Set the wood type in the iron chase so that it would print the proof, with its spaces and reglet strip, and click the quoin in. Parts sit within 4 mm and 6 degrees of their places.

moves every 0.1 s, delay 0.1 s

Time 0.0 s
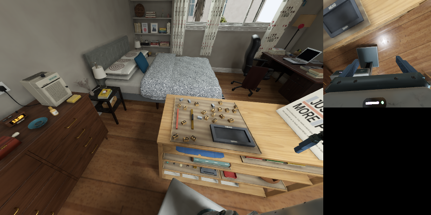C543 R640604292501600500587499451110e563527252 E529542

hold
B500500496
B500500487
B500500473
R501500499 B500500458
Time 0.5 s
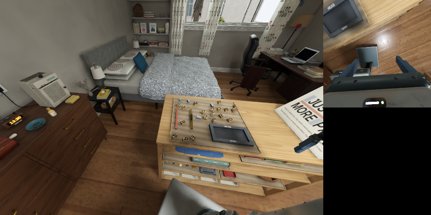C543 R640604292501600499587499451110e563527252 E529542

B500500446
B500500436
B500500428
R500500499 B500500422
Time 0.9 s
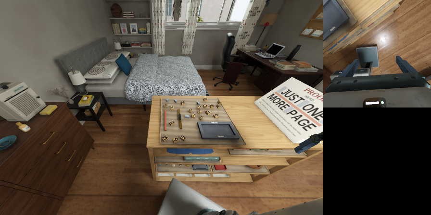C543 R640604292501600499587499451110e563527252 E529542

B500500418
B500500417
B500500418
B500500422
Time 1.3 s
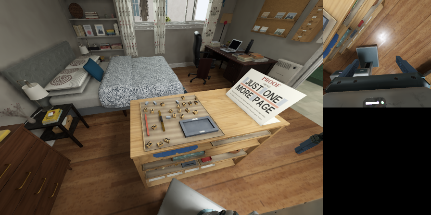C543 R640604292501600500587499451110e563527252 E529542

B500500429
B500500438
B500500449
R500500501 B500500461
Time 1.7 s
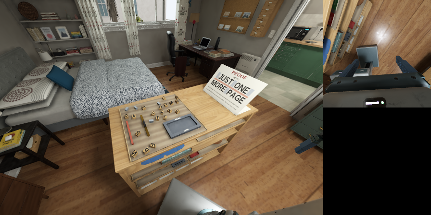C543 R640604292501600500587499451110e563527252 E529542

B500500475
R499500501 B500500489
R499500501 B501500502
B504500513
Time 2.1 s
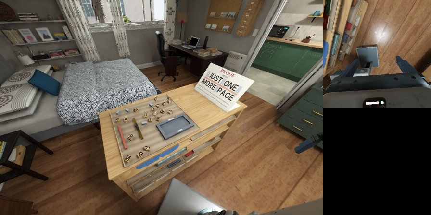C543 R640604292501600500587499451110e563527252 E529542

B507500525
R500500501 B511500536
R499500501 B514501545
B516501554
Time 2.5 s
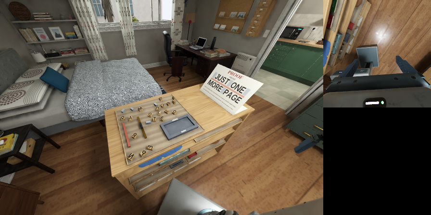C543 R640604292501600500587499451110e563527252 E529542

B518501561
B521501568
R500500501 B523502574
R500500502 B525502580
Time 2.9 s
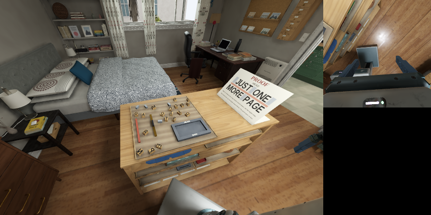C543 R640604293501600500587499451110e563527252 E529542

B526502584
B527502586
B527502588
B527502588
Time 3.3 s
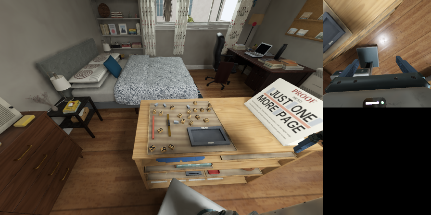C543 R640604293501600500587499451110e563527252 E529542

B527502587
B526502584
B525502580
B523502575
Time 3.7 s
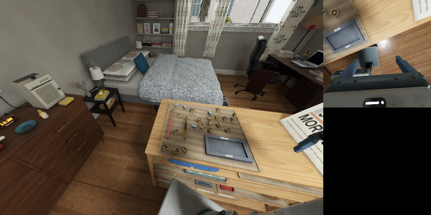C543 R640604293501600499587499451110e563527252 E529542

B521502569
B519502562
R500500499 B517501553
B514501544
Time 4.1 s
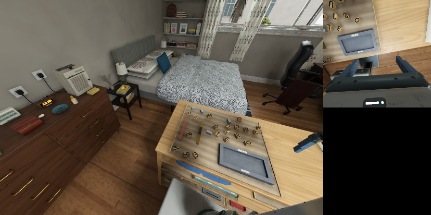C543 R640604293501600499587499451110e563527252 E529542

B511501534
B508501526
R500500499 B504501515
R501500499
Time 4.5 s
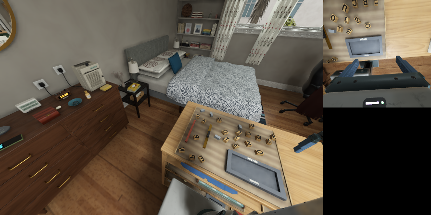C543 R640604293501600499587499451110e563527252 E529542

hold
R500499499
hold
hold
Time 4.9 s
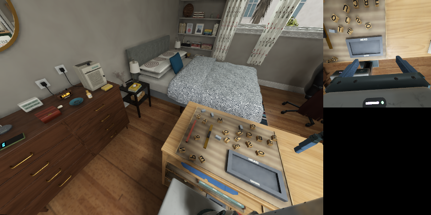C543 R640604292501600500587499451110e563527252 E529542

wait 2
B500500500 E495500
E475501
E443503
E407506
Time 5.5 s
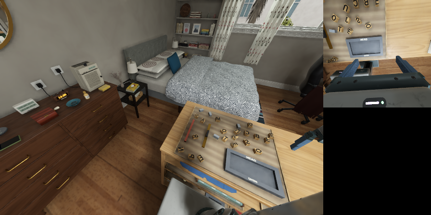C543 R635604303501600500591499458110e561527257 E525543

E378508
E363508
E364508
E382507
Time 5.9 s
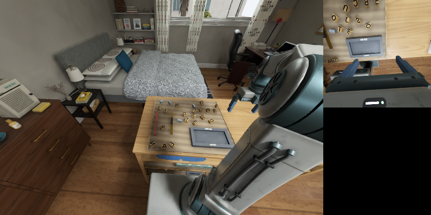C545 R582603362501600500600499508110e540527286 E495544

E414505
hold
hold
hold
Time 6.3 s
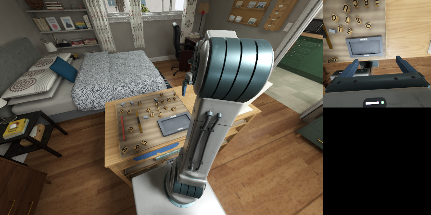C546 R541603381501600500593499536110e523526296 E478545

hold
hold
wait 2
R493504500500501500460
R484510500500501500460
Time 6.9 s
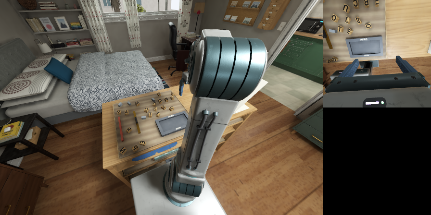C546 R539604381501600500593499537108e522526296 E478545

R468520500500502500460
R455527501500504500465
R446533500500505500500
R442535500500505500500
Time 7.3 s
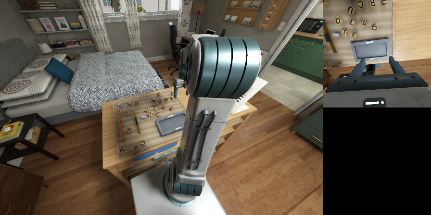C546 R523614382501600500595499532044e520527298 E478545

R442536500500505500500
R442536501500505501500
R441536501500505501500
R441536501500505501500
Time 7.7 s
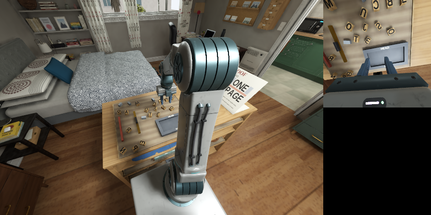C546 R499628382501600500597499526042e515529305 E478545

R441535501500505500500
R442535501500505500500
R444534500500504501500
R449532500501504501500
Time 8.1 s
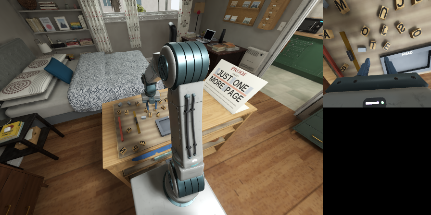C546 R475643382501600500598499519042e507534317 E478545

R462524500501503501500
R475515501500502500500
R489506501
R496502500
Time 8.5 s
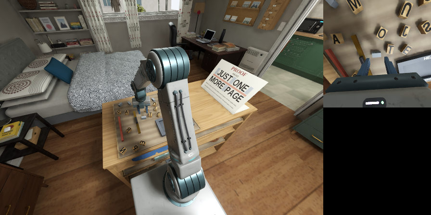C546 R464650383501600500599499516042e500538323 E478545

hold
hold
hold
R501508499
R502517498501500500500
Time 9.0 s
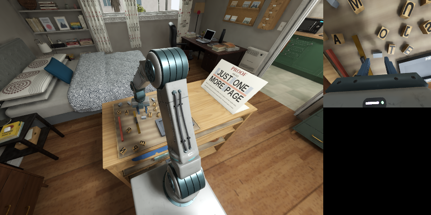C546 R463650382500600500599500516042e500538323 E478545

R503525498
R502525499
R501520499
R500513500
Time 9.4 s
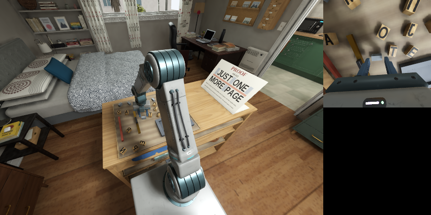C546 R464659382500600501599499516042e498541327 E478545

R500506500
R500502500
hold
hold
R500500500500500500482
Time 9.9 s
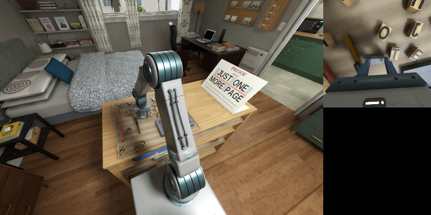C546 R464662382500600501599499516042e498542328 E478545

hold
hold
hold
R500494499
R500484499
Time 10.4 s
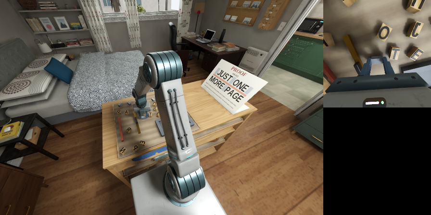C546 R464662382500600501599499516033e498541327 E478545

R505475500500502501500
R513471501500506501500
R528476502500514500500
R545487502499523499500
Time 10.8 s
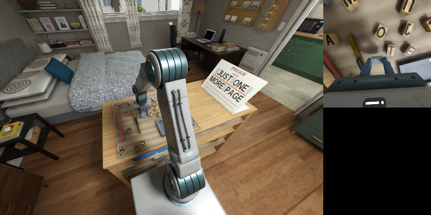C546 R468652382499600501599500511033e502537321 E478545

R559497502499531500500
R566500503500534500500
R569500503500535500500
R569500503500536500500
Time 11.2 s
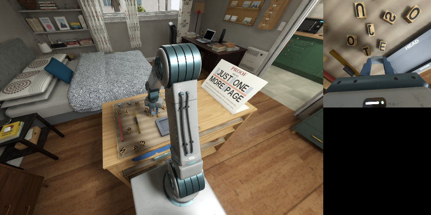C546 R491650383500600501595500469033e509534317 E478545

R570502504500536500500
R569503504500536499500
R567504503499535499500
R564505503499533500500
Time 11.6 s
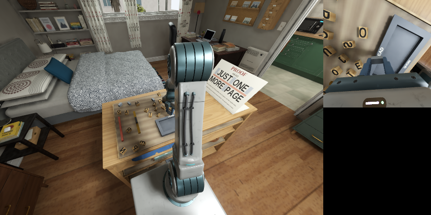C546 R519651384500600501568500427033e516534318 E478545

R554504502500527500500
R539503502500520500500
R521502501500511499500
R508501501
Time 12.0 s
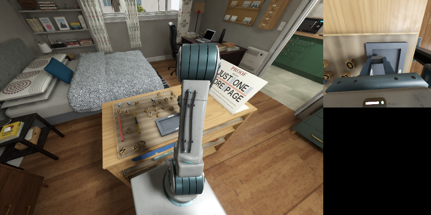C546 R539653385500600500538500408033e520535322 E478545

hold
R500500500
hold
hold
R500505500
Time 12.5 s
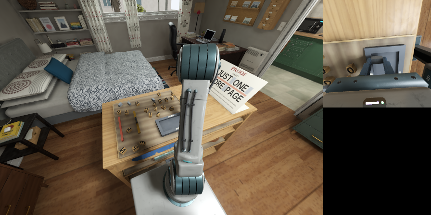C546 R540653385501600500537500407033e520535322 E478545

R500510500
R500514500
R500514500
R500511501501500500500
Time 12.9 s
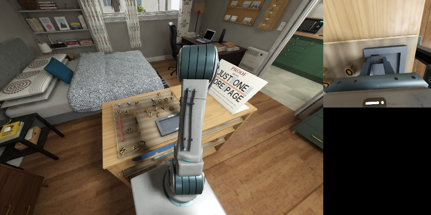C546 R540657385501600500537500407033e520537325 E478545

R501508502
R502504503
R502502504
R501501503
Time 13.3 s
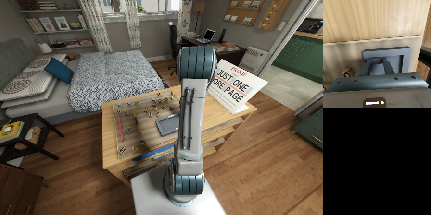C546 R541660386501600501537500407033e521538327 E478545

hold
hold
R501501501
R501502501
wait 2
R500502501500500500510
R500502500500500500508
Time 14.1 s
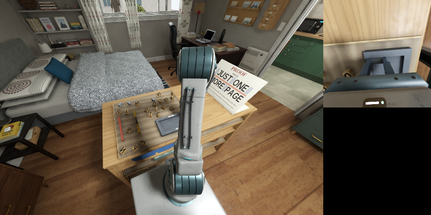C546 R541660386501600500537500407033e521539327 E478545

hold
R500500500
R500492500
R499483500
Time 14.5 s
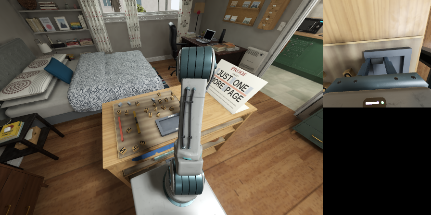C546 R541660386501600500537500407041e521538327 E478545

R492474502501502500500
R483474505500505500500
R467482511500510500500
R453493516500514500500e483502502
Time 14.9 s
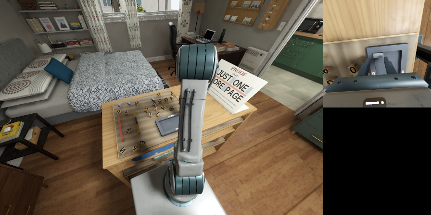C546 R536650388501600501533500406041e517535322 E478545

R442500519500516500500
R439501520499517500500
R438500520500518500500
R438500520500518500500
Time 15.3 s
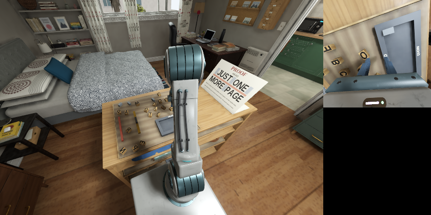C546 R513650395501600500511500401041e507538325 E478545

R441500519500517501500
R446500518500516501500
R459500514501512500500
R473500509501508500500
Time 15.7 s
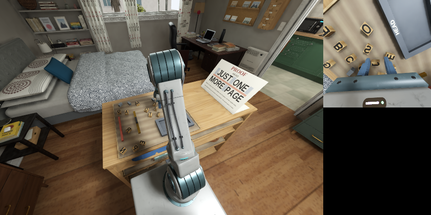C546 R490650403501600500487500401041e496543329 E478545

R488500504
R496500501
hold
hold
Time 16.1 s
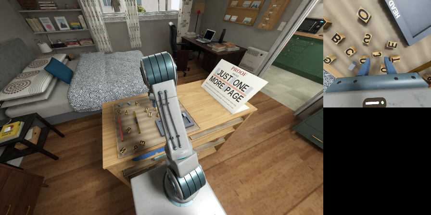C546 R485650404501600501483501402041e494544330 E478545

hold
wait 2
R501509500
R501518501499499500500
R501525501
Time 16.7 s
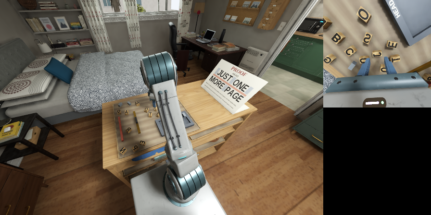C546 R485652404501600501483501401041e494545331 E478545

R500524501500499500500
R500519499
R500513499
R500507500
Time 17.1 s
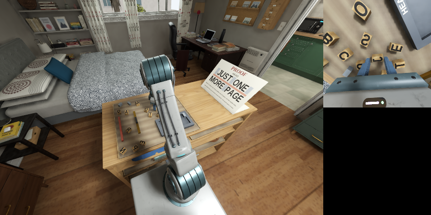C546 R485660404501600501484501401041e493548335 E478545

hold
hold
hold
R500500500500500500483
hold
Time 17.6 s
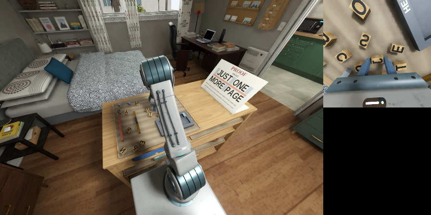C546 R485662404501600501484501401041e493549335 E478545

hold
hold
R500494500
R500484500
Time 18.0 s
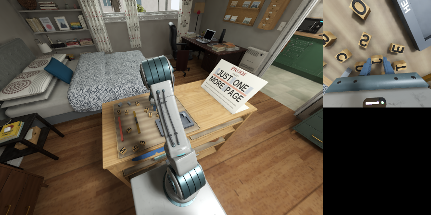C546 R485661404501600501484501401033e493548335 E478545

R504475498500498500500
R511471495500496500500
R523476490500493500500
R537487485500489500500
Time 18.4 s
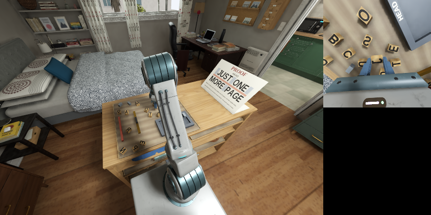C546 R490651403501600501489501401033e497543329 E478545

R548497480499486500500
R554501477499484500500
R556501476500483500500
R557502476500483500500
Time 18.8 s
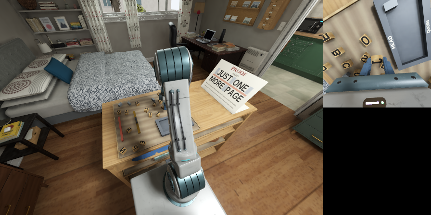C546 R510650394500600501511501401033e508537324 E478545

R555504477500483500500
R552505478500484499500
R544504482500487499500
R531503487500490500500
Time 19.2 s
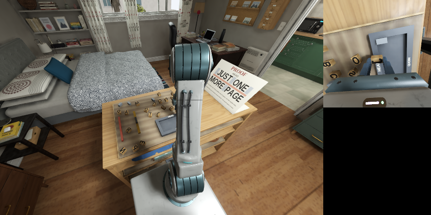C546 R531652385500600501532501405033e517535320 E478545

R517502493500494500500
R507501497
hold
hold
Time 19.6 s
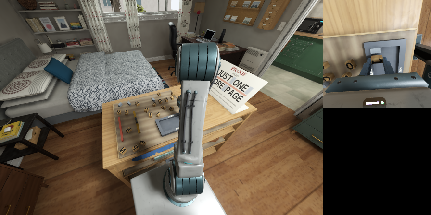C546 R536653383500600501537501407033e519534320 E478545

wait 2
R499506500
R499512500
R500516500
R500514500
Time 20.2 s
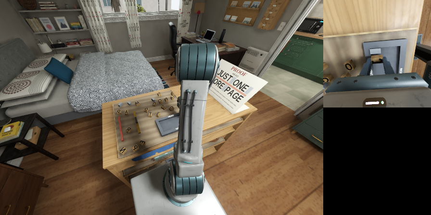C546 R535656383500600501537500407033e519536322 E478545

R500511500
R501507502
R502504503
R502503504
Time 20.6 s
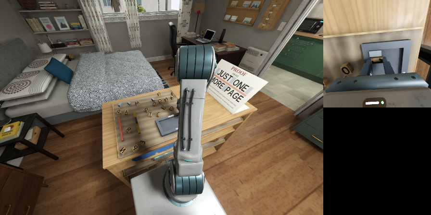C546 R536660384500600501537500407033e519537325 E478545

R502502503
hold
hold
hold
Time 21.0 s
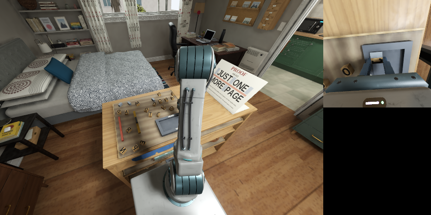C546 R536660384500600500537500407033e519537326 E478545

R500502501500500499510
R500501500500500500508
R500501500500500500500
R500500499
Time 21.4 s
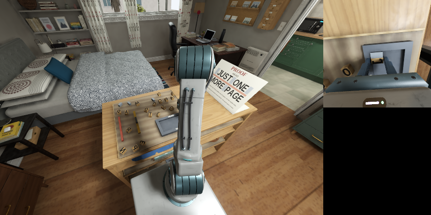C546 R536660384500600500537500407041e519537325 E478545

R500494500
R499486500500499500500
R495480503500493500500
R489480507500485500500
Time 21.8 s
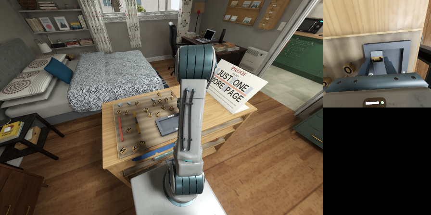C546 R535655385501600500540500408041e519536323 E478545

R478487515500470500500
R469495520500458500500
R462500524500449500500
R459500525500445500500
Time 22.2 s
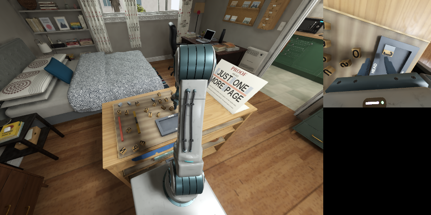C546 R524652392501600500581500441041e518537324 E478545

R459500526500444501500e501510518
R459500526500444501500e502512520
R460501527500444500500e501514521
R459501526500444500500
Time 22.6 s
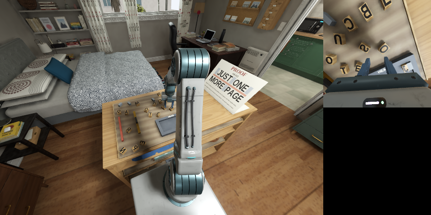C546 R507652402501600500599499515041e517542332 E478545

R458501526500444500500
R459502526501444501500
R460503526501446501500
R464504523501451500500
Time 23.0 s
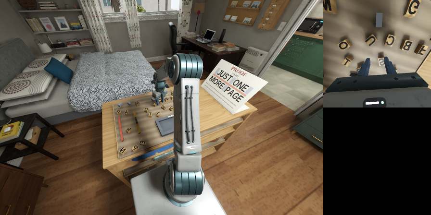C546 R491653413501600500560500580041e516549342 E478545

R472504518501463500500
R482503511500475500500
R492501505500488501500
hold
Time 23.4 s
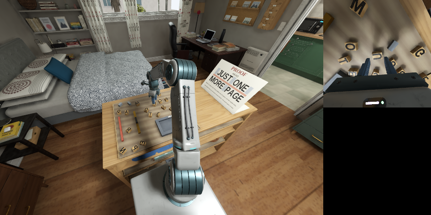C546 R483654418501600500524500597041e515555347 E478545

hold
R500499500
hold
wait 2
R500506500
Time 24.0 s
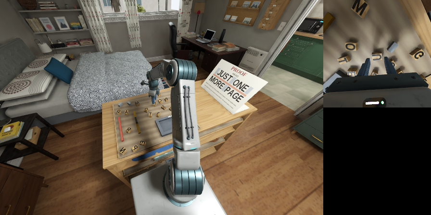C546 R483654418500600500525500597041e515555347 E478545

R500512500
R500516500
R500515500
R500512500
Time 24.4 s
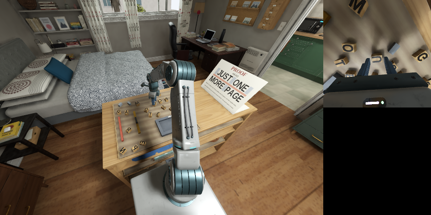C546 R483660418500600500525500597041e515557349 E478545

R500509500
hold
hold
hold
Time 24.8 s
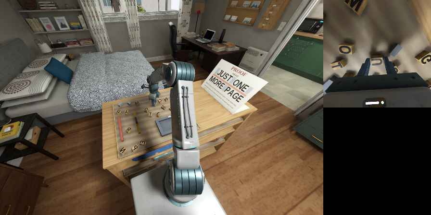C546 R483662418500600500525500597041e515558350 E478545

R500500500500500500483
hold
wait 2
R500498499
R500489500
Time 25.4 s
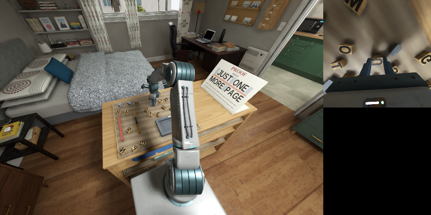C546 R483662418500600500525500597033e515558350 E478545

R501479499500501500500
R505472497500507500500
R510472492500515499500
R520481485500530499500
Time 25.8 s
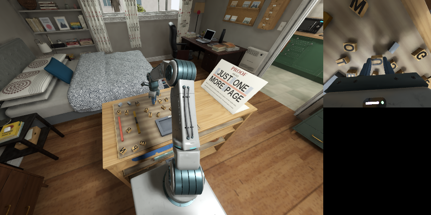C546 R484654418500600501531499595033e515553345 E478545

R528492478500542500500
R535499474499551500500
R537500472499554500500
R537500472499556500500
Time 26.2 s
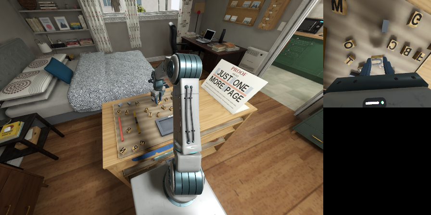C546 R495650409501600500579499562033e516544335 E478545

R537500471500556500500
R538500471500556500500
R538500471499556500500
R537502472499556500500
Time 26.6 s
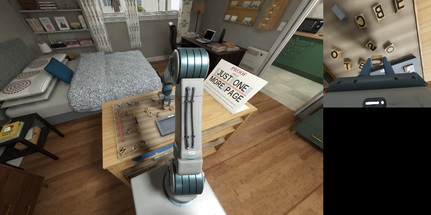C546 R510650397500600501599500488033e517538326 E478545

R537503473500556499500
R536504473500554499500
R533504475500549500500
R525504481500537500500
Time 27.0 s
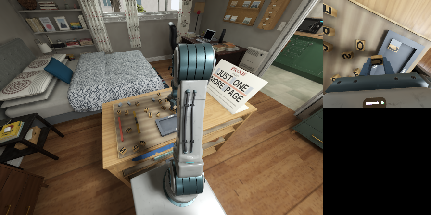C546 R525651386500600501563500422033e517534319 E478545

R516503488499524500500
R507502494499512499500
hold
hold
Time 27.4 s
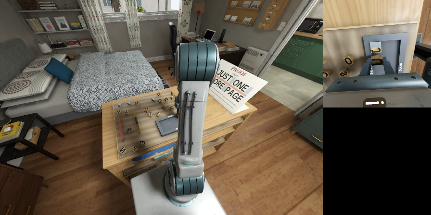C546 R531653381501600500537500407033e517534318 E478545

hold
hold
R501505500
R501511500
R501515500
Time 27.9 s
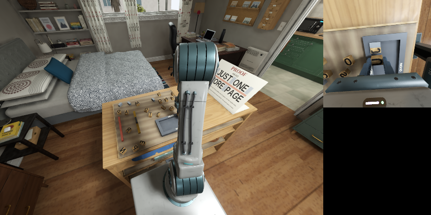C546 R531654382501600500537500407033e517534320 E478545

R500515500
R501511501
R501507502
R502503503
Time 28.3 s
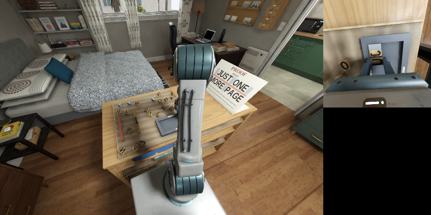C546 R531659382501600500537500407033e517536323 E478545

R502501503
R502501503
hold
R501500501501501500500
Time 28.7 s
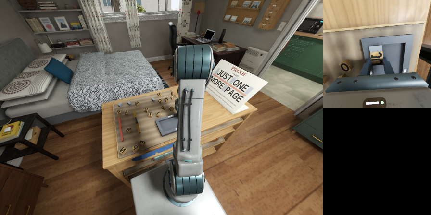C546 R532660383501600500537500407033e518537324 E478545

hold
hold
R500500501500500500510
R500500501500500500508
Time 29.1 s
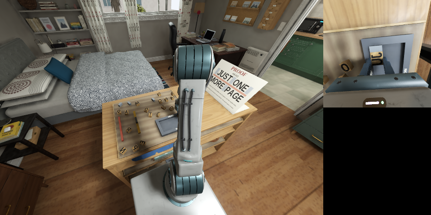C546 R532660383501600501536500407033e518537324 E478545

R500500500
hold
hold
hold
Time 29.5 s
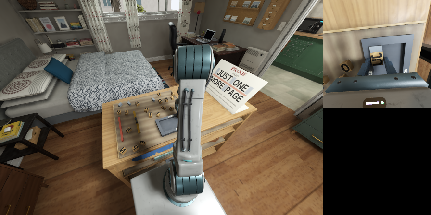C546 R532660383501600501536500407041e518537324 E478545

R500497500
R500490500
R497483503500498500500
R492480507500496500500
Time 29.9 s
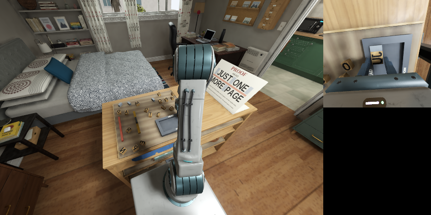C546 R532656383501600501537500407041e517535322 E478545

R483485515500492500500
R472493524500487500500
R462499532500484500500
R458502536500482500500e490514524
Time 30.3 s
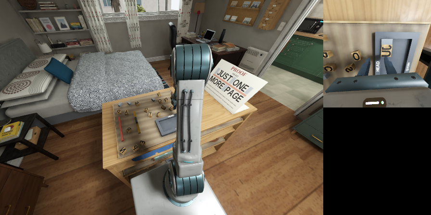C546 R521652392501600501551500414041e514537324 E478545

R458503536500481500500e490516525
R460504535500482500500
R466504530500485500500
R475503521500489500500
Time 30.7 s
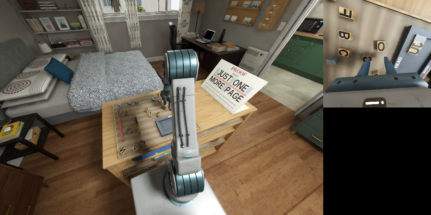C546 R506654406501600500570499429041e510544334 E478545

R487502511501494501500
R495501504
R499500501
R500500500500500500500
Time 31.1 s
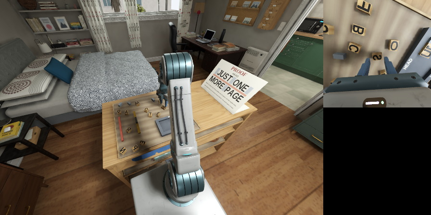C546 R502654409501600501574500433041e509545336 E478545

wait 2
R500505500
R500511500
R500515500500499500500
R500515500
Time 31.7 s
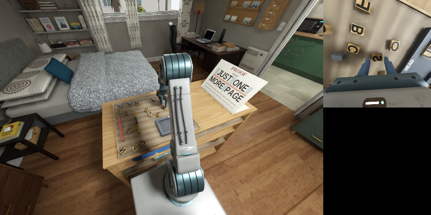C546 R502658409501600501575500433041e508547338 E478545

R501512500
R501509500
hold
hold
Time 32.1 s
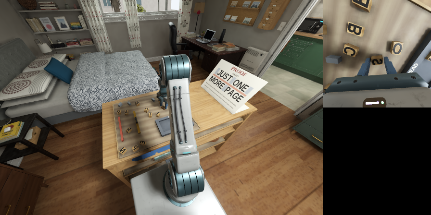C546 R502662409501600501575500434041e508548339 E478545

hold
R500500500500500500483
hold
hold
hold
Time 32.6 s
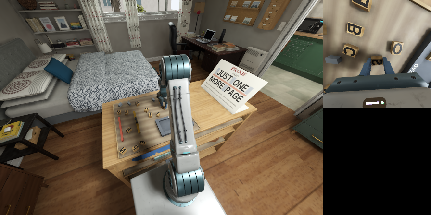C546 R502662409501600501575500434033e508548339 E478545

R500498500
R500489500
R500479499500499500500
R502472497500493500500
R505472494500484500500
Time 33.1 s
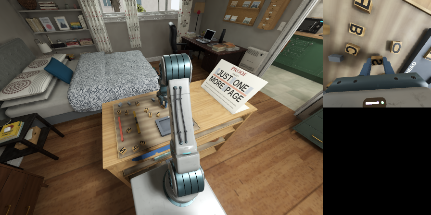C546 R502656408500600501576500435033e509545336 E478545

R510481488500469500500
R514492482500455500500
R516498479500446500500
R517500478499442500500
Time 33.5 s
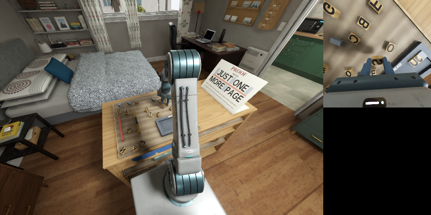C546 R506650403500600501597500477033e516540330 E478545

R518500477499440500500
R518500477500440500500
R518500477500440500500
R518500477500440500500
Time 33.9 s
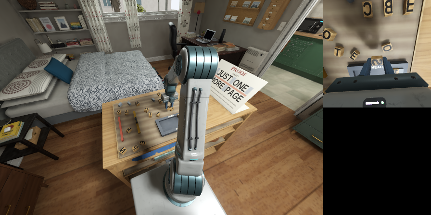C546 R513650394500600500583500556033e524537324 E478545

R518502477500440500500
R518503477500441500500
R517504478500443500500
R516504480500447500500e518496487
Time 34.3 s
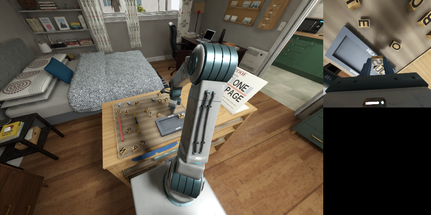C546 R521651385500600500515500599033e531534318 E478545

R513504485500460500500
R508503490500474500500
R503502496500487500500
hold
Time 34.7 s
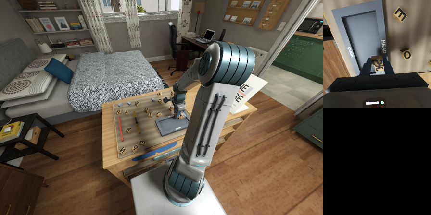C546 R525652379501600500465500594033e535534315 E478545

hold
R500500500500500500500
hold
hold
R500505500
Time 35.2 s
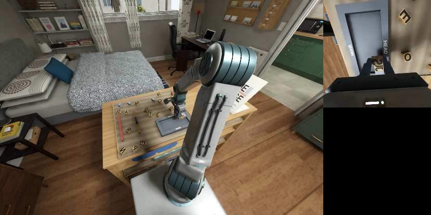C546 R525653379501600500463500593033e535534315 E478545

R500511500
R500515500
R500515500501500500500
R500511501
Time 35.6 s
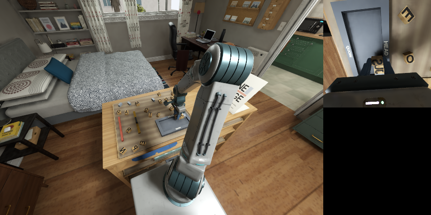C546 R525658379501600500463500593033e536535318 E478545

R501507502
R502503503
R502501504
hold
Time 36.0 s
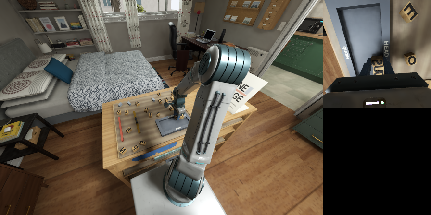C546 R526660380501600501463499593033e536536320 E478545

hold
hold
R501500501500500500510
R501500500500500500508
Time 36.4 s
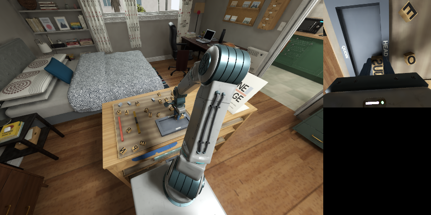C546 R526660381501600501463499593043e537537321 E478545

hold
hold
hold
hold
R500497500
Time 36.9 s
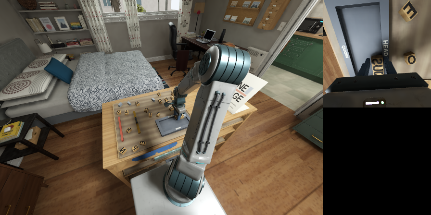C546 R526660380501600501463500593041e537537320 E478545

R500490500
R495484501500501500500
R486481502500503500500
R470485504500507500500
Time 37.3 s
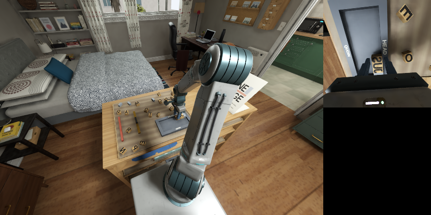C546 R524654381501600501465499594041e535535318 E478545

R452493508500511500500
R438499510500515500500
R430503511500517500500
R429503511500517500500
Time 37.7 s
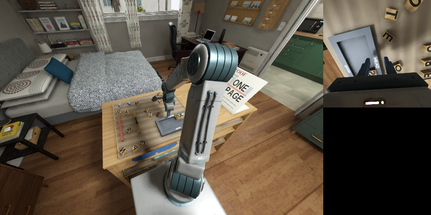C546 R501653384501600501483499599041e525536322 E478545

R432504511500516501500
R443504509500513501500
R460503506500510501500
R478501503500506500500
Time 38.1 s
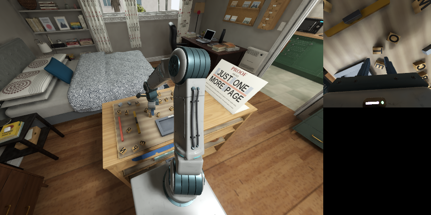C546 R478654388501600501502499600041e515540329 E478545

R491500502
hold
hold
R501500500
hold
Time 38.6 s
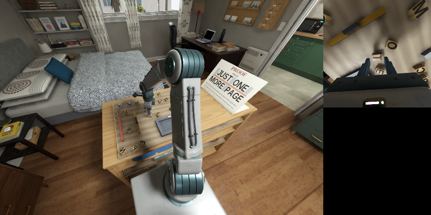C546 R476654389501600501504499600041e513541330 E478545

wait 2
R500505500
R500511500
R501515500
R501515500
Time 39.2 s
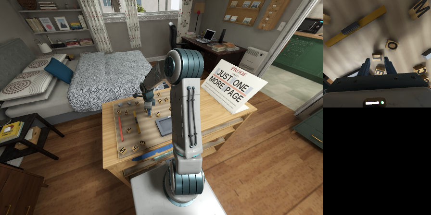C546 R476657389501600501504499600041e513542332 E478545

R500513500
R500509500
hold
hold
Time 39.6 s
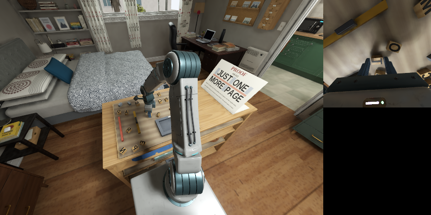C546 R476662389501600501504499600041e512544334 E478545

hold
R500500500500500500483
hold
hold
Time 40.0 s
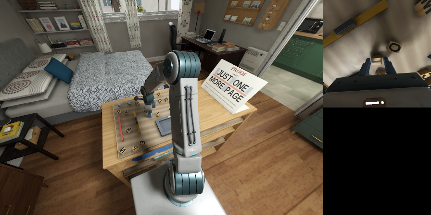C546 R476662389501600501504499600033e512544334 E478545

hold
R500494500
R500484500
R504475499500499500500
R512471496500497500500
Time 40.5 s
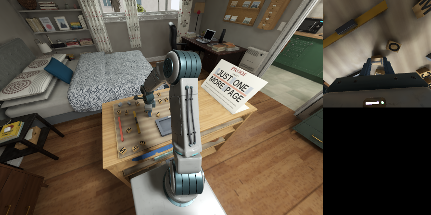C546 R476658389501600501504499600033e513541331 E478545

R526476493500493500500
R542487489500489500500
R555498487500486500500
R562503485500483500500
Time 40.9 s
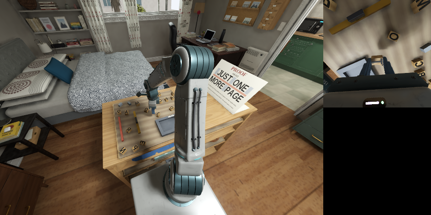C546 R488650385500600501492499600033e521536323 E478545

R563504484499483500500
R561504484499484500500
R550504488500486500500
R535504491500490499500
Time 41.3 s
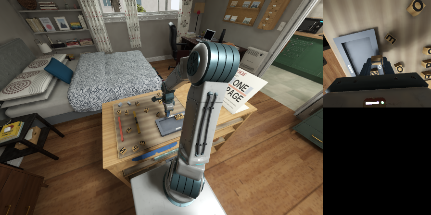C546 R513652379500600500470500595033e530533315 E478545

R520502495500494499500
hold
R502500500
hold
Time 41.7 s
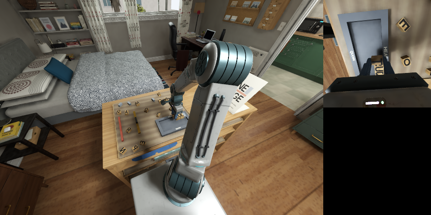C546 R520653377501600501463500593033e532533314 E478545

hold
hold
R499506500
R499512500
R499515500
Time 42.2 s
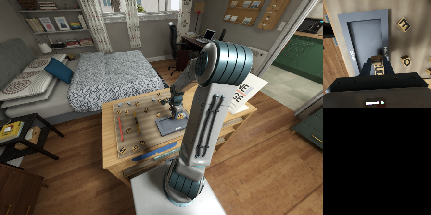C546 R520654377501600501463500593033e532534316 E478545

R500514500
R501511500
R501507502
R502503504
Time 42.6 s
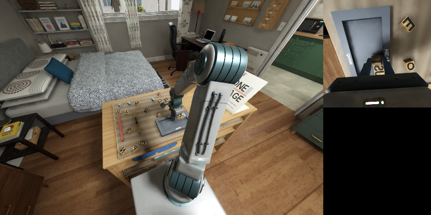C546 R520659377501600500463500593033e533535319 E478545

R502502504
hold
hold
R501500501500500500510
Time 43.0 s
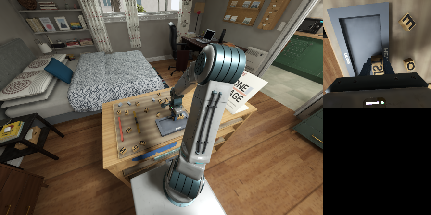C546 R521660379500600500463500593033e534536321 E478545

R500500501500500500508
hold
hold
hold
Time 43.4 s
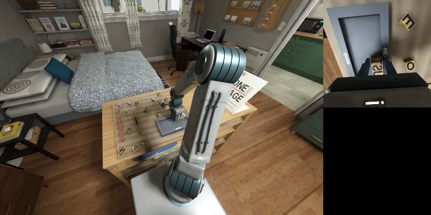C546 R521660379500600500463500593041e534536320 E478545

hold
R500499499
R500493499
R499486501
R495482507
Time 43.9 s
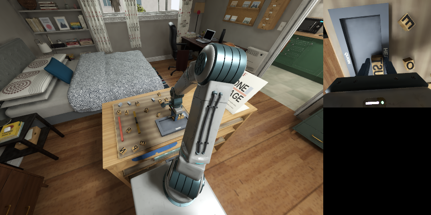C546 R521657379500600500463500593041e533535319 E478545

R489482514500498500500
R479488526500497500500
R471495537500495500500
R464500546500494500500
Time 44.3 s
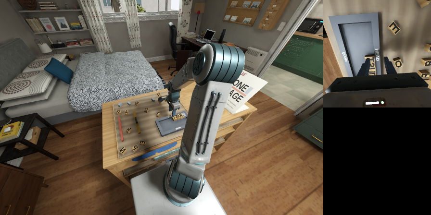C546 R513652388501600500459500591041e531537323 E478545

R462501549500494500500
R461500550501494500500e491527540
R461501550501494500500
R461502550500494500500
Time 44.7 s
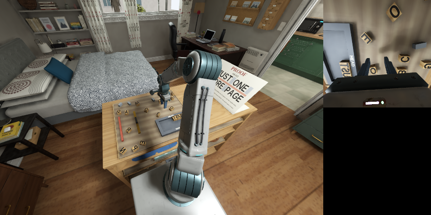C546 R498652408501600501452500588041e527547339 E478545

R462503549500494500500
R463504548501494500500
R466504544501494501500
R474503533501496501500
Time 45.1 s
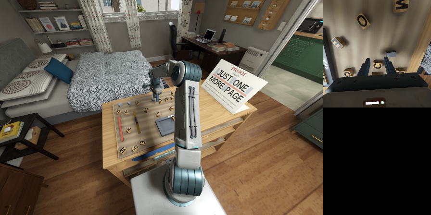C546 R483654427501600500445500583041e519562353 E478545

R484502521501497500500
R493501510
hold
hold
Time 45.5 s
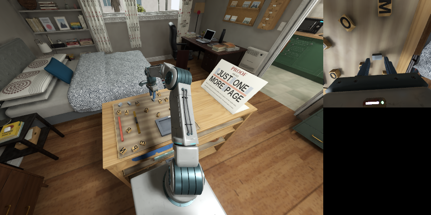C546 R479655433501600501442500582041e515568357 E478545

hold
hold
hold
R500505500
R500511499
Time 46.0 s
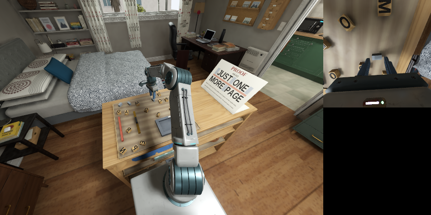C546 R479655433501600501442500582041e515568357 E478545

R501515499
R501515499
R501512500
R500509500
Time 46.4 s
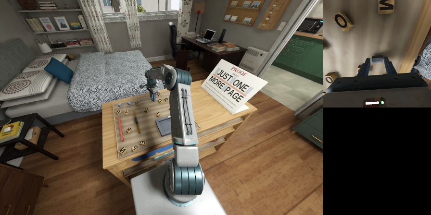C546 R479661433501600501442500582041e515570358 E478545

hold
hold
R500500500
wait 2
R500500500500500500483
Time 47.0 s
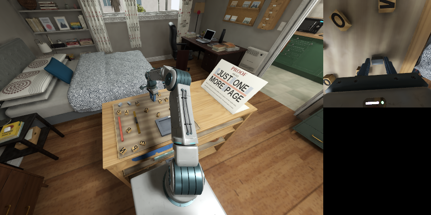C546 R479662432501600501442500582041e515570359 E478545

hold
hold
hold
R500494500
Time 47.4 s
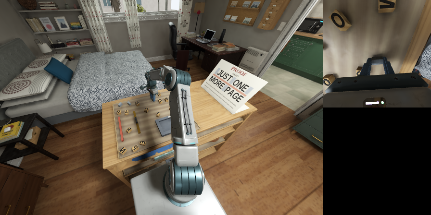C546 R479662433501600501442500582033e515570359 E478545

R500484500
R502474496
R506470490500501500500
R514475479500503500500
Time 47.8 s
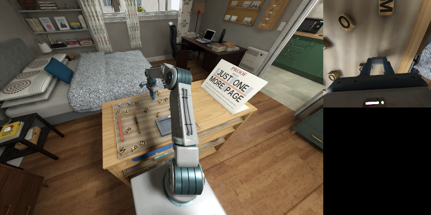C546 R480653431501600501443499582033e516565355 E478545

R522487466500504500500
R529496455500505500500
R532499449499506500500
R533500447499506500500
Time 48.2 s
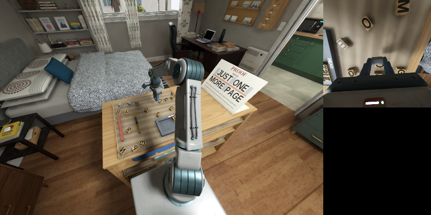C546 R490650415501600502449499586033e523551343 E478545

R533501447499506500500
R534501447499507500500
R534502448499507500500
R533504449499506500500
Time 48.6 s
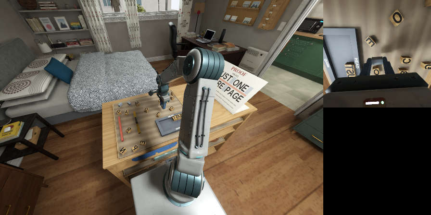C546 R503650394500600501457499590033e529539327 E478545

R531505451499506500500
R526504459500505500500
R519503471500503500500
R511502484
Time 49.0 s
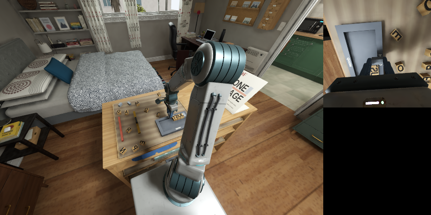C546 R514652377500600502463499593033e530533315 E478545

R504501494499501500500
R501500499
hold
hold
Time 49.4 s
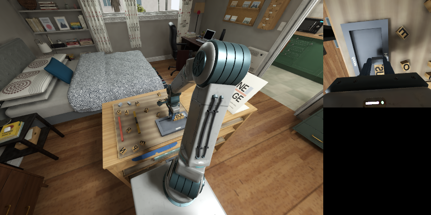C546 R515652375500600501463499593033e530532313 E478545

hold
R500506500
R500511500500500499500
R500515500
R499515501
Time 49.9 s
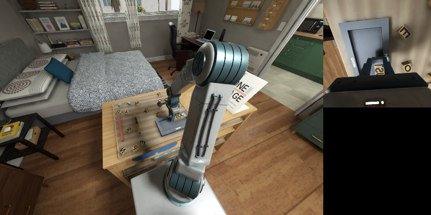C546 R515656375501600501463500593033e530533316 E478545

R500511501
R501507502
R502503503
R502502503
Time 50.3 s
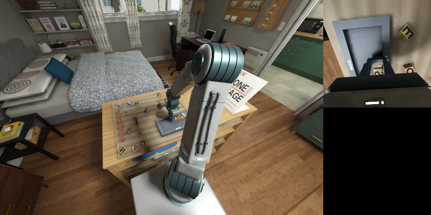C546 R516660376501600501463500593033e531535319 E478545

hold
R501500501
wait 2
R500500501500500500510
R500500500500500500508
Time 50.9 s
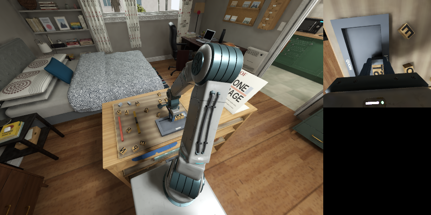C546 R516660377501600500463500593033e531535320 E478545

hold
hold
hold
hold
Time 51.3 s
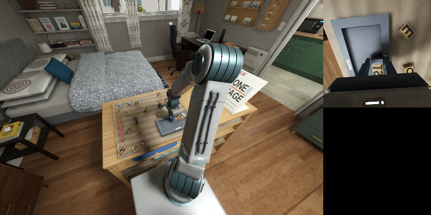C546 R516660377501600500463500593041e531535320 E478545

R500496500
R500490500
R500484503500504500500
R500481508500510500500
R501485517500521500500
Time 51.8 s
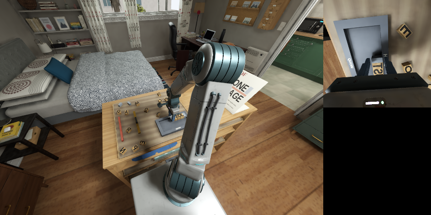C546 R516655377501600500467500594041e530534317 E478545

R502493528500534500500
R503499537500545500500
R503503541500551500500
R503503541501552500500
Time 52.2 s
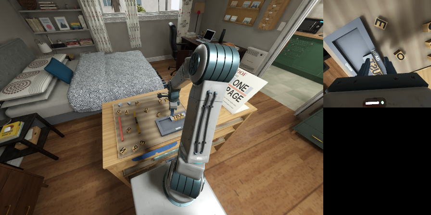C546 R517653389501600500516500599041e528537324 E478545

R503504539501550500500
R503503533500542500500e495514522
R502503523500530500500
R501502513501517500500
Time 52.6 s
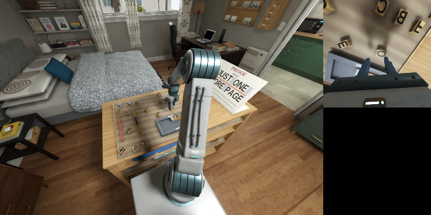C546 R518654403501600500572499569041e526543333 E478545

R500501505501507500500
hold
hold
hold
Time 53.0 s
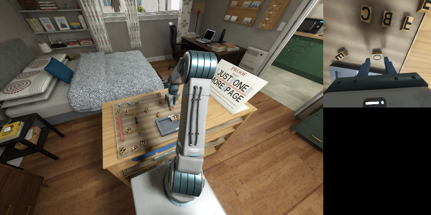C546 R518654406501600501579499562041e525544334 E478545

hold
R501505500
R501511500
R501515500
R500515500
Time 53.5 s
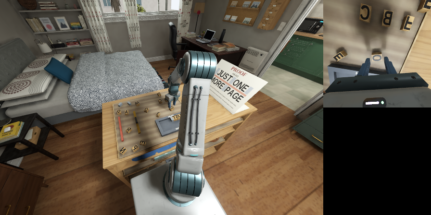C546 R518657406501600501579499562041e525545336 E478545

R500512500
R500509500
hold
hold
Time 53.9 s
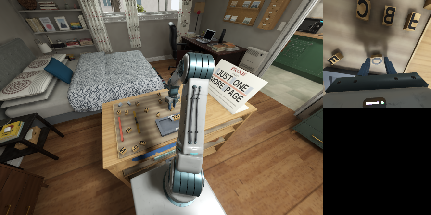C546 R518662406501600501578499562041e525546338 E478545

hold
R500500500500500500483
hold
hold
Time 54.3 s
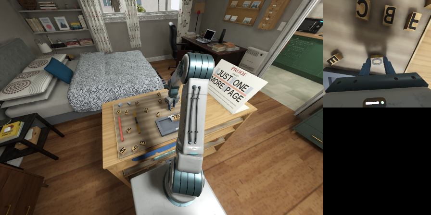C546 R518662406501600501578499562033e525546338 E478545

hold
R500498500
R500489500
R500479499500499500500
R498472494500494500500
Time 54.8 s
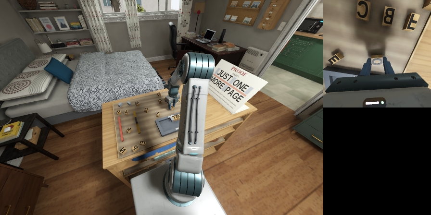C546 R518658406501600501578499562033e525545336 E478545

R497472487500486500500
R494481475500472500500
R492492464499459500500
R491501457499451500500
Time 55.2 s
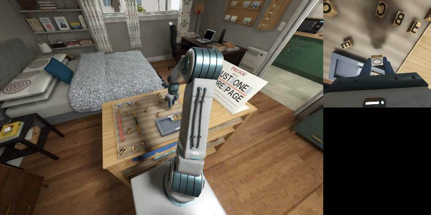C546 R516650397501600501552499586033e527538326 E478545

R490503454499448500500
R490504455500449500500
R491504459500453500500
R493504469500464500500
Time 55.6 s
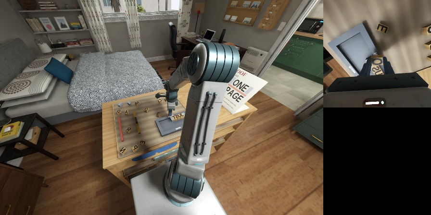C546 R512652379501600501484499599033e528533316 E478545

R496503480500476500500
R498502490500488500500
hold
hold
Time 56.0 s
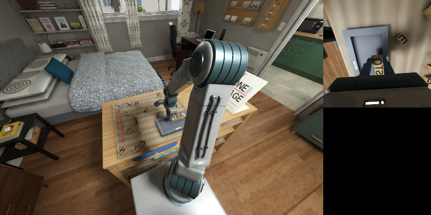C546 R511652374501600501463499593033e528532313 E478545

hold
hold
R500506501
R500512501
R500516501
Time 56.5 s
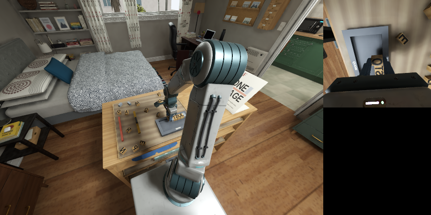C546 R511655374501600501463499593033e528533315 E478545

R500514500
R500511500
R501507502
R502504503
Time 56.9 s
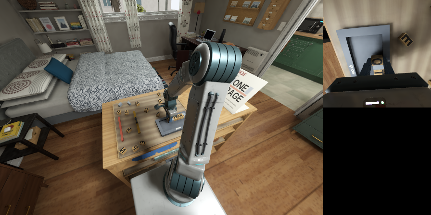C546 R511659374501600501463499593033e529534318 E478545

R502501504
hold
R501500502
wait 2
R500500501500500500510
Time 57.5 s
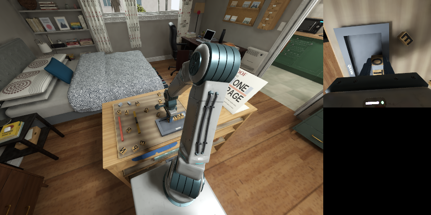C546 R512660375500600501463500593033e529535319 E478545

R500499500500500500508
hold
hold
R500494500
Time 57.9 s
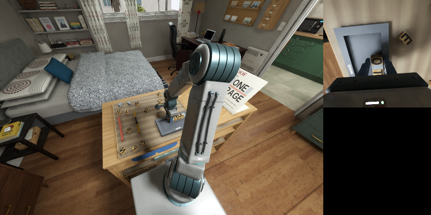C546 R511660375500600500463500593041e529535319 E478545

R499487500500501500500
R494482495500503500500
R485483487500506500500
R471489476500511500500
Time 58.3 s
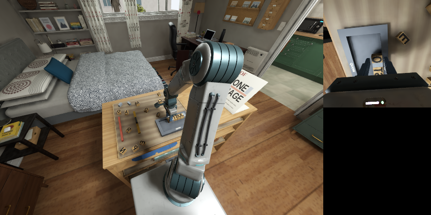C546 R510654374500600501466500594041e527532313 E478545

R458495467500516500500
R450499460500519500500
R446500457499521500500
R445500456499521500500
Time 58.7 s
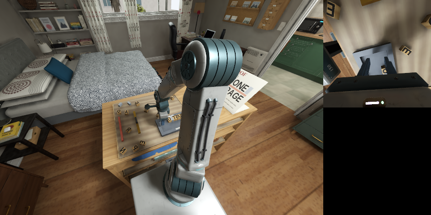C546 R493652360500600501487499599041e518529305 E478545

R445501456499521500500
R446501456500521500500
R446501456500522500500
R445502456500522500500
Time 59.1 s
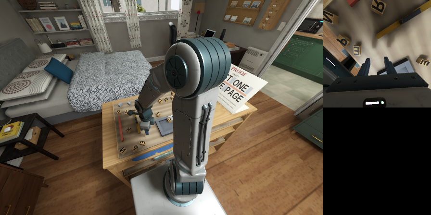C546 R470653343501600501517499599041e510528300 E478545

R445503457499521501500
R447504459499520501500
R451504462500519501500
R463503471500514500500
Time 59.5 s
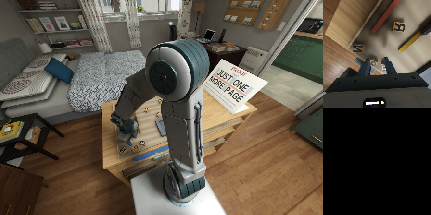C546 R449654326501600501544499590041e500529301 E478545

R476502481500509501500
R489501492500505501500
hold
hold
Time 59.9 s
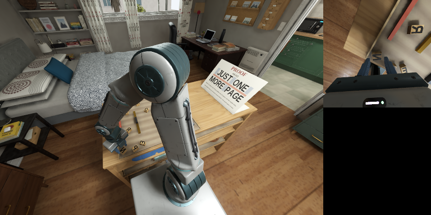C546 R440655319500600501555499584041e497530302 E478545

hold
hold
R500505500
R500511501499501500500
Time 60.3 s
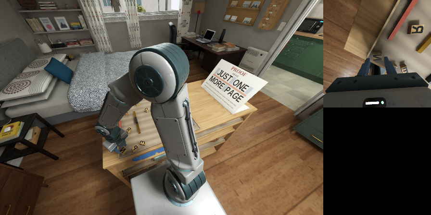C546 R440655319500600501555499584041e496531302 E478545

R500515501
R499515501500501500500
R500512500e493505510
R500508500
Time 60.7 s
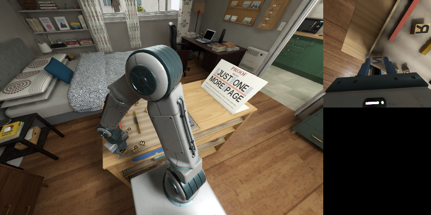C546 R440661319500600500556500583041e493533306 E478545

hold
R500501500
hold
hold
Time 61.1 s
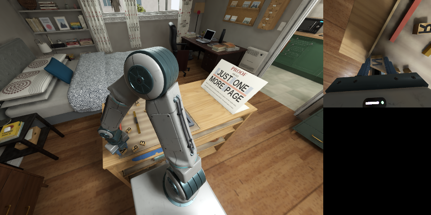C546 R440662319500600501556500583041e492533307 E478545

R500500500500500500483
hold
hold
hold
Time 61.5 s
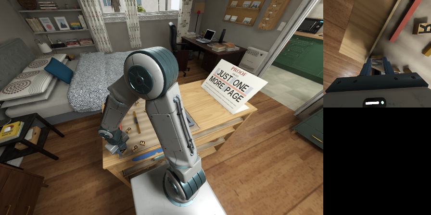C546 R440662319500600501556500583033e492533307 E478545

R500498500
R500489500
R501480501
R507473505500497500500
R514473511500494500500
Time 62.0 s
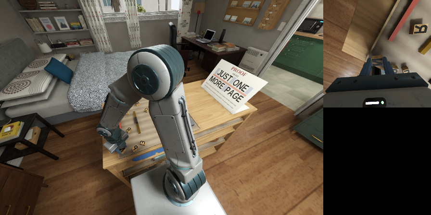C546 R441655320500600501555499584033e497531303 E478545

R526481522500489500500
R538492531500484500500
R546499538499480500500
R550501540500479500500
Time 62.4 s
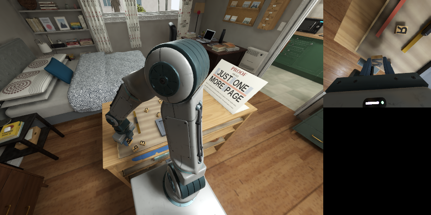C546 R454650331499600500537500593033e506528299 E478545

R550500541500478499500
R550500540500478499500
R550500541500478500500
R551501541501478500500
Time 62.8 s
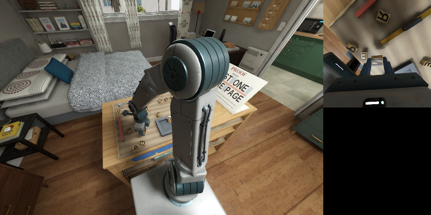C546 R475651347500600499508501600033e513528301 E478545

R550502541501478500500
R549503541501478499500
R548504540501479499500
R545504536501481499500
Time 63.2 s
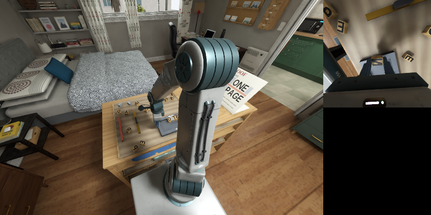C546 R495652363500600500478500598033e520529308 E478545

R534504527500486500500
R521503518500490500500
R510502508
R503500502
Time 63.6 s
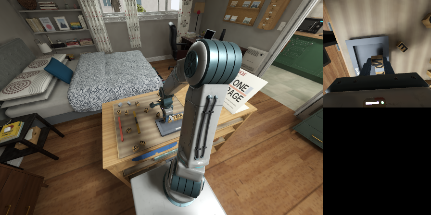C546 R505653371500600500463500593033e525531313 E478545

hold
hold
hold
R499506500
R499511500501500500500
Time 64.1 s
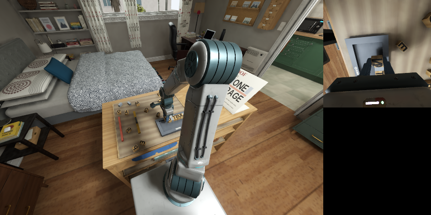C546 R505653372501600500463500593033e525532313 E478545

R499515500
R500514499
R500511500
R501507502
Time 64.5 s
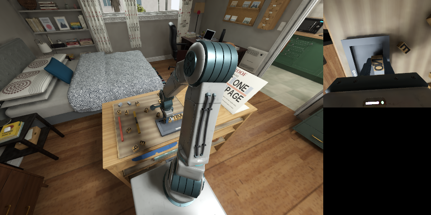C546 R505659371501600501463499593033e525533317 E478545

R502503503
R502501504
hold
hold
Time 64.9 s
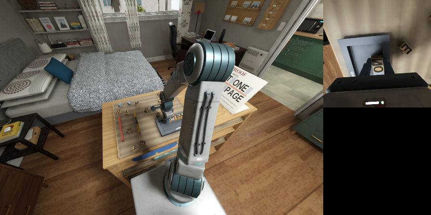C546 R505660373501600501463499593033e525534319 E478545

hold
hold
R501500500500500500510
R500500500500500500508
hold
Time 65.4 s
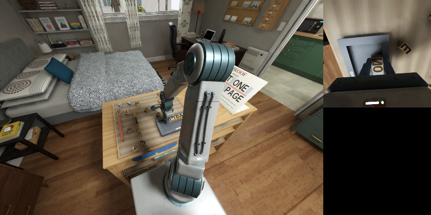C546 R506660373500600501464500593041e525534319 E478545

R500499499
R500493499
R499487500
R496482505500505500500
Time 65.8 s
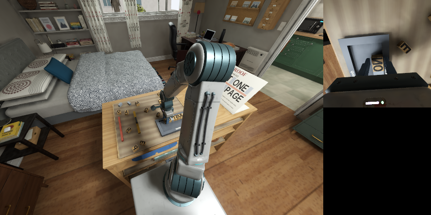C546 R505658372500600501463499593041e525533317 E478545

R492482510500513500500
R484490519500526500500
R478498525500537500500e491509519
R474504530500543500500
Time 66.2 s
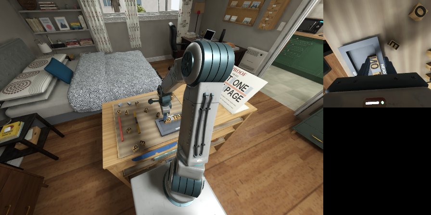C546 R500653379501600501495499600041e522534319 E478545

R475504530500542500500
R480503523500532500500
R487502515500521500500
R495501507500511500500
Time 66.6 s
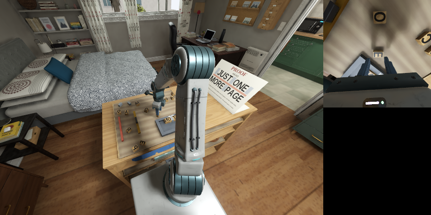C546 R492654388501600500540499592041e517538326 E478545

hold
hold
hold
hold
R500505500
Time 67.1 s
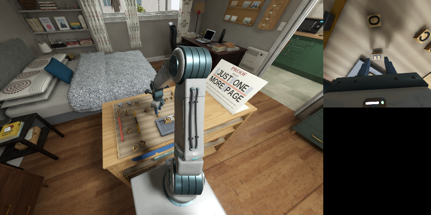C546 R491654389501600500543499590041e517538327 E478545

R500511500
R500515500
R500515500
R500512500
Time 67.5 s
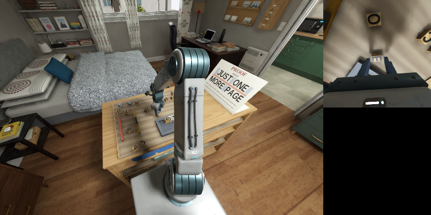C546 R491659389501600500543499590041e516540330 E478545

R500509499
R500504500
hold
hold
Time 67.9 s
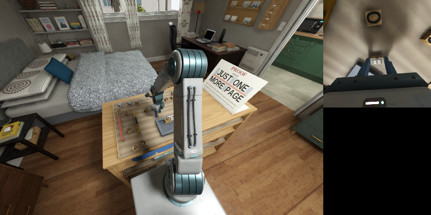C546 R491662389501600500543499590041e516541331 E478545

R500500500500500501483
hold
hold
hold
R500494500
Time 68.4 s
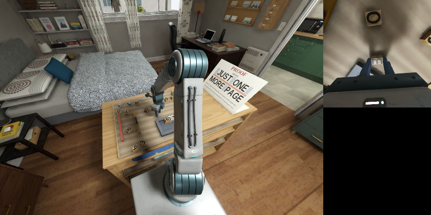C546 R491662389500600500543500590033e516541331 E478545

R500484500
R501475499500503500500
R501471497500509500500
R503477494500520499500
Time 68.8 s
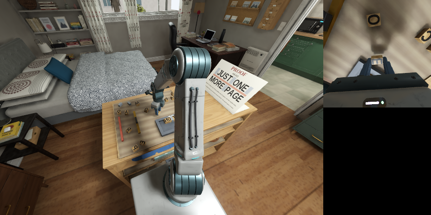C546 R492653389500600501548499588033e517538326 E478545

R504488490500533499500
R506497487500544500500
R506500486500549500500
R507500485499551500500
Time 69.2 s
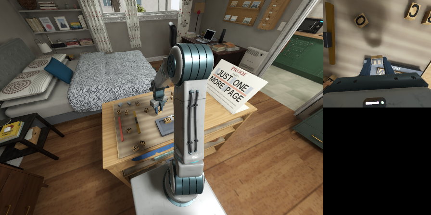C546 R494650384501600501587499550033e514534320 E478545

R506500485499551500500
R507500484500552500500
R507500485500552500500
R506501485500552500500
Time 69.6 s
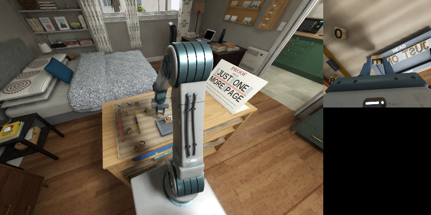C546 R496650378500600501598500480033e511532314 E478545

R506503485500552500500
R506504485500551500500
R507504486500548500500
R506504488500540500500
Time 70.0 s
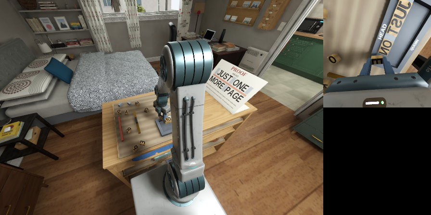C546 R499652372500600501562500421033e510531310 E478545

R504504492500529500500
R502502495500517500500
hold
hold
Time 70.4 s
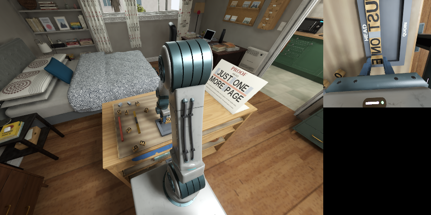C546 R500653369500600501537501407033e509530309 E478545

hold
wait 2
R500506500
R500512500
R500515500
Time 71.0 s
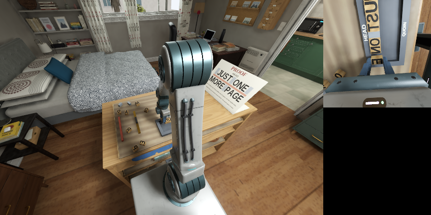C546 R500654370500600501537501407033e508531311 E478545

R500514500
R500511501
R501508502
R502504503
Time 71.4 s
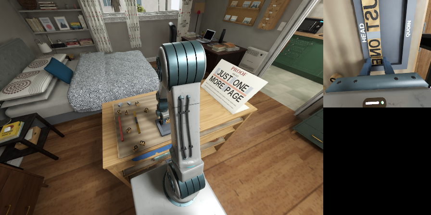C546 R500659370500600501537500407033e507533314 E478545

R502501504
hold
hold
hold
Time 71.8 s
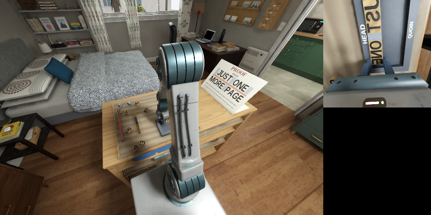C546 R500660371500600500537500407033e507533315 E478545

R500500501500500500510
R500500500500500500508
hold
R500498499
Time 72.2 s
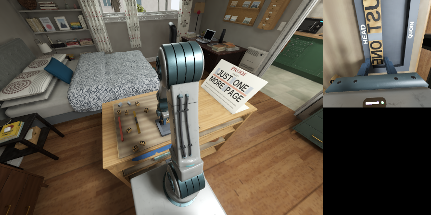C546 R500660371500600500537500407041e507533315 E478545

R500491500
R499482501
R493475505
R485475511500498500500
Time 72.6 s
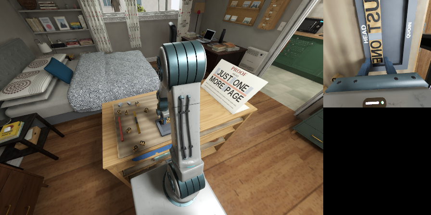C546 R500655371500600501537500407041e508531311 E478545

R470484521500496499500
R458494530500494499500
R448500536500493500500
R445501539500492501500
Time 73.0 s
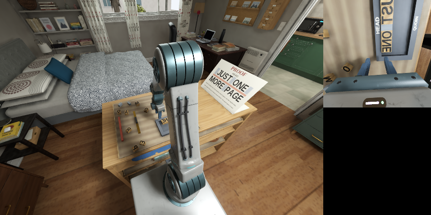C546 R487649380501600501543500410041e502534316 E478545

R445501539500492500500
R444501540500492500500
R443500540501493500500e476528531
R444500540501493501500e476531531
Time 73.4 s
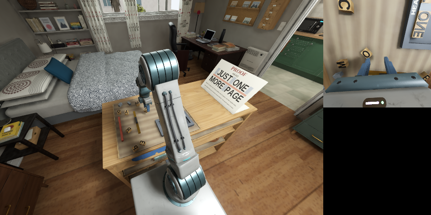C546 R465650396501600500552499415041e491545329 E478545

R445500539500492501500
R445501539500492501500
R447501538501493500500
R451500536501493500500
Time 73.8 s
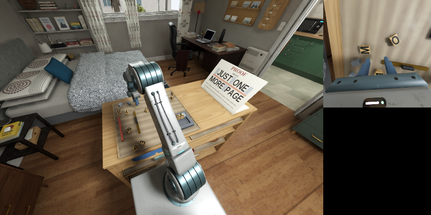C546 R442650412501600500561499421041e480561341 E478545

R463500527501495501500
R476500518501497501500
R489499508
hold
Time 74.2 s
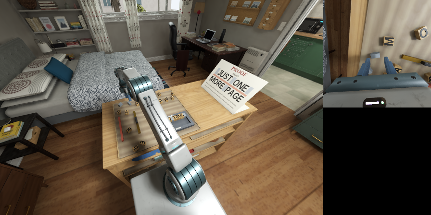C546 R429650421501600501566500424041e474574348 E478545

hold
hold
hold
hold
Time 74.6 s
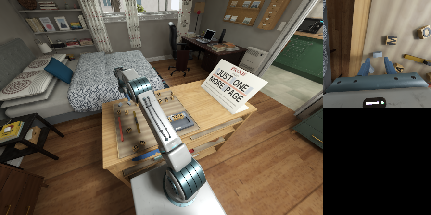C546 R428650421501600501566501425041e474574348 E478545

R500509499500497500500
R500518498500495500500
R500524498499496500500
R500523499500497500500
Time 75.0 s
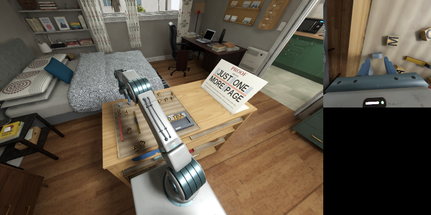C546 R428656421501600501569500428041e474575348 E478545

R500520499
R500514499
R500506500
hold
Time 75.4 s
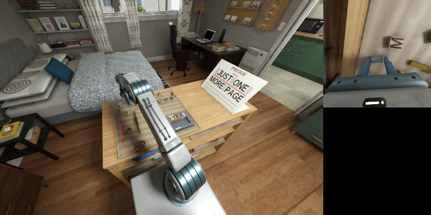C546 R428662421501600501570500429041e473577349 E478545

R500500500
hold
hold
R500500500500500500483
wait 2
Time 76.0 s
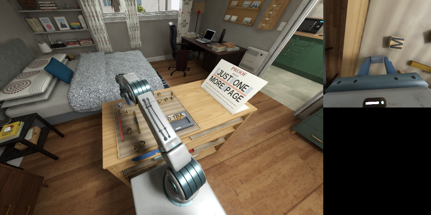C546 R428662421501600501570500429033e473577349 E478545

hold
R501494500
R500484500
R504475497
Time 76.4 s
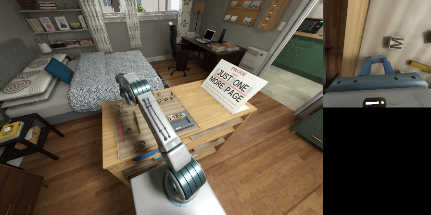C546 R428659421501600501570500429033e473576348 E478545

R509471492500502500500
R521476484500504500500
R534486474500506500500
R545496465499507500500
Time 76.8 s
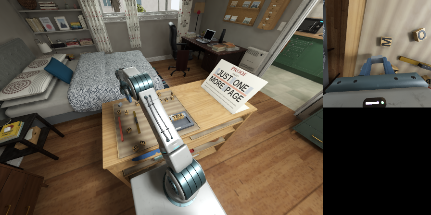C546 R436650415501600502567501425033e478563342 E478545

R550499460499508500500
R552499459499509500500
R553499458500509500500
R553500458500509499500
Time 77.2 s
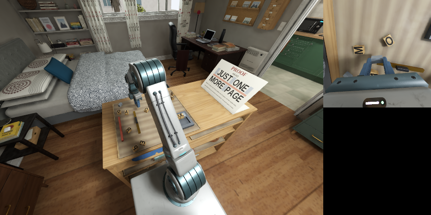C546 R456650399500600501557501418033e489546330 E478545

R553500459499509499500
R553501459499509499500
R552503459499509500500
R551504460500509500500
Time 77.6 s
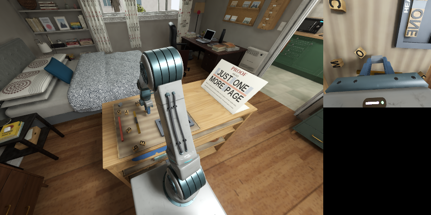C546 R477651382500600501547501412033e499535317 E478545

R549504462499509500500
R541504468499507499500
R528503478499505499500
R515502488
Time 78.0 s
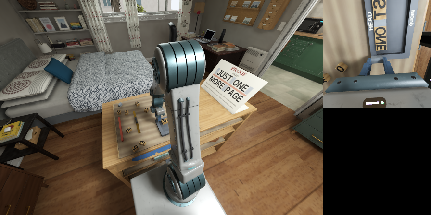C546 R493652369500600501538500407033e506531309 E478545

R507501495500501500500
hold
hold
hold
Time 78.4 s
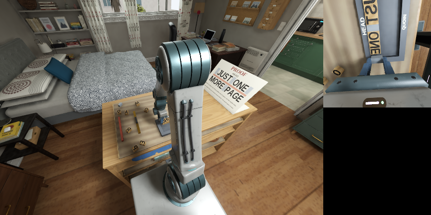C546 R496652368500600501537500407033e508530308 E478545

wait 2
R499501500
R499503500
R499505500
R500506501
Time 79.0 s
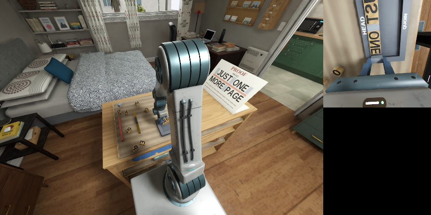C546 R495654368500600501537500407033e507530308 E478545

R500506501
R500506501
R501505501
R502503501
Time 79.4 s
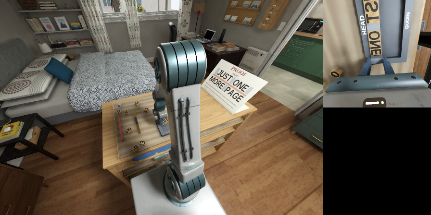C546 R495656368500600501537500407033e506531310 E478545

R503502502
R502503501
R500505501
R500506501
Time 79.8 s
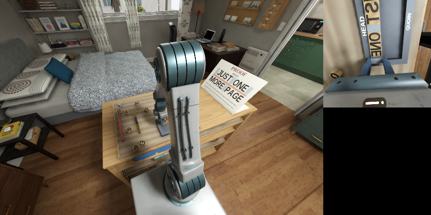C546 R496657369500600501537501407033e506532312 E478545

R500506501
R500505501
R499505502
hold
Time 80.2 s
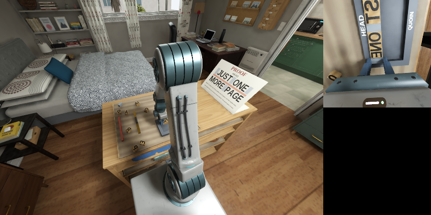C546 R496659369500600500537500407033e505533314 E478545

hold
hold
R500500501501500500510
R500500501501500500508
R500500500
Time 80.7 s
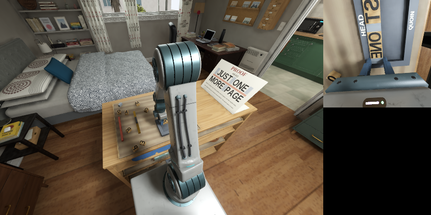C546 R496660369500600501537500407042e505533314 E478545

R500499499
R500493499
R499486500500499500500
R493480498500495500500
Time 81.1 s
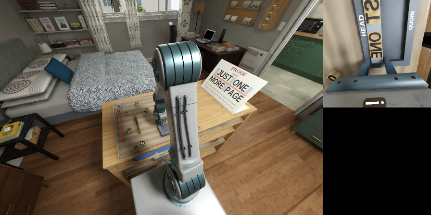C546 R496658369500600501537501407041e506532311 E478545

R484481495500489500500
R468487490500478500500
R454495485499468500500
R444499482499462500500
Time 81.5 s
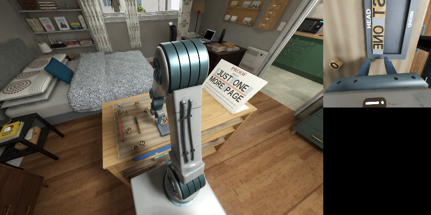C546 R487652366500600501556501417041e505530307 E478545

R442501481500460500500
R441501481500459500500
R440501480500458500500e485505507
R440502480500458500500
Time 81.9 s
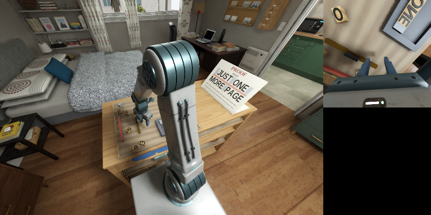C546 R463652359501600501592500460041e499532308 E478545

R441502481500459501500
R443503481500461501500
R447504483500464501500
R460504487500473500500
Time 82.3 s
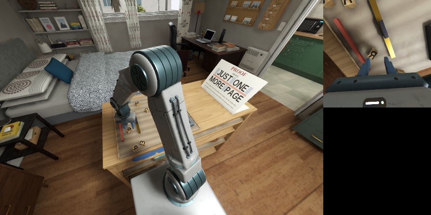C546 R439653351500600501599500515041e491536312 E478545

R474502492500482500500
R488501496500491500500
hold
hold
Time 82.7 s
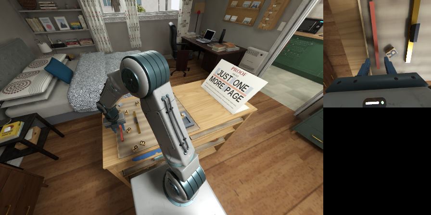C546 R430654348501600501593499537041e487538313 E478545

hold
hold
hold
R496504511500501501483
R493509521
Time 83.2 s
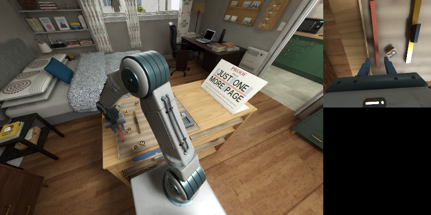C546 R429654349500600501593500537041e486538314 E478545

R490514529
R490516528499500500500
R493515519
R497513508
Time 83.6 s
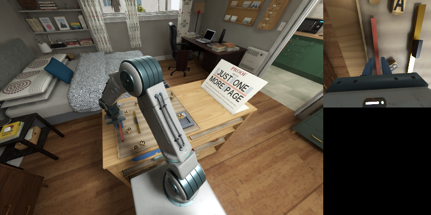C546 R426660359500600500593500536024e482544322 E478545

R500509501
R500506499
R500504500
hold
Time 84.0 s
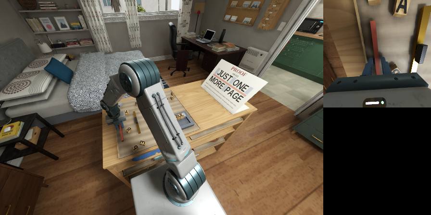C546 R426663360500600500593500537024e481546323 E478545

hold
hold
R500500500500500500476
hold
hold
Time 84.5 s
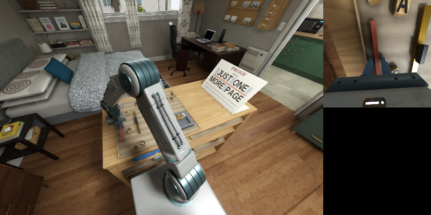C546 R426664360500600500593500537011e481546324 E478545

hold
R500494500
R500484500
R500474500
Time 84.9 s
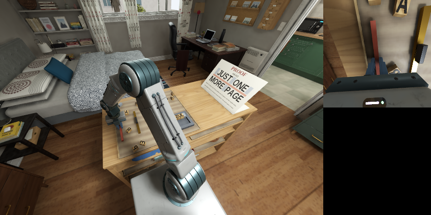C546 R426661360500600500593500537011e482545322 E478545

R501470500
R507476501500504500500
R519487503500509500500
R536496504499517500500
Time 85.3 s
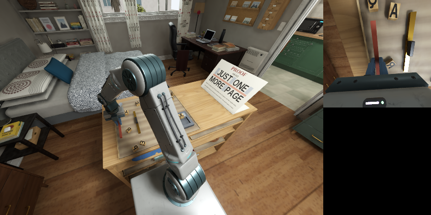C546 R429652360500600501595500531011e487540318 E478545

R553500505499525500500
R566500507499530499500
R571500507499533499500
R571499507499534499500
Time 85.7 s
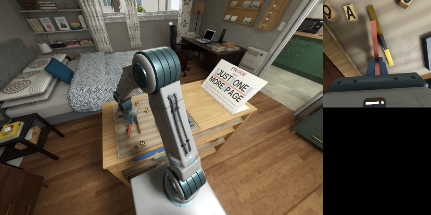C546 R453652363500600499600500493011e497534313 E478545

R571500507499534500500
R571500507499533500500
R571500507499533500500
R571501507499534500500
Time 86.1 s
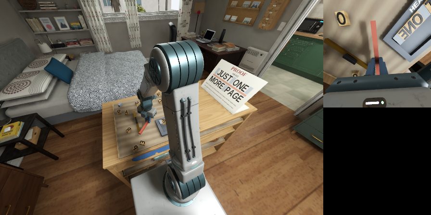C546 R482652365498600499586501448011e507531308 E478545

R571502507499534500500
R569504508499533500500
R566505508499531500500
R555505506499526500500
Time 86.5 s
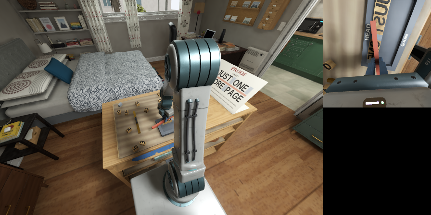C546 R510653368497600498553500415011e514530309 E478545

R539503504500519500500
R522501502500511499500
R509501501
hold
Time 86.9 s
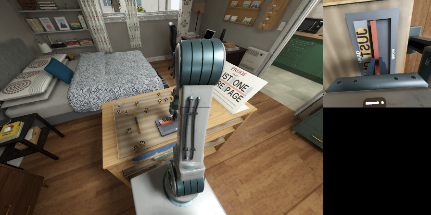C546 R521654369497600498536500407011e516530311 E478545

hold
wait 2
R500501500
R500503500
R500505500
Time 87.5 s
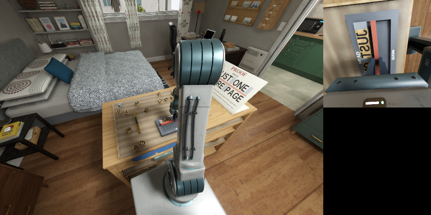C546 R521654369497600498537500407011e516531311 E478545

R499506500
R499506500501500501500
R500506500
R501506500
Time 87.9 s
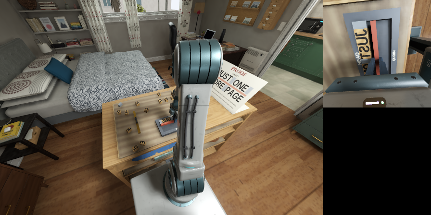C546 R521657369496600499537501407011e516531313 E478545

R501505500
R501503501
R502502501
R503501501
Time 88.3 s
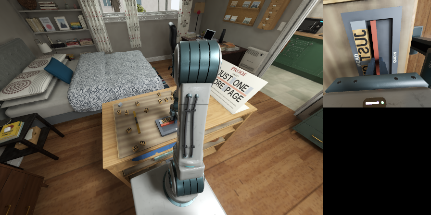C546 R521659369496600499537501407011e516532314 E478545

R502501501500500499500
R501502500500500498500
R501504500501500497500
R500506500501500497500
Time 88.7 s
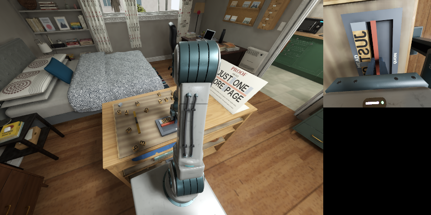C546 R522659370498600499537500407011e516532315 E478545

R500506500501500498500
R500505500
R500503500
hold
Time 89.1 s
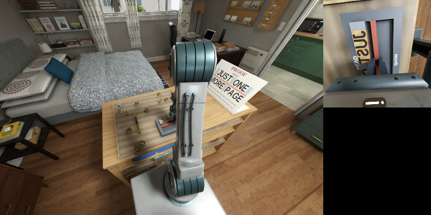C546 R522661370500600501537500407011e515533316 E478545

R500501500500500500500
hold
hold
R500501500500500500510
R500501499500500500505
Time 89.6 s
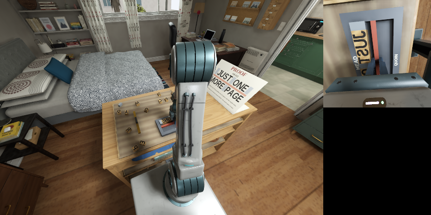C546 R522662369500600500537500407020e515533316 E478545

hold
hold
hold
hold
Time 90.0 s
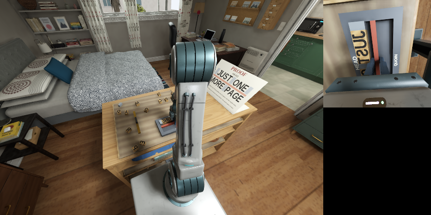C546 R522662369500600501537501407016e515533316 E478545

R500498500
R500492500
R500486500
R500483500
R500486500
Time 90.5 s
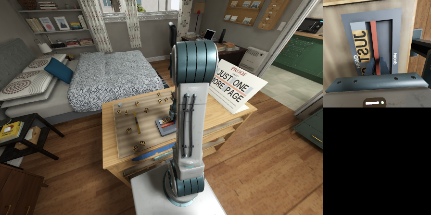C546 R522658369500600501537501407016e515531312 E478545

hold
hold
hold
R500495500500500500526
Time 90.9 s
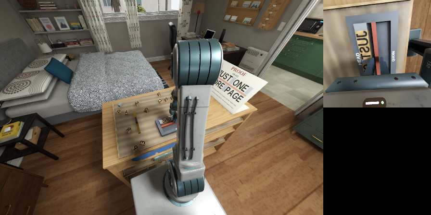C546 R522655369500600501537501407016e515531311 E478545

R499489501
R493485505500499500500
R484486511
R469491521500498500500
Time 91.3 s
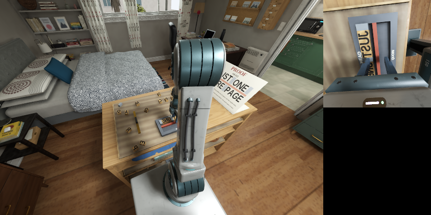C546 R520651371500600501538501407042e514530308 E478545

R456496530500497500500
R446500536500496500500
R442501538500496500500e480515529
R442500539500496500500
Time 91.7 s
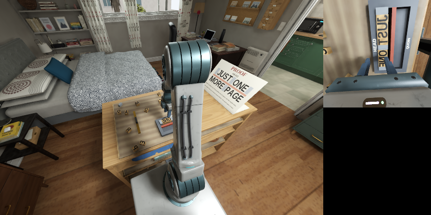C546 R502649383500600501541500409042e507534317 E478545

R442500539500496500500
R442500539500496500500
R441501539500496501500
R441500539501496501500
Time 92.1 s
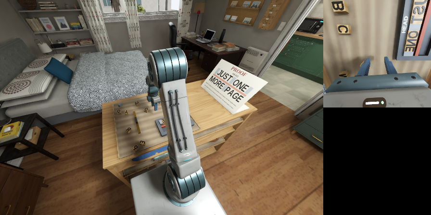C546 R478649398501600500546500411042e497543329 E478545

R442500539501496501500
R444500538501496500500
R450500535500496500500
R462501526
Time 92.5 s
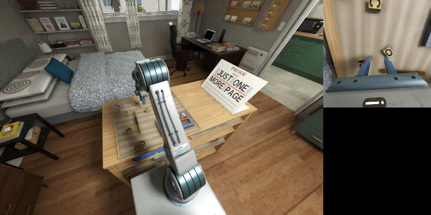C546 R455649414501600501551500414042e485557341 E478545

R475500517501498501500
R488499508501499501500
hold
hold
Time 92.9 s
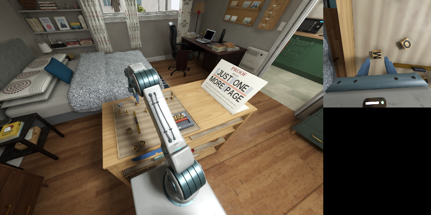C546 R446649420500600501553500415042e482563344 E478545

hold
hold
R500509500500499500500
R501518499
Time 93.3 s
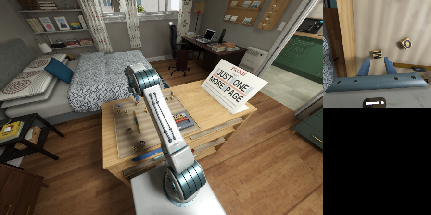C546 R446650420500600501553501415042e482563344 E478545

R501526499500499500500
R501525499
R500520499500499500500
R500513500
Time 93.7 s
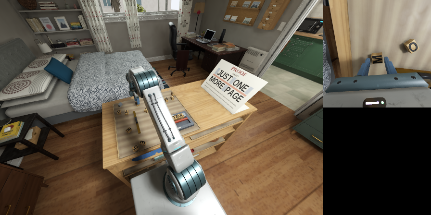C546 R446660420500600501554501416042e481566346 E478545

R500507500
hold
hold
hold
hold
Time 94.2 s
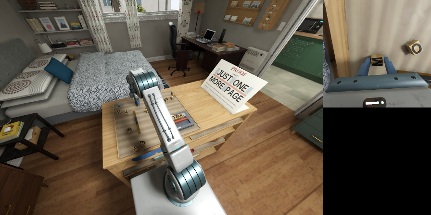C546 R446662420500600501555501416042e481566347 E478545

R500500500500500500482
hold
hold
hold
R500494500
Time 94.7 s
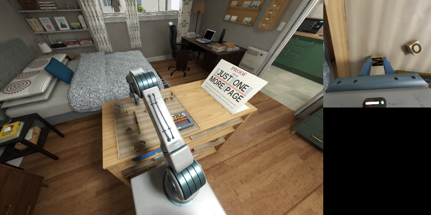C546 R446662420500600501555500416033e481567347 E478545

R500484500
R505475498
R512471494500501500500
R527476487500502500500
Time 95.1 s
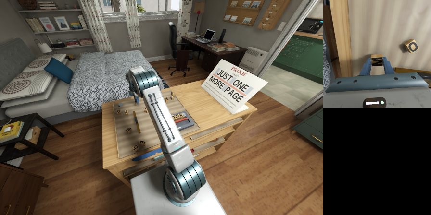C546 R447655419500600501555501416033e483562344 E478545

R542486479500503500500
R556496472500503500500
R563499469500504500500
R565500467499504499500
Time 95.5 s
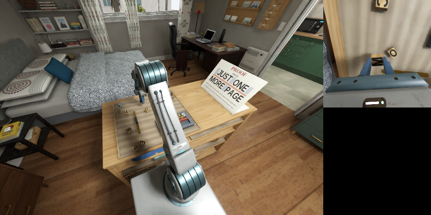C546 R465650410500600501551501414033e493548335 E478545

R565499467499504499500
R565500468499504499500
R566500468500504500500
R566500467500504500500
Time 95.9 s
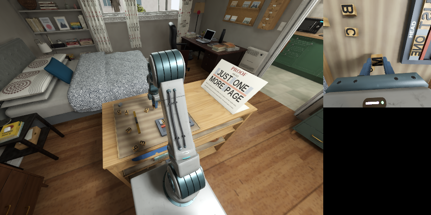C546 R491650397500600501546501411033e505538325 E478545

R565500467500504500500
R565501468499504499500
R565502468499504499500
R563503469499503500500
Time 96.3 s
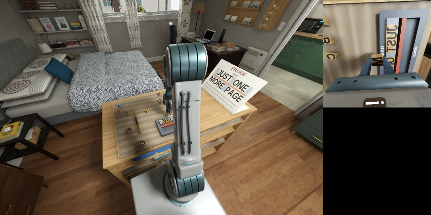C546 R518650384500600501542500409033e515533316 E478545

R561504470500503500500
R551504475500503500500
R536504482500503499500
R519502490
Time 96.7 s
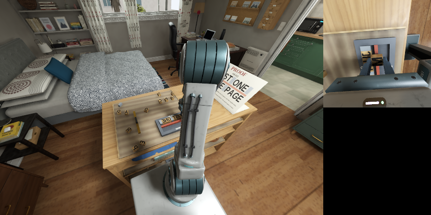C546 R540652373500600501538501407033e521531312 E478545

R508501496
hold
hold
hold
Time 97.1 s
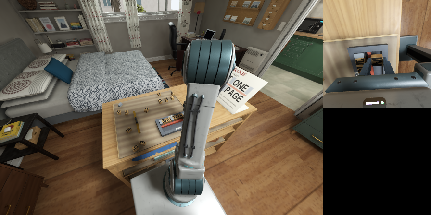C546 R544652371501600501537500407033e522531312 E478545

hold
R500506501
R500512501
R500516500e505505511
R500514500
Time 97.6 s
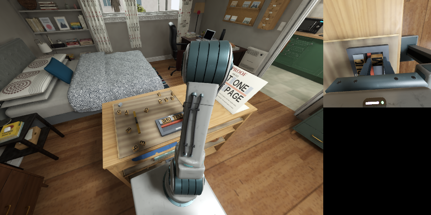C546 R544656371501600500537500407033e523532315 E478545

R500510501
R499506504
R499504506
R499501507
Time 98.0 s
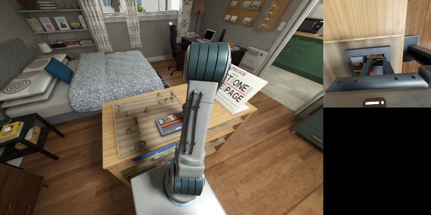C546 R544659372501600501537500407033e524534318 E478545

R499500507
R499500506
R499501504
R500500503
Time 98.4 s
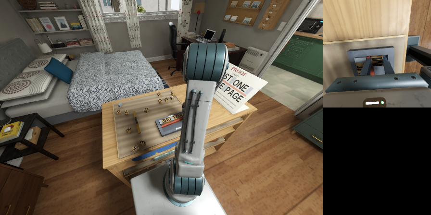C546 R543660375501600500537500407033e523534320 E478545

R500500502
hold
hold
R500500500500500500510
R500500500500500500504
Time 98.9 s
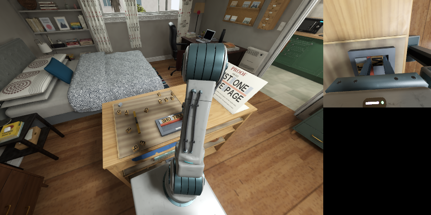C546 R544660375501600500537500407035e523535320 E478545

R500500501
R500499501
R500493499
R499487500500501500500
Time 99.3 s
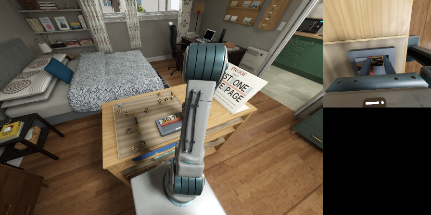C546 R544659375501600500537500407037e523534319 E478545

R493482502500503500500
R484481505500505500500
R469487511500509501500
R455495516500513500500
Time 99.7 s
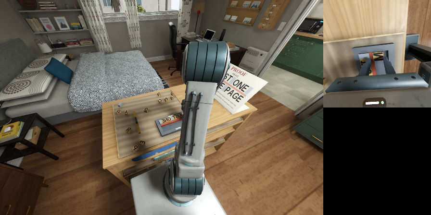C546 R539652376501600500532500405037e520532315 E478545

R446500519500515500500
R442500520500516500500
R441500520500517501500
R441500520500518501500
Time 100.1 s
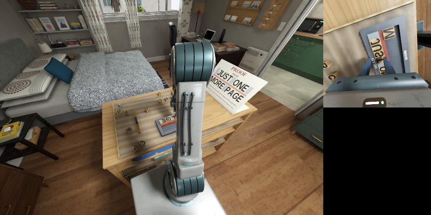C546 R518652384501600500512500401037e511534319 E478545

R441501520500517500500
R441501520500517500500
R441502521500517500500
R442503521500517500500
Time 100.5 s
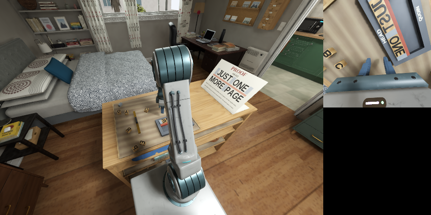C546 R494652392501600500487500401037e499539324 E478545

R444504520500517500500
R448504517500515501500
R461503513501512501500
R476502509501507500500
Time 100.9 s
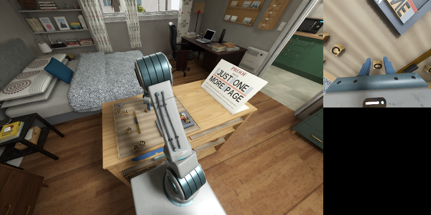C546 R472653400500600500466500406037e488546329 E478545

R489501505
R496500502500501500500
R500500500
hold
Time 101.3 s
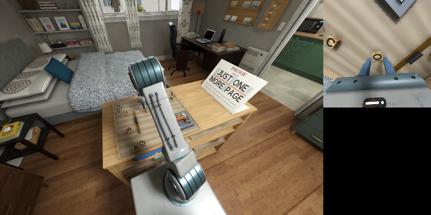C546 R467654401501600501461501408037e486547329 E478545

hold
hold
R500505500500500500505
R500511500
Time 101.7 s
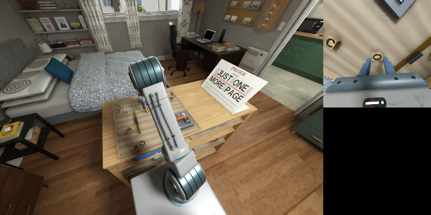C546 R467654401501600501461501408042e486547330 E478545

R500516500
R500515500
R500512500
R501508499
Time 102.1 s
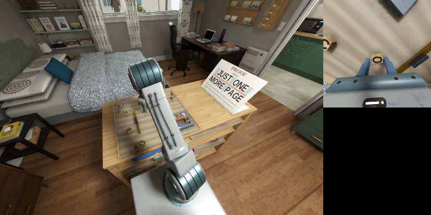C546 R467660401501600501461501408042e484550332 E478545

R501504500
R500501500
hold
hold
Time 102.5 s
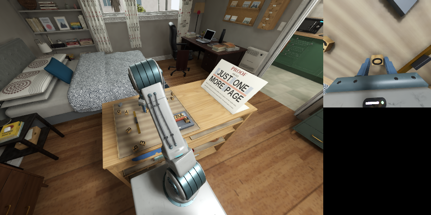C546 R467661401501600501461501408042e484550332 E478545

hold
R501500500500500500482
hold
hold
hold
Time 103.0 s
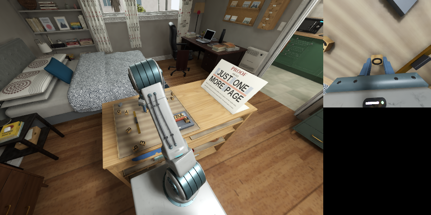C546 R467661401501600501461501408033e484550332 E478545

R500494500
R500484500
R504475498500499500500
R511471495500497500500
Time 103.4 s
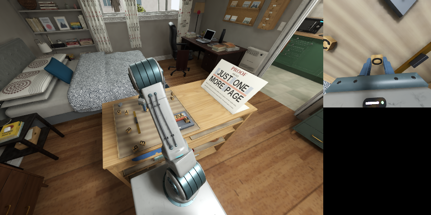C546 R468656401501600501462501408033e485548330 E478545

R525476489500492500500
R541487482500487500500
R554496477500482500500
R561499474499480500500
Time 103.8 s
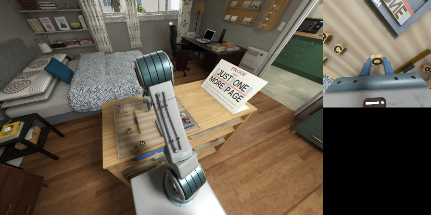C546 R482650395500600501477501403033e495540323 E478545

R563500472499480500500
R563501472500480500500
R563501473500480500500
R563502473500479500500
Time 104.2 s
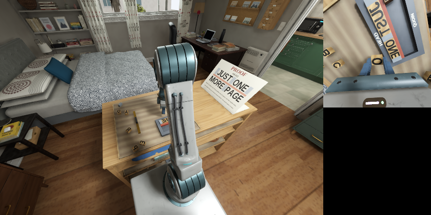C546 R508650384500600501505501400033e508534317 E478545

R562504473500480499500
R559505474500481499500
R549504479500484499500
R534503485499488500500
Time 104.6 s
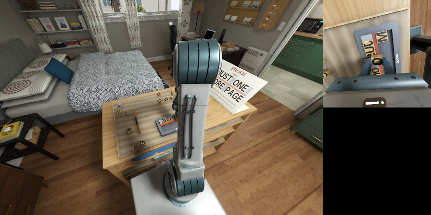C546 R531652373500600501531501405033e517531312 E478545

R519502492499493500500
R508501497
hold
hold
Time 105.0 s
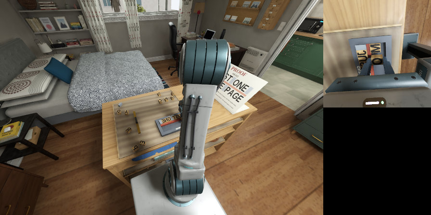C546 R536652371500600500537500407033e519531311 E478545

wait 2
R500506500
R500512500501500500500
R500516500
R500514500
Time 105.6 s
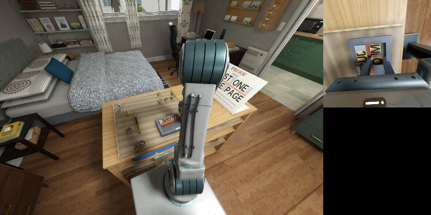C546 R536655371500600501537500407033e519532314 E478545

R500511501
R501507502
R502504503e504502504
R503502503e504501503
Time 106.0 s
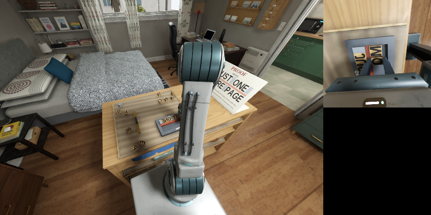C546 R536659372500600501537501407033e520533317 E478545

Re503501502
hold
hold
R500500501500500500510
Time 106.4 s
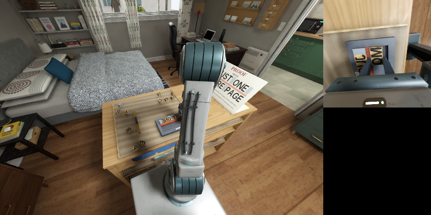C546 R537659372500600500537500407033e521533318 E478545

R500500500500500500504
hold
R500499500
R500493500
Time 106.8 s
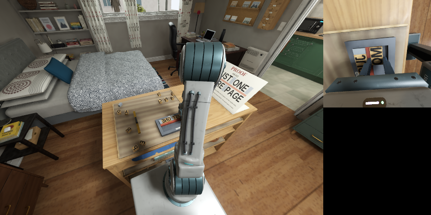C546 R537659372500600500537500407037e521533317 E478545

R499487500500499500500
R492482498501495499500
R483482496501489500500
R466487493500478500500
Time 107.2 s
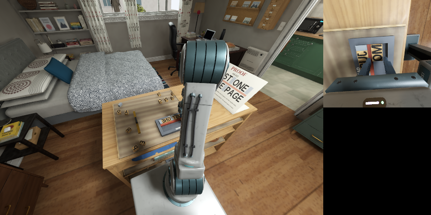C546 R534653372501600501543501410037e520531311 E478545

R452495491499468500500
R441500489499462500500
R437500488500460500500
R437500487500458500500
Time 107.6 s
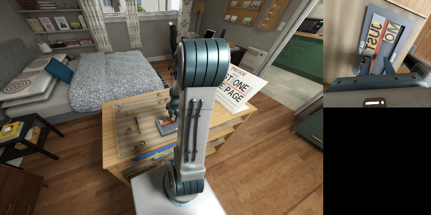C546 R512652368501600500581500441037e515529307 E478545

R436500487500458500500
R436500488500458500500
R436500488500458501500
R437500488500458501500
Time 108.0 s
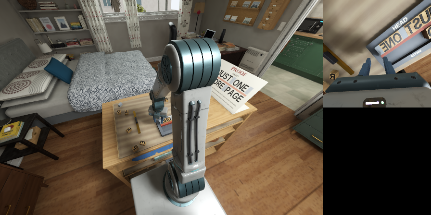C546 R486652363501600501600499496037e509529306 E478545

R437501488500459500500
R436501488500459500500
R436502488500459500500
R439504488500460501500
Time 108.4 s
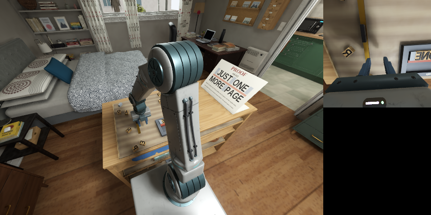C546 R460652358501600501586499552037e502532310 E478545

R444504489500463501500
R458503492500472501500
R473502495500482500500
R488501498500492500500
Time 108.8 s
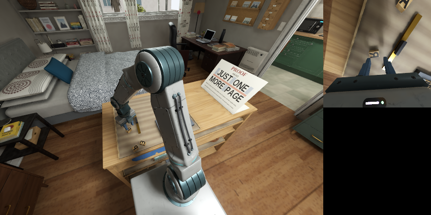C546 R442654355500600501558499582037e495536315 E478545

hold
R499500500
hold
hold
R500505500500500500505
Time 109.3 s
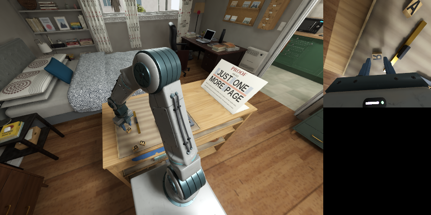C546 R441654354500600501556499583037e494536316 E478545

R500511500
R500515500
R500515501
R500512500
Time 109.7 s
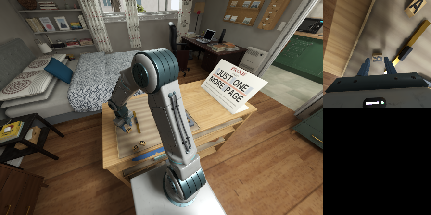C546 R441658354500600501556499583042e492538318 E478545

R500509500500500501500
hold
hold
hold
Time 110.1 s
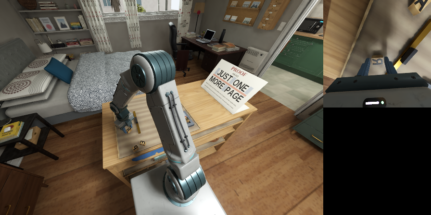C546 R441661354499600501556499583042e491539319 E478545

R500500500500500500482
hold
hold
hold
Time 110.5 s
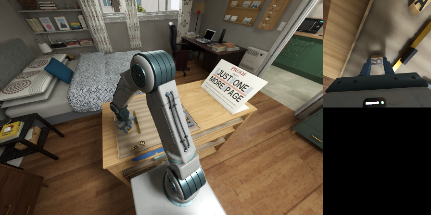C546 R441661354499600501556500583033e491539319 E478545

R500498500
R500490500
R502480501
R509473502500498500500
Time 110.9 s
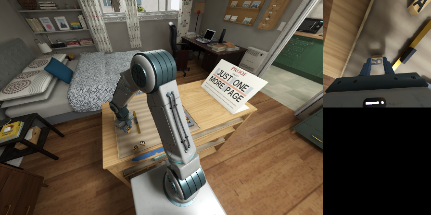C546 R441658354499600501556499583033e493537317 E478545

R519472503500494500500
R537482506500488500500
R553492508499484500500
R564499511499481499500
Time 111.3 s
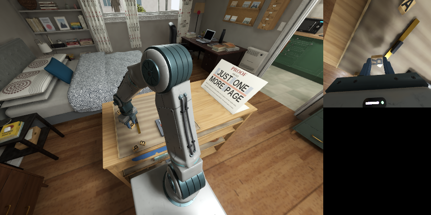C546 R454650357499600501543500590033e503532312 E478545

R567500511500479499500
R569500511500478499500
R569500511500478500500
R570500512500478500500
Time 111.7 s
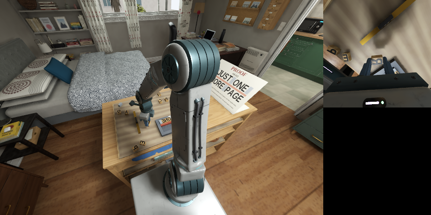C546 R482650361499600500515500599033e514529307 E478545

R569501512501478500500
R569502512501478499500
R568504511500478499500
R566505511500479499500
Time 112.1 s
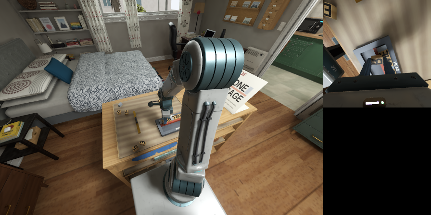C546 R510651366500600500485500599033e522529305 E478545

R561505510500481499500
R546503508501486499500
R529502505501490499500
R513501502
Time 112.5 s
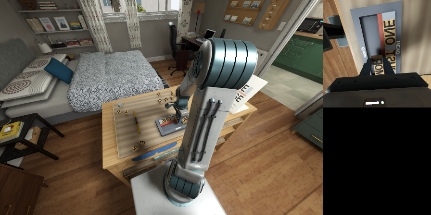C546 R529652369500600501465499594033e529530307 E478545

R504501501500498500500
hold
R500500500
hold
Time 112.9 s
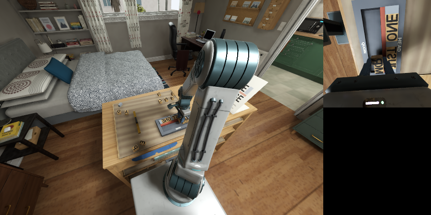C546 R531653369500600501463499593033e529530308 E478545

hold
R499506500e505502504
R499512500
R500515500
R500514501
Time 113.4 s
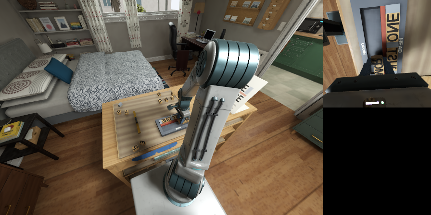C546 R530656369500600501463500593033e531531310 E478545

R500511501
R501507502
R502503503
R502501504
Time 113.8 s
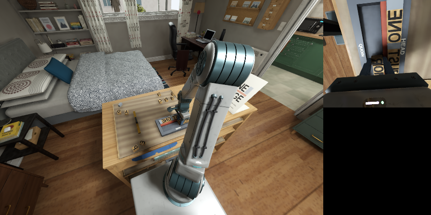C546 R531659370500600500463500593033e532533314 E478545

R502501503
hold
hold
R501501500500500500510
R500501500500500500504
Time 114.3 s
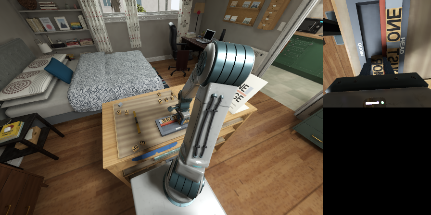C546 R531659370500600500463500593033e533533314 E478545

hold
R499500501
R500492500
R500483501
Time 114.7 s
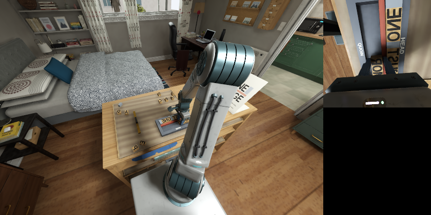C546 R531659370500600500463500593037e532532313 E478545

R499475507
R499475517
R498484535
R496494550
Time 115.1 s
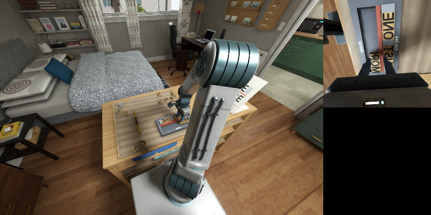C546 R531650375500600501463500593037e531532312 E478545

R495500560
R495500563
R495500564
R495500565
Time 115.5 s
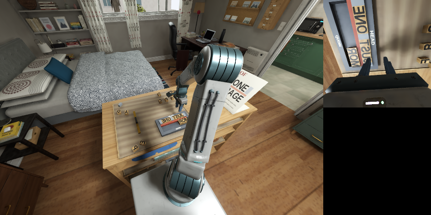C546 R529649398500600500463500593037e534541329 E478545

R495501565
R495500565501501500500
R495500565
R495500564
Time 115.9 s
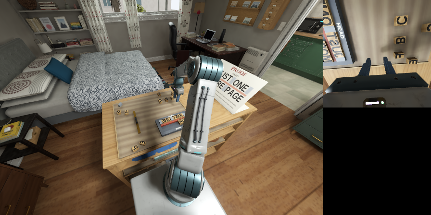C546 R527649424500600500464500593037e534556347 E478545

R495501561
R496501557
R497501544
R498500529
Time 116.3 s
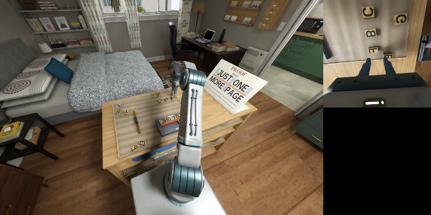C546 R525650448500600500464500593037e529578362 E478545

R499499514
hold
R501500501
hold
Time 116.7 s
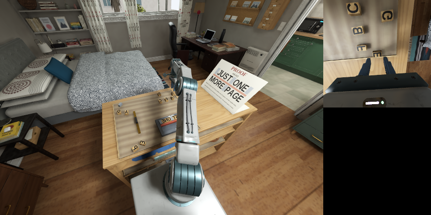C546 R524650453501600500464500593037e528583365 E478545

hold
hold
R500509500500500500505
R499518500
R499525500
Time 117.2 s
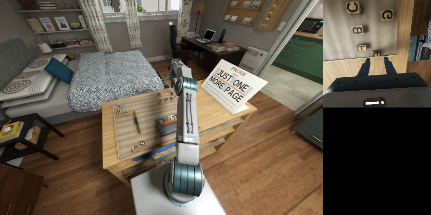C546 R525652453501600500464500593042e528584366 E478545

R500524500
R500519500
R500513500
R500507500
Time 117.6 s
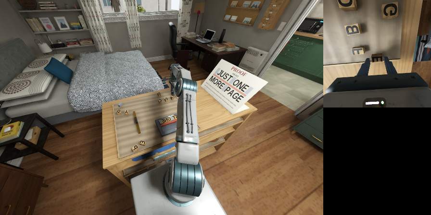C546 R524661453501600500464500593042e528587366 E478545

hold
R500500500
hold
hold
R500500500500500500482
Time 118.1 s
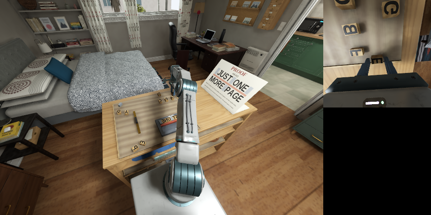C546 R524662453501600500464500593042e528587366 E478545

hold
hold
hold
R500494500
R500484500
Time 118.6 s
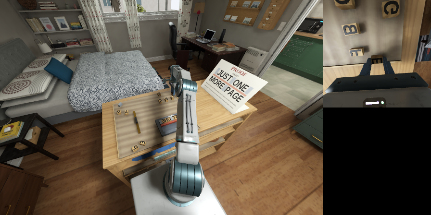C546 R525661453501600500464500593033e528587366 E478545

R500474496500504500500
R500470489500511500500
R500475476499524499500
R500487462499539500500
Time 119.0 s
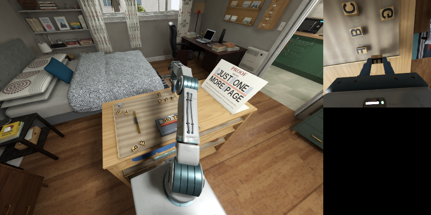C546 R524651449501600500479500598033e528577362 E478545

R500496450499551500500
R501499444499557500500
R500499442499560500500
R500500441499561500500
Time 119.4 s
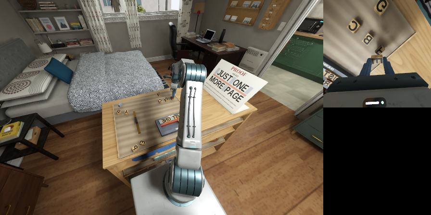C546 R525650428501600501552499585033e526555347 E478545

R500500441499561500500
R500500441498561500500
R500500442499560500500
R501501442499560500500
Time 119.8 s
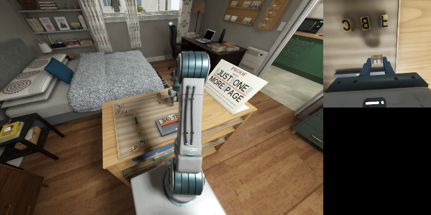C546 R525650405500600500599500517033e520541332 E478545

R501501442499561500500
R501503442499561500500
R500504444499559500500
R501504446500556500500
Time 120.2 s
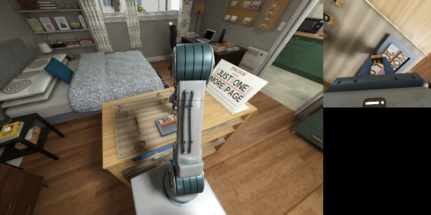C546 R525651381500600501579500438033e515533317 E478545

R501504455500547500500
R501503468499534500500
R500502483499520500500
R500501494
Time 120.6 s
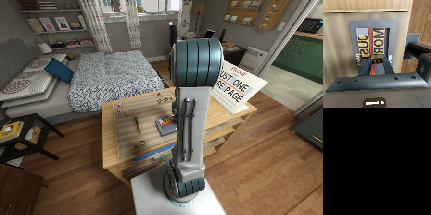C546 R525652368500600501538501408033e514529308 E478545

hold
R500500500
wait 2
R500506500
R500512499
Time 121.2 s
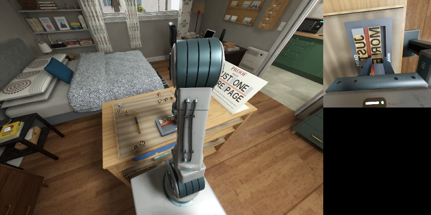C546 R525653367500600501537501407033e514530308 E478545

R500516499
R500514500
R500511501
R501507502
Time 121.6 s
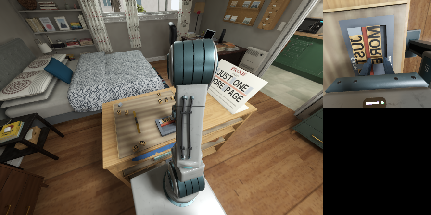C546 R525659367500600501537501407033e513531313 E478545

R502503502
R502501503
R502501503
R501501502500500499500
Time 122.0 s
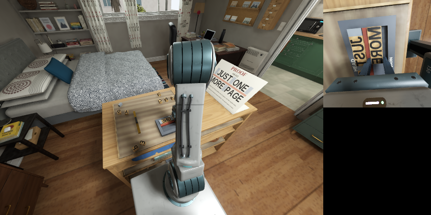C546 R526660368500600501537501407033e513532314 E478545

hold
R501501501
hold
R501501501500500500510
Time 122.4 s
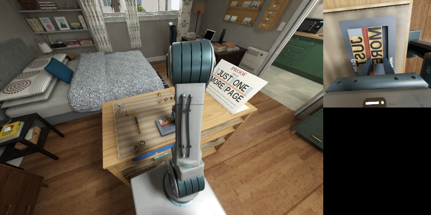C546 R526660368501600501537500407033e513532314 E478545

R501501500500500500504
hold
hold
R500496500
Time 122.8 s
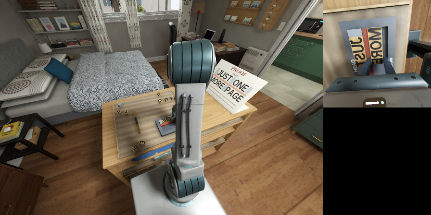C546 R526660368501600501537500407037e513532314 E478545

R500487500
R495478502500501500500
R488473504500502500500
R475479510500505500500
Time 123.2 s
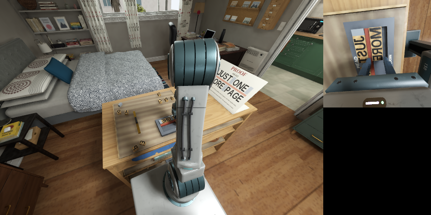C546 R524652369501600501536500407037e513530308 E478545

R461489517500508500500
R448498523499510500500
R442500526499511500500
R439500526500512500500
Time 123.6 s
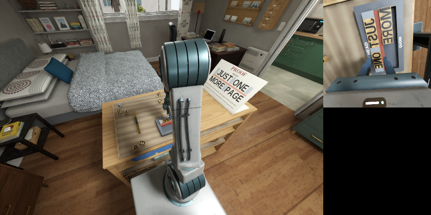C546 R505649377501600500524500403037e506532311 E478545

R439500526501512500500
R439501526500512501500
R439501527500512501500
R439501526500512500500
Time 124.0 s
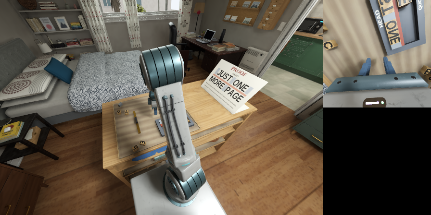C546 R480649388501600500507500400037e494538318 E478545

R438500526501512500500
R439500526501512500500
R440500527500512501500
R440501527500511501500
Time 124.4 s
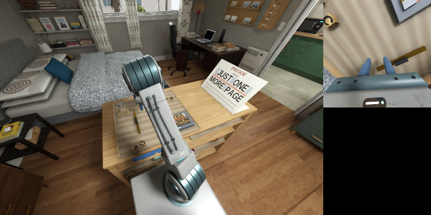C546 R456649398501600500490500401037e480547325 E478545

R439501527500511501500
R439501526501512500500
R439500527501512500500
R441500526501511500500
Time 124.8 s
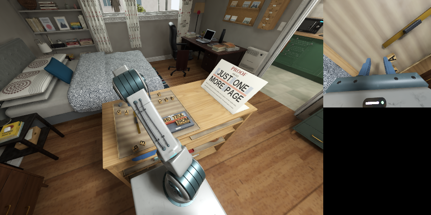C546 R431650409501600501474501404037e467563333 E478545

R446500525500510501500
R454500521500509501500
R467500516500507501500
R480500510501504501500
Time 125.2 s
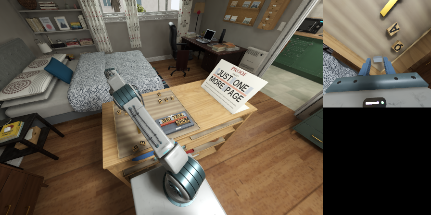C546 R412650416501600500462501408037e460584343 E478545

R492500505501502501500
R498499502
R500500501500500500500
hold
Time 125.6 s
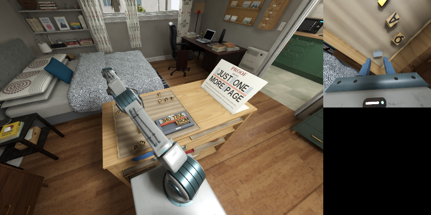C546 R409650418501600501460501408037e459589345 E478545

hold
hold
R500507499500498500505
R499516498500497500500
R498523498500496500500
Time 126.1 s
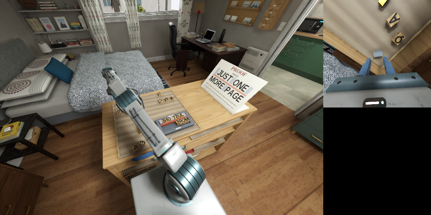C546 R409652418501600501462501408042e459589344 E478545

R498523499
R499519500
R500512500
R500506500
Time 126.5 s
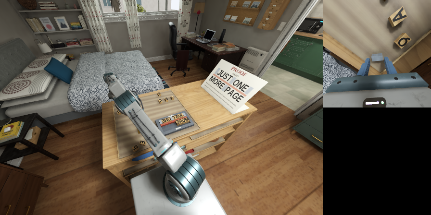C546 R409660417501600501464501407042e458591344 E478545

hold
hold
hold
R500500500500499500482
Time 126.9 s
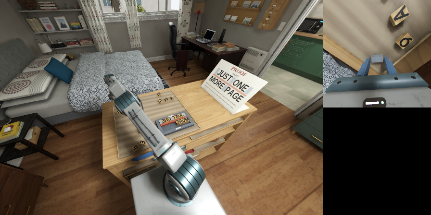C546 R409661417501600501464501407042e458591344 E478545

hold
R501500500
hold
R500498500
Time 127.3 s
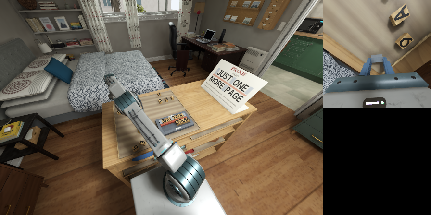C546 R409661417501600501465501406033e458591344 E478545

R500489500
R501479499
R509471496500499501500
R517471492500497500500
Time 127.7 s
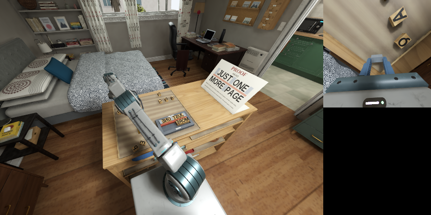C546 R409656417501600501465501406033e459587343 E478545

R532480485500494500500
R543492479500492500500
R555499473500490500500
R562499470500488499500
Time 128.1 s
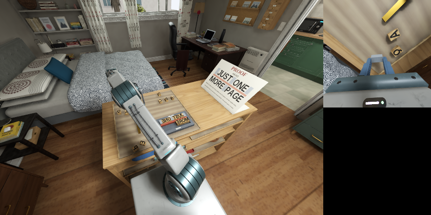C546 R423649411500600501474501404033e465565334 E478545

R566499468500488499500
R567500468499488499500
R567500469499488499500
R567500469499487499500
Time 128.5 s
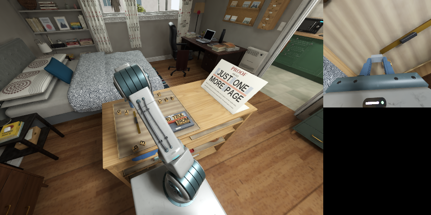C546 R449649399500600501490501400033e479547324 E478545

R567500469500487500500
R567500469500488500500
R566500469499488499500
R566500469499488499500
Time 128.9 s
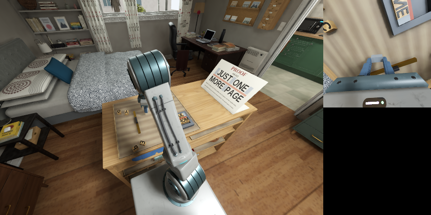C546 R476649386499600501508502400033e494536316 E478545

R566502469500487499500
R566503470500488500500
R564504471500488499500
R561504472499489499500
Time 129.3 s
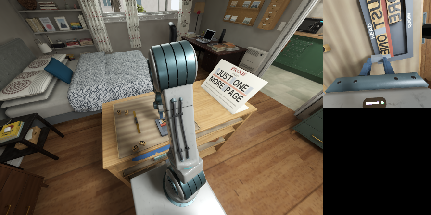C546 R502650374500600501525501403033e507530308 E478545

R548504477499491499500
R533503485500494500500
R517502493
R506501497
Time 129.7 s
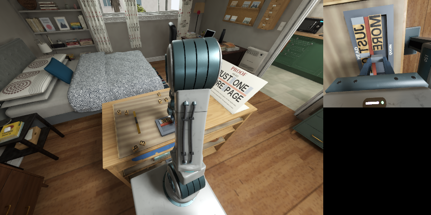C546 R520652365500600501536501407033e513529305 E478545

R501500500500499499500
hold
R500500500500500500500
hold
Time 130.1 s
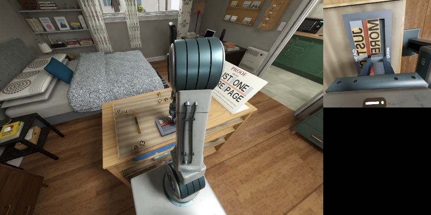C546 R521652365501600501537501407033e513529305 E478545

hold
hold
R500506500
R499512500
R499516500
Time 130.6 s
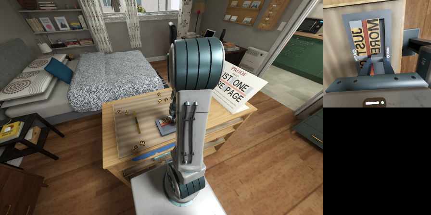C546 R521653365500600501537501407033e512529307 E478545

R500514500
R501511500
R501507502
R502504503
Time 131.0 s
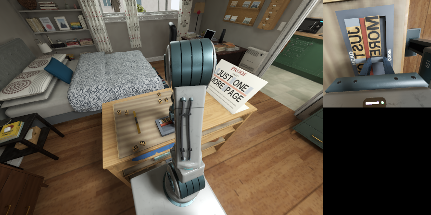C546 R521659365500600501537501407033e511531311 E478545

R502501503
R502500502
hold
hold
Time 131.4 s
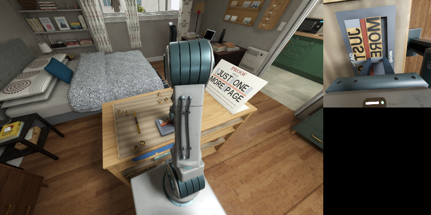C546 R521659366500600501537500407033e512531312 E478545

R500500500500500500510
R500500500500500500504
hold
R500499500
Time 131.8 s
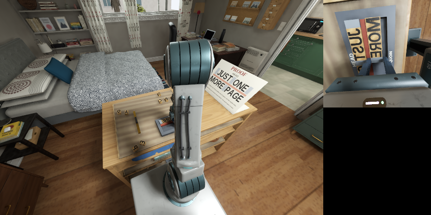C546 R521659366500600500537500407037e511531312 E478545

R500493500
R499487499500499500500
R493482495500494500500
R484482489500487500500
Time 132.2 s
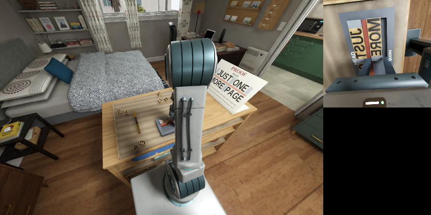C546 R520655365500600501539500408037e512530307 E478545

R469488479500474500500
R456495469500463500500
R446499463500455500500
R443500461500452500500
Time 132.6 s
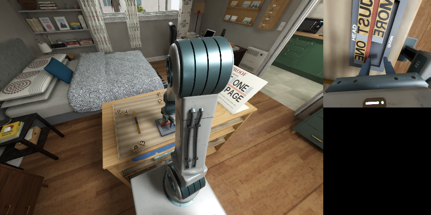C546 R504652354500600501576500435037e513527296 E478545

R442500460500451500500
R442500460500451500500
R441501459500451500500
R442503460499451500500
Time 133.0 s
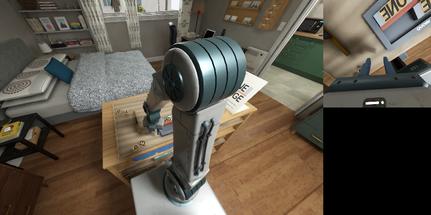C546 R480652338501600501600499498037e511526290 E478545

R444504462499453501500
R448504465499456501500
R460503473500467501500
R474503483500478501500
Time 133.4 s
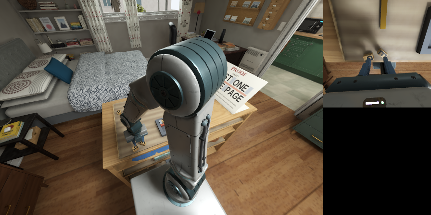C546 R460653324500600501584499555037e505526290 E478545

R487501492499490501500
hold
R499500500500500500500
hold
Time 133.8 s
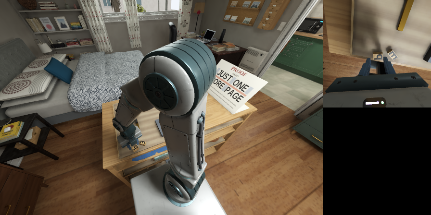C546 R457654322500600501578500562037e503527290 E478545

hold
hold
R501504501500500500505
R501509501500501500500
R501512501
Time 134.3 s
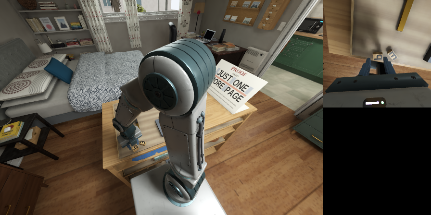C546 R457655323500600501578500562042e502527292 E478545

R500511501
R500510500
R500509500
R500508500
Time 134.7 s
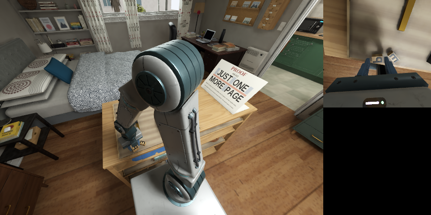C546 R457659323500600501579500561042e499528295 E478545

R500506500
hold
hold
R500500500
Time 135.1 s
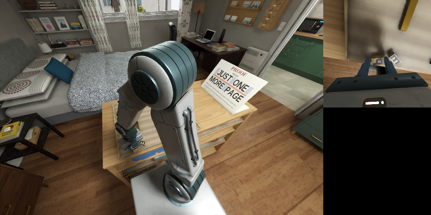C546 R457661323500600501579500561042e498529296 E478545

hold
hold
R500500500500500500482
hold
hold
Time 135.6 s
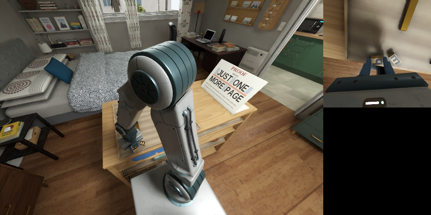C546 R457661323500600501579500561033e497529296 E478545

hold
R500494500
R500484500
R504475503500498500500
R510470507500494500500
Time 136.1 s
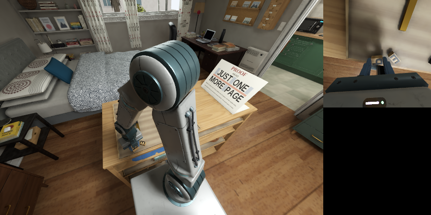C546 R457657323500600501579500562033e502527292 E478545

R522476515499486500500
R535487524499478500500
R546497532500472500500
R552500536500468500500
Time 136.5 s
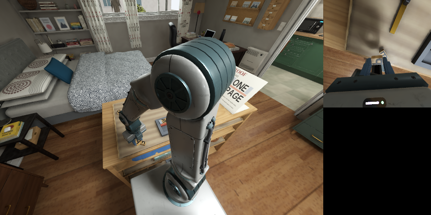C546 R467649330499600500563501578033e510525288 E478545

R554500537500466500500
R555501537501466499500
R554502538501466499500
R554503538501465499500
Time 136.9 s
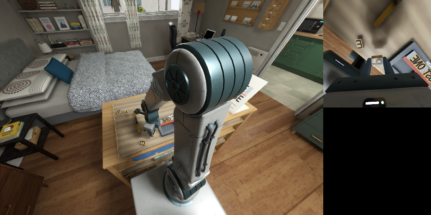C546 R489650344499600500522500598033e513526291 E478545

R553504538501466499500
R552505536501468500500
R543505530501473500500
R531504522501481499500
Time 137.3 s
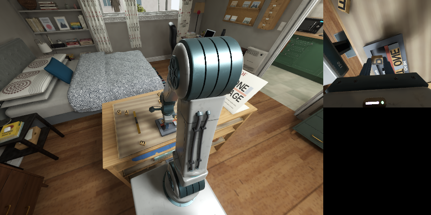C546 R510651359499600500477500597033e515527301 E478545

R517502513501489499500
hold
hold
R500500500
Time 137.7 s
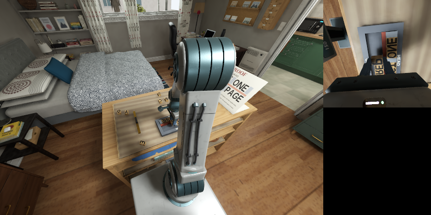C546 R517652363500600500463500593033e516528303 E478545

hold
hold
R500506500
R499512500500499500500
R499516500
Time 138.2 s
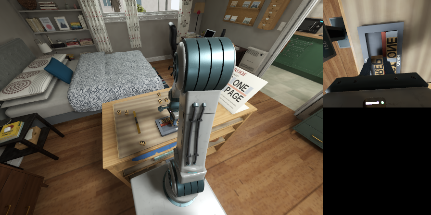C546 R517653363500600500463500593033e516529306 E478545

R500515501
R501511501
R501507501
R502503502
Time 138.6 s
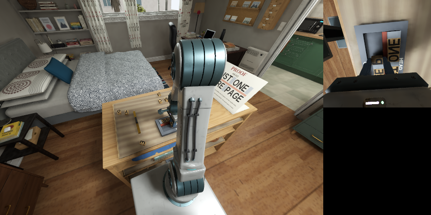C546 R517659364500600500463500593033e515530310 E478545

R502501503
R502500503
hold
hold
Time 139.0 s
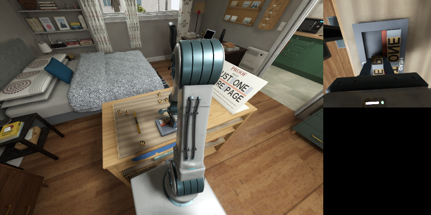C546 R517659365500600500463500593033e516531311 E478545

R500500500501500500510
R500500500501500500504
hold
R500499501
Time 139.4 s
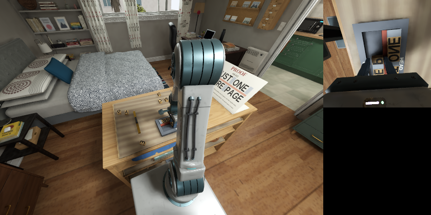C546 R517659365500600501463499593037e516530310 E478545

R500493500
R499486500
R491482502500501500500
R481483506
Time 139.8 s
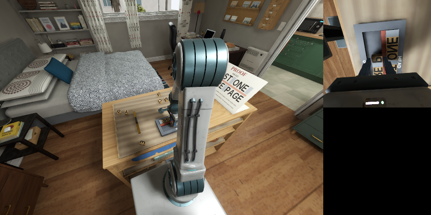C546 R516655365500600501463499593037e516529307 E478545

R464489512499502500500
R449495517499504500500
R437500521500505500500
R433501522500505500500
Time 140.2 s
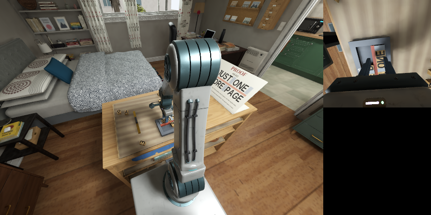C546 R498652371500600501468500595037e510531310 E478545

R431500523500505500500
R432500523500505500500
R431500523500505500500
R432501522500505501500
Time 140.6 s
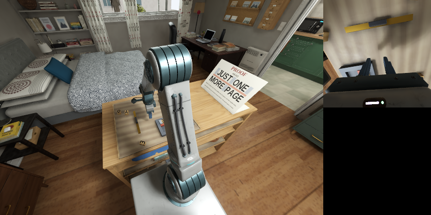C546 R470652380501600500475500597037e498537319 E478545

R432502523500505501500
R433503523501505501500
R434504522501504500500
R440504520500504500500
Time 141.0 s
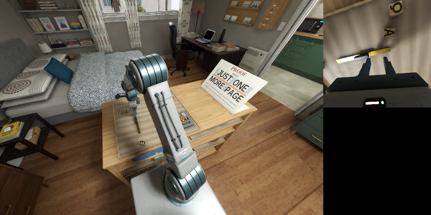C546 R443653389501600501481499598037e484547327 E478545

R455504515500503501500e472524512
R471503510501502501500
R486501505
hold
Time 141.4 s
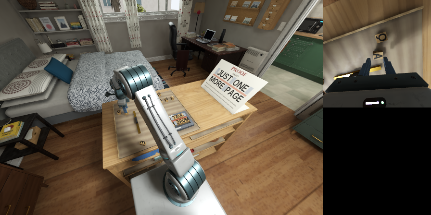C546 R429654394501600501484499599037e475554331 E478545

hold
hold
hold
hold
R501505500499500500505
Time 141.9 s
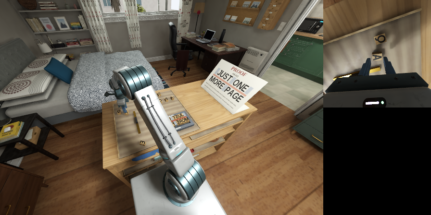C546 R429654394500600501484499599037e475554331 E478545

R501511500499501500500
R501515500
R500515500
R500512499
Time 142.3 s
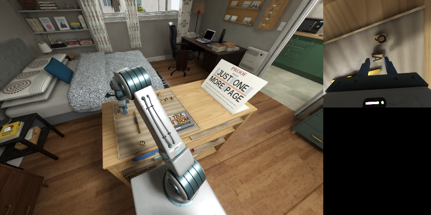C546 R429658394500600500485500599042e474556332 E478545

R500509500
R500504500
hold
hold
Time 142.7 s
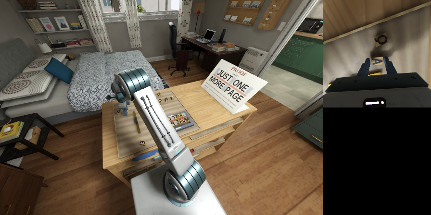C546 R429662394500600500485500599042e474557333 E478545

R500500500500500500482
hold
hold
hold
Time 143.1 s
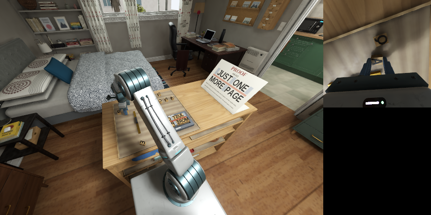C546 R429662394500600500485500599033e474557333 E478545

R500498500
R500489500
R501479500
R508472497
R518473493500499500500
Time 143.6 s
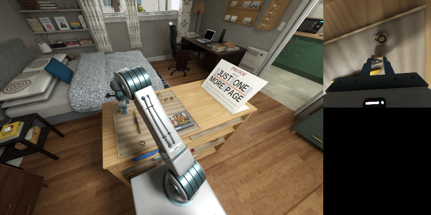C546 R430655394500600501485500599033e476554331 E478545

R534481486500497500500
R549492481500496500500
R559499477500495500500
R563500476500495499500
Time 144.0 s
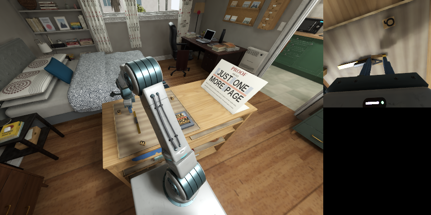C546 R447650387500600501480499598033e487543324 E478545

R564499475500495499500
R564499474500495499500
R564500475499495500500
R564501475499495500500
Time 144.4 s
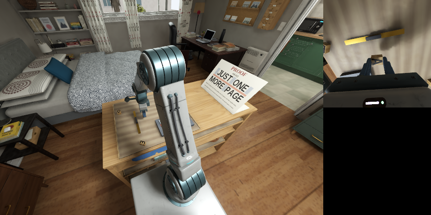C546 R473650377500600501473499596033e501534315 E478545

R564502475500495500500
R563503475500495499500
R561503476500495499500
R555504478499496499500
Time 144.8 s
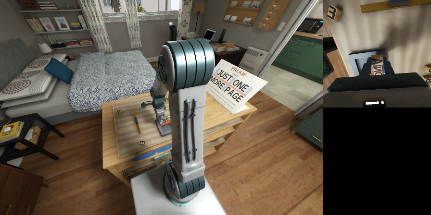C546 R498651367500600501466499594033e511529306 E478545

R542504483500497500500
R527503489500498500500
R513501495
hold
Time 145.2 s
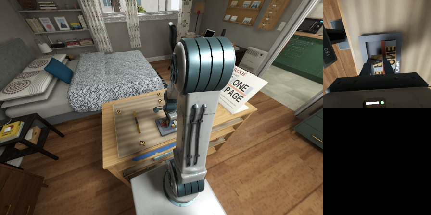C546 R511652361500600501463499593033e515528302 E478545

hold
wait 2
R500506500
R501512500500500499500
R501516500
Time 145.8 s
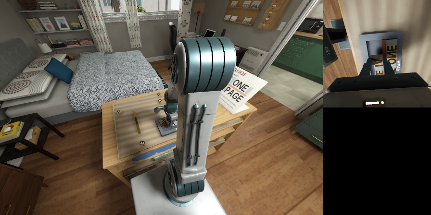C546 R511654361500600501463500593033e515528305 E478545

R500515501
R500511501
R501507502
R502503502
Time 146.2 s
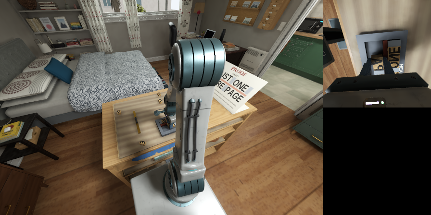C546 R511659362501600500463500593033e514530309 E478545

R502501503
hold
hold
hold
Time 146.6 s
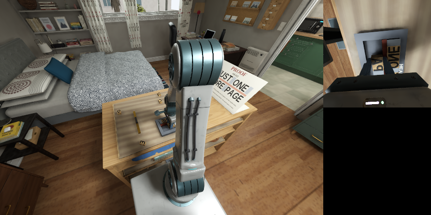C546 R512660362501600500463500593033e514530310 E478545

R501500501500500500510
R501500500500500500504
hold
hold
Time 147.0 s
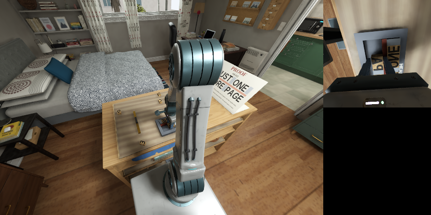C546 R512660362501600500463500593037e514530309 E478545

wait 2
R500499500
R500493500
R499487501
R498482508
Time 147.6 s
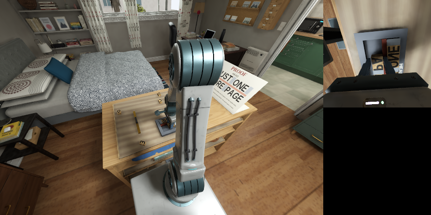C546 R512658362501600500463500593037e515529307 E478545

R496482519
R492488538500499500500
R488495553e489513534
R485500564500498500500e487519544
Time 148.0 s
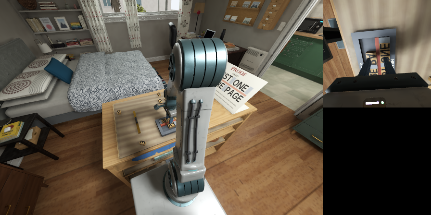C546 R510652373501600501463500593037e513531313 E478545

R484501568e488524546
R485501569e490527547
R486501569500499501500e490530546
R485501570500498501500
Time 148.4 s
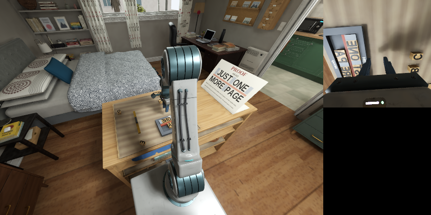C546 R504652400501600500461500592037e508542332 E478545

R485501570
R485502570501499500500
R486503569501499500500
R487504564501498500500
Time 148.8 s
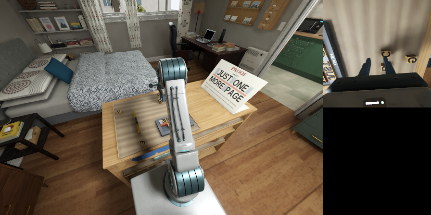C546 R498653428501600500459501591037e505560350 E478545

R488504558
R490503545
R493503533
R497502518
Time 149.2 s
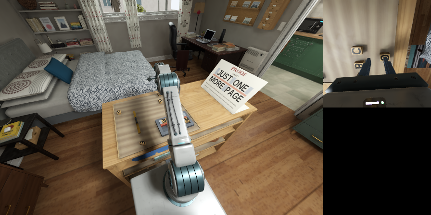C546 R493654448501600500458501591037e504582363 E478545

R499501508
hold
hold
hold
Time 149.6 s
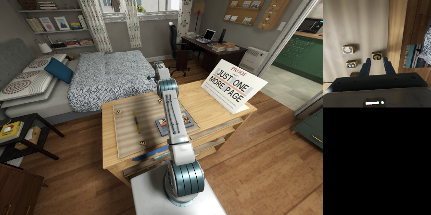C546 R492654452501600500458500591037e504585365 E478545

R500505500500500500505
R499510499
R499515500
R499515500501500500500
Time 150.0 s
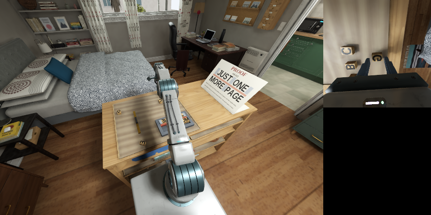C546 R492658452501600500458500591042e504586365 E478545

R500512500
R500508500
R500504500
hold
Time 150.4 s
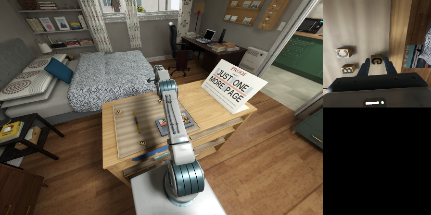C546 R492662452501600501458500591042e504586365 E478545

hold
hold
R500500500500500500482
hold
hold
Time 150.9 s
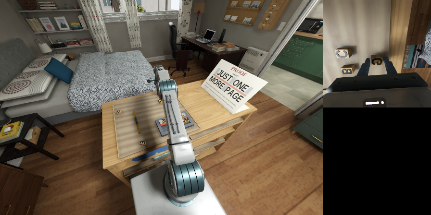C546 R492662452501600501458500591033e504586365 E478545

hold
R500494500
R500484500
R500475496500504500500
R501471490500510500500
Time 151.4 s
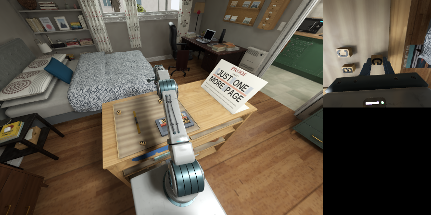C546 R492658452501600501458500591033e504584364 E478545

R503476478500521500500
R505487464499535500500
R506496452499546500500e489449465
R508499447499552500500e486453462
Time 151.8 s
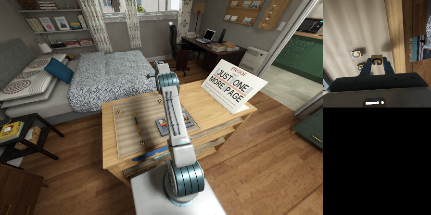C546 R493650441501600501493499600033e502566354 E478545

R508499445499553500500e486458462
R509500445498554500500
R508500445498554499500
R508500445499555499500
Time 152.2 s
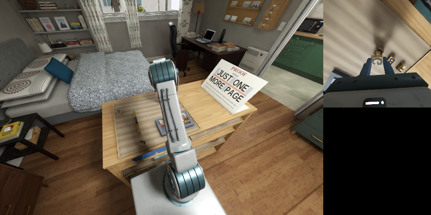C546 R497650420500600500562499578033e497550339 E478545

R507500445499555500500
R508500445499555500500
R508500445499554500500
R508500445499554500500
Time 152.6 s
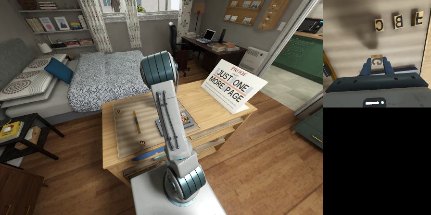C546 R500650398500600500599500513033e494540323 E478545

R508501445499554500500e496482462
R509502446499555499500
R508504447499553499500
R508504449500551499500
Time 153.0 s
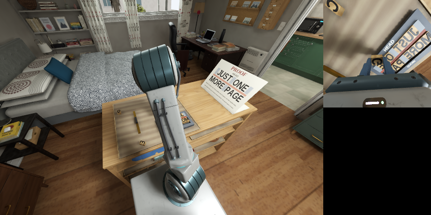C546 R503651376500600501581500441033e494533308 E478545

R507504458500543500500
R504503470500530500500
R502503484499517500500
R501501493499507499500
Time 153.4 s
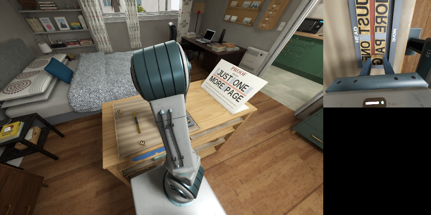C546 R505652360500600501540501408033e497530299 E478545

hold
R500500500500500500500
hold
hold
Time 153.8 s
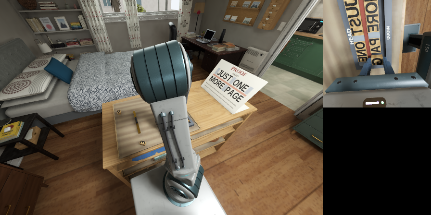C546 R505652359500600501537500407033e497530299 E478545

hold
R500505500
R500511501
R500515501
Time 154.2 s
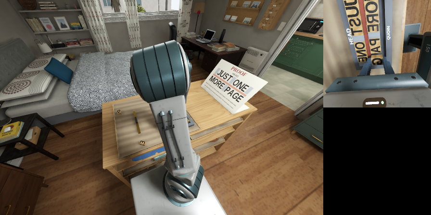C546 R505654359500600500537500407033e496530301 E478545

R500515500
R501511500
R501507502
R502503503
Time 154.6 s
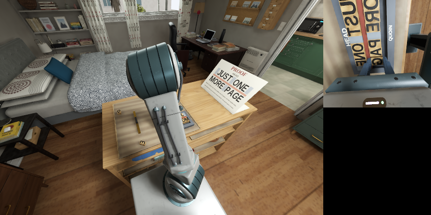C546 R506659360500600500537500407033e493532305 E478545

R502502503
R502501503
hold
hold
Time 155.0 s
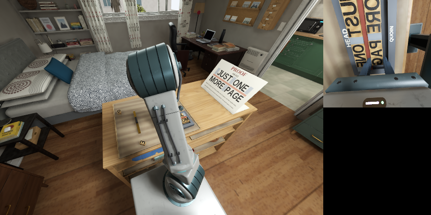C546 R506659361500600500537500407033e493533306 E478545

R501501500501500500510
R501501500500500500504
hold
R500500501
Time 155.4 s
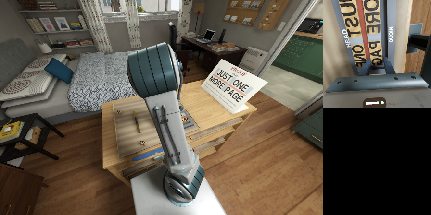C546 R506659360500600500537500407036e493532306 E478545

R500494500
R499487499
R493481495500496500500
R484481488501489500500
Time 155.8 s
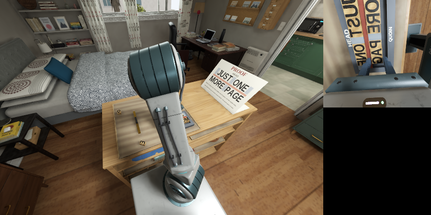C546 R505655360500600501539500408037e496531301 E478545

R470488477500479500500
R458496466500471499500
R450501460500465499500
R447503457500463500500
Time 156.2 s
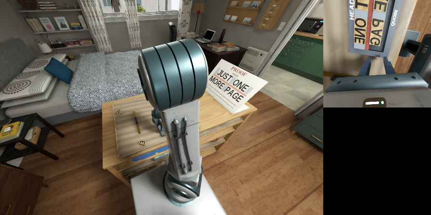C546 R490652348501600501569500428037e502527291 E478545

R448503458499464501500
R451504462499467500500
R463503471500474500500
R476502481500483500500
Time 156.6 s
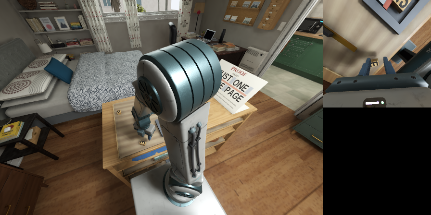C546 R471654333501600501594500466037e502526287 E478545

R489501491499492501500
hold
hold
hold
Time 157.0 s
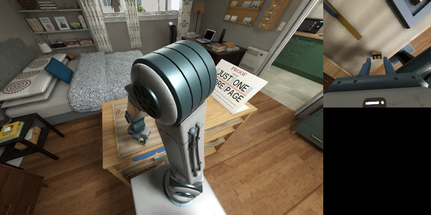C546 R468654331500600501596500473037e501527286 E478545

hold
R500500500
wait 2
R500505500500500500505e491501499
R500511500
R500515500
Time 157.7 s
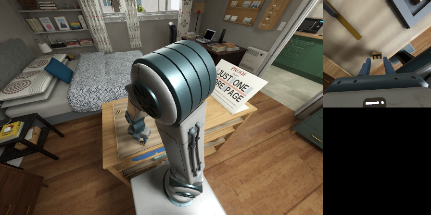C546 R467655331500600501596500473042e498527286 E478545

R500515501500501500500
R501512501
R500509500
hold
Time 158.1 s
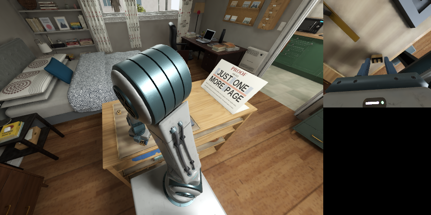C546 R468661331500600500596500472042e492529288 E478545

hold
hold
R500500500500500500482
hold
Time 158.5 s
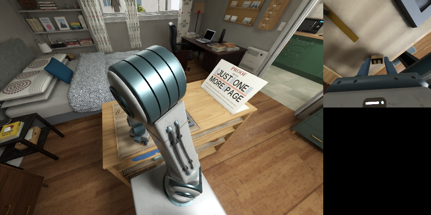C546 R468662331500600501596500472033e492529288 E478545

hold
hold
R500495500
R500485500
R503475502500502500500
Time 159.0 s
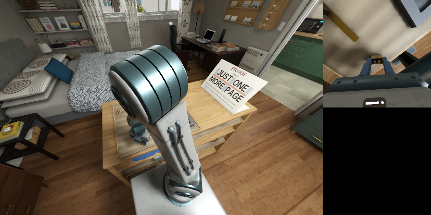C546 R468659331500600501596500472033e495528287 E478545

R509471507500507500500
R519476516500515500500
R530488526500524500500
R540498533500532500500
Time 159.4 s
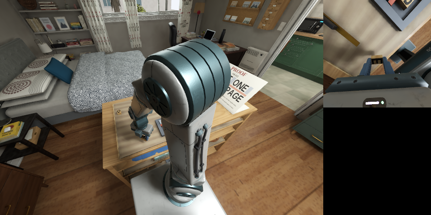C546 R474650336500600501589501454033e506526286 E478545

R545503537500536499500
R545504538500537499500
R544505537500536499500
R537505532501530500500e478508519
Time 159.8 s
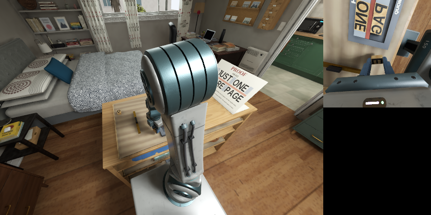C546 R493651351500600500555500417033e501527292 E478545

R527504522501521500500e483507515
R515502512501511499500e490504509
R506501505500505499500
hold
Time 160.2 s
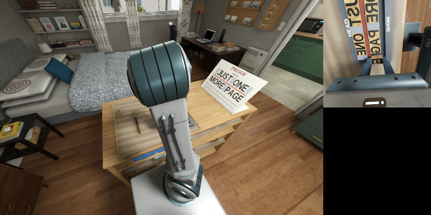C546 R500652357501600501537500407033e496529297 E478545

hold
hold
hold
R500501500
R500503500
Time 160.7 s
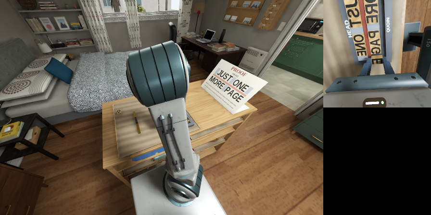C546 R500653357501600501537500407033e496530297 E478545

R500505500
R499506500
R499506500
R500506500
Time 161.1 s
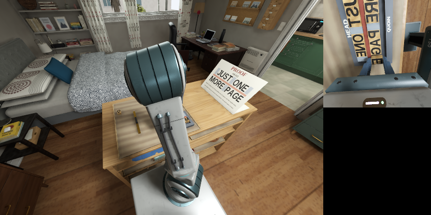C546 R500655357501600501537500407033e494530299 E478545

R501504501
R502502502
R502502502
R502504501
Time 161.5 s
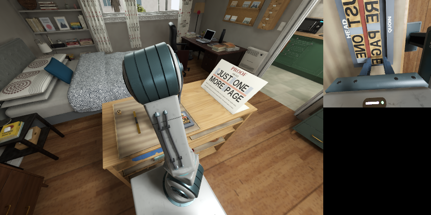C546 R501656358501600500537500407033e493531300 E478545

R501505501
R500506501
R500506501
R500506501
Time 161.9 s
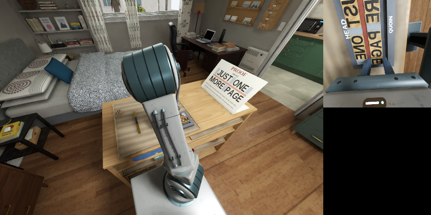C546 R501658358501600500537500407033e492532302 E478545

R500505501
hold
hold
R500501500501500500510
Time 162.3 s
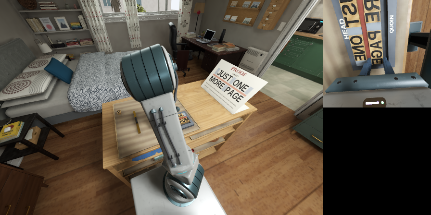C546 R501660358501600500537500407033e491532304 E478545

R500500500501500500504
hold
R499499502
R499493502
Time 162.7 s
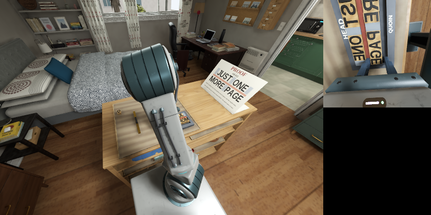C546 R501659358501600501537500407041e491532303 E478545

R498486502500499500500
R493480502500494500500
R485480504500486500500
R471487509500473500500
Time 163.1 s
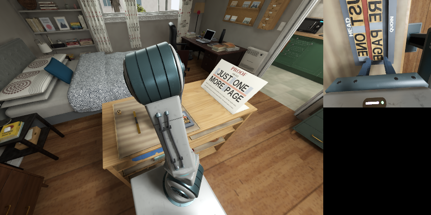C546 R498653359501600501545501411037e495530298 E478545

R458495513500462500500
R449499517499454500500
R445500518499451500500
R445500517500450500500
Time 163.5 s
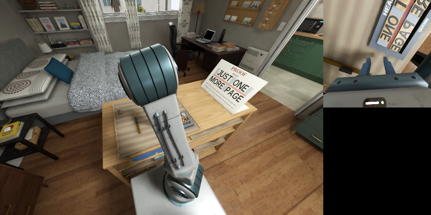C546 R479651365501600500587499451037e489533301 E478545

R445500517500450501500
R447500517500452501500
R451500516500456501500e481513513
R463500511501467501500
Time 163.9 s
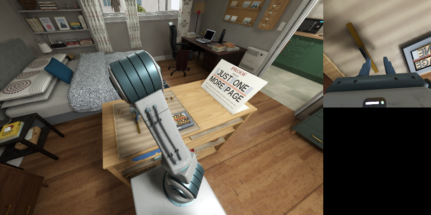C546 R457651372501600500599499516037e481537307 E478545

R476500507501478500500
R490500503500489500500
R496500502
R500500500
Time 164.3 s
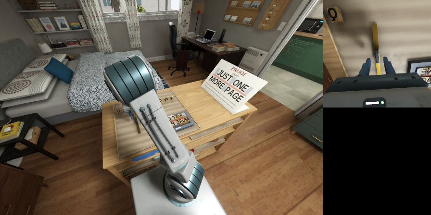C546 R451651374501600501593499536037e479539309 E478545

hold
hold
hold
R500505500500501500487
R500511500
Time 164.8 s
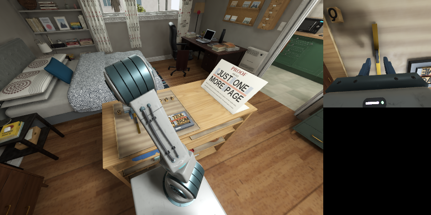C546 R451652374501600501594499535024e479540309 E478545

R500516500
R500516500
R501512500
R501508500
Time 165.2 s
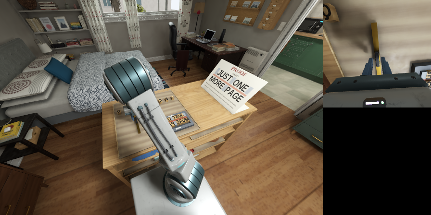C546 R451658374501600501594499535024e476542312 E478545

R500504501
hold
R500500500
hold
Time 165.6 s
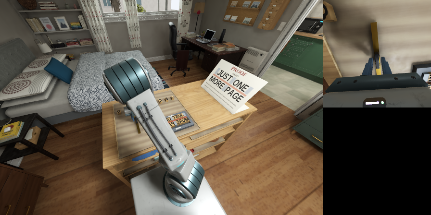C546 R451659374501600501594499535024e476542312 E478545

hold
R500500500500500501476
hold
hold
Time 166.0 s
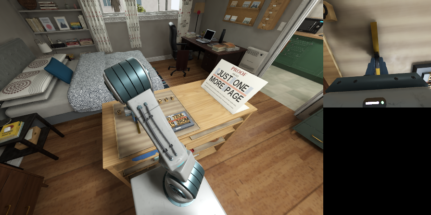C546 R451659374500600501594500535012e476542312 E478545

hold
R500494500
R500484500
R500475500
R500470500
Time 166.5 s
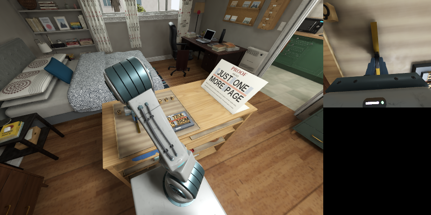C546 R451655374500600501594500535011e479540310 E478545

R507475499500496500500
R517486497500489500500
R533496494500480500500
R547499491500470500500
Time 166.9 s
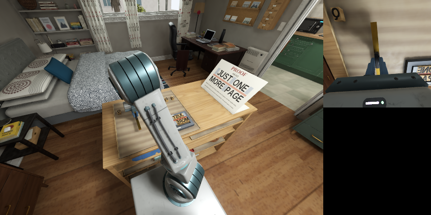C546 R455647373500600501590500544011e485536307 E478545

R559499488500464500500
R563499487500461500500
R564499487500460499500
R564500488500459499500
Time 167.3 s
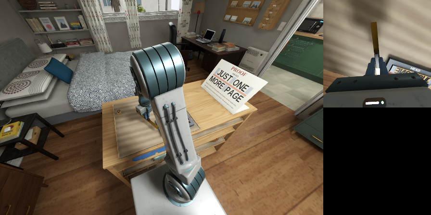C546 R479647368499600501558500582011e500530304 E478545

R564501488500459499500
R565502488500459500500
R563503488500460500500
R560504488501462500500
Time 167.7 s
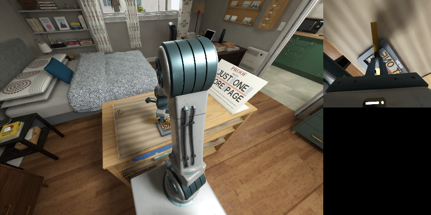C546 R505648364500600500504500600011e512528300 E478545

R550504490501468499500
R535503493500478499500
R519501497500487499500
R508500499
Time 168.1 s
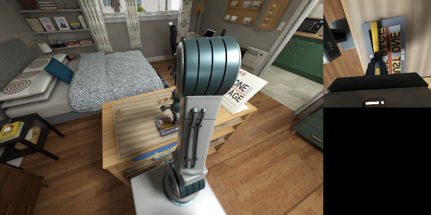C546 R523650360500600500466500594011e516527299 E478545

hold
hold
hold
hold
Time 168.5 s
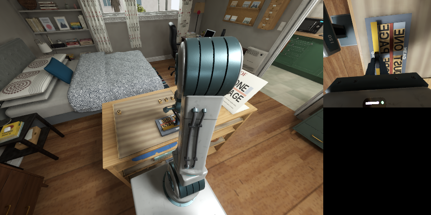C546 R524650360501600501463499593011e516527299 E478545

hold
R500501500
R500503500
R499505501
R499506501
R500506501
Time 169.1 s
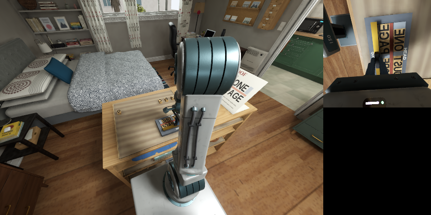C546 R524651360501600501463499593011e516527301 E478545

R500505501
R499503502
R498501503
R499500503500499502500
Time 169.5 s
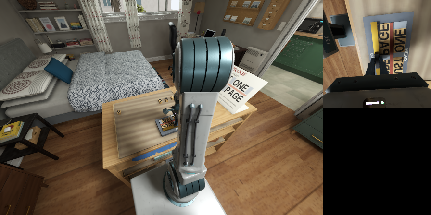C546 R524653360501600501463500593011e515528303 E478545

R500500502500500503500
R502501502500500502500
R503500503
R503500503
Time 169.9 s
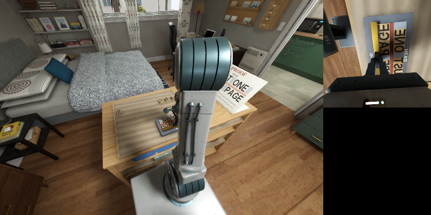C546 R524654361498600499463500593011e515528304 E478545

R503500502
R502501502
R500502501501500499500
R500504501501500498500
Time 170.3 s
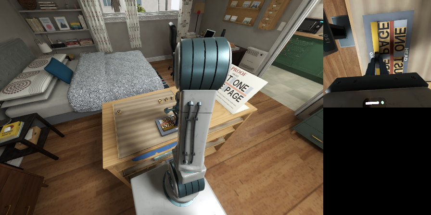C546 R525654361499600499463500593011e515529305 E478545

R500505500
R500503500501500499500
hold
hold
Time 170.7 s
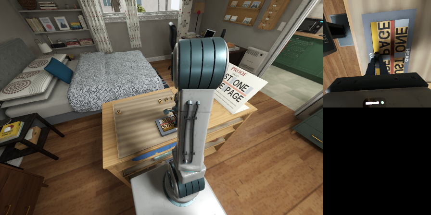C546 R524656361501600500463500593011e515529305 E478545

hold
R500501500
R500504500
R500506500
R500505501
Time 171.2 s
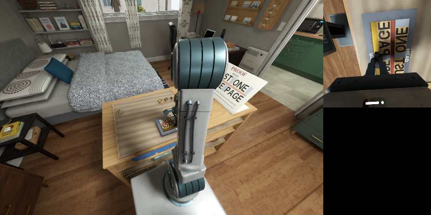C546 R524657361501600500463500593011e515529306 E478545

R500506500
R500508500
hold
hold
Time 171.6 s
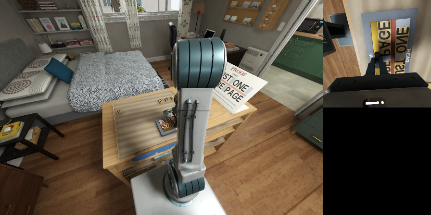C546 R525657361501600501463500593011e515529307 E478545

hold
R500506501
R500503500
R500501500
R500499500
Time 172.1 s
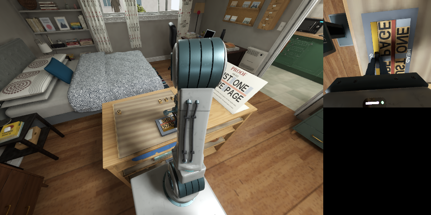C546 R524657361501600501463500593011e515529306 E478545

R500498500
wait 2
R500499500500500500540
R500500500500500500540
R500500500500500500540
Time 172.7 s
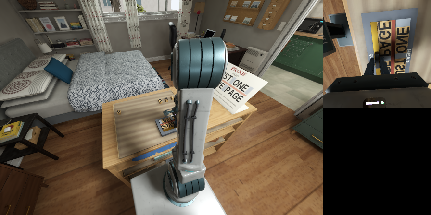C546 R524657361501600501463500593047e515529306 E478545

R500499500500500500533
R500496500
R500491500
R501482501
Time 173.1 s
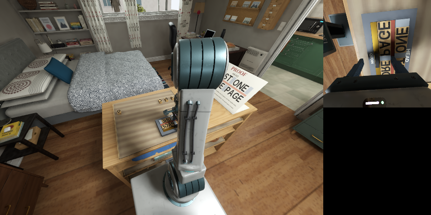C546 R524655361501600501463500593080e515529305 E478545

R503472504
R506460509
R509453515
R514449522
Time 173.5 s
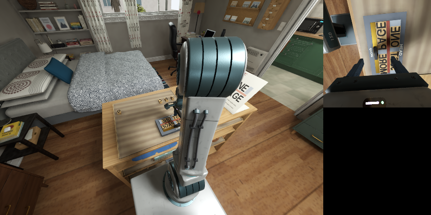C546 R527640364501600501463499593080e518526295 E478545

R517450526
R517459526
R513470521
R508484512
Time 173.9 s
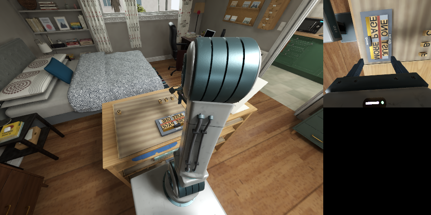C546 R533623373501600501463500593080e519526295 E478545

R503494505
hold
hold
hold
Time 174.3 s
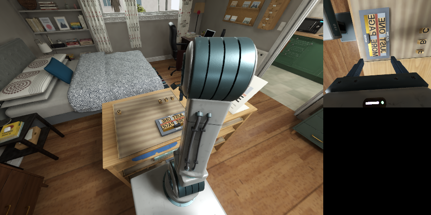C546 R534622374501600501463500593080e519526295 E478545

hold
hold
hold
hold
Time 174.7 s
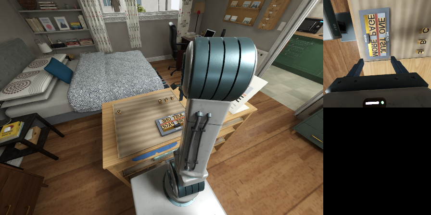C546 R534622374501600501463500593080e519526295 E478545

hold
hold
hold
hold
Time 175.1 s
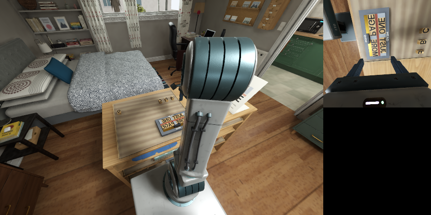C546 R534622374501600501463500593080e519526295 E478545

done
